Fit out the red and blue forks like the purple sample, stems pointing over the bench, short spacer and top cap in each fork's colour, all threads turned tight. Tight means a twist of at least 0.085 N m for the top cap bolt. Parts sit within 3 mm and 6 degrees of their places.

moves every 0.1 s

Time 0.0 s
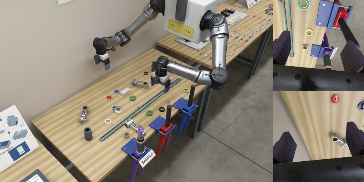C541 R437761614500600500573500432094e470744683 L535756548500600500573500432094e612717524

hold
B498500504
B492500515
B485500529
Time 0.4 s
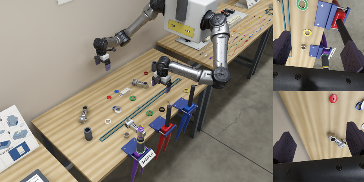C541 R439761611500600500575500434094e471744682 L538756548500600500575500434094e615717525

B477500544
B471501556
B466503565
B463505571
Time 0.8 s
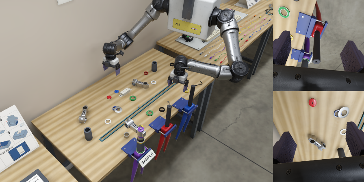C541 R458761596500600500585500448094e476744672 L567756551500600500585500448094e643717539

B461507574
B461508574
B464510570
B469511564
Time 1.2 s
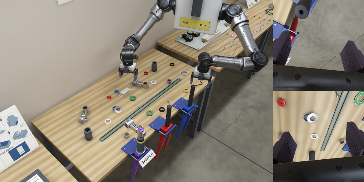C541 R488761580500600500594500467094e489744658 L603756559500600500594500467094e680717565

B475511554
B481509542
B487506528
B494503513
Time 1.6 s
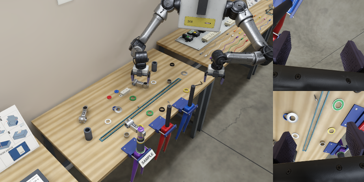C541 R506761574500600500598500478094e499744650 L622756566500600500598500478094e701717582

hold
hold
hold
hold
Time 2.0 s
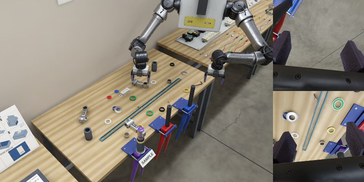C541 R505761573500600500598500478094e499744649 L622756565500600500598500478094e701717583

hold
hold
hold
R500487510505506499500e475478503 L512488504504495499500
R500474522510513497500e454457507 L527476509510488498500
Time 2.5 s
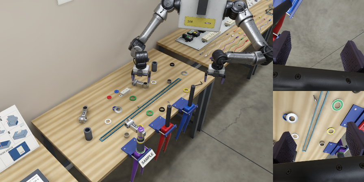C541 R506759575501600502597500475094e496741650 L624754566501600502598500481094e703716583

R497467535515520494500e447446513 L542471513516481499500e537482510
R500469545519525490500e455450519 L553473517521475499500e550475516
R502471549521528488500e465460524 L558474519524472501500e555476525
R503474547520528486500e471466529 L556476519525471504500e556481533
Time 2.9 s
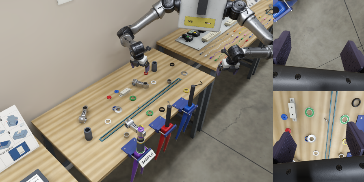C541 R505746591517596524583500444094e477721657 L644743573495596529599501514094e721708590

R502475545518528484500e472465536 L554479519524471506500e556482541
R502475545517528482500e473461544 L554480518524471508500e555477548
R503475546515528480500e477461554 L556480518522471511500e554473556
R503475547512528480500 L557480517520473512500
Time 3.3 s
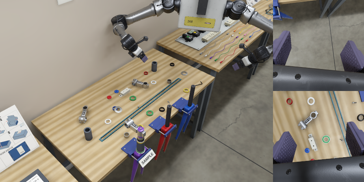C541 R506736610550580532554499416094e465705675 L667734580466579551584501554094e745698610

R502477545509524482500 L552482515515478511500
R501479538507518485500 L542486511511484509500
R499498501500500500500 L489504500499503499500 B500500500
hold
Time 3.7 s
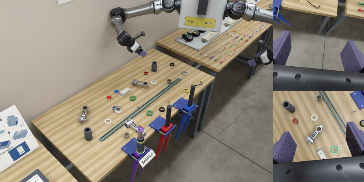C541 R507732618563572528542499409094e463699685 L681729585449568553572500570094e754689624

B500500501
R501499503500500499500
hold
R499500499500500501500
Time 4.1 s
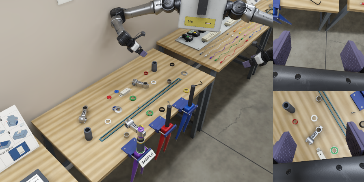C541 R508732617563572528542499409094e463699685 L677730583453571553575500567094e752692621

R500500496500500501500
R504500495
R507500494
hold
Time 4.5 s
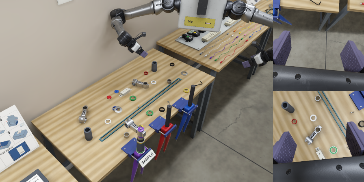C541 R509732616563572528542499409094e463701683 L677730584453571553575500566094e752692621

hold
hold
hold
B500501501
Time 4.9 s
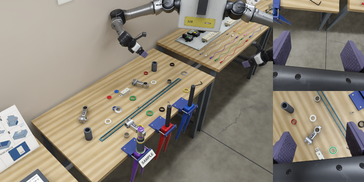C541 R509732615563573528542499409094e464701682 L677730584453571553575500566094e752692621

B495503510
B487507527
B479513545
B473517558
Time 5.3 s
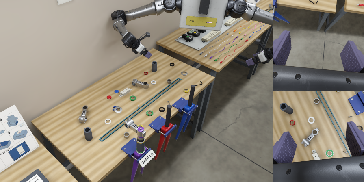C541 R518732612561573533548499412094e468701676 L687731592449570550570500571094e760692634

B471519562
B474519557
B481516545
B489510528
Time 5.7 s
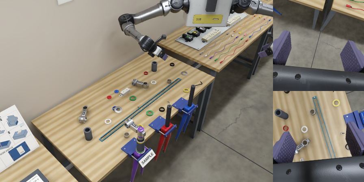C541 R541732607554572542562499422094e481701661 L712730615442571540557500582094e776692669

hold
hold
hold
hold
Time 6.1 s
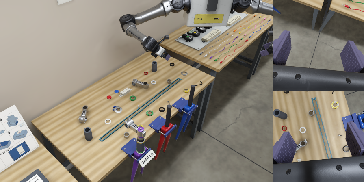C541 R543732606554573543563499423094e482701659 L713730617441570539556500583094e777692672

hold
hold
hold
R508511510501501499476
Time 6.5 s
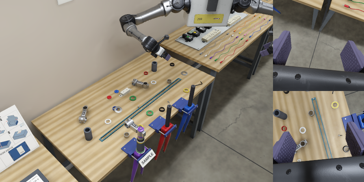C541 R543732606554573543563499423094e482701659 L713730617441570539556500583094e777692672

R517523522501502498500
R525534533502504498500
R529539537503505497500
R531541539503506496500
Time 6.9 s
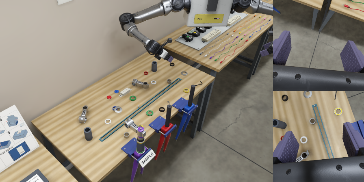C541 R553745618558569542559499420079e481701666 L714730617441570539556500583094e777692672

R531542540503507495500
R531541540503507495500
R531542539503507495500
R531542539503507495500
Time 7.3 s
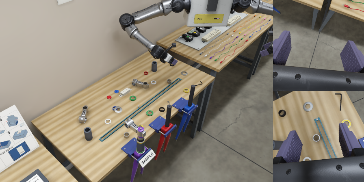C541 R566763635567563539551499414070e481706672 L714730617441570539556500583094e777692672

R531542539503508495500
R531542539503508495500
R531542539503507494500
R530542539502507494500
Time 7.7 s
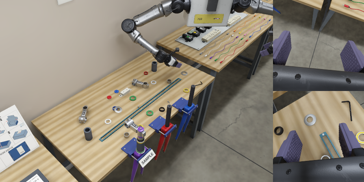C541 R579781652576556534541500409070e485718678 L714730617441571539556500583094e777692672

R530543539502507495500
R530543538502506496500
R529543537501505496500
R525539532501504497500
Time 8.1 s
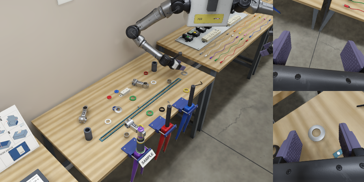C541 R592800668582549528533500406070e493732687 L714730617441571539556500583094e777692672

R519532525501504498500
R510519513
R503508504
R499502499
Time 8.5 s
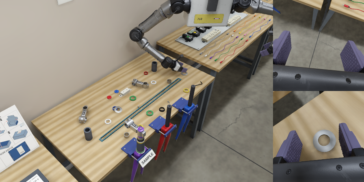C541 R597809675584547526529500404070e498739692 L714730617441571539556500583094e777692672

R499501499
hold
hold
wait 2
R505504499
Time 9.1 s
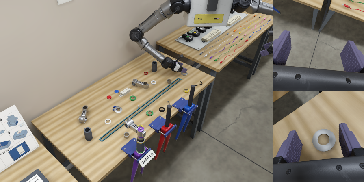C541 R597809675584547526529500404070e498739692 L714730617441570539556500583094e777692672

R510510498
R512515500
R509518502
R504517502
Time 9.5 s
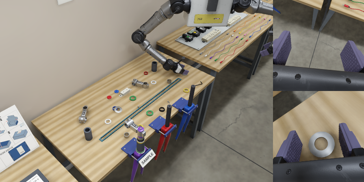C541 R601815675584547526529500404070e503744692 L714730617441571539556500583094e777692672

R501514501
R500508499
hold
hold
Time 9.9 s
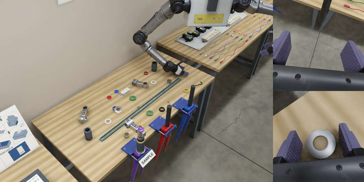C541 R601818676584547526529500404070e505746693 L714730617441571539556500583094e777692672

R500501500500500500476
hold
hold
hold
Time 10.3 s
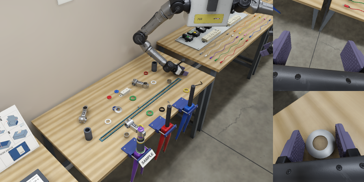C541 R601818675585547526530500404055e505746693 L714730617441570539556500583094e777692672

R500501500
hold
R500498499
R500486495
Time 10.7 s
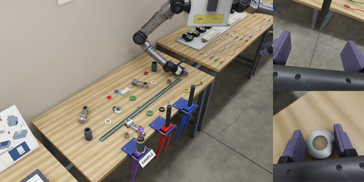C541 R602818675584547526529500404054e505746692 L714731617441570539556500583094e777692672

R499471488500502500500
R497462472500504500500
R497459458500506500500
R498459449500507500500e487486476
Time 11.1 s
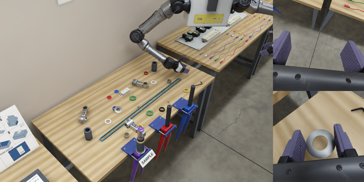C541 R601802662586547520523500403054e499740687 L714730617441570539556500583094e777692672

R498462447500508500500e490487476
R497464445500509499500
R497465444500510499500
R497466444500510500500
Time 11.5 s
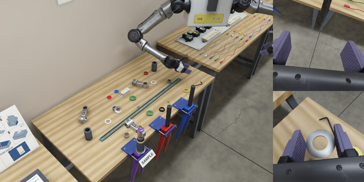C541 R600786638588547509510500400054e496735678 L714730617441570539556500583094e777692672

R497466443500510500500
R497468442500510500500
R497469442500510500500
R497469442499510500500
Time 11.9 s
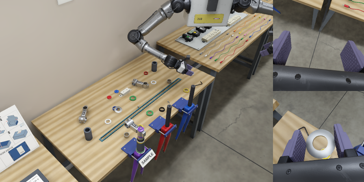C541 R599772614588547496495500400054e496733668 L714730617441570539556500583094e777692672

R496470441499509499500
R496472441500509500500
R496473440500509500500
R496475439500508500500
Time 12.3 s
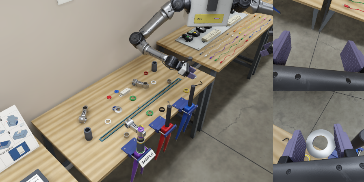C541 R597760588587547485483500401054e500733656 L714730617441571539556500583094e777692672

R496481441500506500500
R497493451499504500500
R498505464
R498508482500501500500
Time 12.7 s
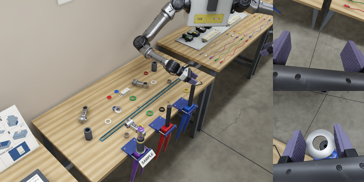C541 R596758569586547481478500402054e507734645 L714730617441571539556500583094e777692672

R499505494
R499503500
hold
hold
hold
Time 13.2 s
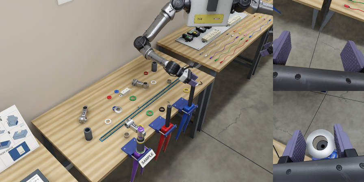C541 R596759569586547481478500402054e508735644 L714730617441570539556500583094e777692672

R500501500
hold
R500501500
R499506499500500501500
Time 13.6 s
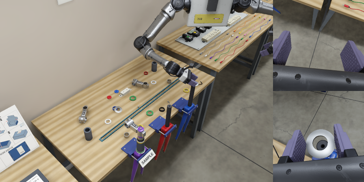C541 R596760569586547481478500402054e508735644 L714730617441570539556500583094e777692672

R498511499
R498510499500500501500
R499507499
R500505499
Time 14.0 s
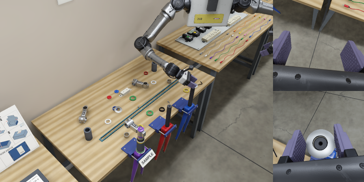C541 R595764568586548481478500402054e509736644 L714730617441570539556500583094e777692672

R500504500
R500503500
R500503500
R500502500
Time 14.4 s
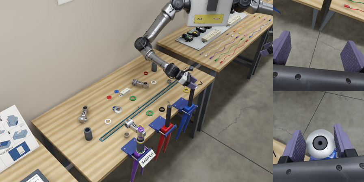C541 R595765568585548481478500402054e510737645 L714730617441570539556500583094e777692672

hold
hold
R500510500500498500500
R500519500500495500500
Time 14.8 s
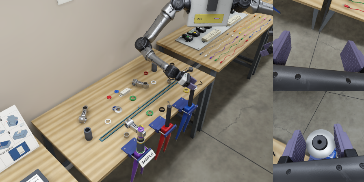C541 R595768568586548482480500402054e510737645 L713730617441570539556500583094e777692672

R501518501500488500500
R500511502500480500500
R500506502500477500500
R500509502500478500500
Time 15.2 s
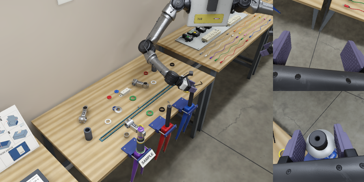C541 R595773569588548506508500400054e517739639 L714730617441571539556500583094e777692672

R500525501500486501500
R500543500e519510493
R500552500e520513498
R500550500e522514498
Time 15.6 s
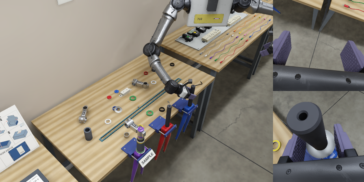C541 R595790569587548514516500401054e525743635 L714730617441571539556500583094e777692672

R500545500500500500500e523512497
R500540500
R500534500
R500528499
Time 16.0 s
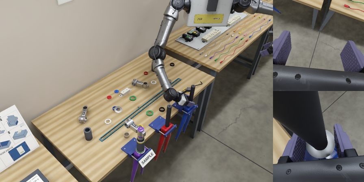C541 R595807570587548514516500401054e535747634 L714730617441571539556500583094e777692672

R500516499
hold
R500500500
hold
R500500500500500500515
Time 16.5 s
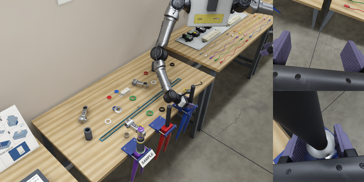C541 R595809569587548514516500401054e538748633 L714730617441570539556500583094e777692672

hold
hold
hold
hold
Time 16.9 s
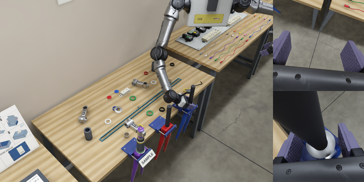C541 R595809569587548514516500401069e538748633 L714730617441570539556500583094e777692672

hold
R497500500
R484498498
R470493495500502500500
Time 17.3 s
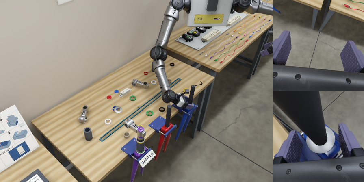C541 R591809569587548514516500401069e537748633 L714730617441571539556500583094e777692672

R464477493500509500500
R465463493500516501500
R458463493500523501500e446487534
R449471491500528501500
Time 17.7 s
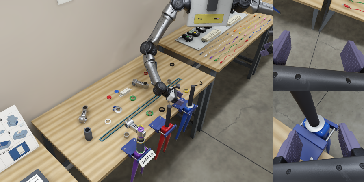C541 R574795565587549491490500401069e520744642 L714730617441570539556500583094e777692672

R441485490500532500500
R438498490500533500500
R438509491501534500500
R438515490501533501500
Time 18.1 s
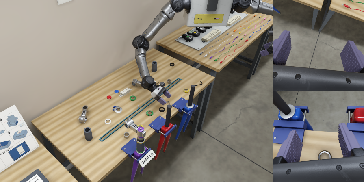C541 R548795561572550452445501417069e506740656 L714730617441570539556500583094e777692672

R439521491500531501500
R442525493500528501500
R452527495501523501500
R464525496501516500500
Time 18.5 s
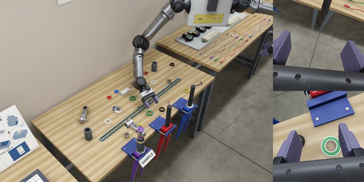C541 R525805558549551430418500443069e506743663 L714730618441570539556500583094e777692672

R481516498500509500500
R494507500
hold
hold
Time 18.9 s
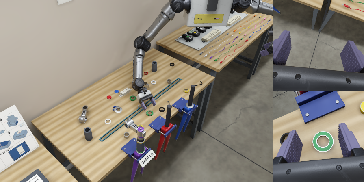C541 R522808558546551427415500447069e508745663 L714730617441570539556500583094e777692672

hold
hold
R503515494500500501496
R505527488
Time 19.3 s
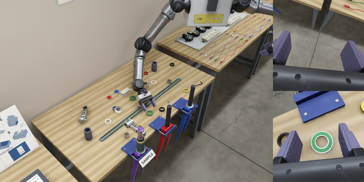C541 R523812556545552427415500447069e510746661 L713731618441570539556500583094e777692672

R506527490
R502518497
R498510502
R499503501
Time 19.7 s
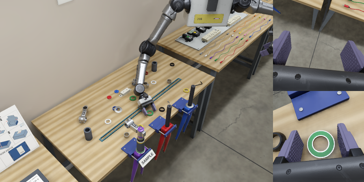C541 R523818555545552427415500447065e519750655 L713731618441570539556500583094e777692672

hold
hold
hold
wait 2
R500500500500500500474
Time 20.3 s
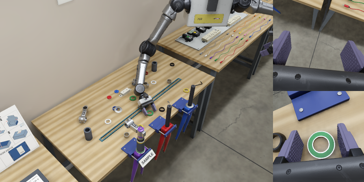C541 R524818554545552427415500447065e519750655 L714730617441570539556500583094e777692672

hold
hold
hold
hold
hold
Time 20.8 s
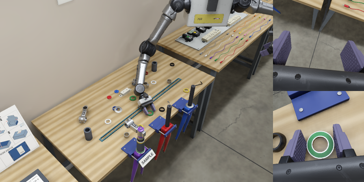C541 R524818554545552427415499447051e519750655 L714730617441570539556500583094e777692672

R500497500500499500500
R501483500500497500500e484490505
R504465500500493500500
R512450503500486500500
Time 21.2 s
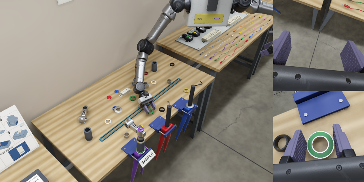C541 R525811554548552430418499443051e512746657 L714730617441570539556500583094e777692672

R524442506500479499500
R536442508500474499500
R543445509500471500500
R548449510500469500500
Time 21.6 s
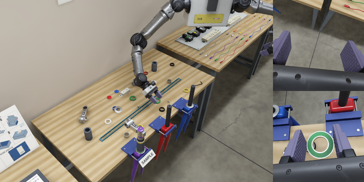C541 R538787558570552450442499418051e501735657 L714731617441570539556500583094e777692672

R551453511500468499500
R555457511500468499500
R558460512500468500500e509491469
R560464512501469500500e515493466
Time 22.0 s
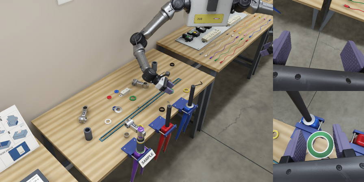C541 R560769563584552486484499401051e502730647 L714731617441570539556500583094e777692672

R560467512501471499500e521497465
R562473512500473499500e527501465
R562481512500477500500e530503467
R551496509500485500500
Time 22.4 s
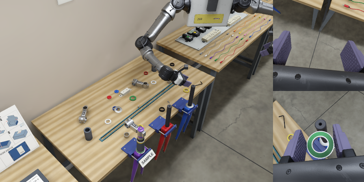C541 R586758568583552520523500403051e513730633 L714730617441571539556500583094e777692672

R536510506500492500500
R518512503
R506506501
R499502500
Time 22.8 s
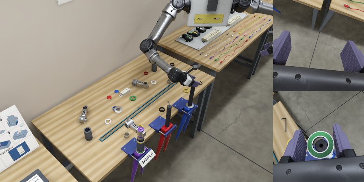C541 R596761570582552526530500405051e519733630 L714730617441571539556500583094e777692672

R499502500
hold
hold
hold
hold
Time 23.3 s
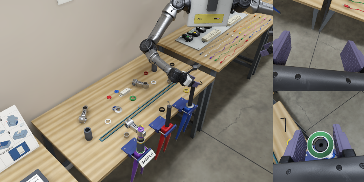C541 R596761570582552525530500404051e519733630 L714730617441570539556500583094e777692672

hold
R500501500500500498500
R500503500501500496500
R500504500
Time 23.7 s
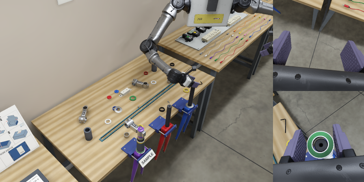C541 R596762570583549526530500404051e519734630 L714730617441570539556500583094e777692672

R500504500
R500504500
R500505500
R500506500
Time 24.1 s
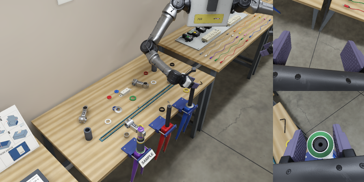C541 R596764570583549526530500404051e520735631 L714730617441570539556500583094e777692672

R500507500
R500511500
R500515501
R500514501
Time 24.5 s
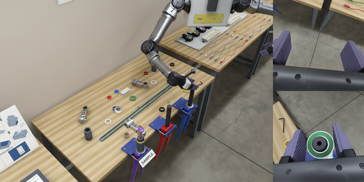C541 R596767570584548526530500405051e521736631 L714730617441571539556500583094e777692672

hold
hold
hold
R500500500500500500500
hold
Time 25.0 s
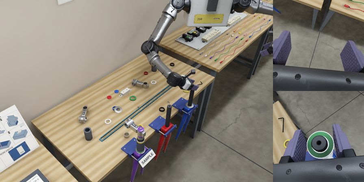C541 R596768570584548526530500405051e521736631 L714731617441570539556500583094e777692672

hold
hold
R500500500500500500510
R500500500500500500507
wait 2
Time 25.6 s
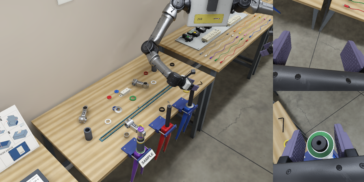C541 R596768570584548526530500405058e521736631 L714730617441570539556500583094e777692672

hold
hold
R499497500
R497488500500500501500
R496484499
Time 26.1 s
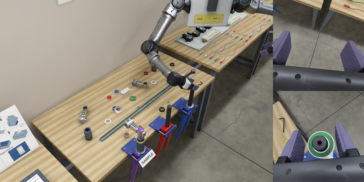C541 R595766570584548526530500405058e521735631 L714730617441571539556500583094e777692672

R497489498
hold
hold
hold
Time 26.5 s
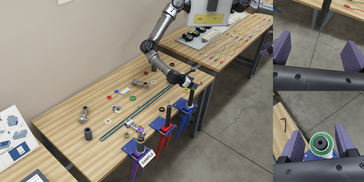C541 R595763570583549526530500405058e520734630 L714730617441570539556500583094e777692672

R499500500500500500475
hold
hold
hold
hold
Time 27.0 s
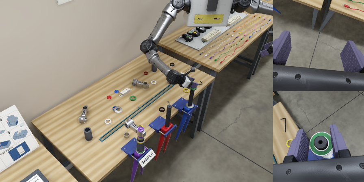C541 R595763570583549526530500405037e520734630 L714730617441570539556500583094e777692672

hold
R500503500
R500511500
R501518501500501500500
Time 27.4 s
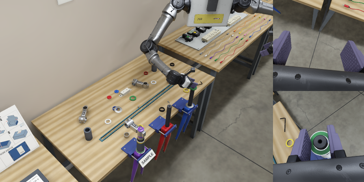C541 R594765569583549526530500405033e520735631 L714730617441570539556500583094e777692672

R501521503500504500500
R500519503500509500500
R501518504500516500500
R502514503500521500500
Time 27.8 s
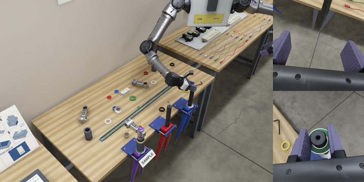C541 R594770569587548514517499401033e519738636 L713730617441570539556500583094e777692672

R501515502501522501500
R502520502501519501500
R502536502501511501500
R502551503
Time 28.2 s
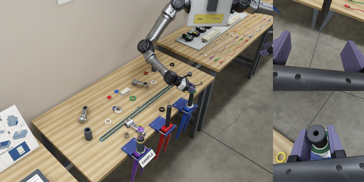C541 R594777569587548492492499400033e516742644 L713730617441570539556500583094e777692672

R502557504
R502555505
R502551505
R501546504
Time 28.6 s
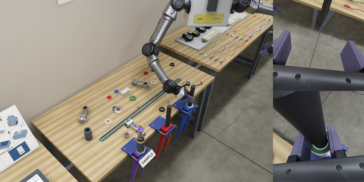C541 R594797569588548492492500400033e525749645 L713730617441571539556500583094e777692672

R501543505
R501536506
R501525507e510504498
R500517506e504501499
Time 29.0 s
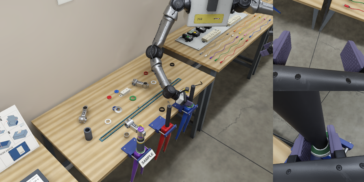C541 R595807569588547492491499400033e531752644 L714730617441571539556500583094e777692672

hold
hold
hold
hold
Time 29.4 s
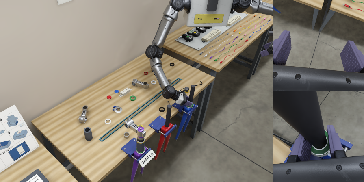C541 R594807568588546492491499400033e531751644 L713730617441571539556500583094e777692672

R501506505501500503526 L487508503500500500466
R499497502 L471518503501501501500
R484493502 L456527502
R467491504500498501500 L449531500501502502500
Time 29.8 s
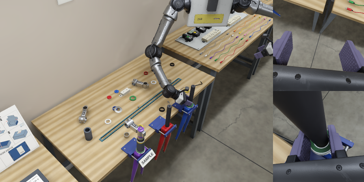C541 R592806569587548492491500400039e528751644 L703737618441570541557500582084e775699667

R458488521500492501500 L445535501501502502500
R460486542500485501500 L445535502501502502500
R465487556500479500500 L446535502501502502500
R470489562500476500500e465482522 L446535501502502502500
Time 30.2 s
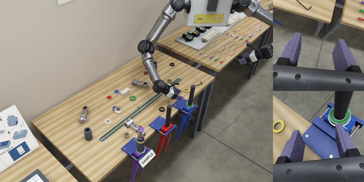C541 R575800584587549509510500401059e514745652 L680752618440567544559500580060e765714655

R473491564500473500500 L445534501502502502500
R474492566500471501500 L445534501501502502500
R475493567500469501500 L446535501501502502500
R475493567500468500500 L447535501502502502500e459530480
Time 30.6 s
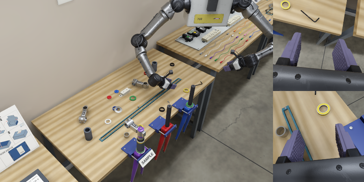C541 R564797611575551542549500413059e502737660 L656766618440564548562500578060e749730645

R475494567500468500500 L446535501502502502500e457528482
R475494567500468500500 L446535501501502502500
R475495568500468501500 L446535502501502503500
R475496567500468501500 L447535502501502502500
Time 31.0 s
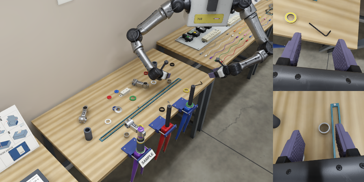C541 R553794639548552570582500443059e493729667 L633781618439560552565500576060e729742638

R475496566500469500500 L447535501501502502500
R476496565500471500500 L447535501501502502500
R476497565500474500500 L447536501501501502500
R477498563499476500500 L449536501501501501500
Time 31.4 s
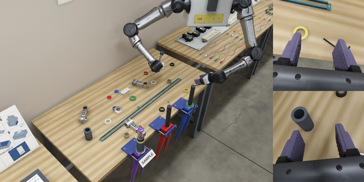C541 R542793667515553584598500482059e487721674 L610796618439557555567500574060e706751635

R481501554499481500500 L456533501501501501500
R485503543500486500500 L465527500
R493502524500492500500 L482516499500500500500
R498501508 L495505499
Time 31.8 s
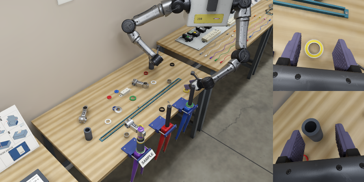C541 R535793685497553585600500504059e484716679 L595808619439556557568500573060e687754636

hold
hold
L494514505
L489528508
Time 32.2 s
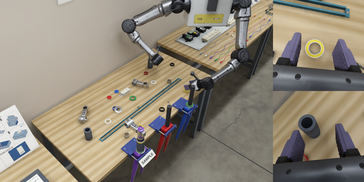C541 R536793685497553584600500504059e484716679 L595810619439556556568500573060e685754636

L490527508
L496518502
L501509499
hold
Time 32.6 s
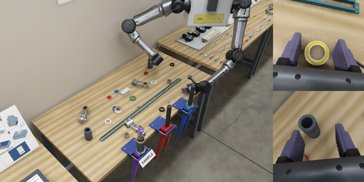C541 R536793685497553584600500504059e484716679 L592818621439556556568500573060e678755639

hold
hold
R493497511500493500500
R485495522500486500500
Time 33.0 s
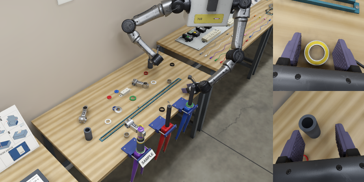C541 R535793687494554584600500508059e483715679 L592818621439556556568500573060e679755639

R481499528501483500500
R482503525501483500500
R490504515500489500500
hold
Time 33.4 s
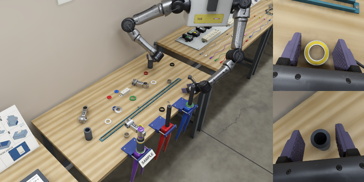C541 R528793697476553581596500529059e483714682 L592818621439556556568500573060e679755639

R499500499
hold
R500500500
hold
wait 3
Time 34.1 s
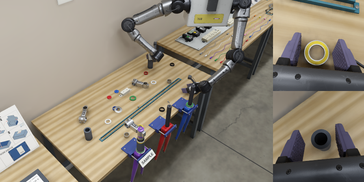C541 R528793696475553581596500529059e483714682 L592818621439556556568500573060e679755639

R498514507
R497528512500499500500
R498531510
R499526504
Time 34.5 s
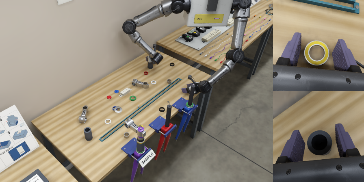C541 R527802700475553581595500530059e485719683 L592818621439556556568500573060e679755639

R499518500
R500511499
R500505500
hold
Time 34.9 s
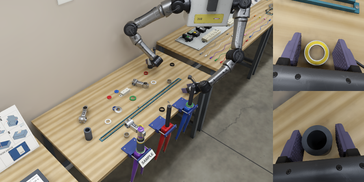C541 R527808700475553581595500530059e487723683 L592818621439556556568500573060e679755639

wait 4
R500500499
hold
hold
hold
R500499500500500500474
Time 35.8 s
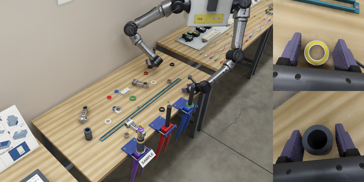C541 R527808700474553581595500530059e487723683 L592818621439556556568500573060e679755639

hold
R500500500
hold
hold
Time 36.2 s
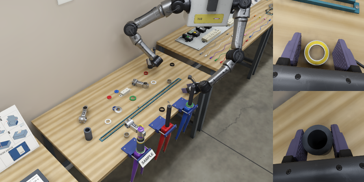C541 R527808700474553581595500530045e487723683 L592818621439556556568500573060e679755639

hold
R502492497500501500500
R505478491500504500500
R511468479500508500500
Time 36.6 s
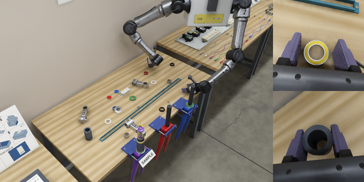C541 R528802697478553582596500526044e486720683 L592818621439556556568500573060e679755639

R518464464500512500500
R525465452500516500500
R528467447500518500500
R529469447501520500500
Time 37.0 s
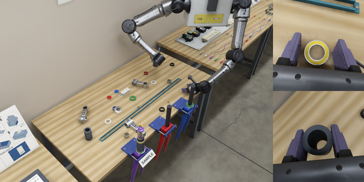C541 R539787677497554584600500503044e484716677 L592818621439556556568500573060e679755639

R530471446501521500500
R530472445500522500500e504503481
R530473444500523499500
R530473444500524499500
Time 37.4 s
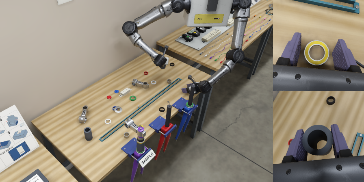C541 R552775654525553581596500471044e486718670 L592818621439556556568500573060e679756639

R530474444500525500500
R531475443500525500500
R531476442500525500500
R530477442500524500500
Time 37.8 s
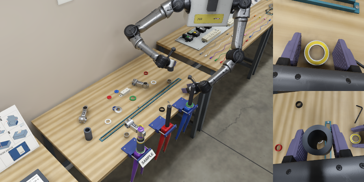C541 R565764630552553567579500439044e490722662 L592818621439556556568500573060e679756639

R530478441500524500500
R530478440500523500500
R530478440499522500500
R530480440499521500500
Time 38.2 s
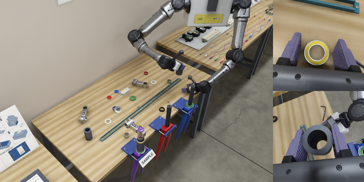C541 R578754605570553547555500417044e497726651 L592818621439556556568500573060e679756639

R529481440499520500500
R529483439500519500500
R529486438500517500500
R526494445499512500500
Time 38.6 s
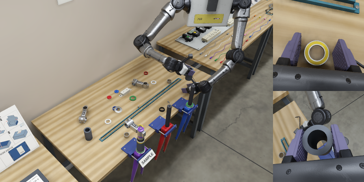C541 R590747579580552528533500406044e508729637 L592818621439556556568500573060e679756639

R521505457499506500500
R514511473
R506509488
R501506498499501501500
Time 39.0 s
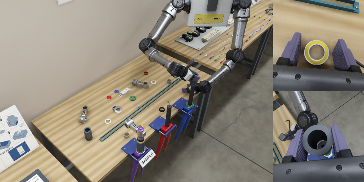C541 R595750570581553525530500405044e517731629 L592818621439556556568500573060e679756639

hold
R500502500
hold
hold
hold
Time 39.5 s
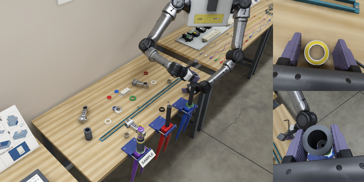C541 R595751570581553525529500404044e517731629 L592818621439556556568500573060e679755639

R501502501
R502504501
R502506501
R501506500
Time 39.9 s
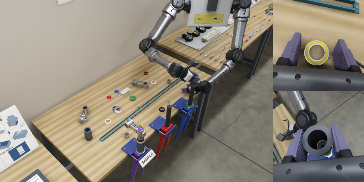C541 R596753570581553525529500404044e518731630 L592818621439556556568500573060e679755639

R500505500
R500505500
R500507500
R500510500
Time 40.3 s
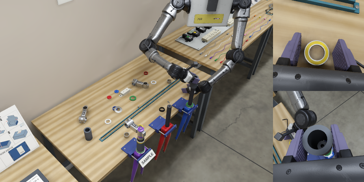C541 R596755570581553525529500404044e518732630 L592818621439556556568500573060e679755639

R500513500500502500500
R500515500500505500500
R500512499500513500500
R500508498500520500500
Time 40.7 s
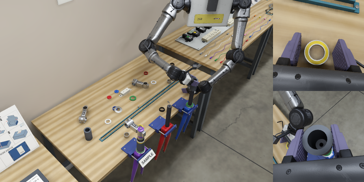C541 R596761570584553514516500401044e517735633 L592818621439556556568500573060e679755639

R500506498500523500500e484503521
R500510498500522500500
R500530498500514500500
R500552499
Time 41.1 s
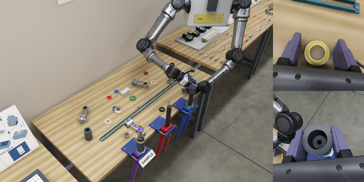C541 R596770569584553493492500400044e513738641 L592818621439556556568500573060e679755639

R501560500
R500555500
R500547500
R500538500
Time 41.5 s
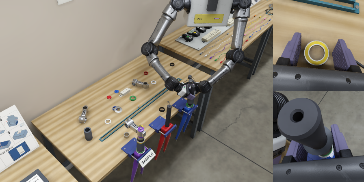C541 R596792569585553493492500400044e522746643 L592818621439556556568500573060e679755639

R500524500
R501511500
R501505500
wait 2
R501500500500500500500
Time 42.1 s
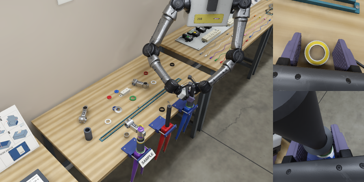C541 R596796569585553493492500400044e525748644 L592818621439556556568500573060e678755639

hold
L500500500
hold
R500500500
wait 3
R500500500500500500514 L500500500500500500473
hold
hold
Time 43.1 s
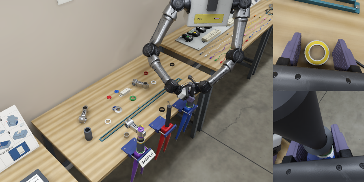C541 R596796569585553493492500400044e525748644 L592818621439556556568500573060e678755639

hold
hold
hold
R497500500 L500496500
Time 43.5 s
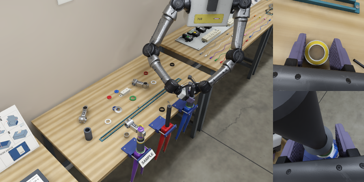C541 R596796569585553493492500400058e525748644 L592818621439556556568500573044e678755639

R483501502 L500482499500498500500
R467499505 L500465496500496500500
R455489510 L499449490500493500500
R451479517 L498440483500490500500
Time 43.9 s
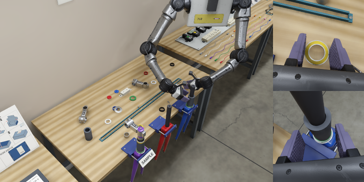C541 R584794571585553493492500400058e518746648 L592805619436556552563500577044e687754637

R451477528 L497439474500488501500e524486483
R454482537500500500500 L497442468500487501500
R459488545 L497445462501486500500
R464492549500497500500 L497448457501485500500
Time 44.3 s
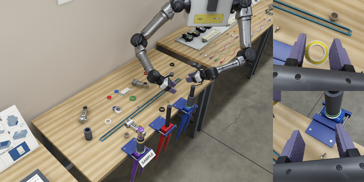C541 R564786585584553492491500400058e500737663 L591780606427556539548500588044e695748629

R470496550500484500500 L497452453500485500500
R475500547500472500500 L498456449500486500500
R480502542500466500500 L498462444500488501500
R482504539501465500500 L497471444500490501500
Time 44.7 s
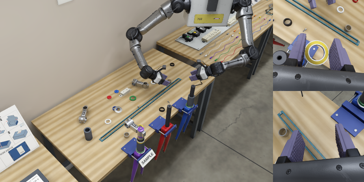C541 R553785605582554520524499403058e493730669 L590761584421556524529500596044e694739620

R484506537501464501500 L497491455500493500500
R485507535500464501500 L498508468499496500500
R485508533500464500500 L500512484499498500500
R485509532500465500500 L500507496
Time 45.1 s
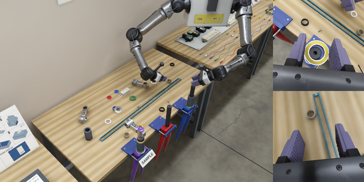C541 R545788620561554557569499427058e494729664 L590760570419556518522500597044e687735617

R486510531500465501500 L500503500
R486512530500464501500e503499489
R486515529500464501500e502496487 L500501500
R486517527499465500500e501494486
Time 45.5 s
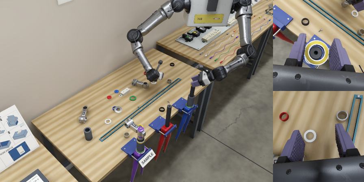C541 R539793633524555580596500471058e495729660 L590761570419556518522500598044e687735617

R486522526499465500500e503497486
R487526524500466500500e506501485
R491529517500471500500e511508488
R494527509499477500500
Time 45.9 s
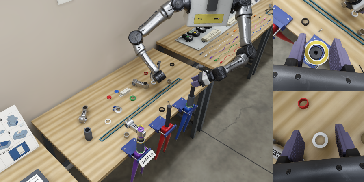C541 R534804643485556582598500518058e498729655 L590761570419556518522500598044e687735617

R497517503499487500500
hold
hold
L500500500
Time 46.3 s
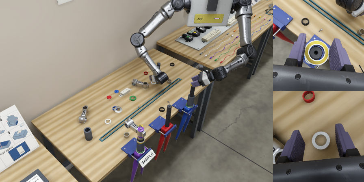C541 R533808643476556579595500530058e500732654 L590761570419556518522500598044e687735617

R500504502
R497516507 L499503501
R494526511500500501500 L498505501501500499500
R496525509 L499506501
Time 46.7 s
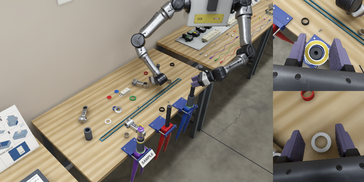C541 R531814646475556579596500529058e501734655 L589763570419556519522500598044e686736617

R499517503 L500505500500500500500
R500508499 L500504499
R500503500 L499504499
L500505500e501499499
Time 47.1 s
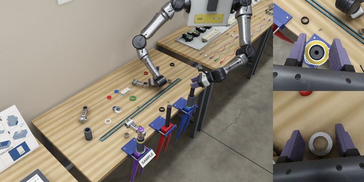C541 R531818647475556579596501530058e503736655 L589764570419556519522500597044e686736618

L500508501
L500512500
L500513500
L500509500
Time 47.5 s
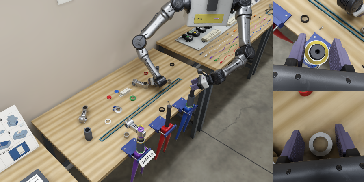C541 R531819647475556579596501530058e503736655 L589769570419556519522500597044e685737618

hold
hold
L500499500500500500510
L500500500500500500509
L500500500
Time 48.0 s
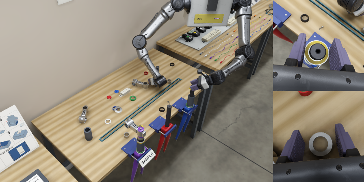C541 R531819647475556579596501529058e503736655 L589770570419556519522500598047e685737618

hold
hold
L501492500
L502481499
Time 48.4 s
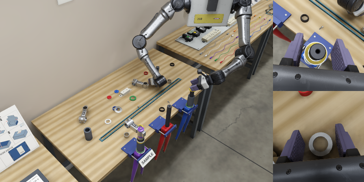C541 R531819647475556579596501529058e503736655 L589769570419556519522500598053e685737618

L503481498
L502490499
hold
hold
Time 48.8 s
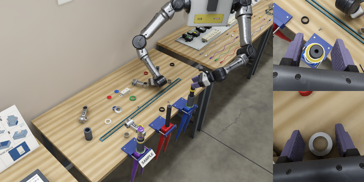C541 R531819647475556579596501529058e503736655 L590764570419556519522500598053e687736617

L500500500500500500480
hold
hold
hold
hold
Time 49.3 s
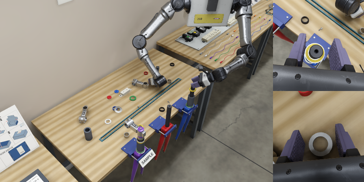C541 R531819647475556579596501529058e503736655 L590764570419556519522500598040e687736617

hold
hold
L500506500
L500514500
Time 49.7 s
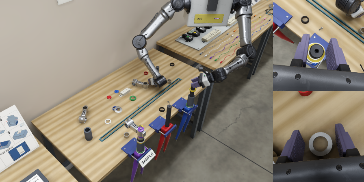C541 R531819647475556579596501529058e503736655 L590765570419556519522500597033e687736617

L500520501500498500500
L501521501500495500500
L502517501500489500500
L502511499500482499500
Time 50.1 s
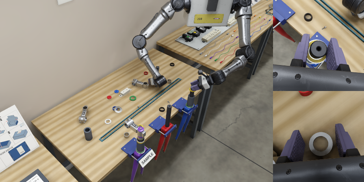C541 R531818646475556579596501529058e503736655 L590771569417556509511500599033e687740620

L502512500500478499500
L501514501500478499500e514512511
L501523502501484499500e507511510
L500534502e497511510
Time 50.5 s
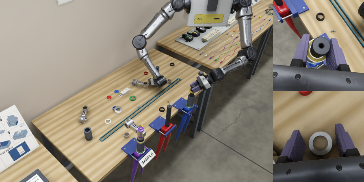C541 R531819646475556579596501529058e503737655 L591776568418556487485500599033e693744625

L500542504501498499500e491511511
L501542505
L501534505
L501524504
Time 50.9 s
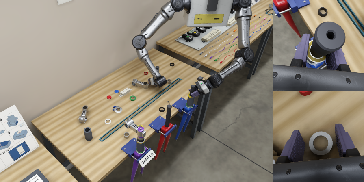C541 R531818646475556579596501529058e503736655 L590785568417554486484500599034e690747628

L503522506
hold
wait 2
R500500504
R500500505
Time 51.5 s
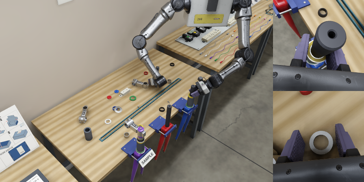C541 R531819646475556579596501530058e503737655 L590785568417553486484500599034e690748628

hold
hold
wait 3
R501500505
R501500506
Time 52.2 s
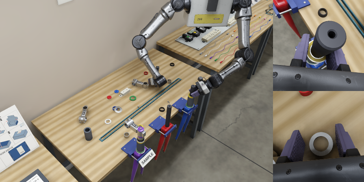C541 R531818647475556579596501529058e503736655 L590785568417553486484500599033e690748628

hold
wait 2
R501500503501500500473
hold
hold
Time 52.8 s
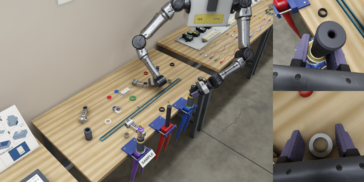C541 R531818647475556579596501529058e503736655 L590785568417553486484500599033e690748628

hold
hold
hold
hold
hold
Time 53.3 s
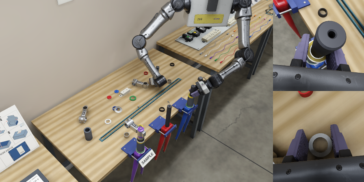C541 R531818647475556579596501529043e503736655 L590785568417553486484500599033e690748628

hold
hold
R501494503500502500500 L502517506
R502479502500504500500 L499505504
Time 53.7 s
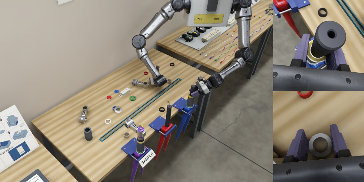C541 R531816647477556580596501528042e502736656 L591785568417554486484500599033e690748628

R506463498500510500500 L504497503
R512451489500517500500 L518494504
R520447479500523500500 L532487503500504499500
R528450471501527499500e490480495 L541477504500514499500
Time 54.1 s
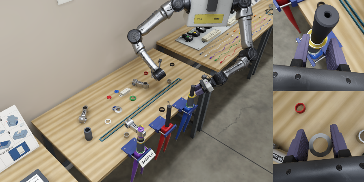C541 R538796642498557582600501502042e495727657 L600781570418557491488500599033e697747628

R532454466501530499500 L541467504500523500500
R534458460500533500500 L537460502500530500500
R536462458500534500500 L533458502500533500500
R537465456501535499500 L531455501500534500500
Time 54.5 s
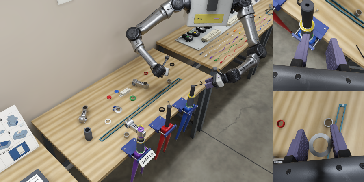C541 R552778625536556574590501456042e493722654 L615765572422557525530500595033e707738622

R539468453500535499500 L529457499500531500500
R539471451500535499500 L525461498500525500500
R540473451500535499500 L518471499500517500500
R540475450500535500500 L509486500
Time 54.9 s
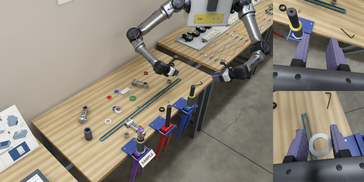C541 R569766605567556548558500419042e495722651 L625751571433558547558500581033e707727613

R540477448500533500500 Le501495496
R539480447500531499500
R539483445499529499500 L500500499
R539487445499526500500
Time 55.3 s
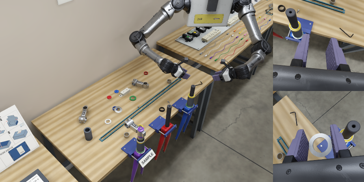C541 R585758583582556516519500402042e500725645 L625750571433557548558500581033e707725613

R536496451500520500500
R528509463500512500500
R518515477
R507511490
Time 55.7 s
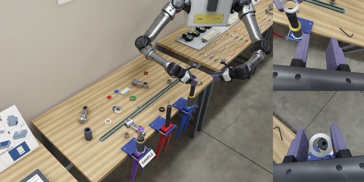C541 R596760570583556504504500400042e510730636 L625750571433557548558500581033e707725613

R501505497
R499503500e499498500
Re499498499
hold
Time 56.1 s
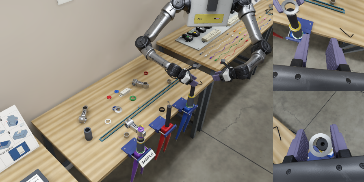C541 R596761570583556504504500400042e511730635 L625751571433557548558500581033e707725613

hold
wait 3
R500501498
R500501497
R500500498
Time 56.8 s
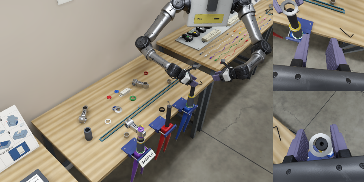C541 R596762569583556504504500400042e511730635 L625750571433557548558500581033e707725613

hold
hold
R502502500
R503504499500500501500
R503505500
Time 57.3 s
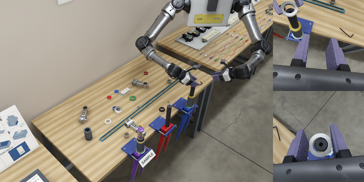C541 R596762569583556504504500400042e511730634 L625750571433557548558500581033e707725613

R501505500
R500505500
R500504500
R500504500
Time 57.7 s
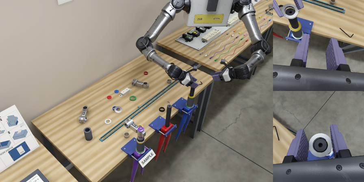C541 R597764569582557504504500400042e512731634 L625750571433557548558500581033e707725613

R500504500
hold
hold
hold
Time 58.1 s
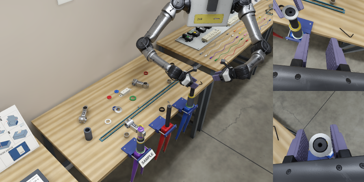C541 R597765569582557504504500400042e512731635 L625750571433557548558500581033e707725613

R500510500500498500500
R500519501500495500500
R500518502499488500500
R500511503499481500500
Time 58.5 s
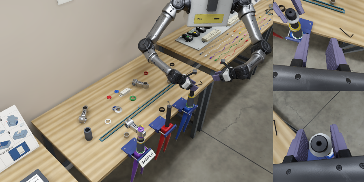C541 R597771570581557513517499401042e516733633 L625751571433557548558500581033e707725613

R499507502500477501500
R499508502500478501500
R499517501500486500500
R500526500
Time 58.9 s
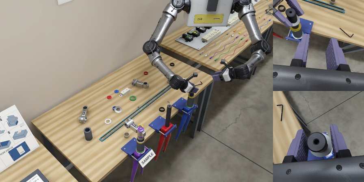C541 R596777570575556534541500409043e524734626 L625751571433557548558500581033e707725613

R500528500
R500523500
R500513500
hold
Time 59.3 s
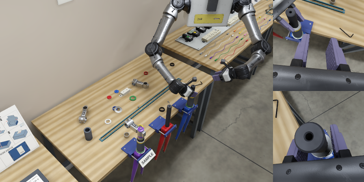C541 R596785571575557533541500409043e528737626 L625751571433557548558500581033e707725613

hold
hold
R500500500500500500514
hold
hold
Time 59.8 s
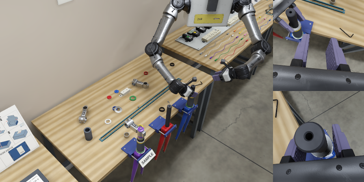C541 R596785571575557533541500409053e528737626 L625750571433557548558500581033e707725613

hold
hold
hold
R491499496
R475497489
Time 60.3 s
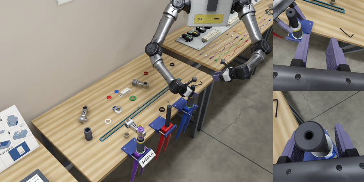C541 R595785570575557533541500409057e528736626 L625751571433557548558500581033e707725613

R459494491500498500500
R449491503500495500500e477485504
R451493525500492500500
R462498548500490500500
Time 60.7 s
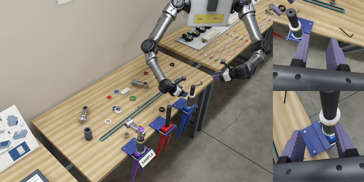C541 R576781571573557538546499411057e519731629 L625750571433557548558500581033e707725613

R475503563501489500500
R483506568501488500500
R488507568500488500500
R491508569500487500500
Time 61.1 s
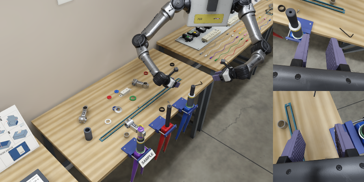C541 R567783599565557549561499420057e503730645 L625750571433557548558500581033e707725613

R493509570501486500500
R496510570501486499500e480490528
R498510569501486499500
R499511569501486500500
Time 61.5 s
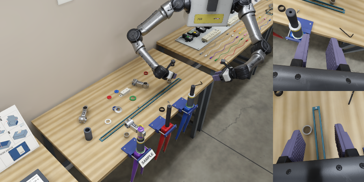C541 R564787628554557562575500434057e494726658 L625750571433557548558500581033e707725613

R501512569500486500500
R502513569500486500500
R503513568500486500500
R504514567501487500500
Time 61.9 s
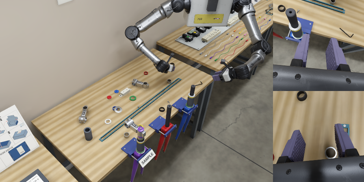C541 R565793658540557572587500451057e490725667 L625750571433557548558500581033e707725613

R506514567501487500500
R509515566500488500500
R512517565500489500500
R515520563500490500500
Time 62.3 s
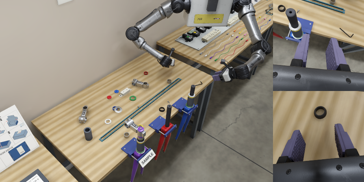C541 R568799686527556578594500467057e491729675 L625750571433557548558500581033e707725613

R518521555500491500500
R521521544500493500500
R517516528500495500500
R508508512
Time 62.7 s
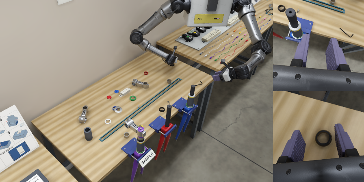C541 R576808706519556581597500478057e498739681 L625751571434557548558500581033e707725613

hold
hold
hold
hold
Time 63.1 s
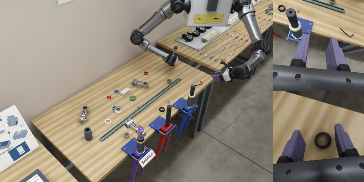C541 R576808706518556581598500478057e499740681 L625750571433557548558500581033e707725613

R503513505
R505526510
R505526509
R502517503e507507498
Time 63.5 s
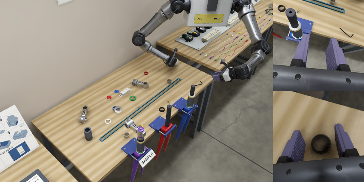C541 R577816709518556581598500478057e502744683 L625751571434557548558500581033e707725613

R499508499
R499503499
hold
hold
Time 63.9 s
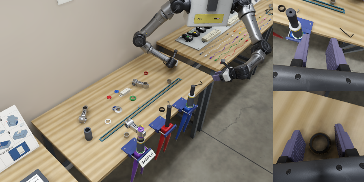C541 R577818709518556581598500478057e503744682 L625751571433557548558500581033e707725613

R500500500500500500473
hold
hold
hold
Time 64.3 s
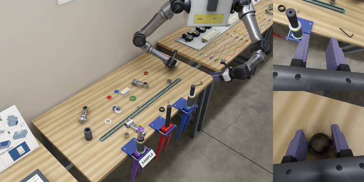C541 R577818709518556581598500478043e503744682 L625751571433557548558500581033e707725613

hold
hold
R500497499500501500500
R501485493500502500500
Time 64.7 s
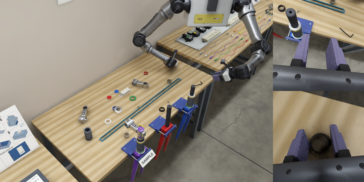C541 R577817709519556581597500477042e503744682 L625751571433557548558500581033e707725613

R502473485500504500500
R504466469500508500500
R506465455501512500500
R507466445501514499500
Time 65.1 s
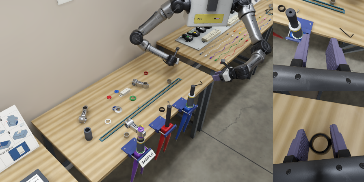C541 R579803694529556578593500464042e498738678 L625751571433557548558500581033e707725613

R508468442500516499500
R508470441500517500500
R508471441500518500500
R509472440500519500500
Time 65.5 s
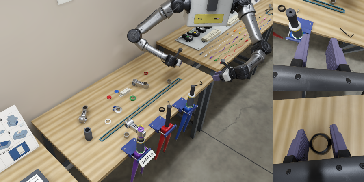C541 R583790669548556568582500442042e494732672 L625751571433557548558500581033e707725613

R509473439500520500500
R508474439500520500500
R508475439500520499500
R508475438500520499500
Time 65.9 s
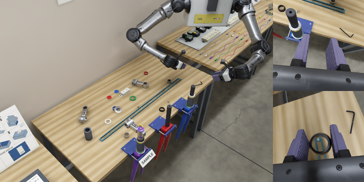C541 R587779643565556551562500421042e493729666 L625751571433557548558500581033e707725613

R508476438500521500500
R508477438500520500500
R508477437500520500500
R508477437499519500500e509500477
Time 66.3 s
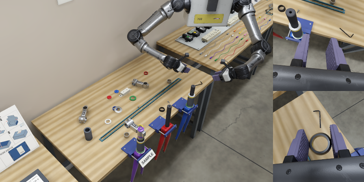C541 R590769616577556530536500407042e496729659 L625751571433557548558500581033e707725613

R507479437499518500500e510500476
R507480436500517500500e513502474
R506481436500516500500
R506483436499514500500
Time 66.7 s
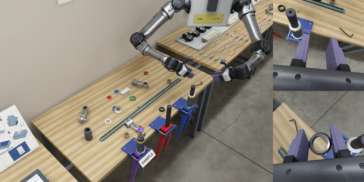C541 R593760589582556511513500401042e501730648 L625751571433557548558500581033e707725613

R506488438499512500500
R506499449500507500500
R504508463500503500500
R502510481
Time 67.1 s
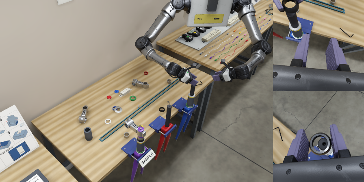C541 R596760569583555503504500400042e511732637 L625750571433557548558500581033e707725613

R500507494
hold
R500502501
hold
hold
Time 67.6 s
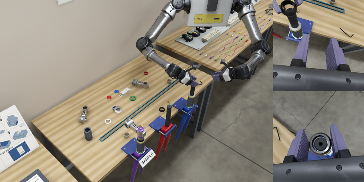C541 R596761569583556503504500400042e512732636 L625751571433557548558500581033e707725613

hold
R500503501500500501500
R501505501
R501505501
R501505500
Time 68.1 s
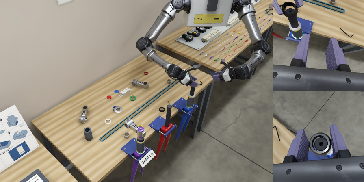C541 R596763569583556503504500400042e512733636 L625751571433557548558500581033e707725613

R500505500
R500506500
R500508500
R500510500
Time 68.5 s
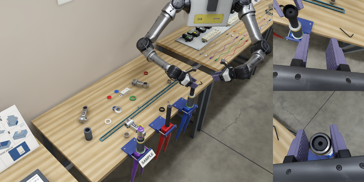C541 R596766569583556503504500400042e513734636 L625750571433557548558500581033e707725613

R500513501500498501500
R500514501500494501500
R500512502500487500500
R500508502500481500500
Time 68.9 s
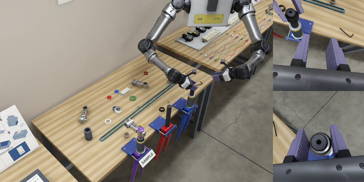C541 R596771570582557511513500401042e517735634 L625751571433557548558500581033e707725613

R499507503500477500500
R499509502500478500500
R500524501500486500500
R500536501
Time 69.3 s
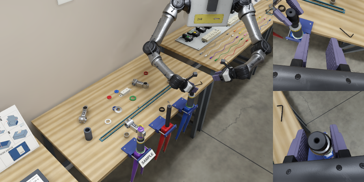C541 R596776570575556534541500409042e525735627 L625750571433557548558500581033e707725613

R500528501
hold
hold
hold
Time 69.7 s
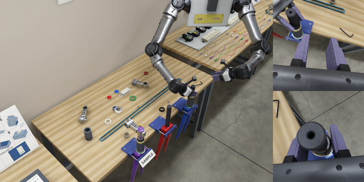C541 R596784571575557534541500409042e528738627 L625750571433557548558500581033e707725613

R500500500500500500513
hold
hold
hold
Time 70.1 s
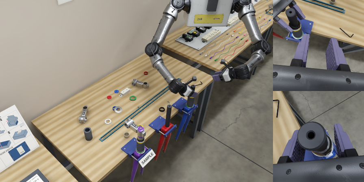C541 R596784571575557534541500409055e528738627 L625751571433557548558500581033e707725613

R497500499
R486498494
R472496489500502500500
R459490490500510500500e474489510
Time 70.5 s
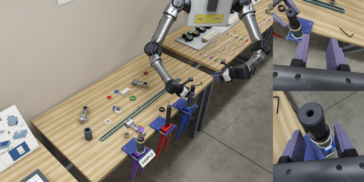C541 R588782567576557532539500408055e527736627 L625750571433557548558500581033e707725613

R451487496500520500500
R449490506500527501500
R451493513500531500500
R453496517500533500500
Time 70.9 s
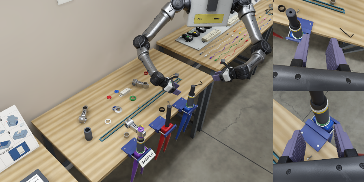C541 R567778570582557499499500400055e507733643 L625751571433557548558500581033e707725613

R453498519500532500500
R458499519500525500500
R466500516500518500500
R481500509500510500500
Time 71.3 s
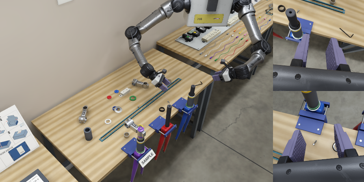C541 R550778577577558472466500406055e492725663 L625751571433557548558500581033e707725613

hold
hold
hold
hold
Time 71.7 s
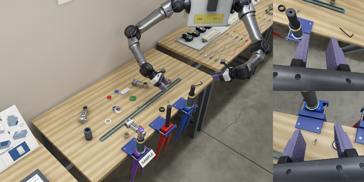C541 R550778577577557471465500406055e491724664 L625751571433557548558500581033e707725613

B505496500
B513488500
B521478501
B529470501
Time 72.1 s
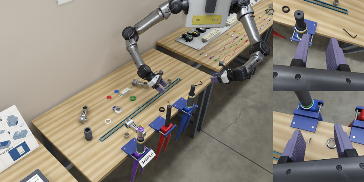C541 R544778571577557471465500406055e486724659 L619751565433557548558500581033e703725608

B537464501
B542459501
B545456502
R498500500 B546454501
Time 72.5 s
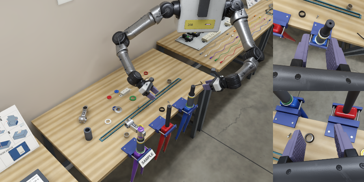C541 R528778552577558471465500406055e470724641 L602751546433557547558500582033e687725590

B546454501
B544456501
B540460502
B534465501
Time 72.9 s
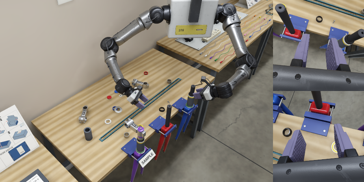C541 R510778532577558472466500406055e452724621 L585750527433557547558500582033e669725571

B527472501
B520480500
B511489500
hold
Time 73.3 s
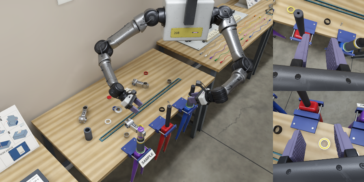C541 R503778524577557472466500406055e443724611 L578750519433557547558500582033e660725562

hold
hold
hold
hold
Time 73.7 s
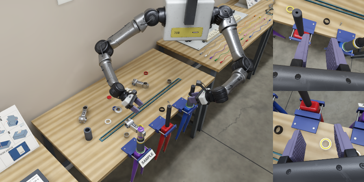C541 R504778525577557472466500406055e444724612 L578750520433557547557500582033e660725562

hold
hold
hold
hold
R500505500e500505500 L500505500e500505500
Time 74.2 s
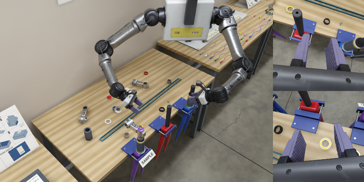C541 R503778525577558472466500406055e444724612 L578750520433557547557500582033e660725562

R500513500e500513500 L500513500e500513500
R500520501e500520500 L500520501e500520500
R500523501e500522500 L500523501e500522500
R500521500e500522500 L500522500e500522500
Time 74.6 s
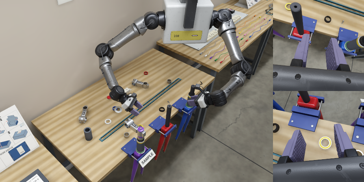C541 R503786526577558472466500406055e444732612 L578758520433557547558500582033e660733562

R500516499e499518500 L500516499e500518500
R500508500 L500507499
L500501500
hold
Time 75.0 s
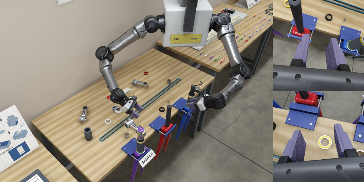C541 R503790525577557472466500406055e443736612 L578762520433557547558500582033e660737562

hold
hold
R490504511501499501515
R478508522501498502500
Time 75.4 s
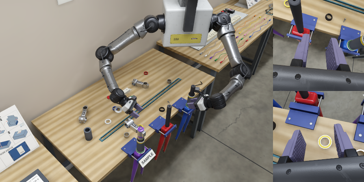C541 R502790527577558472466500406055e443735613 L579762520433557547557500582033e660737562

R466512534502497502500
R460515541502496503500
R457517544503496504500
R457518544503496504500
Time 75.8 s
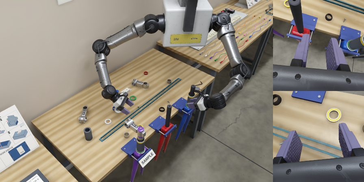C541 R486796543575562478471501404070e437728623 L578762520433557547557500582033e660737562

R457519543503495504500
R459519542503495504500
R465519536502496504500
R473518528
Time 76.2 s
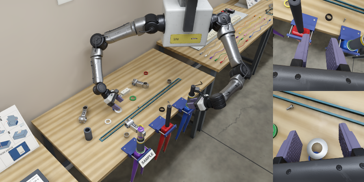C541 R469804560573567485477503403070e433721630 L578762520433557547557500582033e660737562

R486512515501499501500
R496506505
R500503499
hold
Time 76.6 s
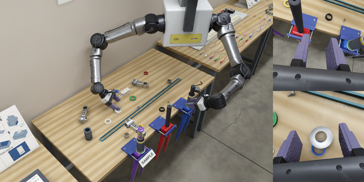C541 R465808564572568486478504403070e433721631 L578762520433557547557500582033e660737562

hold
hold
R507513500502500497500
R513525500503501494500
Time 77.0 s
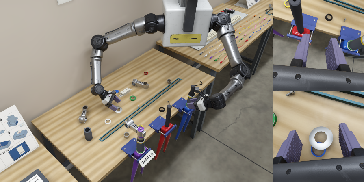C541 R466811564574566487477506403070e434724631 L578762520433557547558500582033e660737562

R512526500502501495500
R505517500501500498500
R499508499
hold
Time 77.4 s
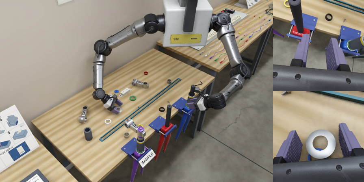C541 R468818564576564488477509403070e439733630 L578762520433557547557500582033e660737562

hold
hold
hold
R500500500500500500476
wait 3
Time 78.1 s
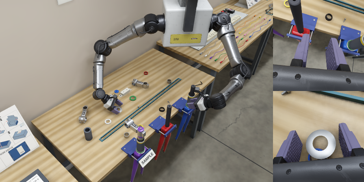C541 R469818564576564488477509403070e439733630 L578762520433557547557500582033e660737562

hold
hold
hold
hold
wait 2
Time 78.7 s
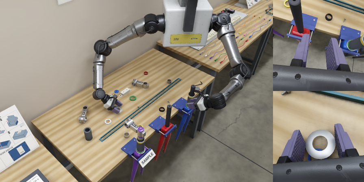C541 R469818564576564488477509403056e439733630 L578762520433557547557500582033e660737562

hold
hold
R500497500
R504484498
R510470494499500499500e488475500
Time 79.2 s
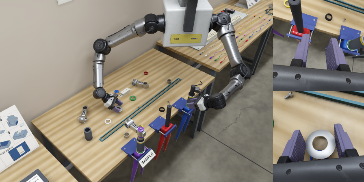C541 R470813563576564488477509403056e438731630 L578762520433557547557500582033e660737562

R522460487498500498500
R536456480498500497500
R545457476498500497500
R547459475498500496500
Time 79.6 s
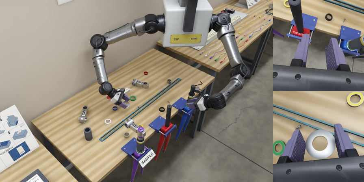C541 R486796555578561486478507403056e434722628 L578762520433557547557500582033e660737562

R547460475497500496500
R548461474497500496500
R549463474497500496500
R550465474497500496500
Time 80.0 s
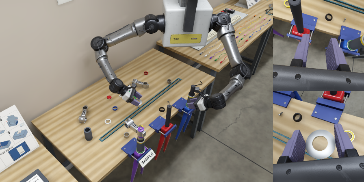C541 R506779544582556484478504402056e435723622 L578762520433557547558500582033e660737562

R550466473497500496500
R550466472497500496500
R551467472498500496500
R552469473498500496500
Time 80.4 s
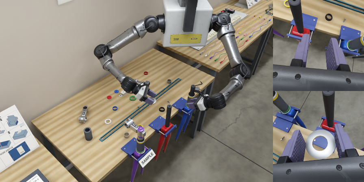C541 R528765533585550482479502402056e442732610 L578762520433557547558500582033e660737562

R553472472498500497500
R552477472498500497500
R544490477
R532504484
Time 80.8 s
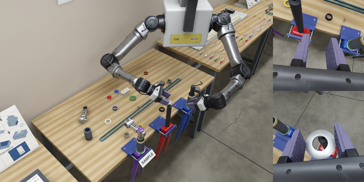C541 R548758522586547482479500402056e454740594 L578762520433557547557500582033e660737562

R516508492499501500500
R504506497
hold
R499501500
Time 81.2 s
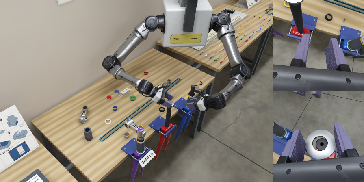C541 R551760521586547480478500402056e457742591 L578762520433557547558500582033e660737562

R500501500
hold
hold
hold
R501505499501500500500
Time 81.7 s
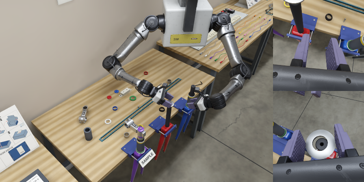C541 R551760521586547480478500402056e457742592 L578762520433557547557500582033e660737562

R502509499
R502509499
R500506500
R499505500
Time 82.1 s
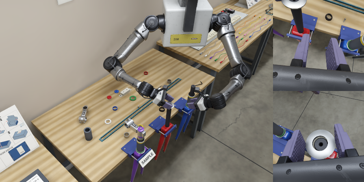C541 R552764521586547481478501402056e458744592 L578762520433557547557500582033e660737562

R500504500
R500503500
R500503500
hold
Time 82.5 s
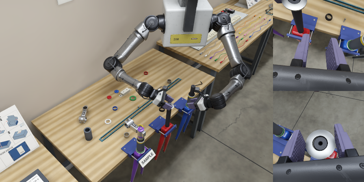C541 R551765521586547481478500402056e459744592 L578762520433557547557500582033e660737562

R500501500
hold
hold
R500510500500498500500
R500519500501494500500
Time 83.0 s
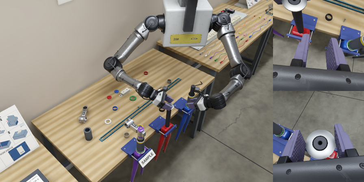C541 R551767521586547482479500402056e459745592 L578762520433557547557500582033e660737562

R501518501501487500500
R500511502500481500500
R500506502500477500500
R500509502500478500500
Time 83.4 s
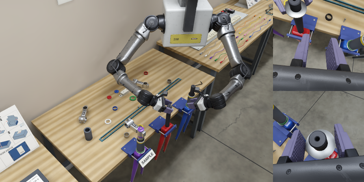C541 R551773521588547504504501400056e465748587 L578762520433557547557500582033e660737562

R500525501500486500500
R500543501
R500551501e514514503
R500549500
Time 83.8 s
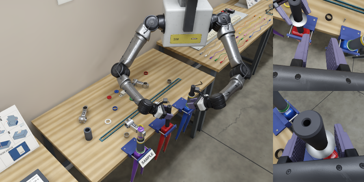C541 R551788522587547515517501401055e472752585 L578762520433557547558500582033e660737562

R500544499
R500540500
R501535500
R501528500
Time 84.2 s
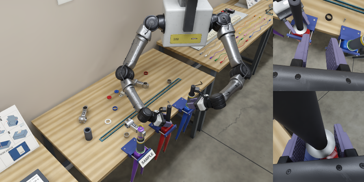C541 R551805522587547515516501401054e479757586 L578762520433557547558500582033e660737562

R500516500
hold
R500500500
hold
R500500500500500500515
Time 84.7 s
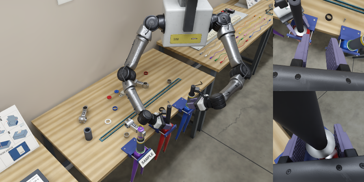C541 R551809522587547515516501401054e481759586 L578762520433557547557500582033e660737562

hold
hold
hold
hold
hold
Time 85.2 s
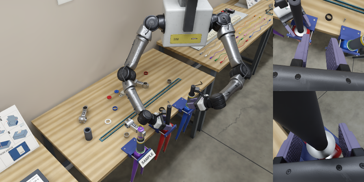C541 R551809522587547515516501401069e481759586 L578762520433557547557500582033e660737562

R498499500
R483498497
R468493496500499500500
R463474503500496500500
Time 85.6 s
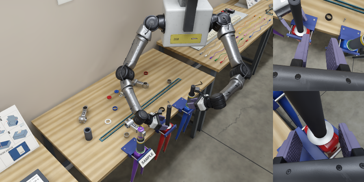C541 R543807521587547516517501402069e479757586 L578762520433557547557500582033e660737562

R468456514500493500500
R468455529500491500500e456477518
R466464542500489500500e456476525
R463475551500487499500e459477530
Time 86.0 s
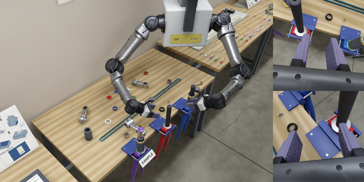C541 R528789534584548527531500405069e461748593 L578762520433557547557500582033e660737562

R463483555500486499500
R464491557501486500500
R464496559501486500500
R464502560500486499500
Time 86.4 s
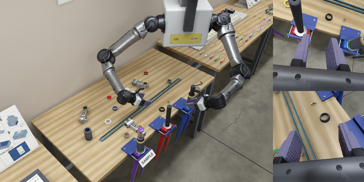C541 R513786558577548543549500413069e447738606 L578762520433557547557500582033e660737562

R465507560500486499500
R466513559501486500500
R467518557501486500500
R469526555500487500500
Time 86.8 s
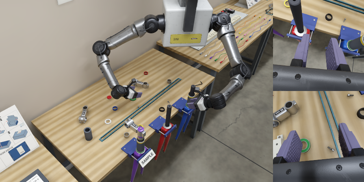C541 R498792582567547557565500424069e438729618 L578762520433557547557500582033e660737562

R473533550500489500500
R480538536500491500500
R488537521500493500500
R495524509
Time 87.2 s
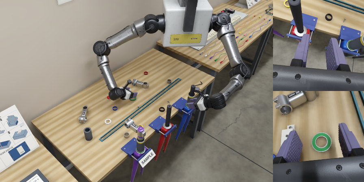C541 R491807595560547565573500432069e438731623 L578762520433557547557500582033e660737562

hold
hold
hold
hold
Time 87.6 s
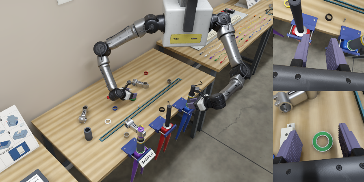C541 R490808596560547565574500432069e439732623 L578762520433557547557500582033e660737562

hold
hold
hold
R501500500
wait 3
R505514505500500500496
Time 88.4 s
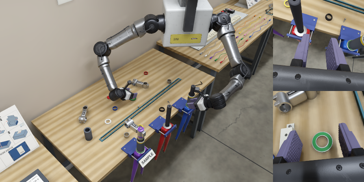C541 R491808596560547565574500432069e439732623 L578762520433557547557500582033e660737562

R509527509
R509527508501500499500
R503518503
R499509499
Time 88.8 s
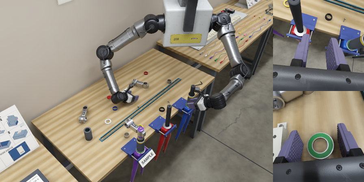C541 R493817598560546565574500432065e443739623 L579762520433557547557500582033e660737562

hold
R500500500
hold
hold
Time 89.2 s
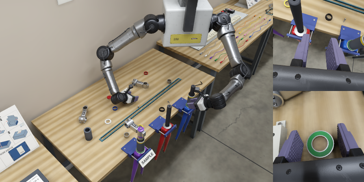C541 R493818598560546565574500432065e443740623 L578762520433557547557500582033e660737562

hold
hold
R500500500500500500473
hold
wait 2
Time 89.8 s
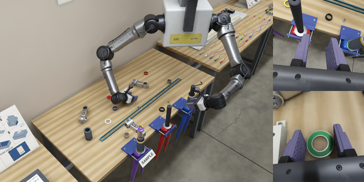C541 R493818598560546565574500432051e443740623 L578762520433557547557500582033e660737562

hold
hold
R500497500
R501484499500502500500
R503469497500504500500
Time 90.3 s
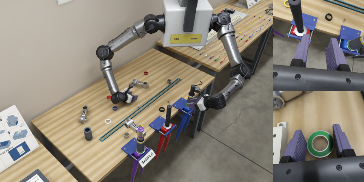C541 R493815598561547565573500432051e442738623 L579762520433557547557500582033e660737562

R507456490500508500500
R514449481500512500500
R521448472500515500500
R526451467500516500500
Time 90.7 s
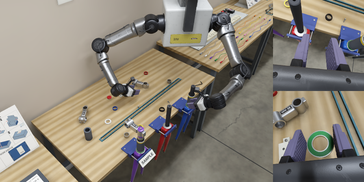C541 R499795591569548554561500421051e435725624 L578762520433557547557500582033e660737562

R529456462500518499500e495485493
R531460458500519499500e498491491
R532464456500520499500
R533467455500520500500
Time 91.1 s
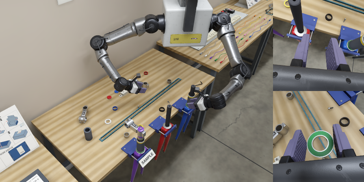C541 R512778574581547534538500408051e434721621 L578762520433557547557500582033e660737562

R534470453500520500500
R535472452500520500500
R536474451499520499500
R536476450499519499500
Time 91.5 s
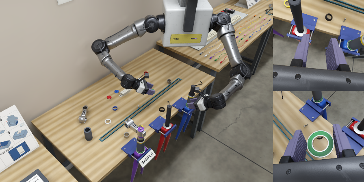C541 R527766554588547509510500401051e438726614 L578762520433557547557500582033e660737562

R536479449499518500500
R536482449500517500500
R537486448500516500500
R536492450499513500500
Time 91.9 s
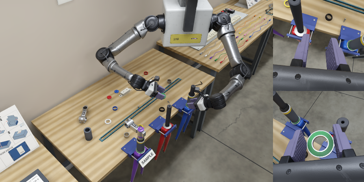C541 R542757533587547488486501401051e447734600 L578762520433557547558500582033e660737562

R529504459499509500500
R521514472
R510514486
R503508495
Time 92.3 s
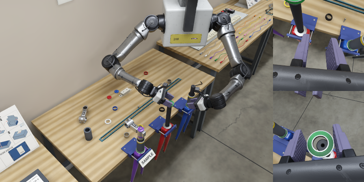C541 R552760521587546481479500402051e456740590 L578762520433557547558500582033e660737562

hold
R500502500
hold
hold
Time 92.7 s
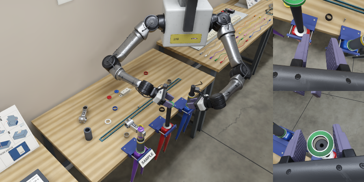C541 R552761521586547481478500402051e457741590 L578762520433557547557500582033e660737562

hold
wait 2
R499501499
R498503499
R499504499
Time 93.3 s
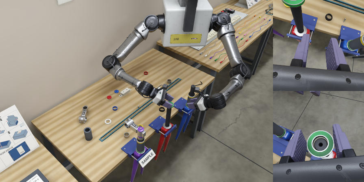C541 R551762521586547481478500402051e457741590 L578762520433557547557500582033e660737562

R500505500
R500505500
R500505501
R500505500
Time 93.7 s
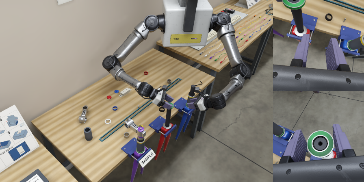C541 R551764521586547481478500402051e457742591 L578762520433557547557500582033e660737562

R500507500
R500511500
R500515500501500501500
R500514500
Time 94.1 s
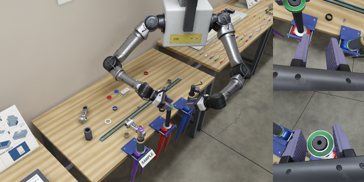C541 R551767520587546481479500402051e458743591 L578762520433557547557500582033e660737562

R500510500
hold
hold
R500500500500500500500
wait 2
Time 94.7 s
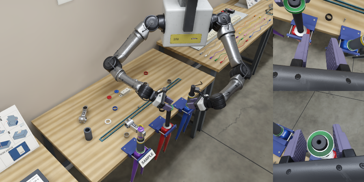C541 R551768520587547481479500402051e458743591 L578762520433557547557500582033e660737562

hold
R500500500500500500510
R500500500500500500507
hold
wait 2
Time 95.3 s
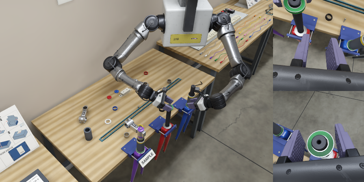C541 R551768520587547481479500402058e458743591 L578762520433557547557500582033e660737562

hold
hold
R499493501500500501500
R498485501
R497486500
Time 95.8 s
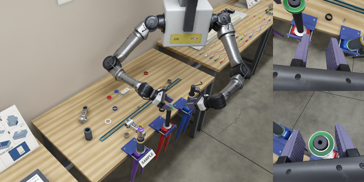C541 R551765521586547481479500402058e457742591 L578762520433557547557500582033e660737562

hold
hold
R501500501
R500500500500500500475
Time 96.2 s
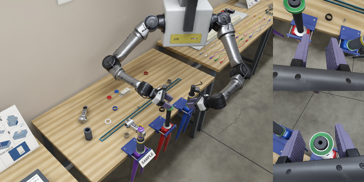C541 R551763521586547481479500402058e457741591 L578762520433557547557500582033e660737562

R500500500
hold
hold
hold
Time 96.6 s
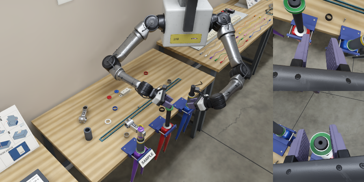C541 R551763521586547481479500402035e457741591 L578762520433557547557500582033e660737562

hold
R500501500
R500507500
R500515500
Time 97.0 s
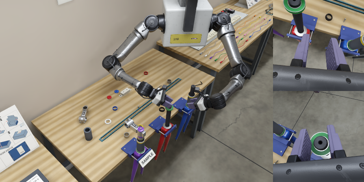C541 R551764521586547481479500402033e457741591 L578762520433557547557500582033e660737562

R500520502500498500500
R500520503500494500500
R500521505501487501500
R501516505501481501500
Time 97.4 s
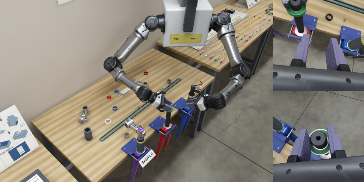C541 R550770521588547489488500401033e460745591 L578762520433557547558500582033e660737562

R501513504501478501500
R501512503500479501500
R501527503500485501500
R501546503
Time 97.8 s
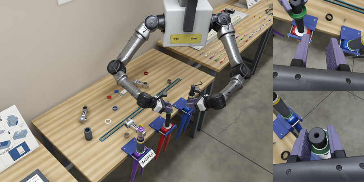C541 R550775521588546513515499401033e467747585 L578762519433557547557500582033e660737562

R501556505
R501557505
R501554505
R501550504
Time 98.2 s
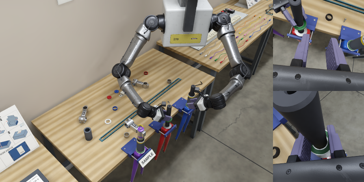C541 R550794521588546514516499401033e474754586 L578762520433557547558500582033e660737562

R501546505
R500541506
R500531506
R501520506
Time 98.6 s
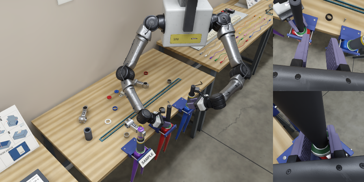C541 R550807522588545514516499401033e480758586 L578762520433557547558500582033e660737562

hold
R499517508
R499517509501500503500
hold
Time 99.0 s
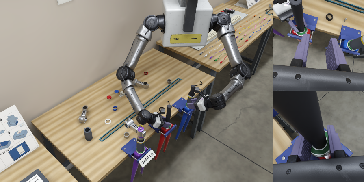C541 R550807521588545514516499401032e480758586 L578762519433557547557500582033e660737562

R499516508500500503527 L500500503500500500516
R500508506e497497498 L492496513
R499498502e495494496 L481491526
R487494499 L473490542
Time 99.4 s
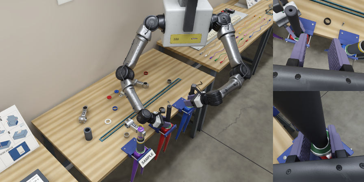C541 R550806522587546514516500401040e479757586 L573760527433558547558500582046e661738563

R472492494500500501500 L472491552
R455490491500505501500 L475495558
R444487490500511501500 L478501563
R438487492500516501500 L483506565
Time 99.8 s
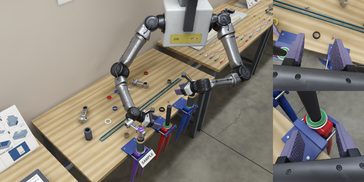C541 R530801518588548505506500400059e470753589 L562759552433558547557500582049e663745568

R437489492500520501500 L487509565
R437491491500522501500e467485526 L491513564500502500500
R436492490500523501500e470484525 L494516565500504499500
R435492490500525501500 L497518565499508498500
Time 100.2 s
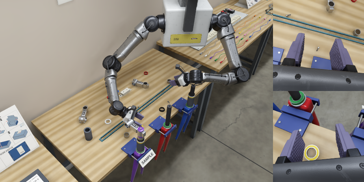C541 R503797514584549477473500404059e456747599 L559764579435559549560500580049e666753576

R435493490500526501500 L499520564498512497500
R435494491500527501500 L501524563497514496500e493511510
R435495491500527501500 L503526562496515496500
R434495491501527501500 L504528561496517496500
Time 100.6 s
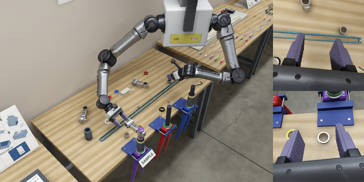C541 R475795509568550447438500421059e448741609 L559774606450564558576500566049e663758581

R434495491501526501500 L505529561496517496500
R433495491501525501500 L506532559495517497500
R433496492501524501500e492489503 L507535556495517497500
R433497493501523501500 L508540552496516497500
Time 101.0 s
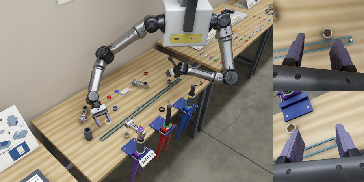C541 R446792506544552427414500449059e444737613 L561789631468570563589500545049e657765588

R433497493500521501500 L508544548496514498500
R441500494500517501500 L507544537496511499500
R454504496501512501500 L505541524497509499500e492508511
R473504497501507500500 L503528510498505499500
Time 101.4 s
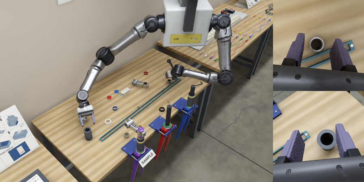C541 R423793504526553419405500469059e445736609 L564807645480574564595500530049e652771595

R490502498 L501511502
R499501499
hold
R501501499 L500501500
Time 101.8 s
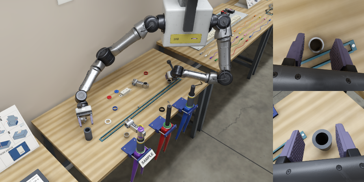C541 R422793503526553419405500470059e445737607 L564808645480574564595500530049e652771595

R501511494500500501500 L498511505
R502525488 L497524511500501500500
R503531489500501500500 L499526510
R502528495 L500520504
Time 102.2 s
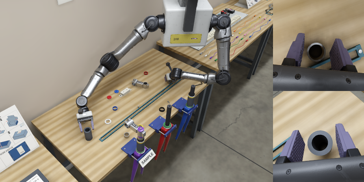C541 R423803500525553419404500470059e453741598 L563816649481574564596500529049e651773599

R500521499 L500511500
R500514500
R500507500 L500500500
hold
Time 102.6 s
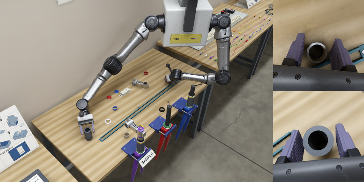C541 R423808500525553419404500471059e458743591 L563818648480574564596500529049e651774600

hold
hold
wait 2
R499500500
hold
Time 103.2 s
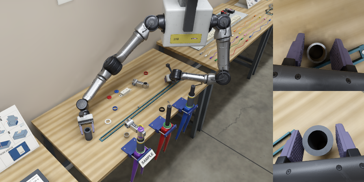C541 R423808500524553419404499471059e459743590 L563818649480574564596500529049e651774600

hold
hold
R500500500500500500473 L500500500500500500473
hold
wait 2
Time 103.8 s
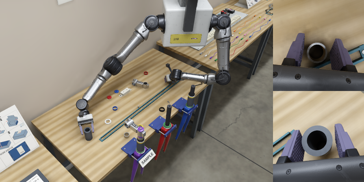C541 R423808500524553419404499471052e459743590 L563818648480574564596500529045e651774600

hold
hold
hold
hold
R501496501500499500500 L500495499
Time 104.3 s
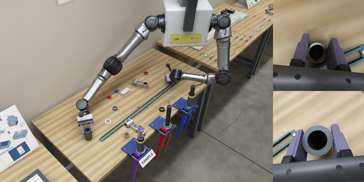C541 R423808500525553419404500471045e459743590 L563818648480574564596500529035e651774600

R506486501500498500500 L502484496
R510476502500497500500 L503474492
R522470503500493500500 L505467482e507488481
R537467505499489500500e473482535 L510461469e512482473
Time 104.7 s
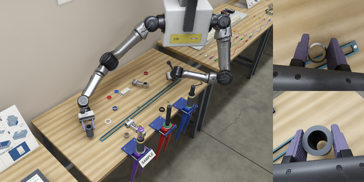C541 R427799501529554421406499466045e450741602 L564808645480575564596500529035e653771595

R551466506499486500500 L515457459e517478469
R559466508500483499500 L518456454e520474468
R561467509500481499500 L519456451
R561467509500480500500 L519457449
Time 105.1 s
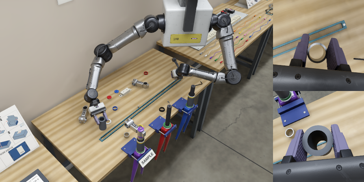C541 R451785504546553429416499445045e441731612 L571790626480575564596500529035e661760582

R562469509500478500500 L519459448
R562469509500477499500 L519461447
R562470509500477499500 L520462446
R563470510500477500500 L520463445
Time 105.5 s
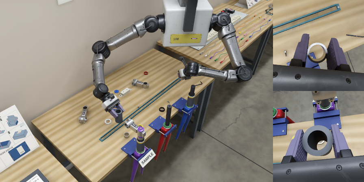C541 R477772509566553447437500422045e439726612 L580773604480575564596500529035e670746572

R563472510500477500500 L520465444
R563472510500478500500 L521468443
R563473510500478499500e509502476 L520477447
R563474510500478499500e512504473 L516493457
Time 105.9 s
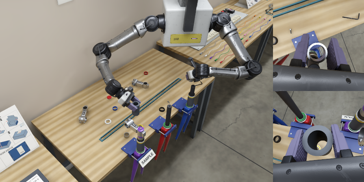C541 R504761514579553471465500406045e441726604 L589759580480574564596500529035e678733567

R562475510500479500500e517509471 L510505471500499500500
R562476510500481500500e520511469 L505507487
R563478510500483500500e523510467 L501504497
R564481510500485500500e526510466 L500503500
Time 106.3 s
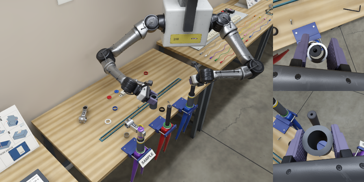C541 R530751518584554494493500400045e449730591 L592761573480574564595500530035e679732567

R558488509500488499500e526510470
R546501507500493499500
R530508505
R514507502 L499500501
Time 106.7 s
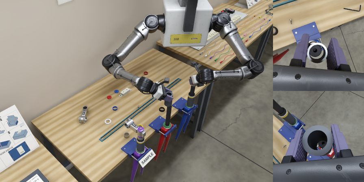C541 R550750522585553504505500400045e459734582 L592761573480574564595500530035e679732567

R503504500
hold
hold
hold
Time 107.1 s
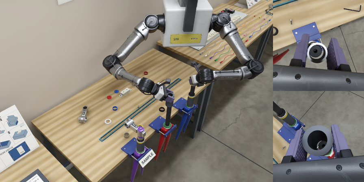C541 R551751522585553504504500400045e459735582 L592761573480574564595500530035e679732567

R501502499 L500501500
R502504498499500501500 L499503500
R502505499 L499505500
R501505499 L499505500
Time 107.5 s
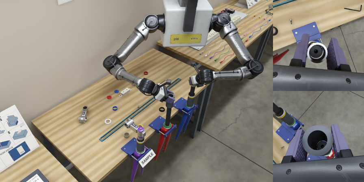C541 R552753521584554503504499400045e460736582 L591763573480574564595500530035e679733567

R500505500 L500505500
R500505500 L500505500
R500507500 L500508500
R500510500 L500510500
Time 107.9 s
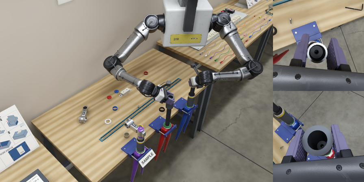C541 R552755521584554503504499400045e460737582 L591766573480574564595500530035e679734568

R500513500500498500500 L500513500500498500500
R500514500500495500500 L499514499500495500500
R500512501500487500500 L499512499500487500500
R499509502500481500500 L498509499500480500500
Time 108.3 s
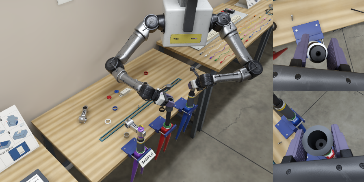C541 R552761522583553515518500402045e463739581 L591771573472574561591500542035e680737570

R500506502500477500500 L498507499500477500500
R499510502500478501500 L498509498500478500500
R499530500500486501500 L499517499500486500500
R500552500 L500525500
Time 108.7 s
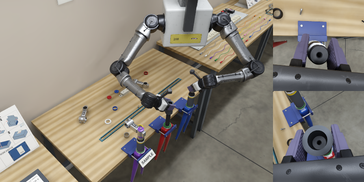C541 R551770522577554535542500409045e471741575 L590777572457574552577500564035e686740577

R500560500499500500500 L500519500
R500555499 L500508500
R500547499
R500538500
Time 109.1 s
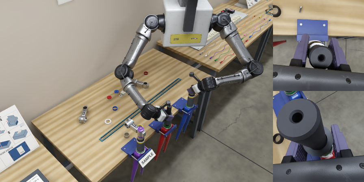C541 R551792522577554535541500409045e478749577 L590780572457574552577500564035e686742578

R500524500
R500512500
hold
R500505500
hold
hold
R500500500500500500500
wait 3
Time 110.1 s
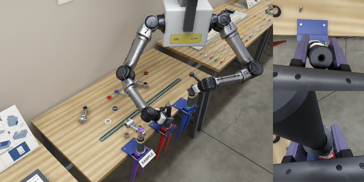C541 R551796522577553535542500409045e480751577 L590780572458574552577500563035e686742578

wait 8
R500500500500500500515 L500500500500500500513
hold
hold
hold
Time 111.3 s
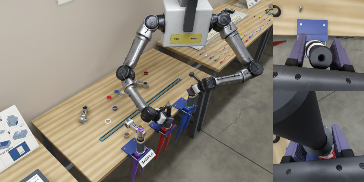C541 R551796522577553535542500409052e480751577 L590780572458574552577500563047e686742578

hold
hold
R498500499 L501500499
R486500494 L509498489
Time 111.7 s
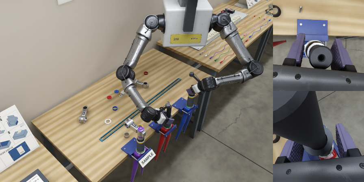C541 R551796522577553535542500409060e480751577 L590780572458574552577500563048e686742578

R471500488499502501500 L519496476
R457493486495512503500 L530493464
R449486490491524505500 L537490460
R447487500491531504500 L536497466
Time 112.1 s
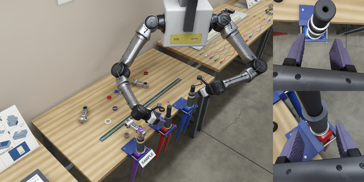C541 R535793517579558517525495403060e469747583 L602777559457574552577500564048e691737578

R450491507494534502500 L531506474
R455498511497536499500 L520507486
R458505513499536497500e464484551 L507503495
R462516513501535495500e474488544
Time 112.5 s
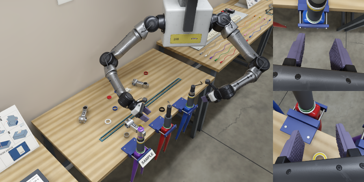C541 R515792521576559473474489404060e449741606 L611779552457574552577500564048e694735579

R466526511503535494500
R477536508505530494500
R487538505505523495500
R494526501503513497500
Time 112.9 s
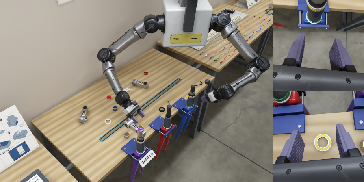C541 R504805525563556446436499423060e446743617 L611779552458574552577500563048e694735579

R498510500501505500500
hold
R500500500500500500500
hold
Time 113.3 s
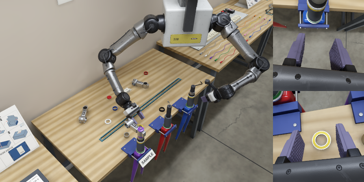C541 R504808525561556444432499426060e447744617 L611779552458574552577500563048e694735579

hold
R505513494
R509526490
R510527493
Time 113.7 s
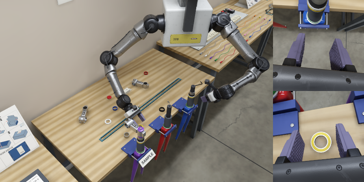C541 R506813523561556444432500426060e451749616 L610779552458574552577500563048e694735579

R504518498
R498509500
R498503500
hold
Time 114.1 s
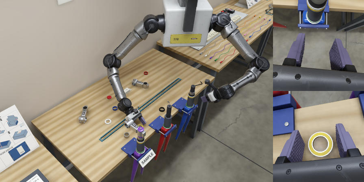C541 R506818522561556444432500426060e455753616 L611779552458574552577500563048e694735579

hold
R500500500500500500473
hold
hold
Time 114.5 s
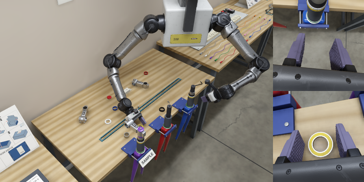C541 R507818522561556444432500426060e455753616 L611779552458574552577500563048e694735579

hold
hold
hold
R500497500
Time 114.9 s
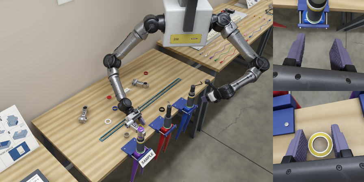C541 R507818522561556444432500426046e455753616 L611779552458574552577500563048e694735579

R501484501500498500500
R502468501500495500500
R507452500500490501500
R514442499500485500500
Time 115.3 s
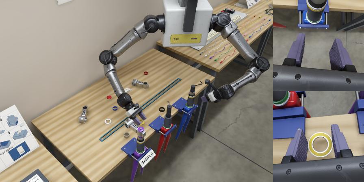C541 R509803522566556450440499420046e449745614 L611779552458574552577500563048e694735579

R522440500500481500500
R528442501501479500500
R534445500500478500500e499484476
R538447499500478499500
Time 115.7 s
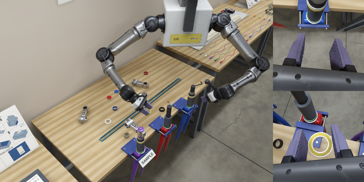C541 R521779523578557472467499406046e445736606 L611779552458574552577500563048e694735579

R542450499500478499500
R546455500501479500500
R550460498500480500500
R551468497500483499500
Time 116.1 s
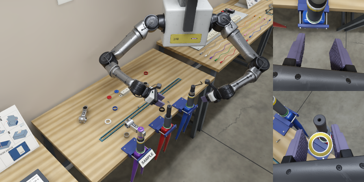C541 R541760522582556497496500400046e452735591 L611779552458574552577500563048e694735579

R543488497500489499500
R530507498500495500500
R516512500500498500500
R505506500
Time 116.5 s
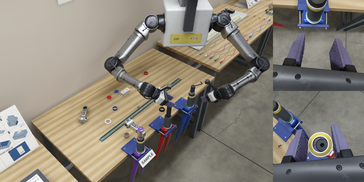C541 R552761522583556504504500400046e461739583 L611779552458574552577500563048e694735579

hold
R499501500
hold
R500501500
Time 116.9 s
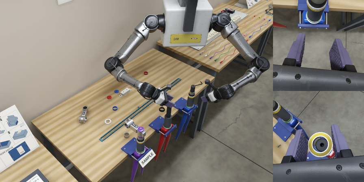C541 R552762522583556503504500400046e461739583 L611779552458574552577500563048e694735579

hold
hold
R500501499
R500503498
R500504499
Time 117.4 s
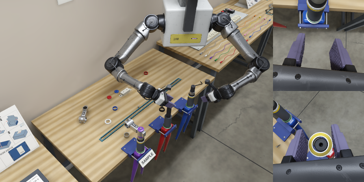C541 R552762521583556503504500400046e462739583 L611779552458574552577500563048e694735579

R500505500
R500505500
R500505500
R500506500
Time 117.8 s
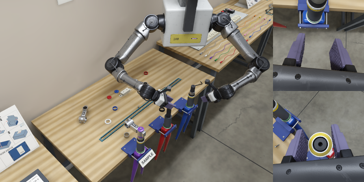C541 R552764521583556503504500400046e462740583 L611779552458574552577500563048e694735579

R500507500
R500511500
R500513500
R500509500
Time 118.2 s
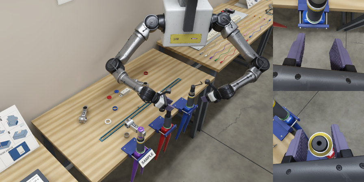C541 R552769521583556503504500400045e463742584 L611779552458574552577500563048e694735579

R500503500
hold
hold
R500500500500500500510
R500500500500500500508
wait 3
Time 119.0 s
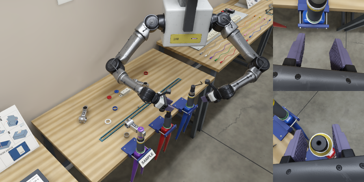C541 R552769521583556503504500400053e463742584 L611779552458574552577500563048e694735579

hold
R499494500
R497483500
R496480500
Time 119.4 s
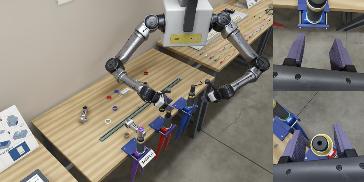C541 R552766522583556503504500400053e462741584 L611779552458574552577500563048e694735579

hold
R500498500
hold
hold
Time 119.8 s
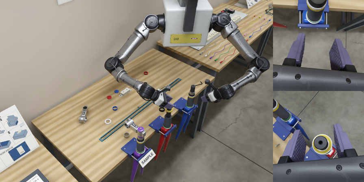C541 R551764521583556503504500400053e462740584 L611779552458574552577500563048e694735579

R500500500500500500480
R500500500
hold
hold
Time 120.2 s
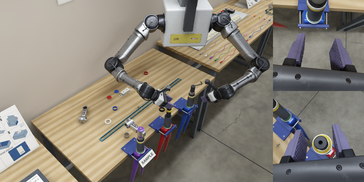C541 R551764521583556503504500400045e462740584 L611779552458574552577500563048e694735579

hold
hold
R500504500
R500513500
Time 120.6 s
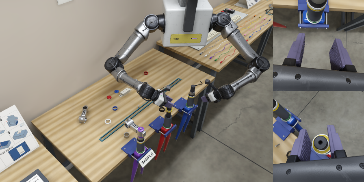C541 R551764521583556503504500400033e462740584 L611779552458574552577500563048e694735579

R500519501500498500500
R500520503500495500500
R500516503500490500500
R500511503500483500500
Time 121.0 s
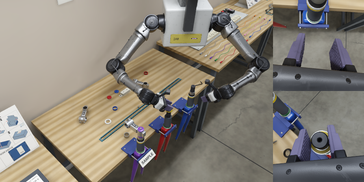C541 R551771522583556509512500401033e464743583 L611779552458574552577500563048e694735579

R499510503500478501500
R500512504501478501500
R501520505501483501500
R501534505
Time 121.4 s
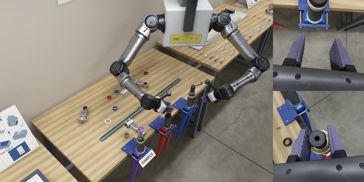C541 R551773522577555532539499408034e471743576 L611779551458574552577500563048e693735579

R500542505
R500543506501499502500e509511502
R501536507
R501526507
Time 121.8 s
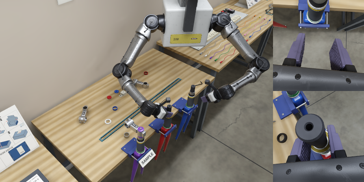C541 R550785522576555534542499409034e475746577 L611779551458574552577500563048e694735579

R501517507
hold
hold
R501507504500500503525
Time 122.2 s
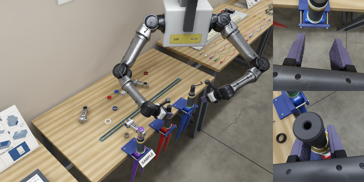C541 R550785522576555535542500409033e475747577 L611779551458574552577500563048e694735579

R499497501
R486493494
R470488486499501500500
R459476487499506500500
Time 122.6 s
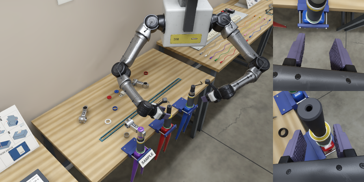C541 R542782519576556533540500409057e473744576 L611779552458574552577500563048e694735579

R454466496500510500500
R446474506500513500500
R440490510500515500500e457482536
R437505513501516500500
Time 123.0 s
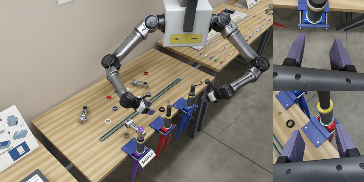C541 R519773521581556517521500402058e456737587 L611779552458574552577500563048e694735579

R437513514500517500500
R438520514500518500500
R440523514500519500500
R441527514500519500500
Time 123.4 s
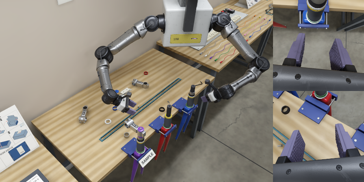C541 R493781526582556495494500400058e444732604 L611779552458574552577500564048e694735579

R441528515500519500500
R442531515500518500500
R443532515500517500500
R444534515500516500500e498503515
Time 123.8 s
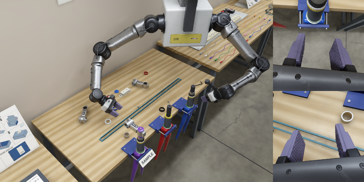C541 R468794532579556474469500405058e439730615 L611779552458574552577500563048e694735579

R446534515500515500500
R454533513500512500500
R465529510500509500500
R482518505
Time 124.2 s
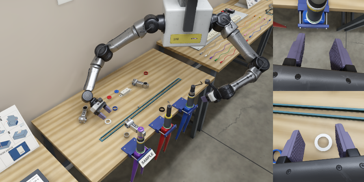C541 R449807538574556462454500411058e441735618 L611779552458574552577500563048e694735579

hold
R500500499
hold
R502502499
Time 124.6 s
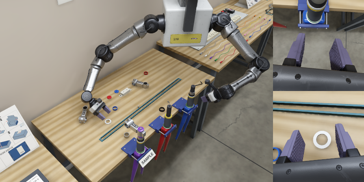C541 R449808538574556462454500411058e442736617 L611779552458574552577500563048e694735579

R507514496
R512527493500501500500
R511527494
R504519498
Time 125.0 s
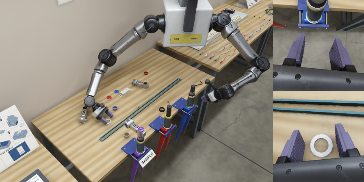C541 R453817535573556461453500412058e447743614 L611779552458574552577500563048e694735579

R498509500500500501500
hold
hold
hold
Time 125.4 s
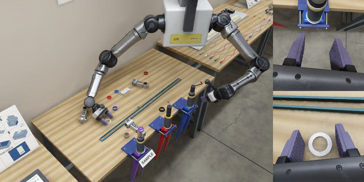C541 R453819536573556461453500412058e449744612 L611779552458574552577500563048e694735579

R500500500500500500473
hold
hold
hold
hold
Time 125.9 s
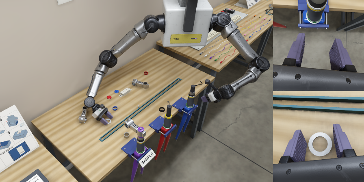C541 R452819536573556461453500412047e449744612 L611779552458574552577500563048e694735579

hold
hold
hold
R502492500
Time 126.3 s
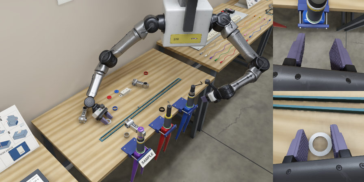C541 R453818535573556461453500412043e449744612 L611779552458574552577500563048e694735579

R507478499500499500500
R517467498500497500500
R532461495500495500500e480472512
R544460493500493500500e483472506
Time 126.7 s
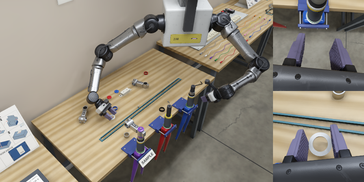C541 R463804534574557465458500409043e442736618 L611779552458574552577500563048e694735579

R549462493500492499500e488477500
R551464493500491499500
R552465493500490499500
R553465492500490500500
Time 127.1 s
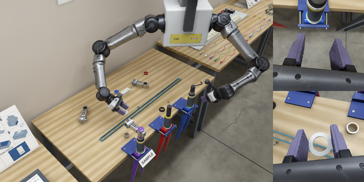C541 R484789531579556475470500405043e438728616 L611779552458574552577500563048e694735579

R553466492500490500500
R553468492500490500500
R554470492500490499500
R555470491500490499500
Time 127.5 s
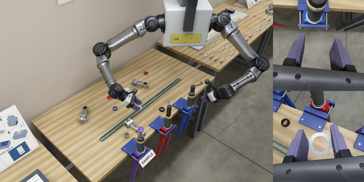C541 R507775528582556487484500401043e440728609 L611779552458574552577500563048e694735579

R555470492500490500500
R555472492500491500500
R555473492500491500500
R556475491500492499500
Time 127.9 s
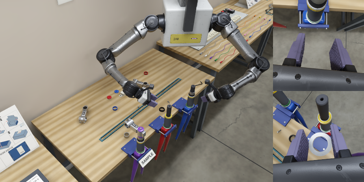C541 R531763525582557498498500400043e447732596 L611779552458574552577500563048e694735579

R557478491500493499500
R552488492500495500500e526508467
R540501494
R524507496
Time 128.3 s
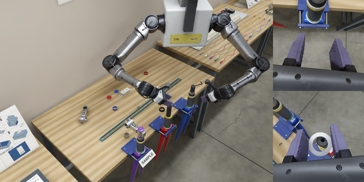C541 R551760522583556503504500400043e458736583 L611779552458574552577500563048e694735579

R510507499
hold
R499502500
hold
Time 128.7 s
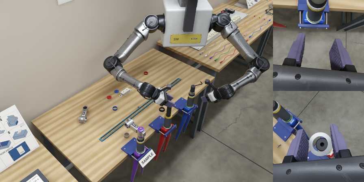C541 R552762522583556503504500400043e460737582 L611779552458574552577500563048e694735579

hold
hold
R500502498
R501503497
R501504498500499501500
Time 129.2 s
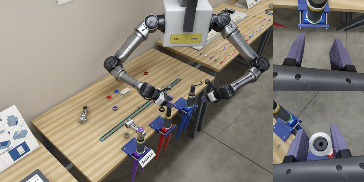C541 R552762521583556503504500400043e461738582 L611779552458574552577500563048e694735579

R500505500
R499505500
R500505500
R500504500
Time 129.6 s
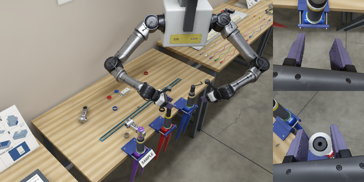C541 R552764521582557504505500400043e461738582 L611779552458574552577500563048e694735579

R500503500
R500502500
hold
hold
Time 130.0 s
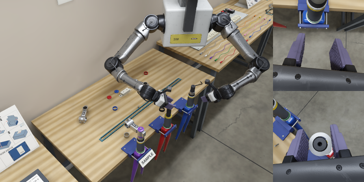C541 R552765521582557504505500400043e461739582 L611779552458574552577500563048e694735579

R500510500500498500500
R500520501500495500500
R500518502500488500500
R500511502500481500500
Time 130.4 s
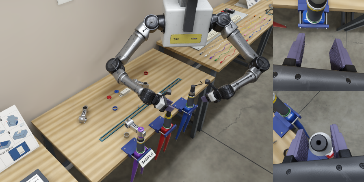C541 R552771522581557511513500401043e464741581 L611779552458574552577500563048e694735579

R499506501500477500500
R499508502500478500500
R500517501499486500500
R500526500
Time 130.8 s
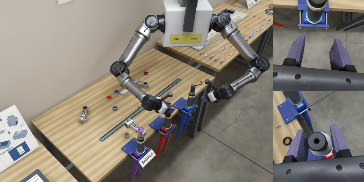C541 R552775523575557534541500409043e472742575 L611779552458574552577500563048e694735579

R500527499
R500522499
R500513499
hold
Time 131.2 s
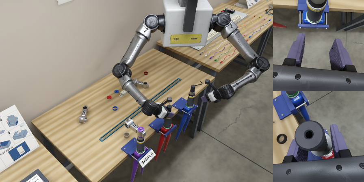C541 R552785523575557534541500409043e475745576 L611779552458574552577500563048e694735579

hold
hold
R500499499500500500514
hold
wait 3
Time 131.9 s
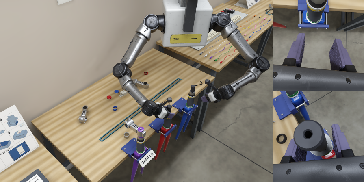C541 R552785522575557534541500409052e475745575 L611779552458574552577500563048e694735579

hold
R491499497 L501493500
R476497490 L502480500
R463486490 L511472498
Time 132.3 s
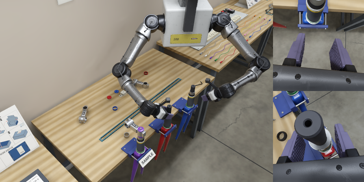C541 R547784520575557534541500409057e474744575 L611775552458574552577500564048e695734579

R458469500500499501500 L527474496
R453467514500498501500e463477516 L540489496
R447482525500497500500e460479526 L545511496
R442499532500497500500 L541525497
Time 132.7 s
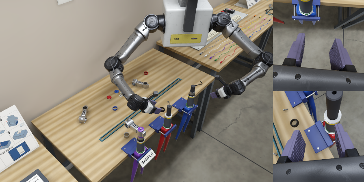C541 R527773524574558535543499410057e460736582 L626771550457574551577500564048e703729584

R441510535 L532527498
R443516535500497500500 L521520498
R445521534500496500500 L510510498
R447524534501497501500
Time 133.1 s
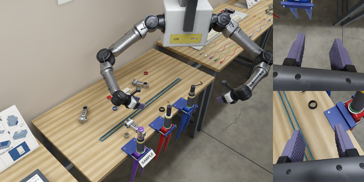C541 R503779539572558538547499412057e447731597 L636779549457574552577500564048e706730588

R448526535500497501500
R448528535500497501500
R449530535500497501500
R451532534500497501500
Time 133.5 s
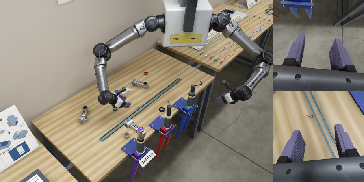C541 R480791553570559541550500414057e440727607 L636779549458574552577500563048e706730588

R452533534500497500500
R456533531500498500500
R463531526500498501500
R476522518
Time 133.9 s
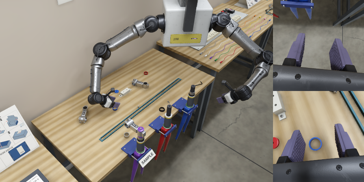C541 R462805566569559543553500415057e440729612 L636779549458574552577500563048e706730588

R490511508
hold
hold
hold
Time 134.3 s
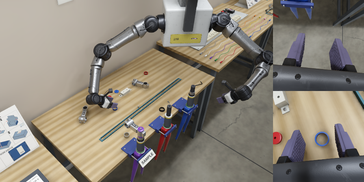C541 R459808568568559543554500416057e440730612 L636779549458574552577500563048e706730588

hold
R506514503500500500492
R511527506500501500500e508514496
R511528506
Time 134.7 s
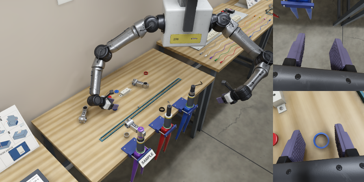C541 R461813570568559543553500415057e442734611 L636779549458574552577500563048e706730588

R504518502
R499508500
R499502499
hold
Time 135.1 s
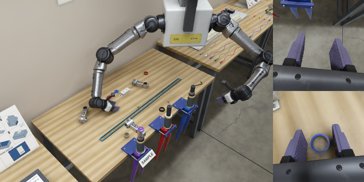C541 R462818570568559543553500415049e444737610 L636779549458574552577500563048e706730588

hold
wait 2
R500500500500500500474
hold
hold
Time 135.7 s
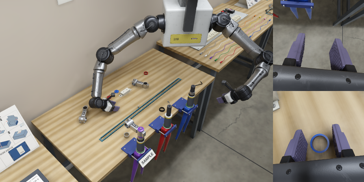C541 R462818570568559543553500415048e444737610 L636779549458574552577500563048e706730588

hold
hold
hold
hold
hold
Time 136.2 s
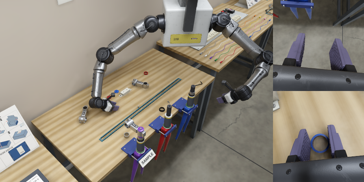C541 R462818570568559543553500415034e444737610 L636779549458574552577500563048e706730588

R503492500
R508479500500499500500
R520469500
R536465500500498500500
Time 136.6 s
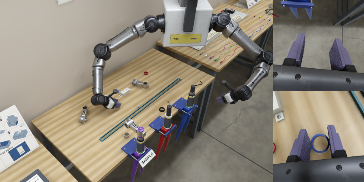C541 R468809570568560544554500416034e440731613 L636779549458574552577500563048e706730588

R550465501500497499500
R555467500500497499500
R556469500501497499500
R556470500500497499500
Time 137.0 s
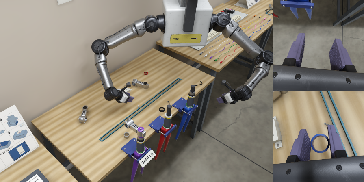C541 R491795571566559547558500419034e437725615 L636779549458574552577500563048e706730588

R558471500500496500500
R558472500500496500500
R558473500500496499500e509510483
R558474500500496499500
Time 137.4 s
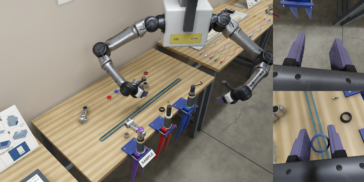C541 R516783571563559551563500422034e439727610 L636779549458574552577500563048e706730588

R558475499500496500500
R559475500500496500500
R559476500500496499500
R559477500500496499500
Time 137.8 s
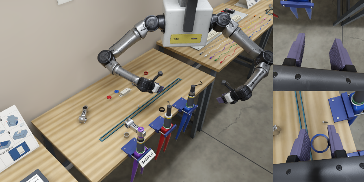C541 R541773571559559554568500426034e448736599 L636779549458574552577500563048e706730588

R559477500500497500500
R559477500500497500500
R559479500500497500500
R560481500500497500500
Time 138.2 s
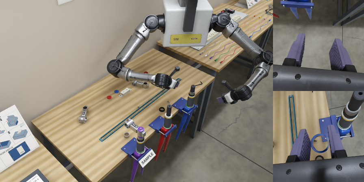C541 R566763572556559557571500430034e465745584 L636779549458574552577500563048e706730588

R560483500500497499500
R561485499500497499500
R554492500
R542503500
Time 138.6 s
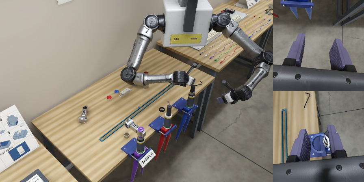C541 R590759572554559560574500433034e487749571 L636779549458574552577500563048e706730588

R526510500500500500500
R511508500 L499500501
hold
R499501499
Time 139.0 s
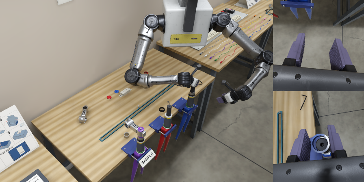C541 R595761572554559560574500432034e494751570 L636779549458574552577500563048e706730588

R499501500
hold
hold
hold
R500501498
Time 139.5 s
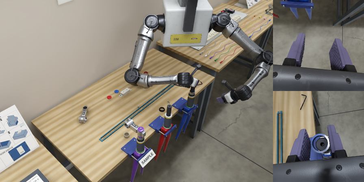C541 R595762572554559560574500432034e494751570 L636779549458574552577500563048e706730588

R501502498
R501503498
R500504499
R500505500
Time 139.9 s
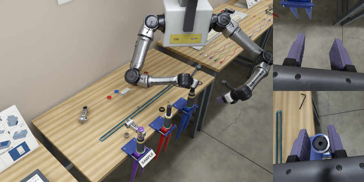C541 R595763571554559560574500432034e494752570 L636779549458574552577500563048e706730588

R500506500
R500508500
R500510500
R500513501500498500500
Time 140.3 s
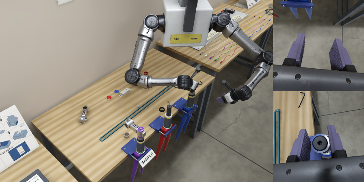C541 R595767571554559560574500433034e494753571 L636779549458574552577500563048e706730588

R499514501500495500500
R499512501500488500500
R498508501500480500500
R498507501499477500500
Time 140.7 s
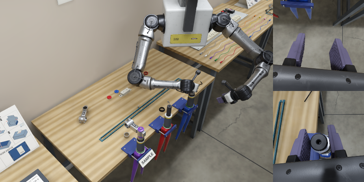C541 R594771572541559570587500450034e498753569 L636779549458574552577500563048e706730588

R498507501499478501500
R499508500500486501500
R499509500
R499506500
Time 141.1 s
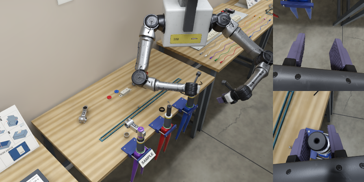C541 R594775572528559576594501465034e505752566 L636779549458574552577500563048e706730588

hold
hold
R500500500500500500522
hold
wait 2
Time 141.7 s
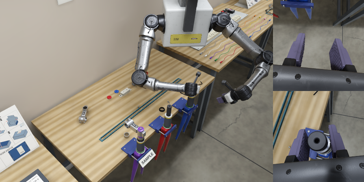C541 R594775572528559575594500465042e505752567 L636779549458574552577500563048e706730588

hold
hold
R499500497
R494498484
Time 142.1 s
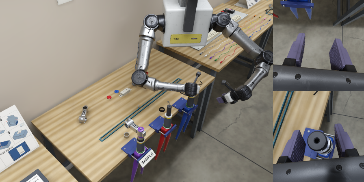C541 R594775572528559575594500465056e505752567 L636779549458574552577500563048e706730588

R488493471500501500500
R480478471500507500500
R471468480500513500500
R460486492501519499500
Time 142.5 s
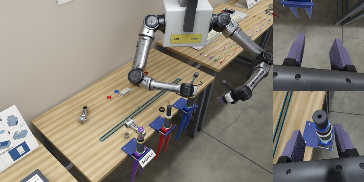C541 R586767561535559572590500456056e497747565 L636779549458574552577500563048e706730588

R452513501501522499500
R451533507501524499500
R454541508501525499500
R458546508501526499500e451502552
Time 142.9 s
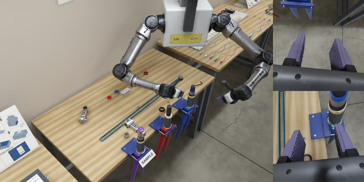C541 R566777562559558557570500428056e472749582 L636779549458574552577500563048e706730588

R460548508501525499500
R462549508501523499500
R464549508500521500500
R471545507500517500500
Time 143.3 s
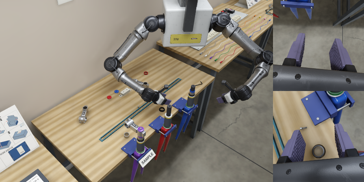C541 R549798565575556534541500409056e457749603 L636779549458574552577500563048e706730588

R478537505500513500500
R488521503500507500500
R496507501
hold
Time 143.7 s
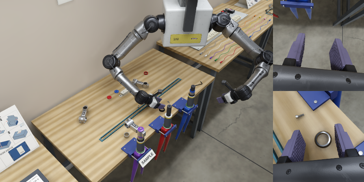C541 R543808567579556525530500405056e454750610 L636779550458574552577500563048e706730588

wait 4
R501500500
hold
hold
hold
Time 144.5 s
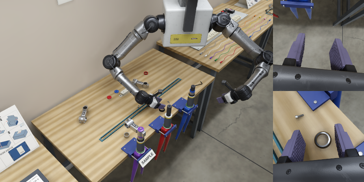C541 R543808567579556525530500405056e455750609 L636779549458574552577500563048e706730588

R507514501
R512526501500500499500
R511526502
R504518501
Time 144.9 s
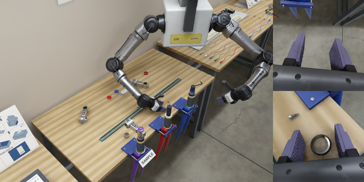C541 R547817567579555525530500405056e459755609 L636779550458574552577500563048e706730588

R499509500
hold
hold
hold
R499500499500500500473
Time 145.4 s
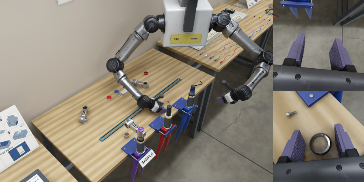C541 R547818567579556525530500405056e461756610 L636779549458574552577500563048e706730588

hold
hold
hold
hold
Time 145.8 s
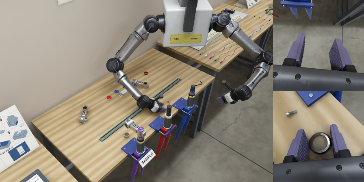C541 R547819567579556525530500405042e461756609 L636779549458574552577500563048e706730588

hold
R500491500
R501475499
R500459495
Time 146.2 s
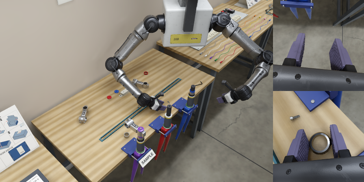C541 R547812567579556525530500405042e459754609 L636779550458574552577500563048e706730588

R500447490
R502441483500500500500
R503440477
R503443471e496481476
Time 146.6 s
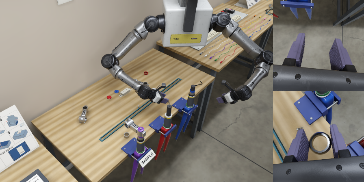C541 R548787559579556524530500404042e453746604 L636779549458574552577500563048e706730588

R504446466
R504449461
R505453457
R505458453500500500500
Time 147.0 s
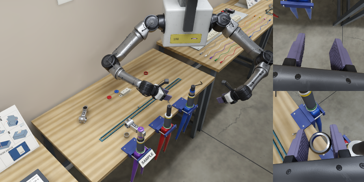C541 R550766542579556525530500405042e456740591 L636779549458574552577500563048e706730588

R506463448
R505477451
R504499463
R502512478
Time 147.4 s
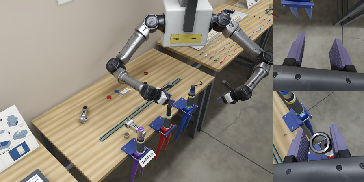C541 R552760524579556525530500405042e465738578 L636779549458574552577500563048e706730588

R501510491
R500505498
hold
hold
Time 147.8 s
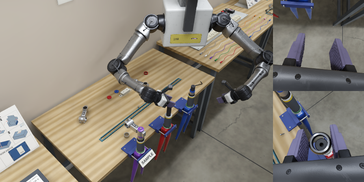C541 R552761523579556525530500405042e467739577 L636779549458574552577500563048e706730588

hold
hold
R499503499
R499505499
R499506499
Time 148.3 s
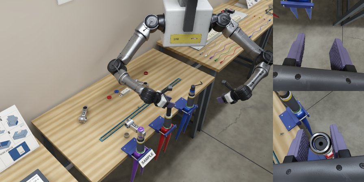C541 R552763522579556525530500405042e467739577 L636779549458574552577500563048e706730588

R500505500
R500505500
R500505500
R500507500
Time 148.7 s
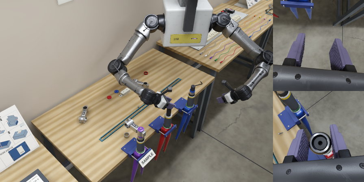C541 R551765522579556525530500405042e467740577 L636779549458574552577500563048e706730588

R500510500
R500514500500498501500
R500515501500494501500
R500512501500487500500
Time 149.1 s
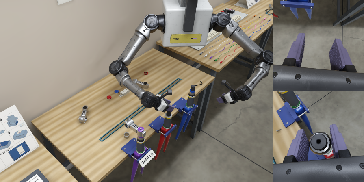C541 R551771522577557529536500407042e469742577 L636779549458574552577500563048e706730588

R499508502500481500500
R499506501500478500500
R499509501500478500500
R499523501500486500500
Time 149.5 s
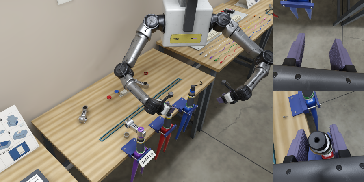C541 R551775523565556552562500422042e478741570 L636779549458574552577500563048e706730588

R499535500
R500528500
R500511500500500501500
hold
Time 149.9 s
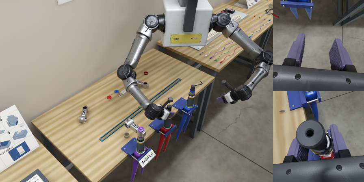C541 R551784523564556553564500423041e482744569 L636779549458574552577500563048e706730588

hold
R500500500500500500514
hold
hold
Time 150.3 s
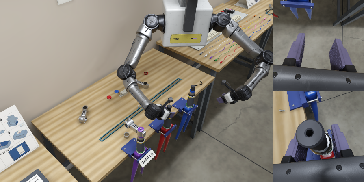C541 R551784523564556553564501423051e482744569 L636779549458574552577500563048e706730588

hold
R498499499
R487498490
R473493481499500500500
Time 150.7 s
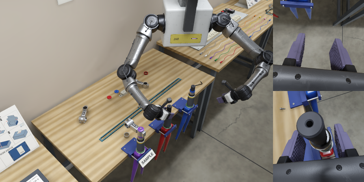C541 R547783520564556553564500423055e482743569 L636779550458574552577500563048e706730588

R462479485498497502500e485480494
R455467497497494504500
R446472509496492505500
R440485517495491505500
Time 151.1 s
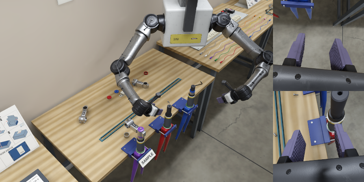C541 R527772520556563555570500429055e472735569 L636779549458574552577500563048e706730588

R437497521495489505500
R436503522494489505500
R436508522493488506500
R436511523493488506500
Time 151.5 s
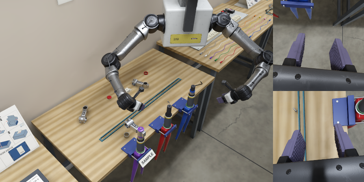C541 R499774529541572556581500441055e458729579 L636779549458574552577500563048e706730588

R437513523493487506500e472484525
R438515523492487506500
R438516523492487505500
R438517524492487504500
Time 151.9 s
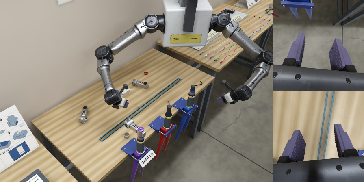C541 R473780539525581553591500458055e446723590 L636779549458574552577500563048e706730588

R439518523491487504500
R440519523490487504500
R440520523491488504500
R440521523491488503500
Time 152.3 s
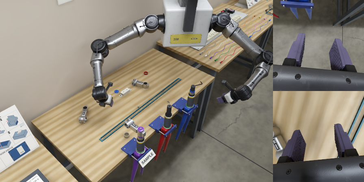C541 R447789548511588545597500475055e438718602 L636779549458574552577500563048e706730588

R441522523491488502500
R442522523492489502500
R442523523492490502500
R444524522493491501500
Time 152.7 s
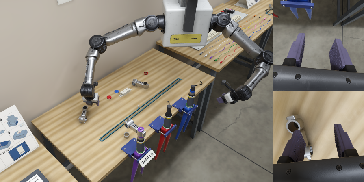C541 R422799558503593535600500491055e435714610 L636779549458574552577500563048e706730588

R452523520494493501500
R463520516496495501500
R480512508498497500500
R494504502499499500500
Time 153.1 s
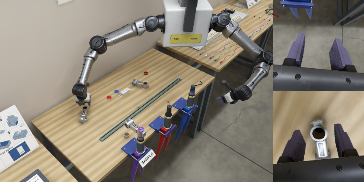C541 R408805563501595531600500497055e435717612 L636779550458574552577500563048e706730588

hold
hold
hold
R500500500
R499509503500500500496e502501498
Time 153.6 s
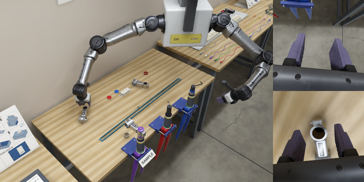C541 R408805563501595531600500497055e435716612 L636779549458574552577500563048e706730588

R498523509500502500500
R500529511
R500524507
R500514501
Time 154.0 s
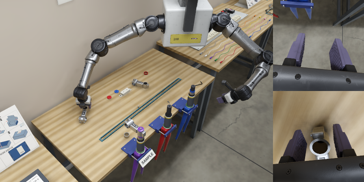C541 R408815567501595531600500495051e437722610 L636779550458574552577500563048e706730588

R499505499
hold
R500500500
hold
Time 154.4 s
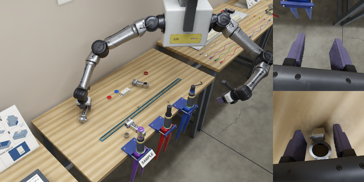C541 R408817567501595531600500495051e438723610 L636779549458574552577500563048e706730588

hold
hold
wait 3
R499500500
hold
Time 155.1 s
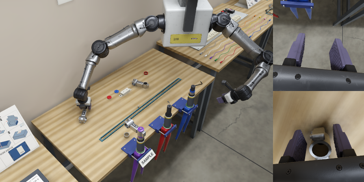C541 R408817566501595531600500495051e438723610 L636779549458574552577500563048e706730588

hold
hold
R500500500500501500473
hold
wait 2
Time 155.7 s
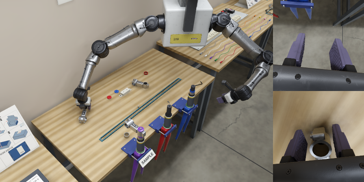C541 R408817566501595531600500494044e438723610 L636779549458574552577500563048e706730588

hold
hold
R504493500499497499500
R510481500498491497500
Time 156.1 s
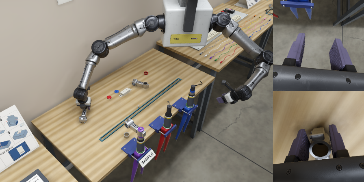C541 R409816566502595530600500496039e437722610 L636779549458574552577500563048e706730588

R522472500498483494500
R538471500497474491500
R551474501496468489500
R555477501497466489500
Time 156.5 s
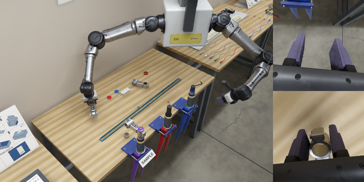C541 R423804567502596527595490530039e432709618 L636779549458574552577500563048e706730588

R555479501497465489500
R554480500496465489500
R553481500496465490500
R552482500496465491500
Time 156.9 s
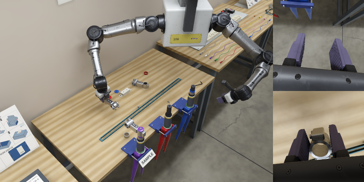C541 R446796567503597524565480573039e430702621 L636779549458574552577500563048e706730588

R551483500496464491500
R550484501497464492500
R549485500497465492500
R549485500496465492500
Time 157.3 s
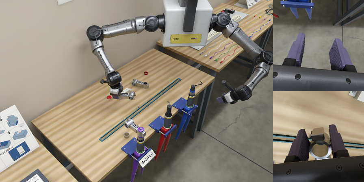C541 R467789568503598520517479596039e430703620 L636779549458574552577500563048e706730588

R547485500495465493500
R546486500496465494500
R546487500496465494500e506515485
R546487500496465493500e507515483
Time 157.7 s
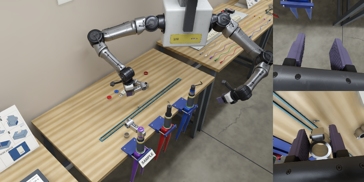C541 R487783568502599515465486593039e432708615 L636779549458574552577500563048e706730588

R544487500496465494500
R544488501496465495500
R544488500495465495500
R544488500495465495500
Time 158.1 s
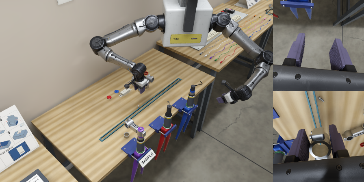C541 R506778569503599510422496563039e436717607 L636779549458574552577500563048e706730588

R544488500495465495500
R545488500495465495500
R545488500494465496500
R546488500493465496500
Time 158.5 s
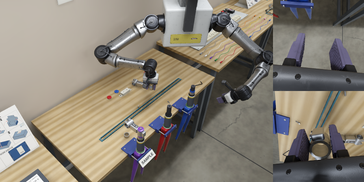C541 R525773569506600504401505515039e445727595 L636779549458574552577500563048e706730588

R547487500493465496500
R548487500493465496500
R550487500492466496500
R552487500491466496500
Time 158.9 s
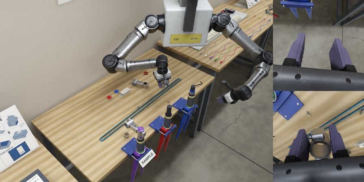C541 R545767569511599497407509463039e460734580 L636779549458574552577500563048e706730588

R556487501490466496500
R560486500489466496500
R563485500489468495500
R564486500489472495500
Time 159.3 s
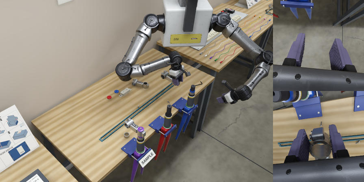C541 R570761570521597489437505422039e482737564 L636779549458574552577500563048e706730588

R559490501491480496500
R548496501496490498500
R531500501499498499500
R513502500
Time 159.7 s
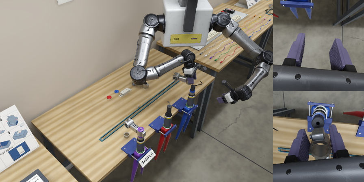C541 R591759570527595485453499412039e503737556 L636779549458574552577500563048e706730588

R502503500
hold
hold
hold
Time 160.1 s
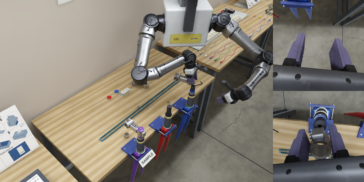C541 R592760570527595485453500412039e503738556 L636779549458574552577500563048e706730588

R510500493e510501499
R520500487501500501500e518500496
R517501489
R506502496500500500500
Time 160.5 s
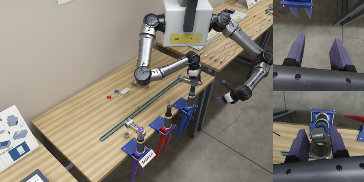C541 R598760566526595486453500412039e508738556 L636779549458574552577500563048e706729588

R499504500
R499504501
R500504500
R500505500
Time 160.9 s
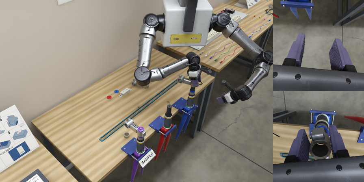C541 R598762567527595486453500412039e508739556 L636779549458574552577500563048e706730588

R499509500
R499513500
R500516500
R500516500500501500500
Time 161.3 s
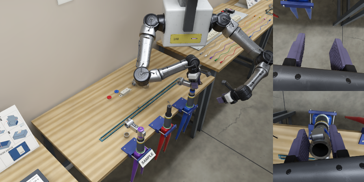C541 R597767567527595486453500412039e507741558 L636779549458574552577500563048e706729588

R500512499500505500500
R499506498500509500500
R499503498500512501500
R499501499500513501500
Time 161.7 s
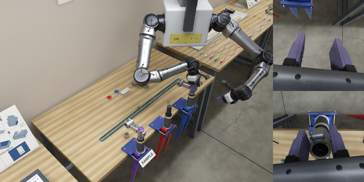C541 R597771566525595483443500418039e507743559 L636779549458574552577500563048e706729588

R499500499500509500500
hold
hold
R500500500
R500500500500500500512
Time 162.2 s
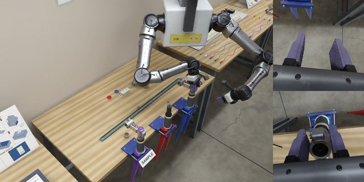C541 R597771566524595481436500423039e507744560 L636779549458574552577500563048e706729588

hold
hold
R500500500
R499498501
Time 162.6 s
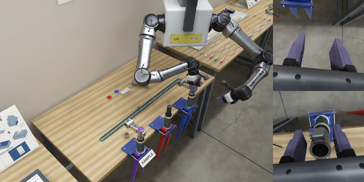C541 R597771566524595481436500423051e507744560 L636779549458574552577500563048e706729588

R492486507e497499499
R482473511500501500500e491495498
R465472502498508499500e473492501
R451479488496516497500e454491508
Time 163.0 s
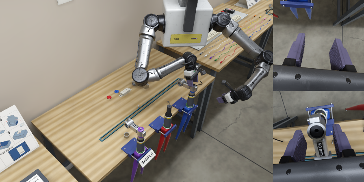C541 R589762568523595478433500426051e502742560 L636779549458574552577500563048e706730588

R442492476495523496500e441493518
R441503469494527496500e438495526
R441510465493529496500e442496532
R442513464491531496500
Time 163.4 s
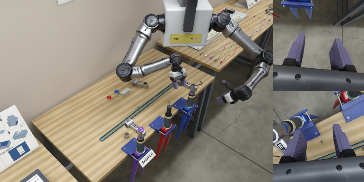C541 R565762555518591462410500456051e477740570 L636779549458574552577500563048e706730588

R441516464490533497500
R442518464490534498500
R442519464489535500500
R443519465489535502500
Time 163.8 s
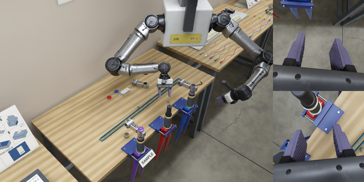C541 R540769540498584445400500504051e461738582 L636779549458574552577500563048e706730588

R443521465489536503500
R443523466490536503500
R444525467490535505500
R444527468491535506500
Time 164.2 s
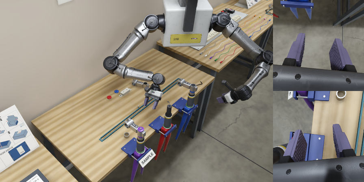C541 R515779525464574443415500553051e459740587 L636779549458574552577500563048e706730588

R446529468492533507500
R448531470494532507500
R452536472495529507500
R456540475496526507500
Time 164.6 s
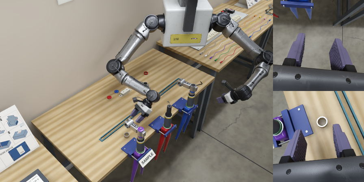C541 R493792512434564460448500585051e465745585 L636779549458574552577500563048e706730588

R468541481497521506500
R480538488498516504500
R492525495499508502500
L500500500
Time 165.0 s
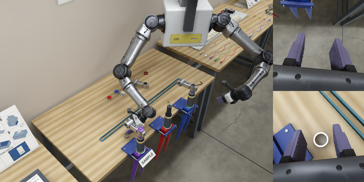C541 R482806506423558475470500595051e475751581 L636779549458574552577500563048e706730588

R502501500500500500500
hold
R501503499
R496515497
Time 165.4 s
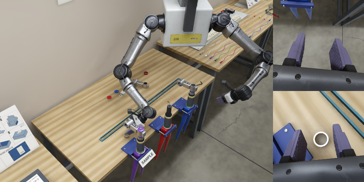C541 R482807506423558475470500595051e475751581 L636779549458574552577500563048e706730588

R491527495501501499500
R493526496
R498518498
R500509500
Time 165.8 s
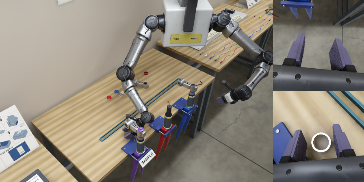C541 R480817505423559477471500596051e480754580 L636779549458574552577500563048e706730588

hold
hold
R500500500500500500472
R500500500
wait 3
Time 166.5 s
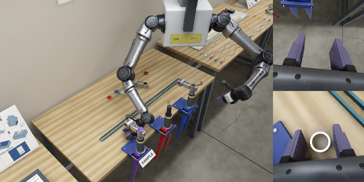C541 R480817505423559477471500596051e481754580 L636779549458574552577500563048e706730588

hold
hold
hold
hold
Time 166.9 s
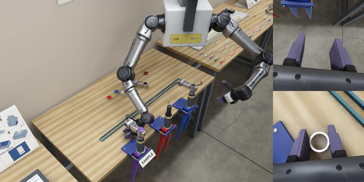C541 R480817505423559477471500596034e481754580 L636779549458574552577500563048e706730588

hold
R500497500500499500500
R501483500500497500500
R503467500500495500500
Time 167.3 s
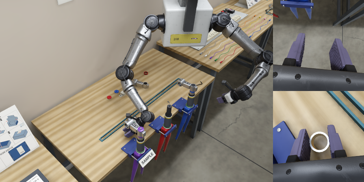C541 R480813505424559474468500595034e478753581 L636779549458574552577500563048e706730588

R510452500500490500500
R519444502500484500500
R529443504500480501500
R536446506500477501500
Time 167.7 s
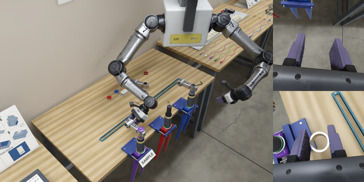C541 R490790506432559456446500584034e467745583 L636779549458574552577500563048e706730588

R543450507500476500500
R548454508500475500500
R552458509500475500500
R555461509500475500500e500488488
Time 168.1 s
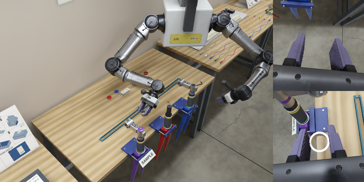C541 R510770510452559435420500559034e462739582 L636779549458574552577500563048e706730588

R557465510500475500500
R559468511500476500500
R562474513500479500500
R562482513500482500500
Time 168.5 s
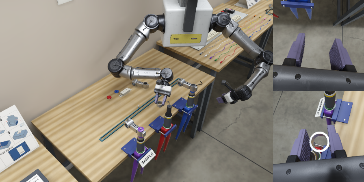C541 R535758516475559423405500530034e467737575 L636779549458574552577500563048e706730588

R551497510500488500500
R535510508500494500500
R517512505
R505507502500499500500
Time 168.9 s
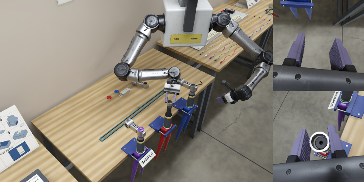C541 R548760519482559421403500522034e476741571 L636779549458574552577500563048e706730588

R500503499
hold
hold
hold
R500502500
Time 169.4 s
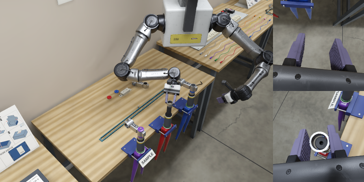C541 R548761519482559421402500522034e476741571 L636779549458574552577500563048e706730588

R500504500501500499500
R500505500
R499505500
R500505500
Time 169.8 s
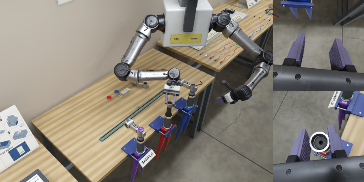C541 R548763519483560422402500522034e476742572 L636779549458574552577500563048e706730588

R500505500
R500507500
R500510500
R500513500500498500500
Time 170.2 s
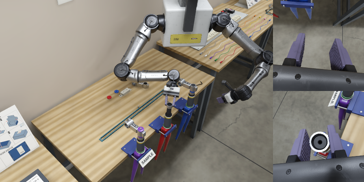C541 R548766519483560422402500522034e476743572 L636779549458574552577500563048e706730588

R501515500500494500500
R501513500500487500500
R501508500500481500500
R502506500500477500500
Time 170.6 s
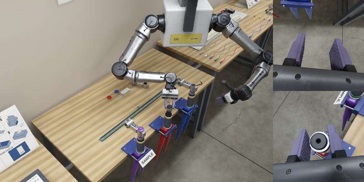C541 R548771518496559420400500505034e471741575 L636779549458574552577500563048e706730588

R502508500500478500500
R501518500500486500500
R500526500
R500520501
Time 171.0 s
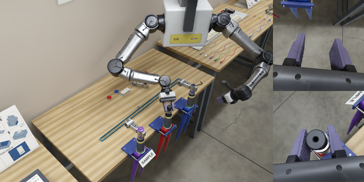C541 R549778518513559421401500483034e465740579 L636779549458574552577500563048e706730588

hold
hold
R500500500500500500514
hold
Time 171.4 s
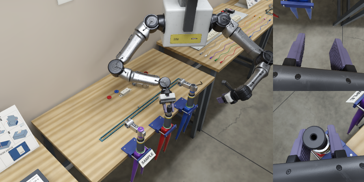C541 R549780519513559420401500484034e466740579 L636779549458574552577500563048e706730588

hold
hold
hold
hold
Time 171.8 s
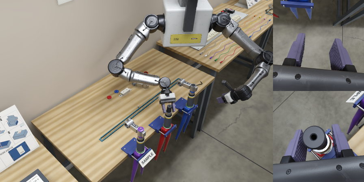C541 R549780519513559420401500484048e466740579 L636779549458574552577500563048e706730588

R499500502
R497498515
R495493529500499500500
R496476533500490500500
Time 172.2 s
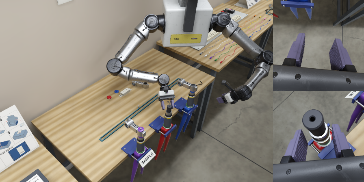C541 R548777527515559421402500481048e463740582 L636779549458574552577500563048e706730588

R499458526500481500500
R502445513500473500500
R505440503500468500500
R506439498500466500500
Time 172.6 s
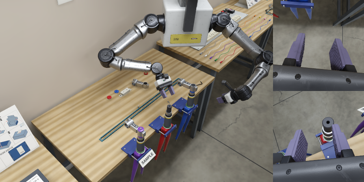C541 R549755532544560433417500444048e451723584 L636779549458574552577500563048e706730588

R505441495500468500500
R504447493500474500500
R504455493500480500500
R503472495500489499500
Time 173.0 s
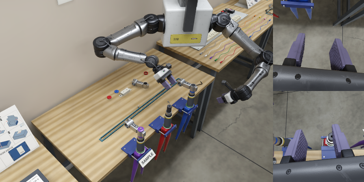C541 R550734530564560452441499419048e445702582 L636779549458574552577500563048e706730588

R501489498500496499500
hold
hold
hold
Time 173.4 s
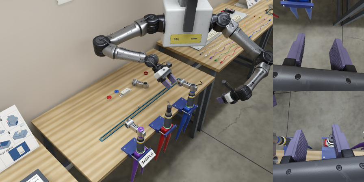C541 R551733529565560453442500419048e445700582 L636779549458574552577500563048e706730588

B495505500
B486515500
B475526499
B465535499
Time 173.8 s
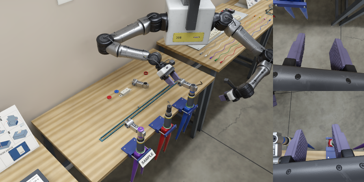C541 R557733537565560453442500419048e450700588 L642779556458574552577500563048e711730593

B460540499
B460541499
B463538499
B468531499
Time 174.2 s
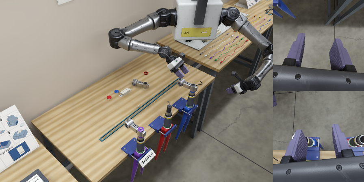C541 R574733554565560453441500419048e466700606 L659779574458574552578500563048e727730610

B477522499
B489511500
hold
hold
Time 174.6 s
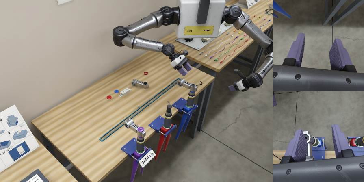C541 R577733559565560453441500419048e472700612 L663779579458574552578500563048e733730617

hold
hold
hold
hold
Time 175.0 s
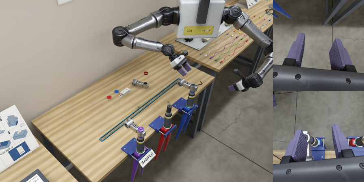C541 R577733559565560453441500419048e472700612 L662779578458574552578500563048e733730617

hold
hold
R487509506505506500500
R472518512510512500500
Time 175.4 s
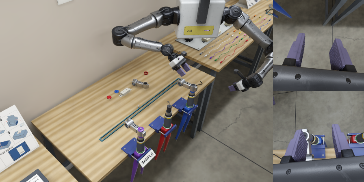C541 R573736560562562452437504423048e471701614 L662779578458574552578500563048e733730617

R459526519515519499500
R452530522519525499500
R451531522520528499500
R452531521519530499500
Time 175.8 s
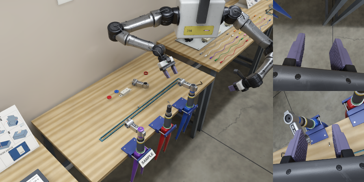C541 R554748569545574450414522454048e463701629 L662779578458574552578500563048e733730617

R454529520518531499500
R456528520517531499500
R458527519516531499500
R459526519514532500500
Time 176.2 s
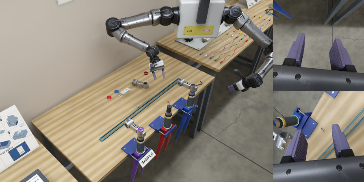C541 R535760577524585454404529503048e458699641 L662779578458574552578500563048e733730617

R460525519513533501500
R460525519513533501500
R461525518512533501500
R461524518510534502500
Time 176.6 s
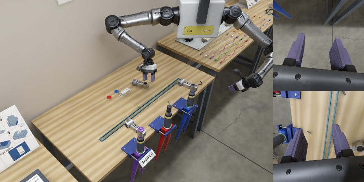C541 R518771585502593464418522552048e457698648 L662779578458574552578500563048e733730617

R461523519509534504500
R461523519509534505500
R461524520508534505500
R461524520507534506500
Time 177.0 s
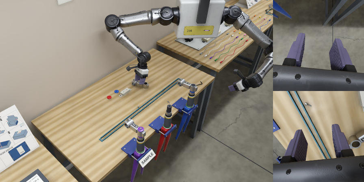C541 R501781593481596480453509588048e456697650 L662779578458574552578500563048e733730617

R461523520506534508500
R462523520506534509500
R462523520505533510500
R462524520505533511500
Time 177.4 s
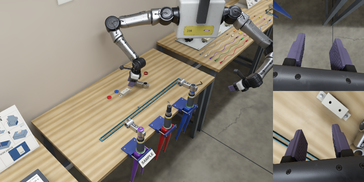C541 R484791601463593501500499600048e457699650 L662779578458574552578500563048e733730617

R461524521505533512500
R461524521505532514500
R461524522505531515500e504512487
R462524521505530515500
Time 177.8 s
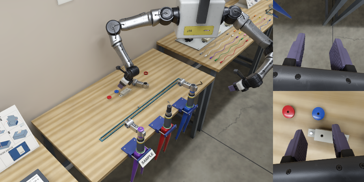C541 R467802611452583528547497588048e458704646 L662779579458574552578500563048e733730617

R467522518505526514500
R474520515505521512500
R486512509503512507500
hold
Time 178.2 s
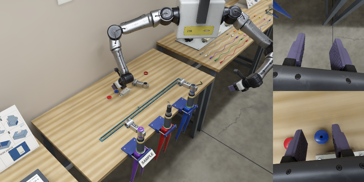C541 R458808616451574545568500573048e460710641 L662779578458574552578500563048e733730617

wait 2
R500500499
R499502500
R496514504
R493526507
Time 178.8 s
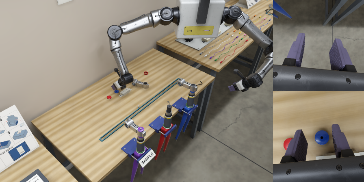C541 R457810616450574545568501574048e460711641 L662779578458574552578500563048e733730617

R495526505
R498518502
R499509500500501499500
hold
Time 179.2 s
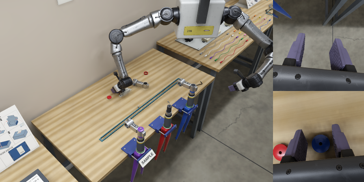C541 R456819618451574545568500573048e462716639 L662779578458574552578500563048e733730617

R500500500500500500500
hold
R500500500500500500474
R500500500500500500500
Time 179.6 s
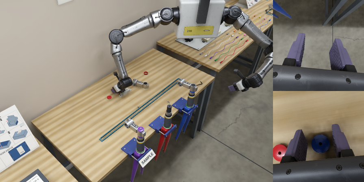C541 R456819618451574546568500573048e462716639 L662779578458574552578500563048e733730617

hold
hold
hold
hold
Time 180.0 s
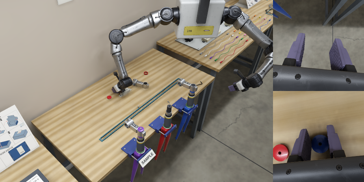C541 R456819618451574546568500573032e462716639 L662779578458574552578500563048e733730617

R500497500
R502484499500501500500
R505469498500504500500
R516457494500508500500 L499500500
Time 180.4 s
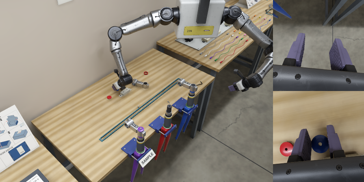C541 R458810617453575547571500571031e461712641 L662779578458574552578500563048e733730617

R528452490500511500500
R539454486500512500500
R546458484501514500500
R550463482501516500500
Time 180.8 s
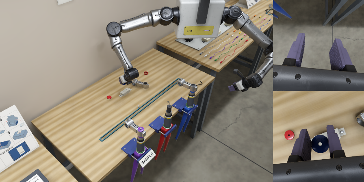C541 R475791611462575555583500556031e459706642 L662779579458574552578500563048e733730617

R553467481501517500500e506502480
R555471480501517500500e508503475
R556472479500518500500
R557474479500518500500
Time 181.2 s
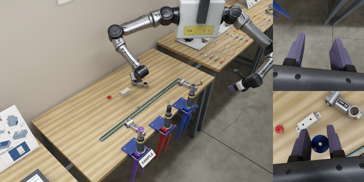C541 R498778603477575562594501534031e462707633 L662779578458574552578500563048e733730617

R558476479501519499500
R559478478501519499500
R559479478500519500500
R560481478500519500500
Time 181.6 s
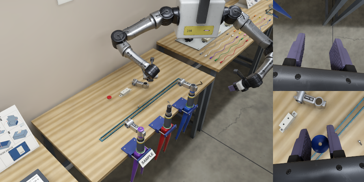C541 R522769594495575566600501507031e469712621 L662779578458574552578500563048e733730617

R559482477500519499500
R559483477500518499500e523506468
R560485477500517500500e525505468
R560486477500517500500e528506468
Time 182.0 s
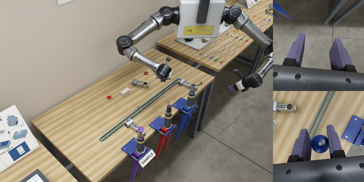C541 R548762585512574566598501482031e478715608 L662779578458574552578500563048e733730617

R560487476500516500500
R560489476500515500500
R560491476499514499500
R560494476499513499500
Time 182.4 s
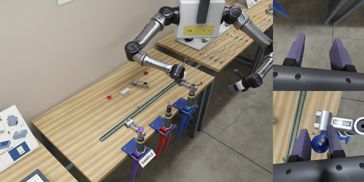C541 R573757575526574562592500461031e493718595 L662779578458574552578500563048e733730617

R558498477500511500500
R547507481500506500500
R533514487
R516513494499501500500
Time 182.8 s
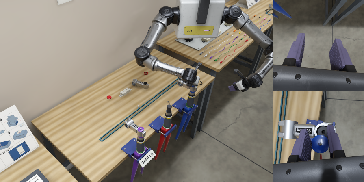C541 R591760568530574560589501454031e508722586 L662779578458574552578500563048e733730617

R505507498
R499503499
R499502500
R500501500
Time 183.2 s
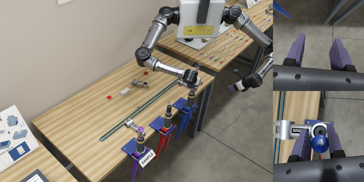C541 R592762568531575559588500453031e509723586 L662779578458574552578500563048e733730617

hold
hold
R505500509500500499500e499499500
R510500517
R508501514
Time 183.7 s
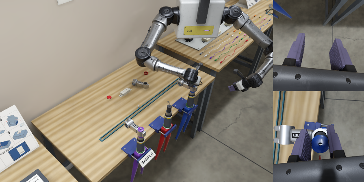C541 R594762571531575559589500453031e509723586 L662779578458574552578500563048e733730617

R503503506
R500504500
R500505499
R500504500
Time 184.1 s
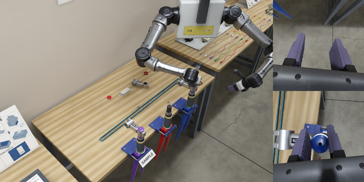C541 R594763573531574559589500453031e509724586 L662779578458574552578500563048e733730617

R500503501
hold
hold
R500500500500500500516
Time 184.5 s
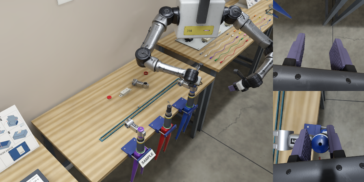C541 R594764573531574559589500453031e509724587 L662779578458574552578500563048e733730617

hold
hold
hold
hold
hold
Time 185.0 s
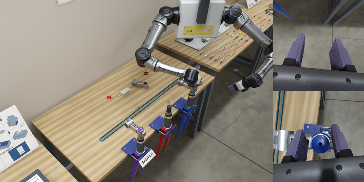C541 R594764573531574559589500453047e509724587 L662779578458574552578500563048e733730617

R499498499
R494486497499499500500
R485473497498497501500
R469468510496491502500
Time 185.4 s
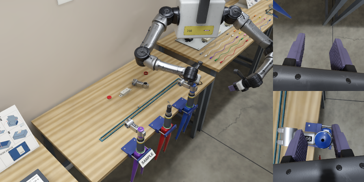C541 R592758572530575558589499455047e507721586 L662779579458574552578500563048e733730617

R455472525493486503500
R447483535490482504500
R444494538489480504500
R445508537488478503500e459486531
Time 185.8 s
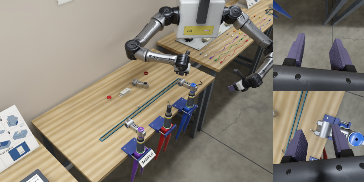C541 R571750585513584553598499478047e491713595 L662779578458574552578500563048e733730617

R447521535487476502500e462492535
R451535532486475501500
R457545528485475500500
R466553521485475498500
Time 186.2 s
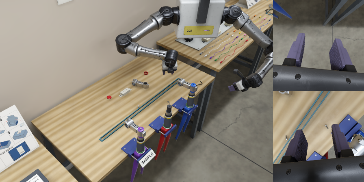C541 R550764598496594535599499513047e476712610 L662779578458574552578500563048e733730617

R474558514486475497500
R485563506487476496500
R494565499487477495500
R506565490488479494500e510524499
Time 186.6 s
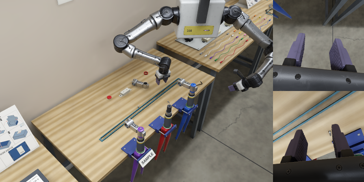C541 R542790601493599514588499547047e472720620 L662779579458574552578500563048e733730617

R515561482489481494500
R521550477492485495500
R521537479494489496500
R513521487496494498500
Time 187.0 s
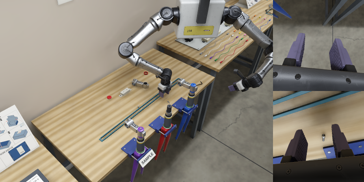C541 R550812593499600501575500566047e480731615 L662779578458574552578500563048e733730617

R505509495
hold
hold
R500500500
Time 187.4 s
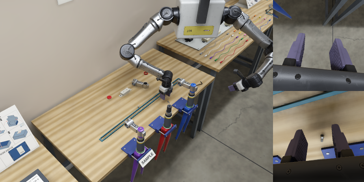C541 R551814592499600499574501568047e481732615 L662779578458574552578500563048e733730617

hold
hold
hold
R505504500501510499476
R508509500501519499500
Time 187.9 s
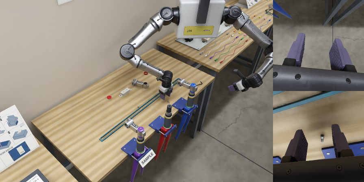C541 R551815592500600500577500563047e482733615 L662779578458574552578500563048e733730617

R508513499501515500500
R505514496
R502512496
R500509499
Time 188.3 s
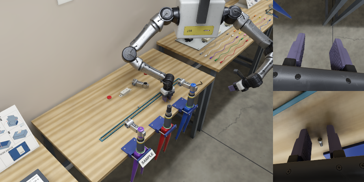C541 R554821591500600501585500553027e485737615 L662779578458574552578500563048e733730617

R499507501
R500504500
hold
hold
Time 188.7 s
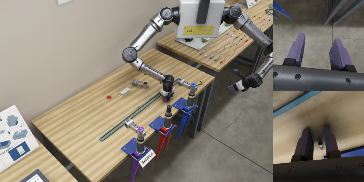C541 R554822591500600501585500553023e486738615 L662779578458574552578500563048e733730617

R500501500
R500501501499500500477
hold
R500500501
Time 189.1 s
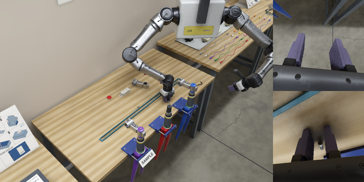C541 R554822591500600500585500553018e485738615 L662779578458574552578500563048e733730617

R499500500501500500500
hold
hold
R500498501
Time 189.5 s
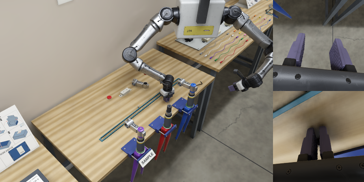C541 R554822591500600501585500553009e485738615 L662779578458574552578500563048e733730617

R496485505e491489501
R490469509e482480505
R485453514e475472511
R485443517500500500500e473468514
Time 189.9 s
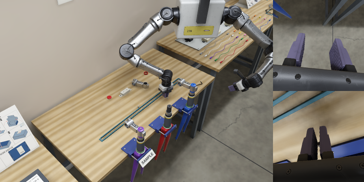C541 R550810595500600500585500553009e479731617 L662779578458574552578500563048e733730617

R492437514e478468510
R500436508501501500500e487473502
R509439502505507502500e499481489
R515446498510515505500e510488476
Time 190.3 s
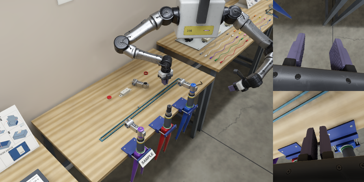C541 R549784599499600502587499549009e473719618 L662779579458574552578500563048e733730617

R518455496515523506500
R518465495519528506500
R518472495521530504500
R519474495521531502500
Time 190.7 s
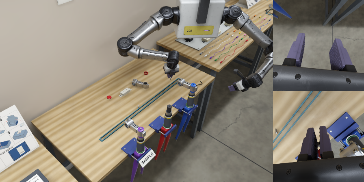C541 R557768597497596528599499513009e480718607 L662779578458574552578500563048e733730617

R519476495521531500500
R520478494521530498500
R521480493521530495500
R522481492520531492500
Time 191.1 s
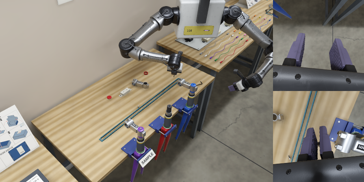C541 R565758595518582554595500468009e483718604 L662779578458574552578500563048e733730617

R523482490519531490500
R524483489518530488500e494504508
R525484487516530486500
R526485486514531485500
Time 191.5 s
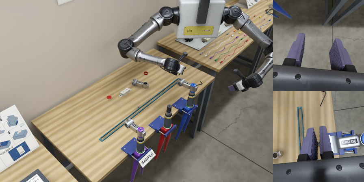C541 R575751590556561557571500430009e481720607 L662779578458574552578500563048e733730617

R527487484512531483500
R529491482510531481500
R529499481508531480500
R527507481506530480500
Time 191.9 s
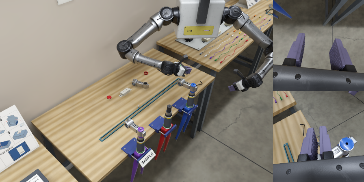C541 R587747582589534531533500406009e479728614 L662779578458574552578500563048e733730617

R520517485503526483500
R511523491501520487500
R504518496500511492500
R501509500
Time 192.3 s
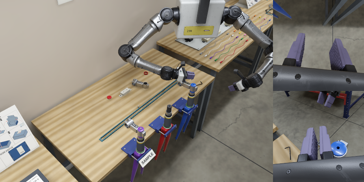C541 R593754578599514505505500400009e481739623 L662779579458574552578500563048e733730617

hold
R501501500
hold
hold
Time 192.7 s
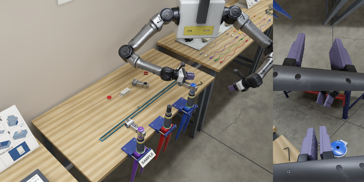C541 R593755578599514505505500400009e481740623 L662779578458574552578500563048e733730617

hold
R502499484
R504499470
R504500475
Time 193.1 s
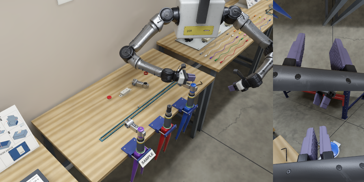C541 R594755572599514505505500400009e484741619 L662779579458574552578500563048e733730617

R502503491500501500500
R499507500
R499508501
hold
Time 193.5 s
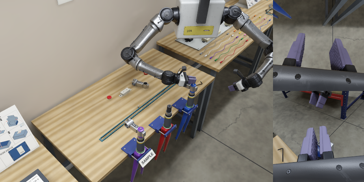C541 R594757569599514504504500400009e486742619 L662779579458574552578500563048e733730617

hold
hold
R500503500
R501506500
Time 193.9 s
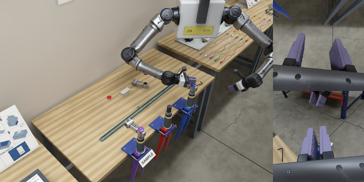C541 R594758569599514504504500400009e486743619 L662779578458574552578500563048e733730617

R501508500
R500508500
hold
hold
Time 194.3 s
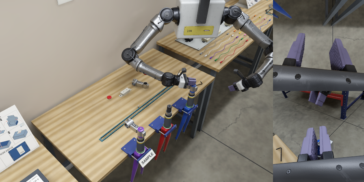C541 R595760569599514504504500400009e487744620 L662779578458574552578500563048e733730617

R500500500500500500500
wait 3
R500500501500500500540
hold
L500500501
hold
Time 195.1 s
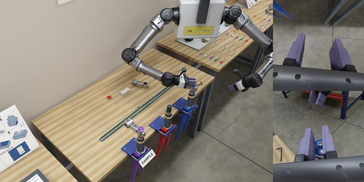C541 R595760569599514504504500400020e487744620 L662779579458574552578500563048e733730617

hold
hold
hold
hold
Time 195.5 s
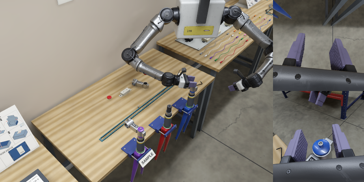C541 R595760569599514504504500400049e487744620 L662779579458574552578500563048e733730617

R499500500
R490493500500499501500
R477485501500497501500
R467477514500491503500
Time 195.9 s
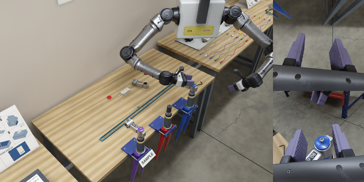C541 R588756570599515507507500400049e484741621 L662779579458574552578500563048e733730617

R463474532500485504500
R462484547499480505500
R462501555498477506500
R462514559498475506500
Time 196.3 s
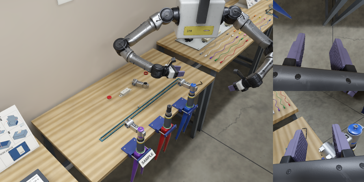C541 R572752590591523535536500407049e472730628 L662779579458574552578500563048e733730617

R463521559498473506500
R464526558497471506500
R464529558496470506500e491489511
R464531557495470506500
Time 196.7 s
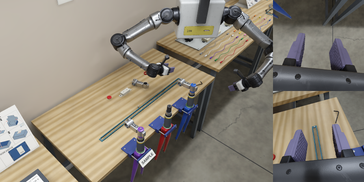C541 R556763614568533566570500428049e467725635 L662779579458574552578500563048e733730617

R464532556494469506500
R465534555493469505500
R465535554493469504500
R466536552493470503500
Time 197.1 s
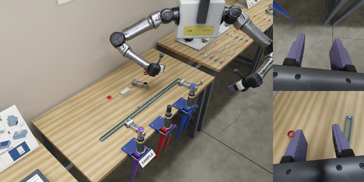C541 R541777637532544584594500465049e465724640 L662779579458574552578500563048e733730617

R466536552493470502500
R467537551493471502500
R467538550493473501500
R468539549493475500500
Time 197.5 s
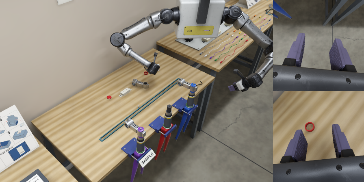C541 R527793658497553585600500504049e464726645 L662779579458574552578500563048e733730617

R470539547494477500500
R475536541495481500500
R480532533496486499500
R487520519497492499500
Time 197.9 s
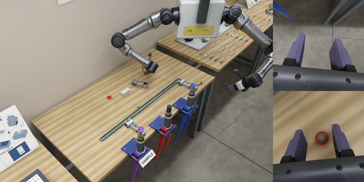C541 R517807674477558578596500529049e465729651 L662779579458574552578500563048e733730617

R495508507
hold
hold
hold
hold
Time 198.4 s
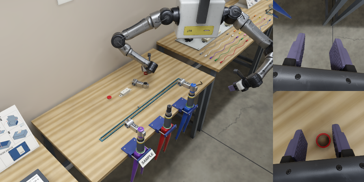C541 R516808674476559577596500530049e465730652 L662779579458574552578500563048e733730617

hold
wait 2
R502504502
R503509504501500500500
R501516507
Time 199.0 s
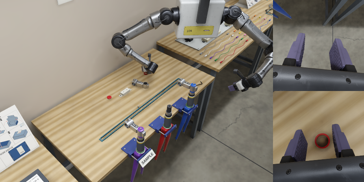C541 R517810675476559577596500530049e465731652 L662779579458574552578500563048e733730617

R499520507
R498519505
R499515501
R500509500
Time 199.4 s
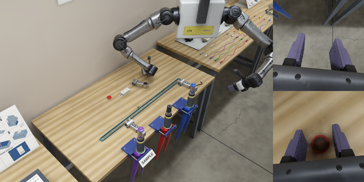C541 R516817677476558578596500530049e468736652 L662779579458574552578500563048e733730617

hold
hold
hold
R500500500500500500474
hold
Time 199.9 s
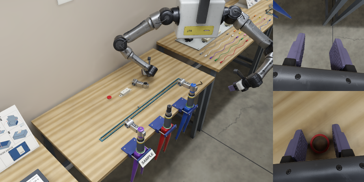C541 R516818677476558578596500530049e468736652 L662779579458574552578500563048e733730617

hold
hold
hold
hold
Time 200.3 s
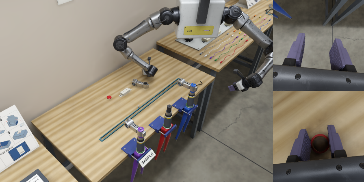C541 R516818677476558578596500530034e468736652 L662779579458574552578500563048e733730617

R501492496500501500500
R503479490500504500500
R505469477500510500500e490478492
R509466461500516500500
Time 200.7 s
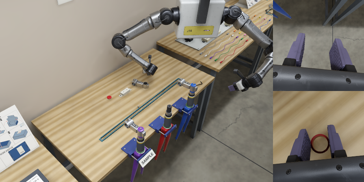C541 R518809671484559579598500520034e465731651 L662779579458574552578500563048e733730617

R513467448500521500500
R515469443500525500500
R515471441500527500500 L500500500
R515473440500529500500
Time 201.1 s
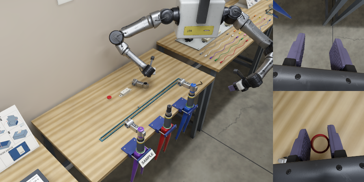C541 R525796646513559580599500484034e463722646 L662779579458574552578500563048e733730617

R516474439500530500500
R516475439500531500500
R516476438500532500500
R516476437500533500500
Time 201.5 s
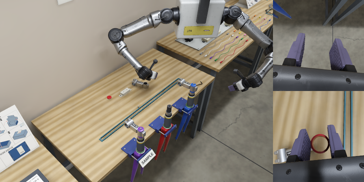C541 R532785620547559566581501442034e462718643 L662779579458574552578500563048e733730617

R515477436499534499500
R515477435499534499500
R514478435500534500500
R514479434500534500500e502498490
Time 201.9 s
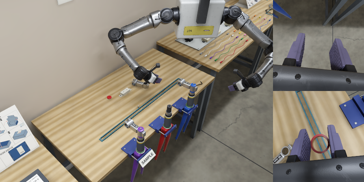C541 R538775593573559536544500410034e462718640 L662779579458574552578500563048e733730617

R514479434499533500500
R513480433499532500500
R513481433500531500500
R512481433500531500500
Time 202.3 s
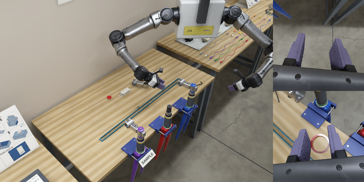C541 R544766565581559500500501400034e465719634 L662779579458574552578500563048e733730617

R512482433499529500500
R511484433499527501500
R511486433500524501500
R511487433499521500500e521503463
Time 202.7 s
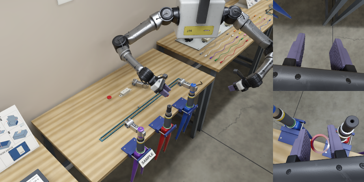C541 R549759537575559471464501407034e471722622 L662779579458574552578500563048e733730617

R510494441499516500500
R508505454
R506511471500503501500
R503509487
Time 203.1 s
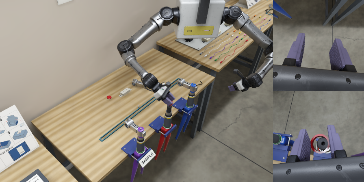C541 R552760520572559463454500411034e480725610 L662779579458574552578500563048e733730617

R500506497
hold
hold
hold
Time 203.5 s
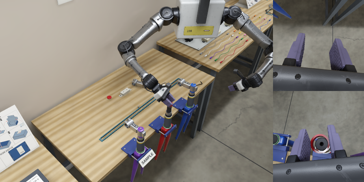C541 R552761520571559462454500411034e481725610 L662779579458574552578500563048e733730617

R501503500500500501500
R501505499501500502500
R501505499
R500504500
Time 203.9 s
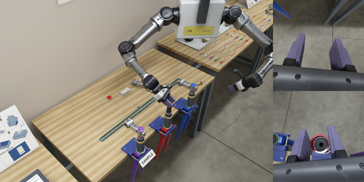C541 R552763520570561463454500411034e482725609 L662779579458574552578500563048e733730617

R499505500
R499506500
R500508500
R500510500
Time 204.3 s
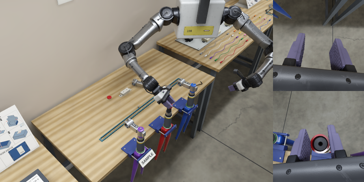C541 R552766520570561463454500411034e482727609 L662779579458574552578500563048e733730617

R500513500500498500500
R500515501500494500500
R501512501500487500500
R501508502500481500500
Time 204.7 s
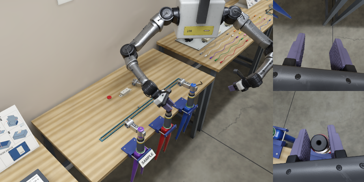C541 R552771520575561473466500406034e485730608 L662779579458574552578500563048e733730617

R501506502500477500500
R501507502500478500500
R501508502500486500500
R500508501
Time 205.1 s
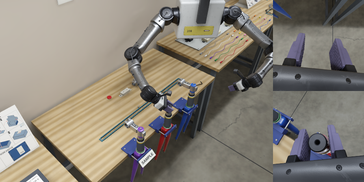C541 R552774521579560492491500400034e493732602 L662779579458574552578500563048e733730617

R500507500
hold
hold
hold
R500500500500500500517
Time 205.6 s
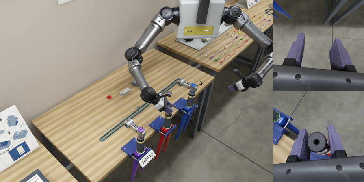C541 R552775521579560492490500400034e493733602 L662779579458574552578500563048e733730617

hold
hold
hold
R500500500
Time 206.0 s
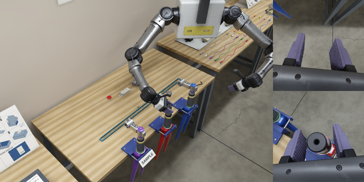C541 R552775521579560492491500400051e493733602 L662779579458574552578500563048e733730617

hold
R497500500
R482498502
R468493506500498501500
R465478520500487503500e480481507
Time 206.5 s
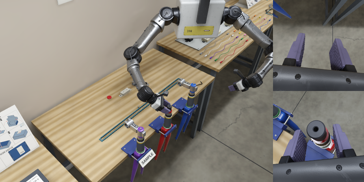C541 R545774522579561493492500400051e491732604 L662779579458574552578500563048e733730617

R472467536500474506500e479475506
R478475550499466507500e479478509
R481492558498464507500
R484505560498463507500
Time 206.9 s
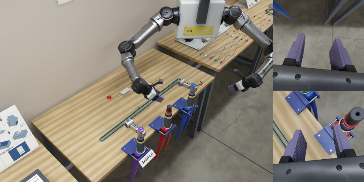C541 R535765541569568524534499406051e481723608 L662779578458574552578500563048e733730617

R485511557497462508500
R487514552496462507500
R487515550495462506500
R487517549495462505500
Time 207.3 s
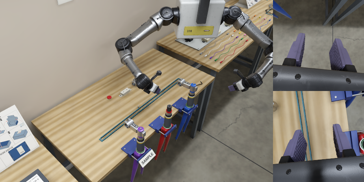C541 R528770563541576550578499437051e476721614 L662779579458574552578500563048e733730617

R488518547494463504500
R489518544493463503500e490495514
R489519543493463502500
R489519542493463501500
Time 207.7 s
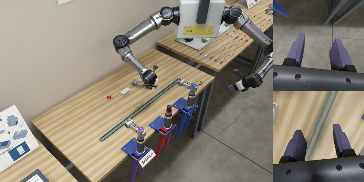C541 R523778582508583555599500486051e472720620 L662779579458574552578500563048e733730617

R490520542493463500500
R490521542492463499500
R490522542492464498500
R491523543493464497500
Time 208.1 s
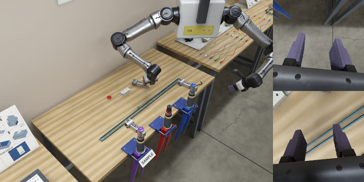C541 R518787600482589541592500540051e467719629 L662779579458574552578500563048e733730617

R492525544494464496500
R492528547494464495500
R492530549495465495500
R493530545496470495500
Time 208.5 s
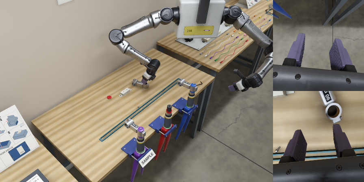C541 R515799620471593521559500581051e462717640 L662779579458574552578500563048e733730617

R496526535497477496500
R498516520499487497500
R499505506500496499500
hold
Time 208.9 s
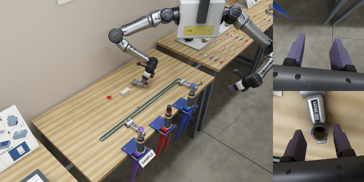C541 R513806630472595512539500592051e461717645 L662779579458574552578500563048e733730617

hold
R494515503
R488528506
R491527505e503508497
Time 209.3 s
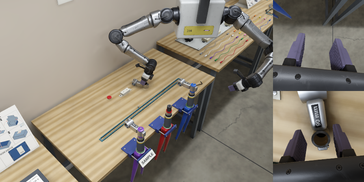C541 R511812631471595512540500592051e462719646 L662779579458574552578500563048e733730617

R497517501
R500508498
R500503500
hold
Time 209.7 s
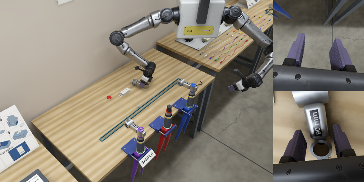C541 R510817631471595512540500592051e463721644 L662779579458574552578500563048e733730617

hold
R500500500500500500474
hold
hold
hold
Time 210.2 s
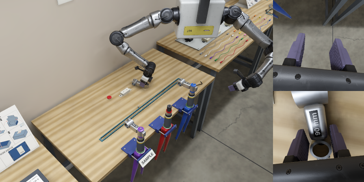C541 R510817631471595512540500592039e463721644 L662779579458574552578500563048e733730617

hold
hold
R500497499
R501482498
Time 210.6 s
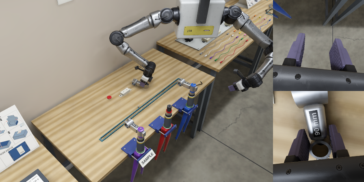C541 R510816631471595512540500592039e463721644 L662779579458574552578500563048e733730617

R502465494
R505452482
R510447470500501500500
R514449459
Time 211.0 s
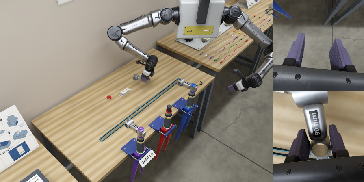C541 R513795622472595512541500591039e460713645 L662779579458574552578500563048e733730617

R516455452500501500500
R518461447500501500500
R518464444500501500500
R519467443500502500500e517506460
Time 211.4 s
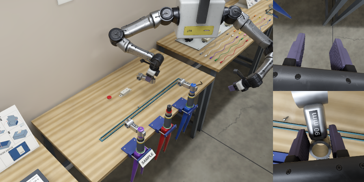C541 R521779600472595513542500591039e463714634 L662779579458574552578500563048e733730617

R519470442e520504457
R520473441500501501500
R520475440500501500500
R520476440499502500500e528499457
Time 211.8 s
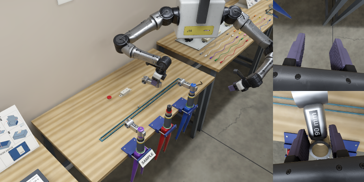C541 R530767575472595514544499590039e473716615 L662779579458574552578500563048e733730617

R520478439e529488455
R520480438e532480454
R521481438500501500500e535477456
R521483438e539479459
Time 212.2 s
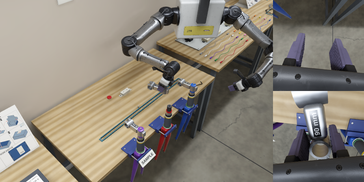C541 R539759548473595515546499589039e487709596 L662779579458574552578500563048e733730617

R521486437499501500500e543484462
R520490436499501500500
R520495438
R517506449
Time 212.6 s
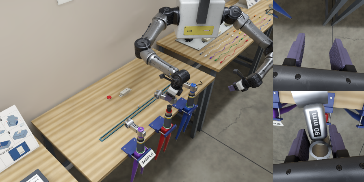C541 R548755522473595515547499588039e508704581 L662779579458574552578500563048e733730617

R512515464499500501500
R505514481
R501508494
hold
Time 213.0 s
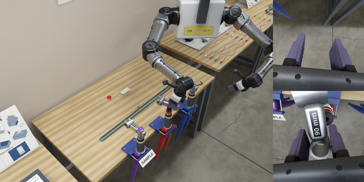C541 R550759515472595514547500588039e519706577 L662779579458574552578500563048e733730617

R499503501
hold
hold
hold
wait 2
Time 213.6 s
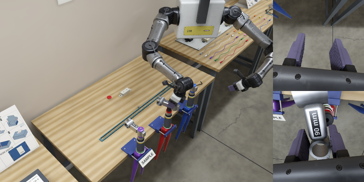C541 R550760515472595514547500588039e519706577 L662779579458574552578500563048e733730617

R488500516501501500500
R478500530
R480502525
R492503510
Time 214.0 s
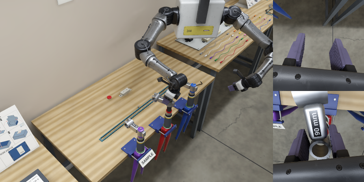C541 R543761524472595515548500588039e508707582 L662779579458574552578500563048e733730617

R501504500
R501504499
R499504501
R500505500
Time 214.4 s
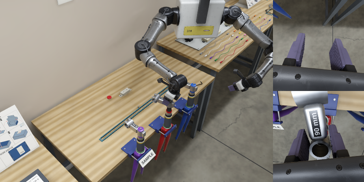C541 R543762524473595515548500588039e508708582 L662779579458574552578500563048e733730617

R501509499
R500513500e502503500
R500516500e502505501
R500516500500501500500e503506500
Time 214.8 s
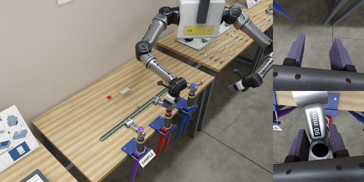C541 R544768524473595515548500588039e509710582 L662779579458574552578500563048e733730617

R500512501500505500500
R501506501500510500500
R501503501500513500500
R501502501500513500500
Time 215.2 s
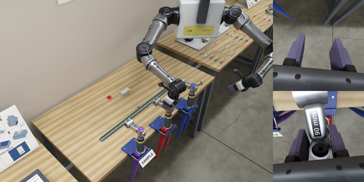C541 R544771524475595519560499580039e510712582 L662779579458574552578500563048e733730617

R500501501500508500500
R500500500500503500500
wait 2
R500500500500500500512
hold
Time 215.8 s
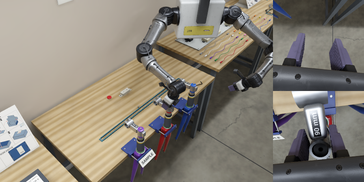C541 R544771525477595521564499577039e510713582 L662779579458574552578500563048e733730617

hold
hold
hold
hold
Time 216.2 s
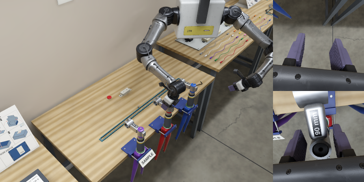C541 R544771525476595521564499577051e510713582 L662779579458574552578500563048e733730617

R504492496
R512479490
R510464491500499501500
R497454502501496502500e491475499
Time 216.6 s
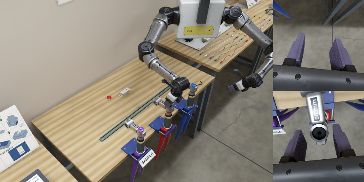C541 R548761522475595520563500578051e513709580 L662779579458574552578500563048e733730617

R475461517502494503500e470469509
R458481531503493503500e455479521
R450502540503492504500e450491529
R448514542503491504500
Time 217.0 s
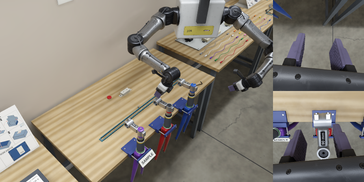C541 R530754535468593520554500584051e497700587 L662779579458574552578500563048e733730617

R448519540503490505500
R449522539504490505500
R450525539504490505500
R451527538503489506500
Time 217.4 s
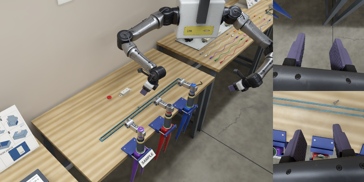C541 R508764551458589519541500591051e479702602 L662779579458574552578500563048e733730617

R452528537503489506500
R453528536502489506500
R452529536502489506500
R452530536502489506500
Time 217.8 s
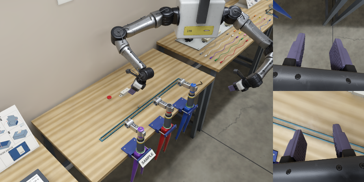C541 R487776567448584514525500597051e468703618 L662779579458574552578500563048e733730617

R453531536501489506500
R454531535501489506500
R454532535501490506500
R455533534500491506500
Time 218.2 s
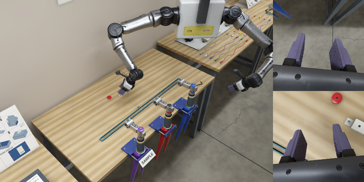C541 R467790581439579506510500600051e462704633 L662779579458574552578500563048e733730617

R455533534500491505500
R456534534500491504500
R459533531500493504500
R466530526500495504500
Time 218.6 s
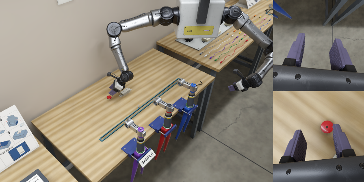C541 R449804595434575499498500600051e459705641 L662779579458574552578500563048e733730617

R478521517500496502500
R491510508
hold
hold
hold
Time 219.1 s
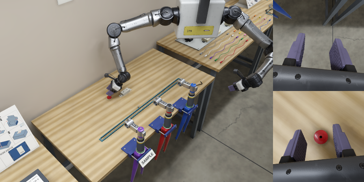C541 R445808598433574497496500600051e459706642 L662779579458574552578500563048e733730617

hold
R494513499500501500497
R489526498
R492527499e508515483
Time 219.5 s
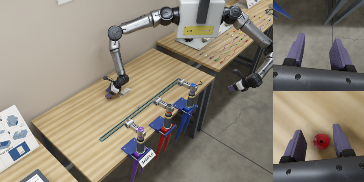C541 R442815598433574498496500600051e460710640 L662779579458574552578500563048e733730617

R498518500
R500508499
hold
R500500500
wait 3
R500500500500500500474
hold
hold
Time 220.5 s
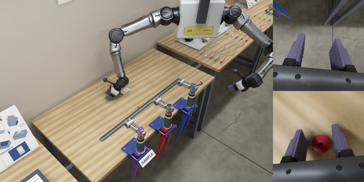C541 R442819598433574498496500600048e462712636 L662779579458574552578500563048e733730617

hold
hold
hold
hold
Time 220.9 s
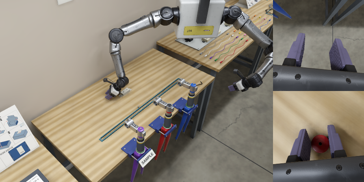C541 R442819598433574498496500600034e462712636 L662779579458574552578500563048e733730617

hold
R501490499500498500500
R503474498500495500500
R509458492500491500500
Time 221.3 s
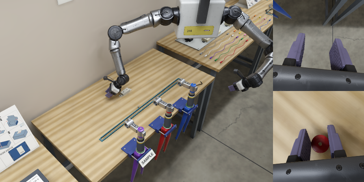C541 R443811597433574494491500600034e460709639 L662779579458574552578500563048e733730617

R519449484500485500500
R531448475500479500500
R539452469500476500500
R545457465500474501500
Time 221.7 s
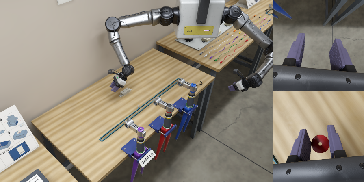C541 R457790586438574475462500592034e457699649 L662779579458574552578500563048e733730617

R548462462500472501500
R550466461500470500500
R552469461500469499500
R553471461500469500500
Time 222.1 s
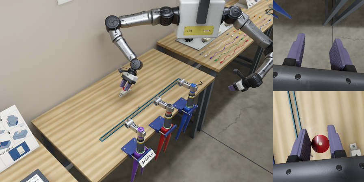C541 R479776570455574451426499568034e457698648 L662779579458574552578500563048e733730617

R555473460499469500500
R556476460499469500500e505501477
R555477461500469500500e506498474
R556478461500470500500
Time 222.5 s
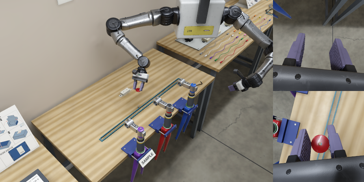C541 R502765554480574436404499528034e459698639 L662779579458574552578500563048e733730617

R557481461500471499500
R558484461500472499500
R557484461500474500500
R557487461500477500500
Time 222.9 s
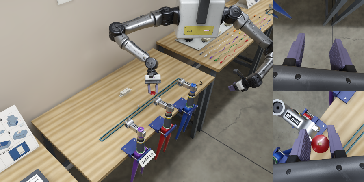C541 R527758537507574433401499489034e465698623 L662779579458574552578500563048e733730617

R558491461500479500500e527495452
R551499466500484500500
R539509474500491500500
R523515484
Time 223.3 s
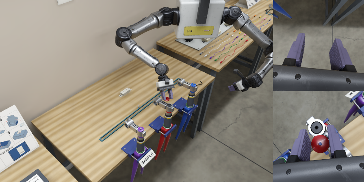C541 R547760524520574436405499470034e477698604 L662779578458574552578500563048e733730617

R510511494
R501504499
hold
R499501500
hold
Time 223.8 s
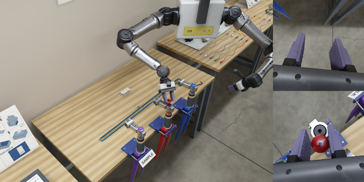C541 R548762523520574436405500470034e479700602 L662779579458574552578500563048e733730617

hold
hold
R503500489
R505500479501500500500
R505501482
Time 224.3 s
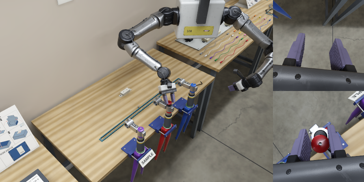C541 R549762519520575437405500470034e482700599 L662779579458574552578500563048e733730617

R501502493
R499504501
R499505501
R500504500
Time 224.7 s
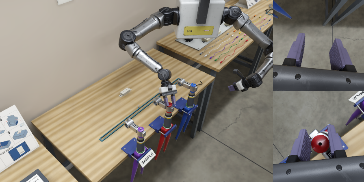C541 R549763518520575437405500470034e483700598 L662779579458574552578500563048e733730617

hold
R500501500
hold
hold
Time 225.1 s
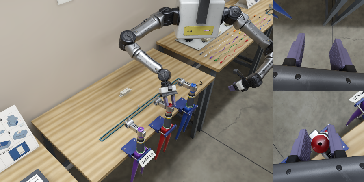C541 R550764517520575437405500470034e483701598 L662779579458574552578500563048e733730617

hold
R500501500500500500513
hold
hold
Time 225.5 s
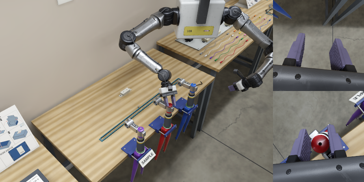C541 R550764517520575437405500470038e483701598 L662779579458574552578500563048e733730617

hold
hold
R500499500
R499491504
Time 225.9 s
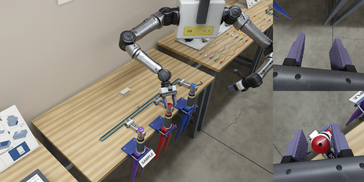C541 R550764518520575437405500470047e483701598 L662779579458574552578500563048e733730617

R497476510501501500500
R491463518503502501500
R482457526506504502500
R473470535510505503500
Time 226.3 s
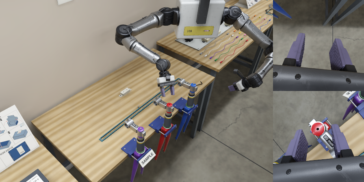C541 R544748526516579440403500474047e477693604 L662779579458574552578500563048e733730617

R465495544512506503500
R461520548513507502500
R461534546514508502500
R463541543515509502500
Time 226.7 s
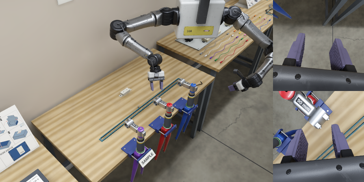C541 R528757545507589455401500485047e467692618 L662779579458574552578500563048e733730617

R465546540515509502500e489508522
R467548538515509502500e492507517
R469550536515508501500e495507512
R471552535515508501500
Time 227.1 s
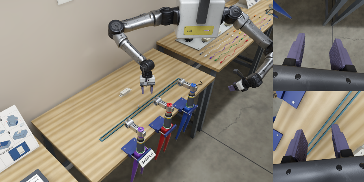C541 R514778561501597475400500497047e464696625 L662779579458574552578500563048e733730617

R472554532514508500500
R475556530513508500500
R478557527512507499500
R483555521510506499500
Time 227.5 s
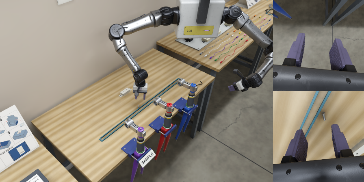C541 R504802573500600494400500508047e464702626 L662779579458574552578500563048e733730617

R488549514507505500500
R494535508505503500500
R498517503
R499505500
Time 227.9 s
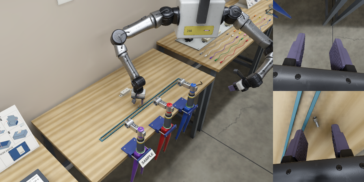C541 R501814576500600500401500512047e467709622 L662779579458574552578500563048e733730617

hold
hold
hold
R500500500500500500473
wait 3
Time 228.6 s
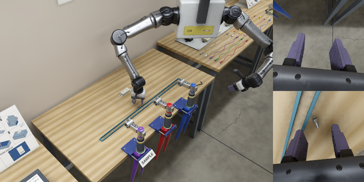C541 R501815576500600500401500512043e468709622 L662779579458574552578500563048e733730617

hold
hold
hold
hold
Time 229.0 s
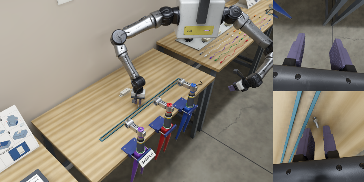C541 R501815576500600500401500512020e468709622 L662779579458574552578500563048e733730617

R501502500500497500500
R501506500500491500500
R501511503500490500500e503502495
R500514508e503504496
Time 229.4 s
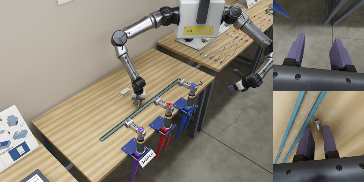C541 R502818577500600500400500502020e468710620 L662779579458574552578500563048e733730617

R500514509
R500512506
R500508501
R500504499
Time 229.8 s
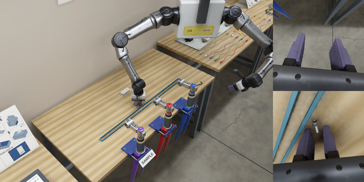C541 R502822579500600500400500502020e470712619 L662779579458574552578500563048e733730617

R499502500
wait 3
R500500500500500500480
hold
hold
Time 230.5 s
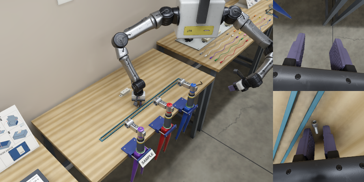C541 R501822579500600500400500502020e470712619 L662779579458574552578500563048e733730617

hold
hold
hold
hold
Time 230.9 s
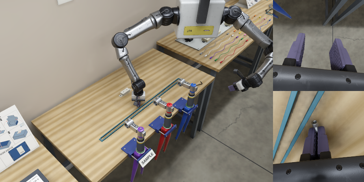C541 R501822579500600500400500502003e470712619 L662779579458574552578500563048e733730617

hold
R500498500
R500492500
R496490507
R489493518
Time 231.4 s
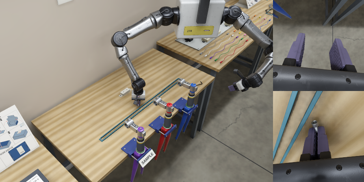C541 R501820580500600500400500502003e468711621 L662779579458574552578500563048e733730617

R483497526
R482497529
R486500523
R493507511
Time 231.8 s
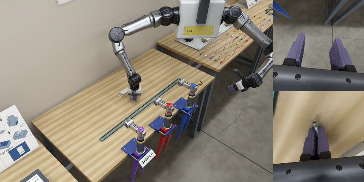C541 R494819591500600500400500502003e463708630 L662779579458574552578500563048e733730617

R499510502
R501508499
R500504500
R500502500
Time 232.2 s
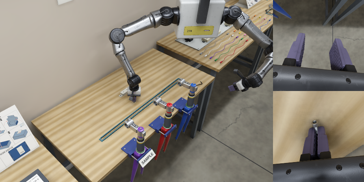C541 R493822591500600500400500502003e464710629 L662779579458574552578500563048e733730617

hold
hold
hold
R499500500500500500531
hold
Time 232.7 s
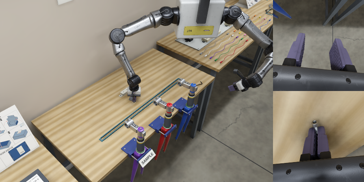C541 R493822591500600500400500502003e464710629 L662779579458574552578500563048e733730617

R500500500
hold
hold
hold
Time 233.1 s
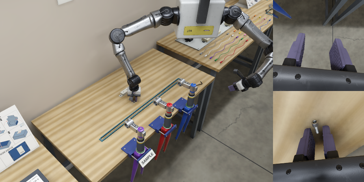C541 R493822591500600500400500502023e464710629 L662779579458574552578500563048e733730617

hold
hold
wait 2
R500496500
R500490500
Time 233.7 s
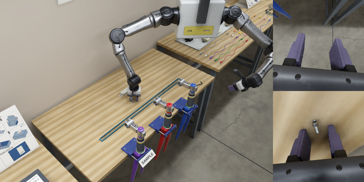C541 R494822591500600500400500502034e464709629 L662779579458574552578500563048e733730617

R499486493
R498487480
R499488470
R499488468
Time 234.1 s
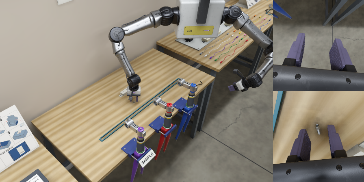C541 R493816584500600500400500502034e464708628 L662779579458574552578500563048e733730617

R498490475e505496487
R499495488
hold
hold
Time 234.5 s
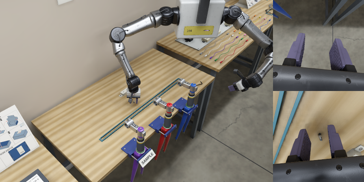C541 R493814577500600500400500502034e465706625 L662779579458574552578500563048e733730617

hold
hold
R500512503500500500489
R501523507
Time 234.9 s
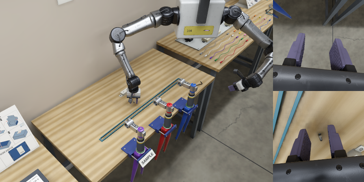C541 R493815578500600500400500502034e466707624 L662779579458574552578500563048e733730617

R501522506
R501513502
R500506499
R500504500500501500500
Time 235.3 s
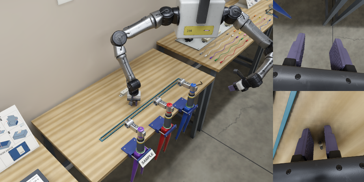C541 R493822579500600500400500502023e468711622 L662779579458574552578500563048e733730617

hold
hold
hold
R500500500500500500477
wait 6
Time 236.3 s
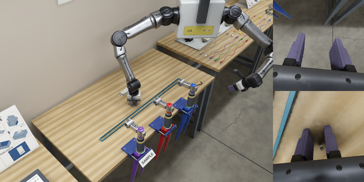C541 R493822579500600500400500502023e468711622 L662779579458574552578500563048e733730617

hold
hold
hold
hold
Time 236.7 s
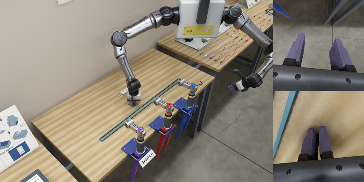C541 R493822579500600500400500502008e468711622 L662779579458574552578500563048e733730617

hold
R502493503499500500500
R506479507496501500500
R514464508492502500500
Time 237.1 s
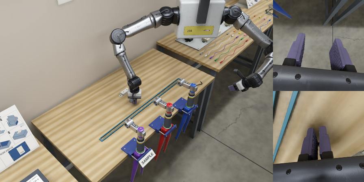C541 R495817581500600496400500503008e466709625 L662779579458574552578500563048e733730617

R524453504487504501500
R532448495483506501500
R536448484481507502500
R536449474479507503500
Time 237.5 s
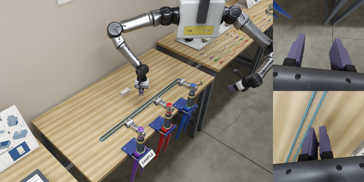C541 R508795578496596471401499512008e461703635 L662779579458574552578500563048e733730617

R535451468477507503500
R534453464475507504500e507500480
R534455461475508505500
R534456457474508506500
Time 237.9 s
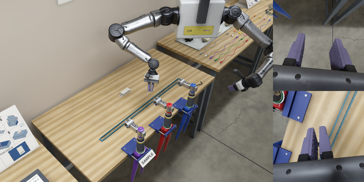C541 R523775563486579441403500523008e464703627 L662779579458574552578500563048e733730617

R534457456475508507500
R533459456475508507500
R533461454476508508500
R533465453477508509500
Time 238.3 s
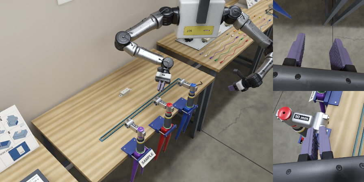C541 R537758544470551420406500534008e475707609 L662779579458574552578500563048e733730617

R534467452478508509500e544507452
R534473451480507509500e547504455
R534481449482506508500
R530497456485505507500
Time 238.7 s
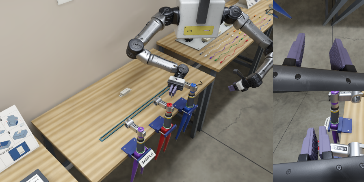C541 R551748523457523413410500544008e495710590 L662779579458574552578500563048e733730617

R520517471489503506500
R509524486494502504500
R502516496
R500507499
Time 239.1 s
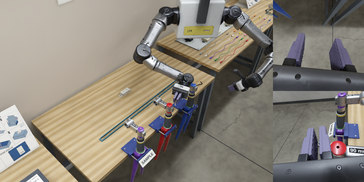C541 R556754517454513412412500547008e507716585 L662779579458574552578500563048e733730617

hold
hold
R499501501
hold
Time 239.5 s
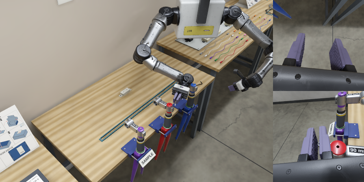C541 R555755517454514412411500547008e507717585 L662779579458574552578500563048e733730617

hold
hold
R484499505
R471498509
R475500508
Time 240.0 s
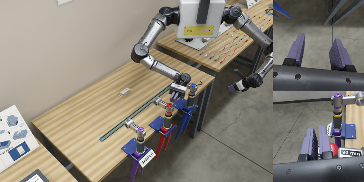C541 R549755519454514412411500547008e501716588 L662779579458574552578500563048e733730617

R491503503
R501506500
R501507499
R500505500
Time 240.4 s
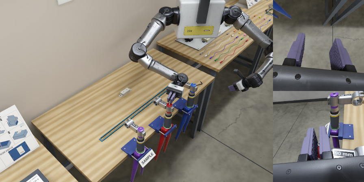C541 R547757520454514412412500547008e500716589 L662779579458574552578500563048e733730617

hold
hold
hold
R500502500
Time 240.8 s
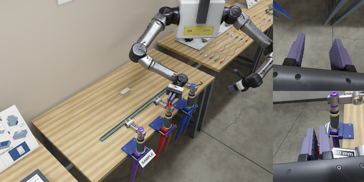C541 R547757520454514412411500547008e500717589 L662779579458574552578500563048e733730617

R500505499
R500508499e503500498
R500508500
R500506500
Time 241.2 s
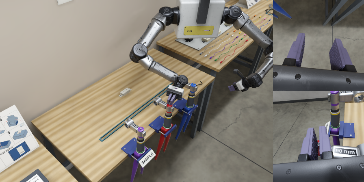C541 R548760519454514412411500547008e501717588 L662779579458574552578500563048e733730617

hold
hold
hold
R500500500500500500500
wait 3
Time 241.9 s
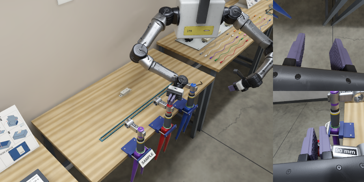C541 R548760519454514412411500547008e501717588 L662779579458574552578500563048e733730617

R500500501500500500522 L500500500500500500482
hold
hold
hold
hold
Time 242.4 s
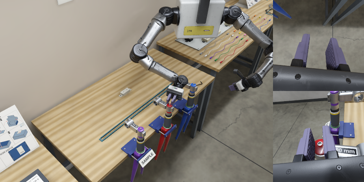C541 R548760520454514412411500547023e501717588 L662779579458574552578500563030e733730617

hold
hold
hold
R502498503501499500500 L499494500499500499500
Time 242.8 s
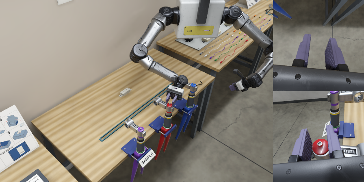C541 R548760520454514412411500546030e501717588 L662779579458574552578500563030e733730617

R506494512502498499500 L496481499497499498500
R509488517507496497500 L490468497495497496500
R508484511516491493500 L478460496493495494500
R504482503524486490500 L465458494491495492500
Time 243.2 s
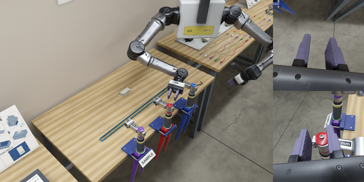C541 R551755525464531412407499538030e496713590 L656765577461581543574500567030e733725614

R501482500528484490500 L454464494490494491500
R501484499529484491500 L449472494489493489500
R501488496529484493500 L447479494489493488500
R499493493530484495500 L444484493488493488500
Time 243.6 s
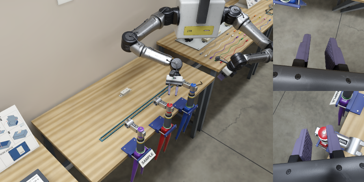C541 R551749524489568428401499514030e487700595 L634754574473593526567499574030e722721601

R496501491530484496500 L442490493489493488500
R495509493530484498500 L442495493489493488500e442489464
R496516496530484500500 L443501493490493488500
R498520498530484501500 L444507494491493488500
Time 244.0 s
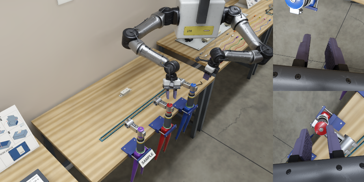C541 R549753521502593463400499490030e488694593 L609753571489599509559499580030e698717585

R498522500530484503500 L445515494492494489500
R498524503527485504500 L454523495493495491500
R500525503520488504500e524507484 L473530498495497494500
R500522503512493503500 L489528500
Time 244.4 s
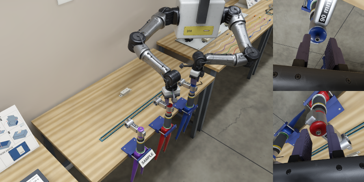C541 R549763521501600497404500471030e498696585 L593763569500600500554500584030e674719580

R501513502505497502500 L498517500499499499500
hold
hold
hold
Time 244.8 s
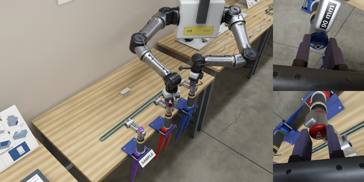C541 R549765522500600500405500470030e501697584 L593765569501600500554500584030e673721581

L501500500
hold
L501500499
hold
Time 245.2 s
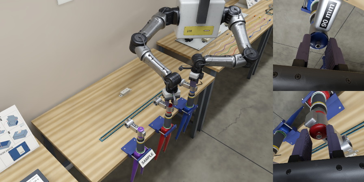C541 R549765522500600500405500470030e501697584 L593765569501600500554500584030e674721581

L501500500
hold
hold
R500500500500500500470 L500500500500500500470
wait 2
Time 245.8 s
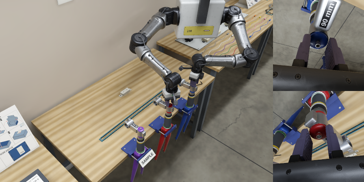C541 R549765522500600500405500470024e501697584 L593765569501600500554500584030e674721581

hold
hold
hold
hold
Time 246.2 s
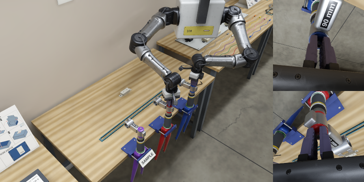C541 R548765521499600500405499470009e501697584 L593765569501600500554500584009e674721581

hold
R501500500500501500500
R501500500500519500500
R501500500500541500500 L501500501501502500500
R500500500500554500500e501499499 L501500501501519500500
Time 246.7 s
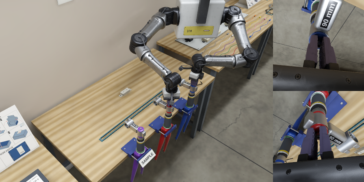C541 R549765521499600500400499498009e501698584 L593765569500600500554500584008e674721581

R500500500500556500500 L501500501500541500500e501487496
R500500500500557500500 L501500501500554500500
R500500500499557500500 L501500501501557500500
R500500500499557500500e499500501 L501500501501558499500
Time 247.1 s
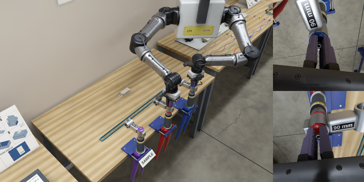C541 R549765521499600500431500573009e501698584 L593765569500600500595500530008e674716579

R500500500500557500500 L502500502500558499500
R500500500500557500500 L502500502500558499500
R500500500500557500500e499499501 L502500502501558499500
R499500500500558500500 L503500502501558499500e498486496
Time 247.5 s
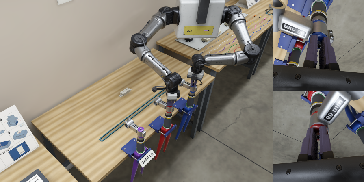C541 R549765521500600500508500600009e501698584 L592765569499600499586500449008e674712578

R499500501500557500500 L503500501501557499500
R499500501500557500500 L503500501500557499500
R499500501500557500500e500498499 L503500501500558499500
R500500501500557500500 L504500500500558499500
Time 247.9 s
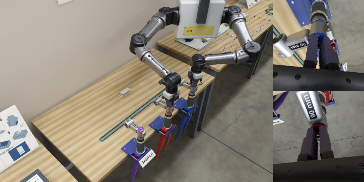C541 R549765521500600500580500561009e501698584 L592765569499600500520500402008e673708577

R500500501500557500500 L504500500500558499500e499488498
R500500501500558500500 L504500500500557499500
R500500501500557500500 L503499499499557499500
R500501501500557500500e499500501 L503499499499558499500
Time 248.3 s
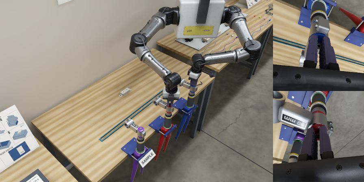C541 R549765521500600499598500481009e501698584 L592765569499600500440500420008e673704577

R500501501500557500500 L503499498500558499500
R501501501500557500500 L503499498500557499500
R501501501500557500500e500500500 L502499498499557499500
R501501500500557499500 L502499498499558500500
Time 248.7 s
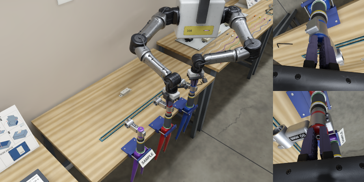C541 R548765521499600499552500414009e501698584 L593765570500600501400500491008e672702576

R501501500500557499500 L502499498500558500500e499492499
R501501500500557500500 L501499498500558500500
R501501500500556500500e501499499 L501499498500557500500
R501501500500539500500 L500499498500557500500e497492499
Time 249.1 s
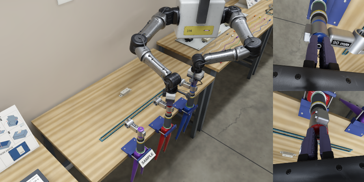C541 R548765521499600500472500404009e501698584 L593765570501600501426500568008e672699576

L500499498500556500500
L500499498500539501500
L500499499500517501500
hold
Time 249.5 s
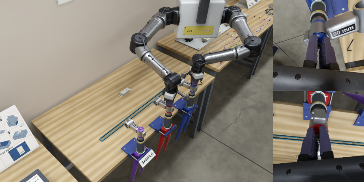C541 R548765521499600500458500409009e501698584 L593765569500600500473500596008e671698576

hold
R501501499499500499500
R500500500500500500500
L499499499
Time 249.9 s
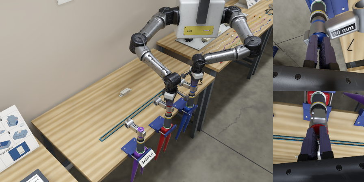C541 R548765521500600500458500409009e501698584 L593765569500600500473500596008e672698576

hold
hold
R500500500500500500510 L499499499499500500510
hold
hold
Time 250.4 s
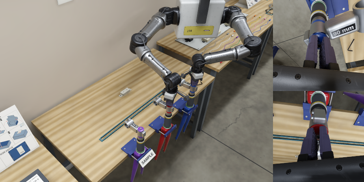C541 R548765521499600500458500409010e501698584 L593765569501600500473500596008e671698576

hold
hold
hold
hold
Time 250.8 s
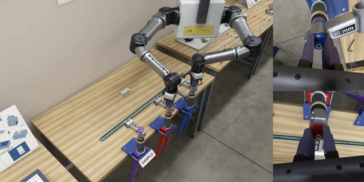C541 R548765521499600500458500409019e501698584 L593765569500600500473500596018e671698576

L500500500500485500500
L500500500500463500500
R500500500500485500500 L501500500500447500500
R501500499500461499500 L501500500500442500500e502505501
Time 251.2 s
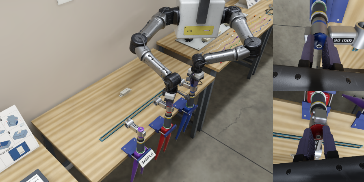C541 R548765521499600500473500404019e501698584 L593765569501600500426500567018e672699576

R501501499500446499500 L500500500500442500500
R501501500500442500500 L500500500500442500500e500502500
R500501501500441501500e499500501 L500501500500442500500
R500499500500441500500 L500500500499442500500
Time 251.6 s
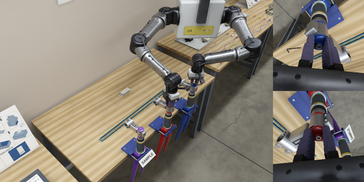C541 R549765521500600500554500416019e501698584 L593765569500600500401500489018e672701576

R499499499500441500500 L500499500499442500500
R499501500501441500500e501499499 L500500500500441500500
R500500501501441500500 L500500500500442500500
R501499500500441500500 L500500500500442500500
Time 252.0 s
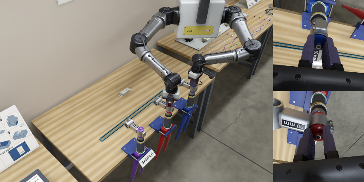C541 R549765521500600500599500487019e501698584 L593765569501600500443500418018e673704577

R500500500500441500500e500499500 L500499500500442500500e501506501
R500501500500441500500 L500501500500442500500
R500500499500441500500 L500500500500442500500
R500500500500441500500e500498500 L500500500500441500500
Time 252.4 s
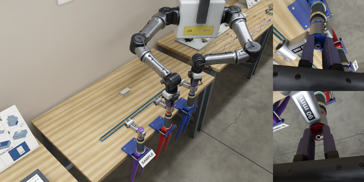C541 R549765521500600500574500567019e501698584 L593765569500600500525500403018e673708577

R500500500500441500500 L500500500500442500500
R500500500500441500500 L500500500499442500500e500506501
R500500500500441500500 L500500500500442500500
R500500500500441500500e500498500 L500500500500442500500
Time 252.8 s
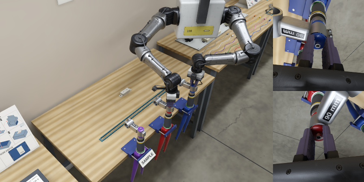C541 R549765521500600500497500600019e501698584 L593765569500600500589500455018e674711578

R500500500500441501500 L500500500500442500500
R500500500500441501500 L500500500500442500500
R500500500500441500500e499499501 L500500500500442500500
R500500500500441500500 L500500500499442500500
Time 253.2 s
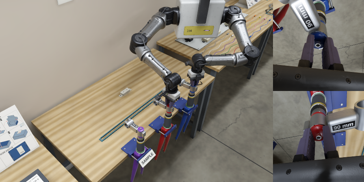C541 R549765521500600500422500563019e501698584 L593765569500600500593500538018e674716579

R500499499500441500500 L500500500499442500500e500510503
R500500500501441500500 L500500500500442500500
R500500500500444500500e499499501 L500500500500445500500
R500500500500449500500 L500500501500449500500
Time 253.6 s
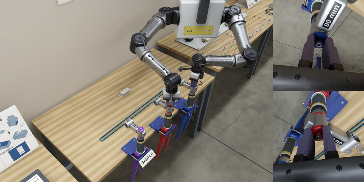C541 R549765521500600500401500484019e501698584 L593765569500600500536500593018e674721581

R499500500500456500500 L500500501500457500500e498519507
R500500500500474500500 L500500500500474500500
R500500500500491500500
hold
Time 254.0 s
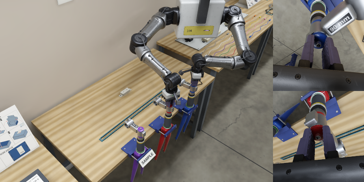C541 R548765521500600500411500454019e501698584 L593765569500600500504500600018e673726583

hold
R500500501500500500481 L500500500500500500482
hold
hold
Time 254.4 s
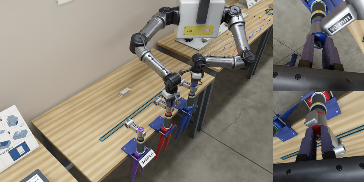C541 R549765521500600500411500454009e501698584 L593765569500600500504500600018e673726583

hold
hold
hold
R500500499500506500500 L500500500500506500500
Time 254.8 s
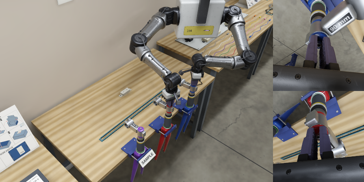C541 R549765521500600500411500454009e501698584 L593765569500600500505500600009e673726583

R500500499500527500500e501498499 L500500500500526500500
R500500499500547500500 L500500500500547500500
R500500499500557500500 L500500500500556500500
R500500499500559500500e500499501 L500500500500558500500
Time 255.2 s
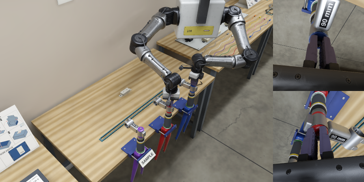C541 R549765521500600500402500520009e501698584 L593765569500600500566500575009e673723581

R500500499499560500500 L500500500500558500500
R500500499499560500500 L500500500500558500500
R500500499500559500500e500499500 L501500501501558500500
R500500499500559500500 L501500501501559500500
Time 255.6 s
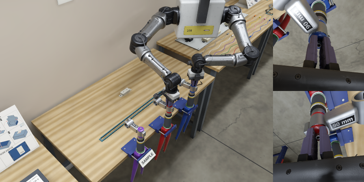C541 R549765521500600500451500587009e501698584 L593765569500600500600500500009e674717580

R500500499500559500500 L501500501500558499500
R500500499499560500500e500499500 L501500501500558499500e499486496
R500500499499560500500 L502500501501558499500
R500500499500560500500 L502500501501558499500
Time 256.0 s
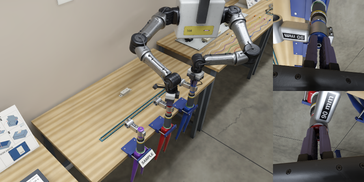C541 R549765521500600500535500594008e501698584 L592765569500600500566500425009e673712578

R500500499500559500500e501499499 L502500500500558499500
R500500499499559500500 L502500500500558499500
R500500499499560500500 L503500500500558499500e499487497
R500500499500560500500 L503500500500558499500
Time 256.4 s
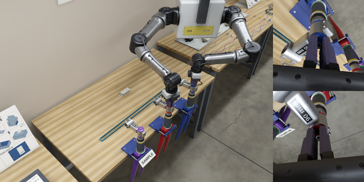C541 R549765521500600500594500534008e501698584 L592765569500600500487500401009e673708577

R500500499500559500500e501499499 L503500499500558499500
R500500499500559500500 L503500499500558499500
R500500499500559500500 L503500499500558499500
R500500499500560500500e500499500 L502500499500558499500
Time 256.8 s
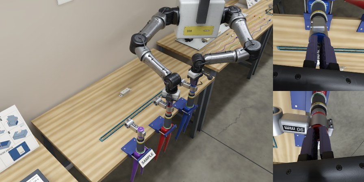C541 R549765521500600500587500451008e501698584 L592765569500600500417500445009e673705577

R500500499499559500500 L502500498500558499500
R500500499499559500500 L502500498500558499500
R500500499500559500500e500500500 L502500498500558500500e499491499
R500500499500559500500 L501500498500558500500
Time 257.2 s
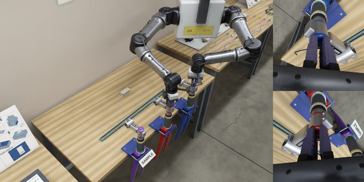C541 R549765521500600500519500402008e501698584 L593765570500600500404500527009e672702576

R500499499500559500500 L501500498500558500500
R500499499500553500500e500499500 L501500498500558500500
R500499499500533500500 L501500498500558500500
L500500498500553500500e497492499
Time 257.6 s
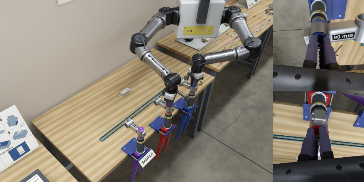C541 R549765521500600500458500409008e501698584 L593765569500600500456500590009e672700576

L500500499500532500500
hold
L500500499
L500500499499500500500
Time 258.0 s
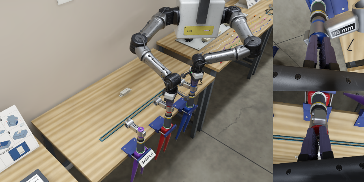C541 R549765521500600500458500409008e501698584 L593765569500600500473500596009e671698576

hold
hold
L500500499500500500500
R499499499500500500510 L500500499500500500510
L500500499500500500509
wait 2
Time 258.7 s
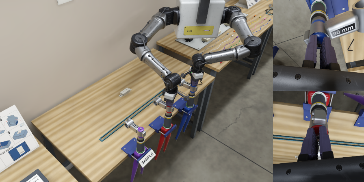C541 R549765521500600500459500409012e501698584 L593765569501600500473500596015e671698576

hold
R500500500
hold
L500500500500485500500
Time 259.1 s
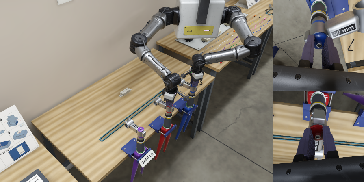C541 R548765521500600500458500409018e501698584 L593765569501600500471500596018e671698576

L500500500500462500500
R500500500500485500500 L500500500500447500500
R500501501500462500500 L500500500500443500500
R500501500500446500500e501499499 L500500500499442500500
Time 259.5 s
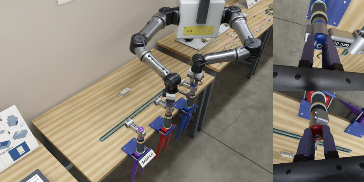C541 R548765521500600500493500400018e501698584 L593765569500600500413500550018e672701576

R500500500500442500500 L500500500499442500500
R500499500500441500500 L500500500500442500500e501505501
R500500500500441500500 L500501500500441500500
R500500500500441500500 L500501500500442500500
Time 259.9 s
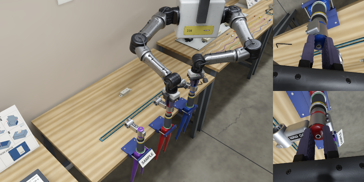C541 R548765521500600500571500430018e501698584 L593765569500600500405500468018e673703577

R500501500500441500500e500499499 L500500500500442500500e502506501
R500500500500441500500 L500499500500442500500
R500499500500441500500 L500500500500442500500
R500499500500441500500e500499500 L500500500500442500500e500506501
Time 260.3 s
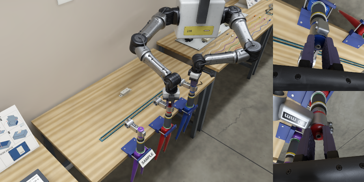C541 R548765521500600500600500509018e501698584 L593765569500600500462500408018e673707577

R500501500500441501500 L500500501500442500500
R500500500500441501500 L500500500500442500500
R500500500500441500500e499499501 L500501500500442499500
R500500500501441500500 L500500500500442499500
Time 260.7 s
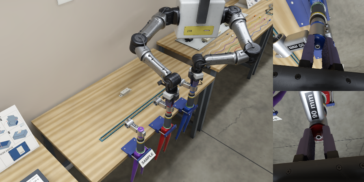C541 R548765521500600500558500581018e501698584 L593765569501600500544500410018e674710578

R500500500500441500500 L499500500499442500500
R501500500500441500500e500499500 L500500500499441500500e501509502
R500501500500441500500 L500500501500441500500
R500500499500441500500 L500500500500442500500
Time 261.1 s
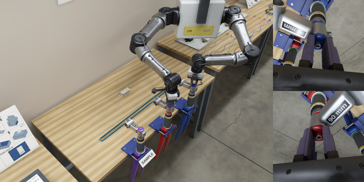C541 R549765521500600500476500597018e501698584 L593765569501600500597500475018e674714579

R500499500500441500500e499499501 L500500499500442500500
R500500501500441501500 L500500500500442500500
R500500500500441501500 L500500500499442500500e500512504
R500500500500441500500 L500501501499442500500
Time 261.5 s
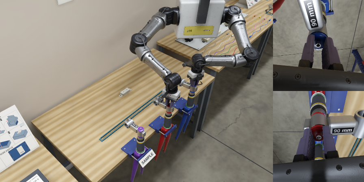C541 R549765521499600500410500544018e501698584 L593765569500600500582500557018e674720581

R500500500500441500500e500498500 L500500500500442500500e499512504
R499500500501441500500 L500500500500442500500
R500500500501441500500 L500500500499442500500
R500500500500456500500 L500501500500457500500
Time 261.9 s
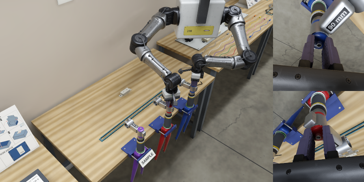C541 R549765521500600500407500462018e501698584 L593765569500600500514500599018e673726583

R500500500500479500500e501497499 L500500501500480500500
R500500500
hold
L500500500500500500500
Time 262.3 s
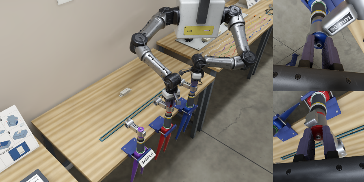C541 R549765521500600500411500453018e501697584 L593765569500600500505500600018e673727583

hold
R500500500500501500482 L500500499500500500482
hold
hold
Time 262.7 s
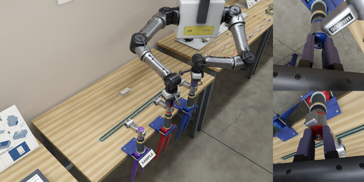C541 R548765521500600500411500454018e501697584 L593765569500600500504500600018e673727583

hold
hold
hold
hold
hold
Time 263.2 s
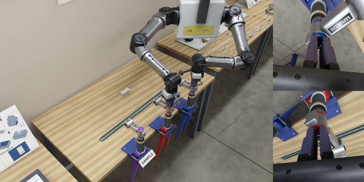C541 R549765521500600500411500454009e501697584 L593765569500600500505500600009e673727583

R500500499500505500500 L500500500500505500500
R500500499500526500500 L500500500500526500500e501490496
R500500499499547500500 L500500500500547500500
R500500499499557500500 L500500500500556500500
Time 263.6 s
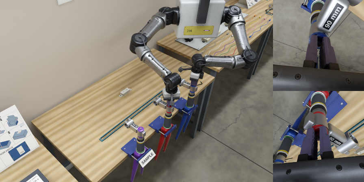C541 R549765521500600500400500498009e501697584 L593765569500600500549500587009e673724582

R500500499499559500500e499499501 L500500500500558500500
R500500499500560500500 L500500500500558500500
R500500499500560500500 L500500501501558500500e500485495
R500500499499560500500 L501500501501558499500
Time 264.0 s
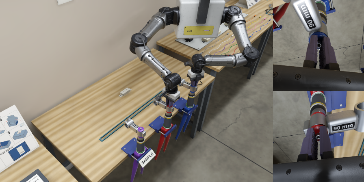C541 R549765521500600500434500575009e501698584 L593765569500600500598500522009e674718580

R500500499499559500500e499498501 L501500501500558499500
R500500499499559500500 L501500501500559500500
R500500499500560500500 L501500501501559499500
R500500499500560500500e501499499 L502500501501558499500
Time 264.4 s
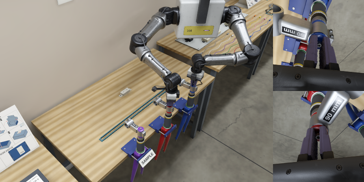C541 R549765521500600500514500599009e501698584 L592765569500600500580500440008e674714579

R500499499500560500500 L502500501500558499500e501488497
R500499499499560500500 L502500500500558499500
R500499499499559500500 L503500500500558499500
R500499499500559500500 L503500500500558499500e501490498
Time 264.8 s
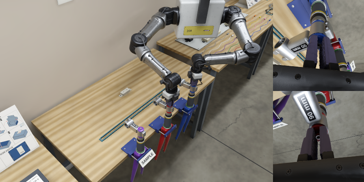C541 R549765521500600500584500554009e501698584 L592765569500600500508500400008e673709578

R500499499500559500500 L503500500500558499500
R500499499500559500500e500498500 L503500499500558499500
R500499499500559500500 L503500499500558499500
R500499499500559500500 L503500499500558499500e499489498
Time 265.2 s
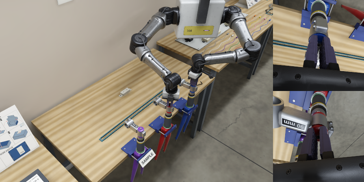C541 R549765521500600500596500471009e501698584 L592765569500600500430500428008e673706577

R500499499499559500500 L503500498500558499500
R500499499499559500500e500498499 L502500498500558499500
R500499499500559500500 L502501498500558499500
R500499499500559500500 L502501498499558500500
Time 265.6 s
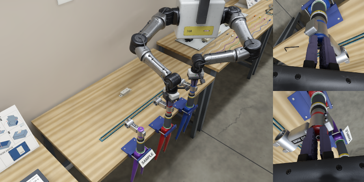C541 R549765521500600500539500408009e501698584 L593765570500600501400500506008e672703576

R500499499500559500500e501499499 L501501498499558500500e498491499
R500499499500559500500 L501501498500558500500
R500499499500554500500 L501501498500558500500
R500499499500533500500 L501501498500558500500
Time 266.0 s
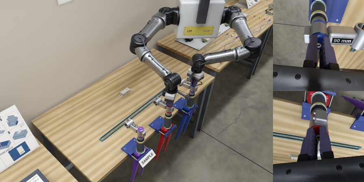C541 R549765521500600500462500408009e501698584 L593765569500600500439500579008e672700576

L500501498500553500500
L500501499500532500500
R500499499500500500500
L500500499499502500500
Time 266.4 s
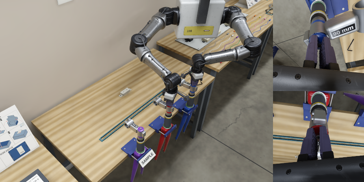C541 R549765521500600500458500409009e501699584 L593765569500600500474500596008e672699576

hold
hold
R500499499500500500510 L500500499500499500510
R500499499500500500509
hold
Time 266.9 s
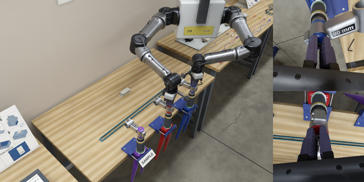C541 R549765521500600500458500409009e501699584 L593765569500600500473500596008e672699576

hold
hold
hold
L500500500500495500500e500498500
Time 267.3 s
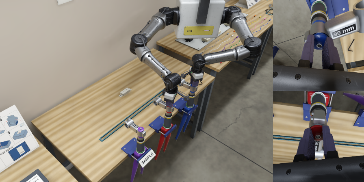C541 R549765521500600500458500409018e501699584 L593765569500600500473500596018e672699576

L500500500500474500500e499499500
R500500500500495500500 L500500500500453500500
R499501501500474500500 L500501500500444500500
R500500501500453500500e499497501 L500500500500442500500
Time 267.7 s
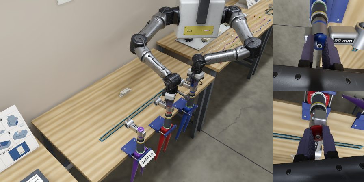C541 R549765521500600500473500404018e501699584 L593766569500600500426500567018e672700576

R500500500500443500500 L500500500500442500500
R500499499500441500500 L500500500499442500500e499503500
R500501500500441500500e499499501 L500501500499442500500
R500500500500441500500 L500500501500442500500
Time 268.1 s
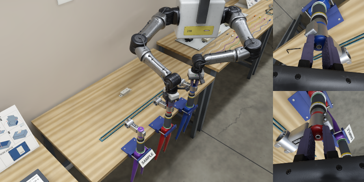C541 R549765521500600500554500416018e501698584 L593766569500600499401500488018e672702576

R500499500500441500500 L500500500500442500500
R500500500500441500500e499499501 L500500500500442500500
R500500500500441500500 L500500500500442500500
R500500500500441501500 L500500500500442500500
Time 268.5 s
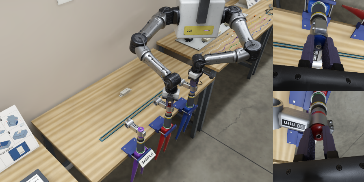C541 R548765521500600500599500487018e501698584 L593765569500600500443500418018e673706577

R500500500500441501500e501499499 L500500500500442500500e501507501
R500500500500441500500 L500500500500442500500
R500500500501441500500 L500500500500442500500
R500500500501441500500e500499501 L500500500500442500500
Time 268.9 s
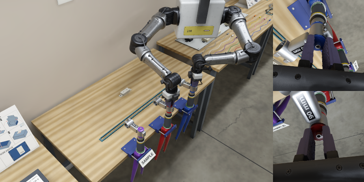C541 R548765521500600500574500567018e501698584 L593766569500600500524500403018e674710578

R500500500500441500500 L500500500500441500500
R500500500500441500500 L500501500500442500500e500509502
R500501500500441500500e499499501 L500501500500442500500
R500500500500441500500 L500500500500442500500
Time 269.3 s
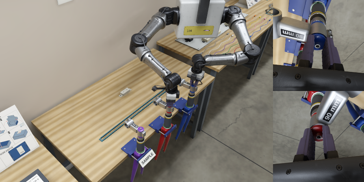C541 R548765521500600500497500600018e501698584 L593766569500600500589500455018e674714579

R500499500500441500500 L500500500500442499500
R500500500500441500500e500499500 L500500500500442499500
R500500500500441500500 L499500501499442500500
R500500500500441500500 L500500500499442500500e500510503
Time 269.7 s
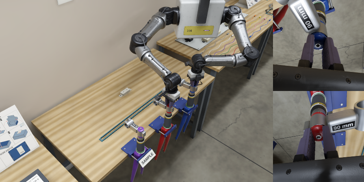C541 R548765521500600500422500563018e501698584 L593766569501600500593499538018e674719580

R500500500500441500500 L500500500500442500500
R500500500500441500500e500498500 L500500500500442500500
R500500500500441500500 L500500501499442500500
R500500500500447500500 L500500500499447500500
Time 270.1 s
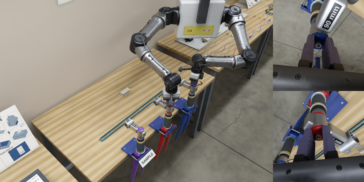C541 R548765521500600500402500481018e501698584 L593765569501600500533500594018e673724582

R500500500500468500500 L500500500500467500500
R500500500500488500500
hold
hold
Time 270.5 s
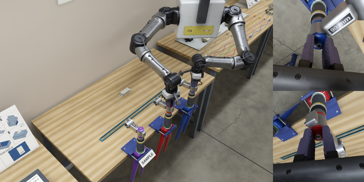C541 R549765521500600500411500454018e501698584 L593765569500600500504500600018e673727583

R500500500500501500482 L500500500500500500481
hold
hold
hold
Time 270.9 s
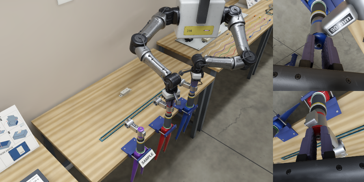C541 R549765521500600500411500454009e501698584 L593765569500600500504500600012e673727583

hold
hold
R499500500500505500500 L500500500500506500500
R499501500500526500500e500497500 L500500500500526500500
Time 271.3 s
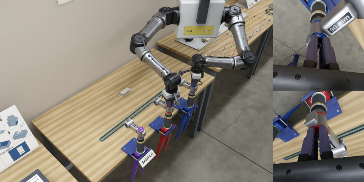C541 R549765521500600500408500460008e501698584 L593765569500600500512500599008e673727583

R499501500500547500500 L500500500500547500500
R500501500500557501500 L500500500500556500500
R500501500500559501500e500500499 L500500500500558500500e502485494
R500501500500559500500 L500500500500558500500
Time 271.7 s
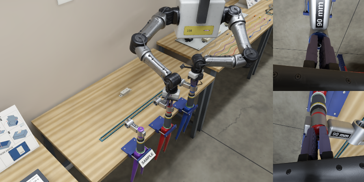C541 R548765521500600500409500541008e501698584 L593765569500600500580500559008e674721581

R500501500500559500500 L500500500500558500500
R500501500499559500500e500499500 L500500501501558500500e499485495
R500501500499559500500 L501500501501558500500
R500501500500559500500 L501500501500558500500
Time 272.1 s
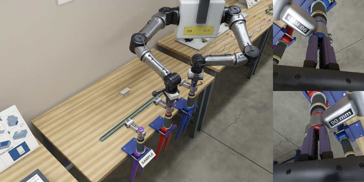C541 R548765521500600500471500596008e501698584 L592766569500600500598500479008e674715579

R500501500500559500500e502500498 L501500501500558499500
R500501499500559500500 L502500501500558499500
R500501499499559500500 L502500501500558499500
R500501499499559500500e500500500 L502500501501558499500e500488497
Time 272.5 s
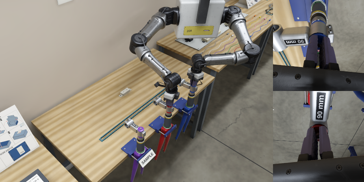C541 R548765521500600500554500584008e501698584 L592766569500600500549500413008e673711578

R500501499500559500500 L502500500501559499500
R500501499500559500500 L503500500500559499500
R500501499499559500500e500500500 L503500500500558499500
R500501498499559500500 L503500499500558499500
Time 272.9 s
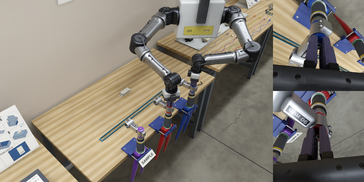C541 R549765521500600500599500513008e501698584 L592766569500600500466500406008e673707577

R500501498500560500500 L503500499500558499500
R500501498500559500500e501500499 L503500499500557499500e499490498
R500501498499559500500 L502500498500558499500
R499501498499559501500 L502500498500558499500
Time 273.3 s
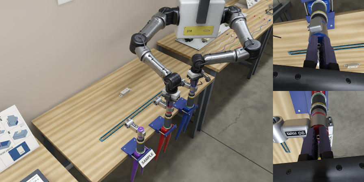C541 R549765521500600500574500433008e501698584 L592766570500600500407500464008e672704577

R499501499499559501500e500500500 L502500498500558500500
R499501499499559500500 L502500498500558500500
R499501499500559500500e501499499 L501500498500558500500
R499501499500559500500 L501499498499558500500
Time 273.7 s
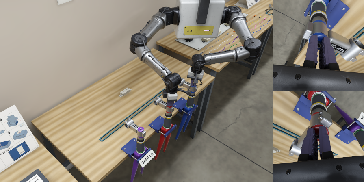C541 R549765521500600500498500400008e501698584 L593766570500600501411500546008e672702576

R499501499500554500500 L501499498499558500500e499491499
R499501499500533500500 L501499498500558500500
R499501499500512500500 L500499498500553500500
L500499499500532500500
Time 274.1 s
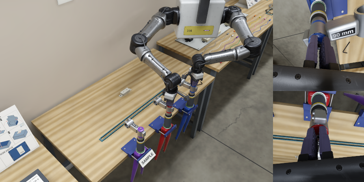C541 R549765521500600500458500409008e501698584 L593766569500600500470500595008e672699576

L500499499500512500500
hold
hold
R500500500500500500500
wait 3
R499500500500500500510 L500499499500499500510
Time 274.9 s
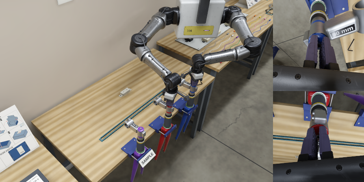C541 R549765521500600500458500409008e501698584 L593766569500600500474500597008e672699576

hold
hold
hold
R500500500
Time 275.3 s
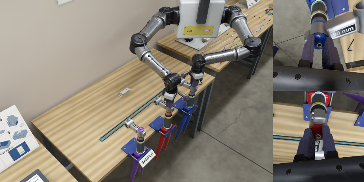C541 R548765521500600500458500409018e501698584 L593765569500600500473500596018e672699576

hold
L500501500500498500500
L500500500500479500500
R500500500500497500500 L500500500500457500500
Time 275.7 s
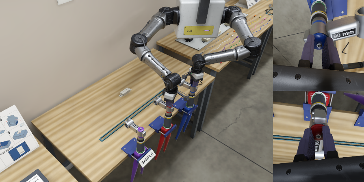C541 R549765521500600500458500409018e501698584 L593765569500600500454500589018e672699576

R500501500500478500500 L500500500500445500500
R500501500500456500500 L500500501500442500500e502505501
R499501500500444500500 L500500500500441500500
R500500499500441500500 L500499500500442500500
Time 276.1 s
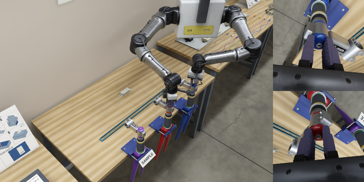C541 R548766521500600500520500402018e501698584 L593765569500600501403500524018e672702576

R500500500500441500500e500498500 L500500500500442500500e500504500
R500500500500441500500 L500500500500442500500
R500499500500441500500 L499499500500442500500
R500500500500441500500e500500500 L500499500500442500500
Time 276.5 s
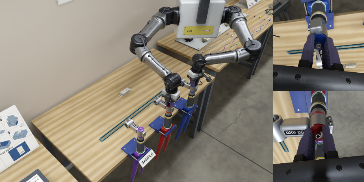C541 R549765521500600500588500452018e501698584 L593765569499600500418500443018e673704577

R500501500500441500500 L500500500500442500500
R500500500500441500500e500498500 L500501500500442500500
R500500500500441500500 L499500501500442500500
R500500500500441500500 L500499500500442500500
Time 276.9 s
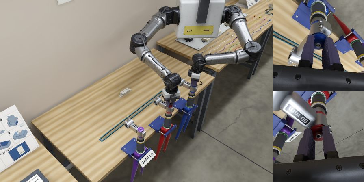C541 R549765521500600500593500536018e501698584 L593765569499600500489500401018e674708578

R500501500500441501500e501499499 L500500500500442500500e500507501
R500500500500441500500 L500500500500442500500
R500499500500441500500 L499500500500442500500
R499500500500441500500e499499501 L500499500500441500500
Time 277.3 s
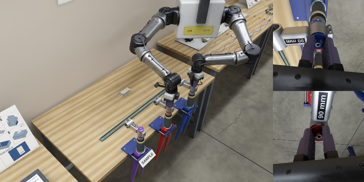C541 R548765521500600499533500594018e501698584 L593765569500600499567500426018e674712578

R500500500500441501500 L500500501500441500500
R501500500500441501500 L500500500500442500500
R501500500501441500500e501499499 L500500500500442500500e500511503
R500500500501441500500 L500500500500442500500
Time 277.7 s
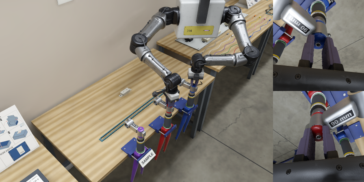C541 R549766521500600500450500587018e501698584 L593765569500600499600500503018e674717580

R499499499500441500500 L500499500500442500500
R500500500500441500500e500500500 L500499501500442500500
R500501501500441500500 L500500500499442500500
R500500500500441500500e500498500 L500500500499442500500e499513505
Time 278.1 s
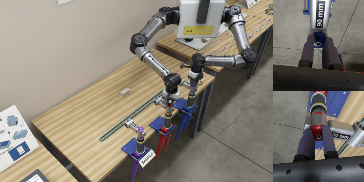C541 R549766521500600500402500518018e501698584 L593765569501600499564500577018e673723582

R499500500500441500500 L500500500500442500500
R500500500500444500500 L500500500500445501500
R500500500500463500500 L500501500500463500500
R500500500500485500500 L500500501500485500500e499501500
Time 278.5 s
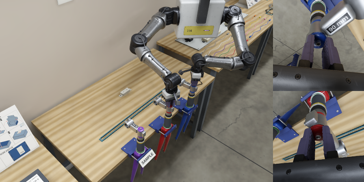C541 R549766521500600500411500455018e501698584 L593765569501600500505500600018e672729584

R500500500500497500500e500496500
hold
hold
hold
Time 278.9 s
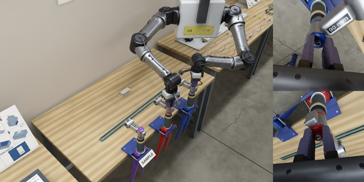C541 R548766521500600500411500454018e501697584 L593765569500600500505500600018e672728584

hold
hold
L499500500
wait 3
L501501500
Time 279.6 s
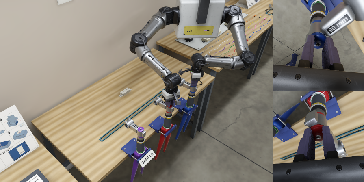C541 R548766521500600500411500454018e501697584 L592765569500600500505500600018e672728584

R501499500 L501502500
hold
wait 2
R499500500500500500482 L500500500500500500482
hold
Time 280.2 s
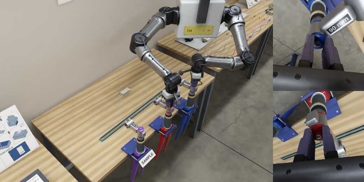C541 R549765521500600500411500454018e501697584 L593765569500600500505500600018e672728584

R500500500
hold
hold
hold
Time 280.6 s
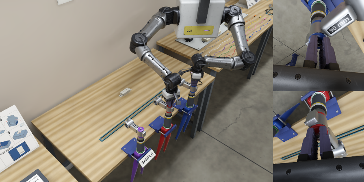C541 R549765521500600500411500454009e501697584 L593765569500600500505500600008e672728584

R500500500500513500500 L500500500500513500500
R500500500500536500500 L500500500500535500500
R500500500500552500500 L500500500500552500500
R500500500500558500500e500499500 L500500500500557500500
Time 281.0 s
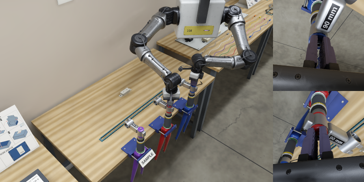C541 R549765521500600500400500507008e501698584 L593765569500600500556500583008e673725583

R500500500500559500500 L500500500500558500500
R500500500500559500500 L501500500500558500500e502483494
R501500500500559500500 L501500501499559500500
R501501500500559500500e501499499 L501499501499559500500
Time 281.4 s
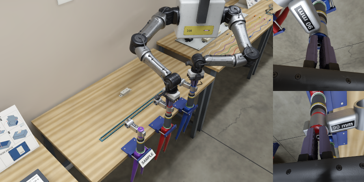C541 R548765521500600500441500581008e501698584 L593765569500600499599501513008e674719580

R501501500499559500500 L501499501500558499500
R501501500499559500500 L501499501500558499500
R501501500500559500500e501499500 L501499501500559499500e499485496
R501501499500559500500 L501499500500559499500
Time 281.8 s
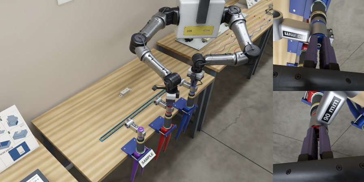C541 R548765521499600500522500597008e501698584 L593765569500600499575500434008e674714579

R501501499500559500500 L500499500500558499500
R501501499499560500500e501501499 L500499500500558500500
R501501499499560500500 L500499500500559500500
R501501499499559500500 L500499500500559500500e500489498
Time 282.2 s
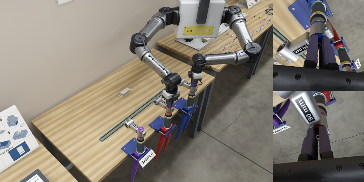C541 R548765521499600500589501546008e501698584 L593765569499600500499500400008e674710578

R501501499499559499500 L500499500500558500500
R501501498499559499500e500500500 L500499500500558500500
R500501498499560500500 L500499501500559500500
R500501498499560500500 L500499501500559499500e497489498
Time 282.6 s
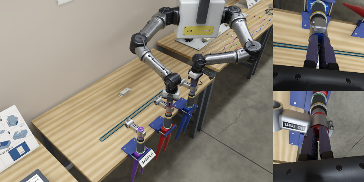C541 R549765521500600500593501462008e501698584 L593765569499600500425499434008e674706577

R500501499499559500500 L500499501500559499500
R500501499499559500500e500500500 L500499501500559500500
R500501499499560500500 L501499500500559500500
R500501499500560500500 L501499499500559500500
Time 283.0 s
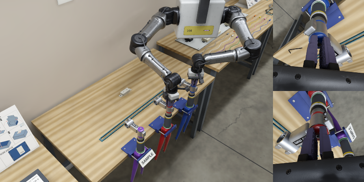C541 R548765521500600500531500405009e501698584 L593765569500600500401500514008e672703576

R500501499500559500500e501500499 L501499499500558500500e499492499
R501501499499559500500 L501499500500558500500
R500501499499547500500 L501499500500559500500
R500501499500524500500 L500499499500559500500
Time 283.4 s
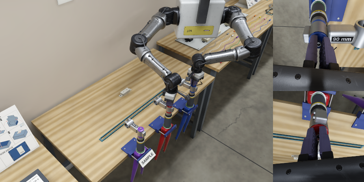C541 R549765521499600500460500408008e501699584 L593765569500600500445500584009e672700576

L500499499500546500500e497492499
L500500500500523500500
hold
hold
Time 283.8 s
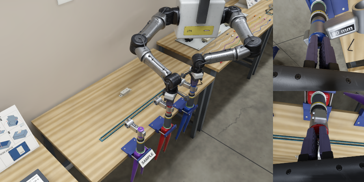C541 R549765521499600500458500409008e501699584 L593765569500600500474500596008e671698576

R500500500
hold
hold
hold
R500500500500500500510 L500500500500500500510
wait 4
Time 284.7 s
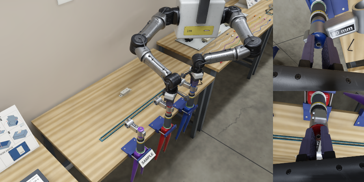C541 R549765521499600500458500409017e501699584 L593765569500600500474500596018e671698576

hold
L500500500500498500500
L500499500500481500500
R500500500500498500500 L500499500500459500500
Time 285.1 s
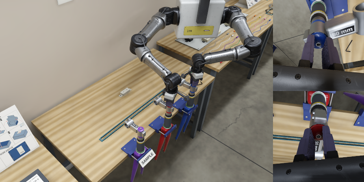C541 R549765521499600500458500409018e501699584 L593765569500600500463500593018e672698576

R500500500500480500500 L500500500500446500500
R500501500500458500500 L500500500500443500500e501503500
R500501500500445500500e500499500 L500500500500443500500
R500500499500441500500 L500500500500443500500
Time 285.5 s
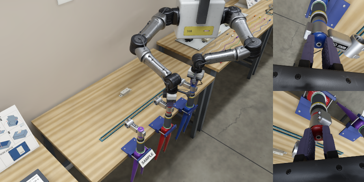C541 R549766521499600500508500400018e501699584 L593765569500600500407500538018e672700576

R500499499500440500500 L500500500500442500500
R500501500501441500500e501499499 L500501500500442500500
R500500500501441500500 L500500500500443500500
R500499500500441500500 L500500500500444500500
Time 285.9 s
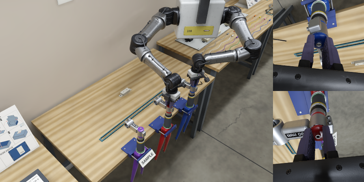C541 R549766521500600500581500442018e501699584 L593765569500600500410500456018e673703577

R500500500500441500500e500499500 L500500500500461500500
R500500500500440500500 L500500500500484500500
R500500500500440500500
R500501501501441500500e500499500 L500500500500500500500
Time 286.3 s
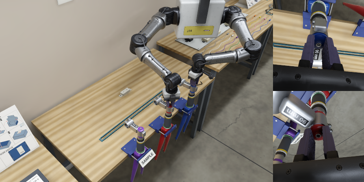C541 R549765521500600499597500525018e501699584 L593765569500600500431500428018e673705577

R500500500501441500500
R500499499500441500500
R500500500500441500500e500499500
R500500501500442500500
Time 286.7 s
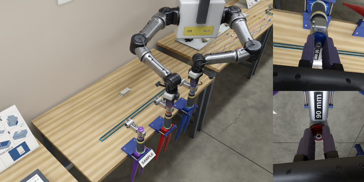C541 R549766521500600500544500590018e501699584 L593765569500600500431500428018e673705577

R500499500500460500500
R500500500500483500500
hold
hold
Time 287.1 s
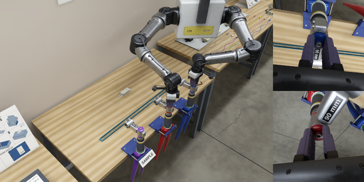C541 R549765521500600500509500600018e501699584 L593765569500600500431500428018e673705577

R500500500500500500482 L500500500500500500482
hold
hold
hold
hold
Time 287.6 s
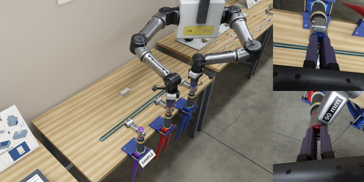C541 R549765521500600500509500600009e501699584 L593765569499600500431500428008e673705577

hold
R500500499500502500500
R500500499499518500500
R500500499499538500500e499498501
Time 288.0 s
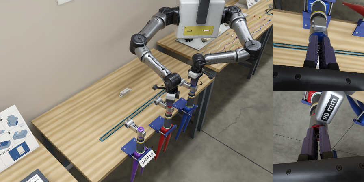C541 R548765521500600500526500596008e501699584 L593765569499600500430500428008e673705577

R501501499500549500500
R501501499500552500500
R500501499500553500500e501499499
R500501500500554500500
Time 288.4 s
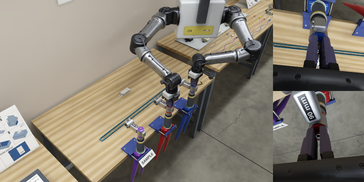C541 R549765521500600500585500552009e501698584 L593765569499600500430500428008e673705577

R500501500499554500500
R500501501500553500500 L500500501500501500500
R500501501500552500500e500499500 L500500501500513500500
R500501501500552500500 L500500501500529500500
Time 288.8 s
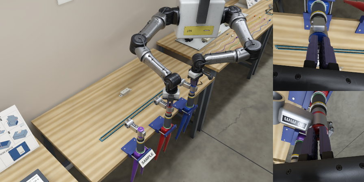C541 R548765521500600500598500478008e501699584 L593765569499600500421500438008e673705577

R501501500500553500500 L501500500500538500500
R501501500500553500500 L501500500500541500500
R501501500500551500500e500499500 L501500500500541500500e498493499
R501501500500549500500 L501501501500541500500
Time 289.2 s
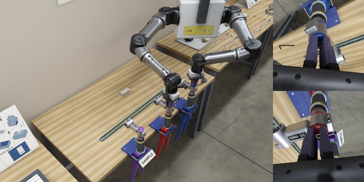C541 R548765521500600500556500417008e501699584 L593765569500600500400500492008e673703576

R501501500499544500500 L501501501500543500500
R501501500499539500500 L501501501500546500500
R501501500500535500500e501498499 L501501500500543499500
R501501500500531500500 L501501500500538499500
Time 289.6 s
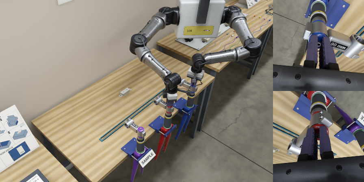C541 R548765521499600500504500400009e501699584 L593765569500600500415500552008e672701576

R501501499500528500500 L501501500500534500500
R501501499500525500500 L501501500500531500500e498493499
R500501499499516500500 L500501500500528500500
R500501500499506500500 L500501500500525500500
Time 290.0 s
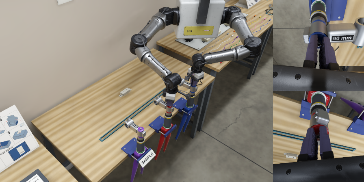C541 R549765521499600500475500403009e501699584 L593765569500600500445500584008e672699576

L500501500500516500500
R500501500500500500500 L501501500500507500500
hold
hold
R500501500500500500515 L501501500500499499515
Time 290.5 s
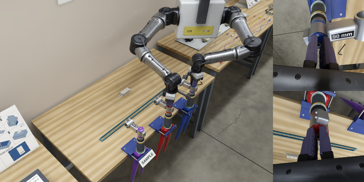C541 R549765521500600500475500403008e501699584 L593765569500600500455500589008e672698576

hold
hold
hold
hold
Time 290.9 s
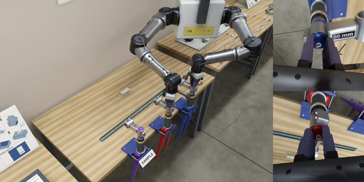C541 R549766521500600500474500403022e501699584 L593765569501600500454500589023e671699576

hold
R500499499
hold
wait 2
R500499500 L500499500
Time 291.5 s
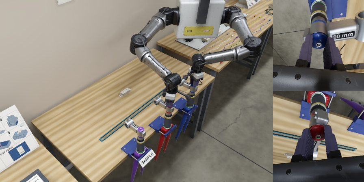C541 R549766521500600500475500403024e501699584 L593765569501600500454500589023e671698576

R500494500e500493500 L500494500e501494500
R500486500e500485500 L500486500e501487500
R500478500e499480500 L500478500e501480500
R500478500e499481501 L500478500e501480500
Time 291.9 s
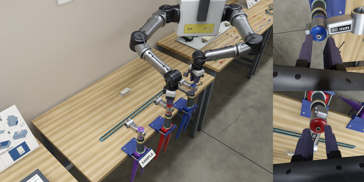C541 R549759521500600500475500403024e501694584 L593758569501600500454500589023e672693576

R500479500e499480500 L500478500e500480501
R500480500e500479500 L500480500e500480500
R500482500e500481500 L500482500e500482500
R500483500e500483500 L500483500e500483500
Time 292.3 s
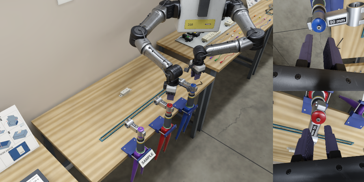C541 R549750521500600500475500403024e501685584 L593750569501600500454500589023e672685576

R500483500e500483500 L500483500e500483500
R500483500e500483500 L500483500e500483500
R500484500e500483500 L499484500e500483500
R500484500e500484500 L499484500e500484500
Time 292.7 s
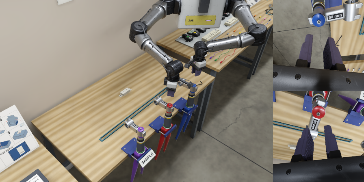C541 R549743521500600500475500403024e501678584 L593743569501600500454500589023e672678576

R500487500e500486500 L500487500e501487501
R500493500e501489500 Le500490501
hold
hold
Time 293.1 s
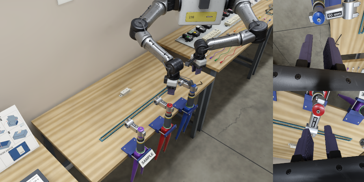C541 R549741521499600500475500403024e501674584 L593740569501600500454500589023e671674576

hold
hold
hold
hold
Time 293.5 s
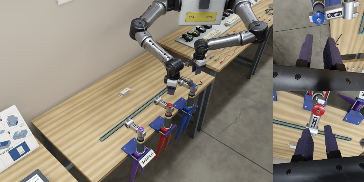C541 R549741521500600500475500403024e501674584 L593740569501600500454500589023e671674576

hold
hold
hold
hold
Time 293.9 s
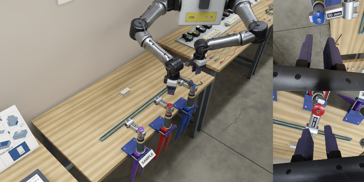C541 R549741521500600500475500403024e501674584 L593740569501600500454500589023e671674576

hold
hold
hold
hold
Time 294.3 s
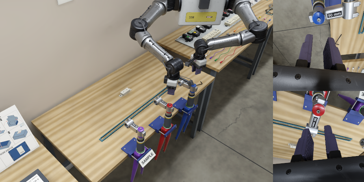C541 R549741521500600500475500403024e501674584 L593740569501600500454500589023e671674576

done
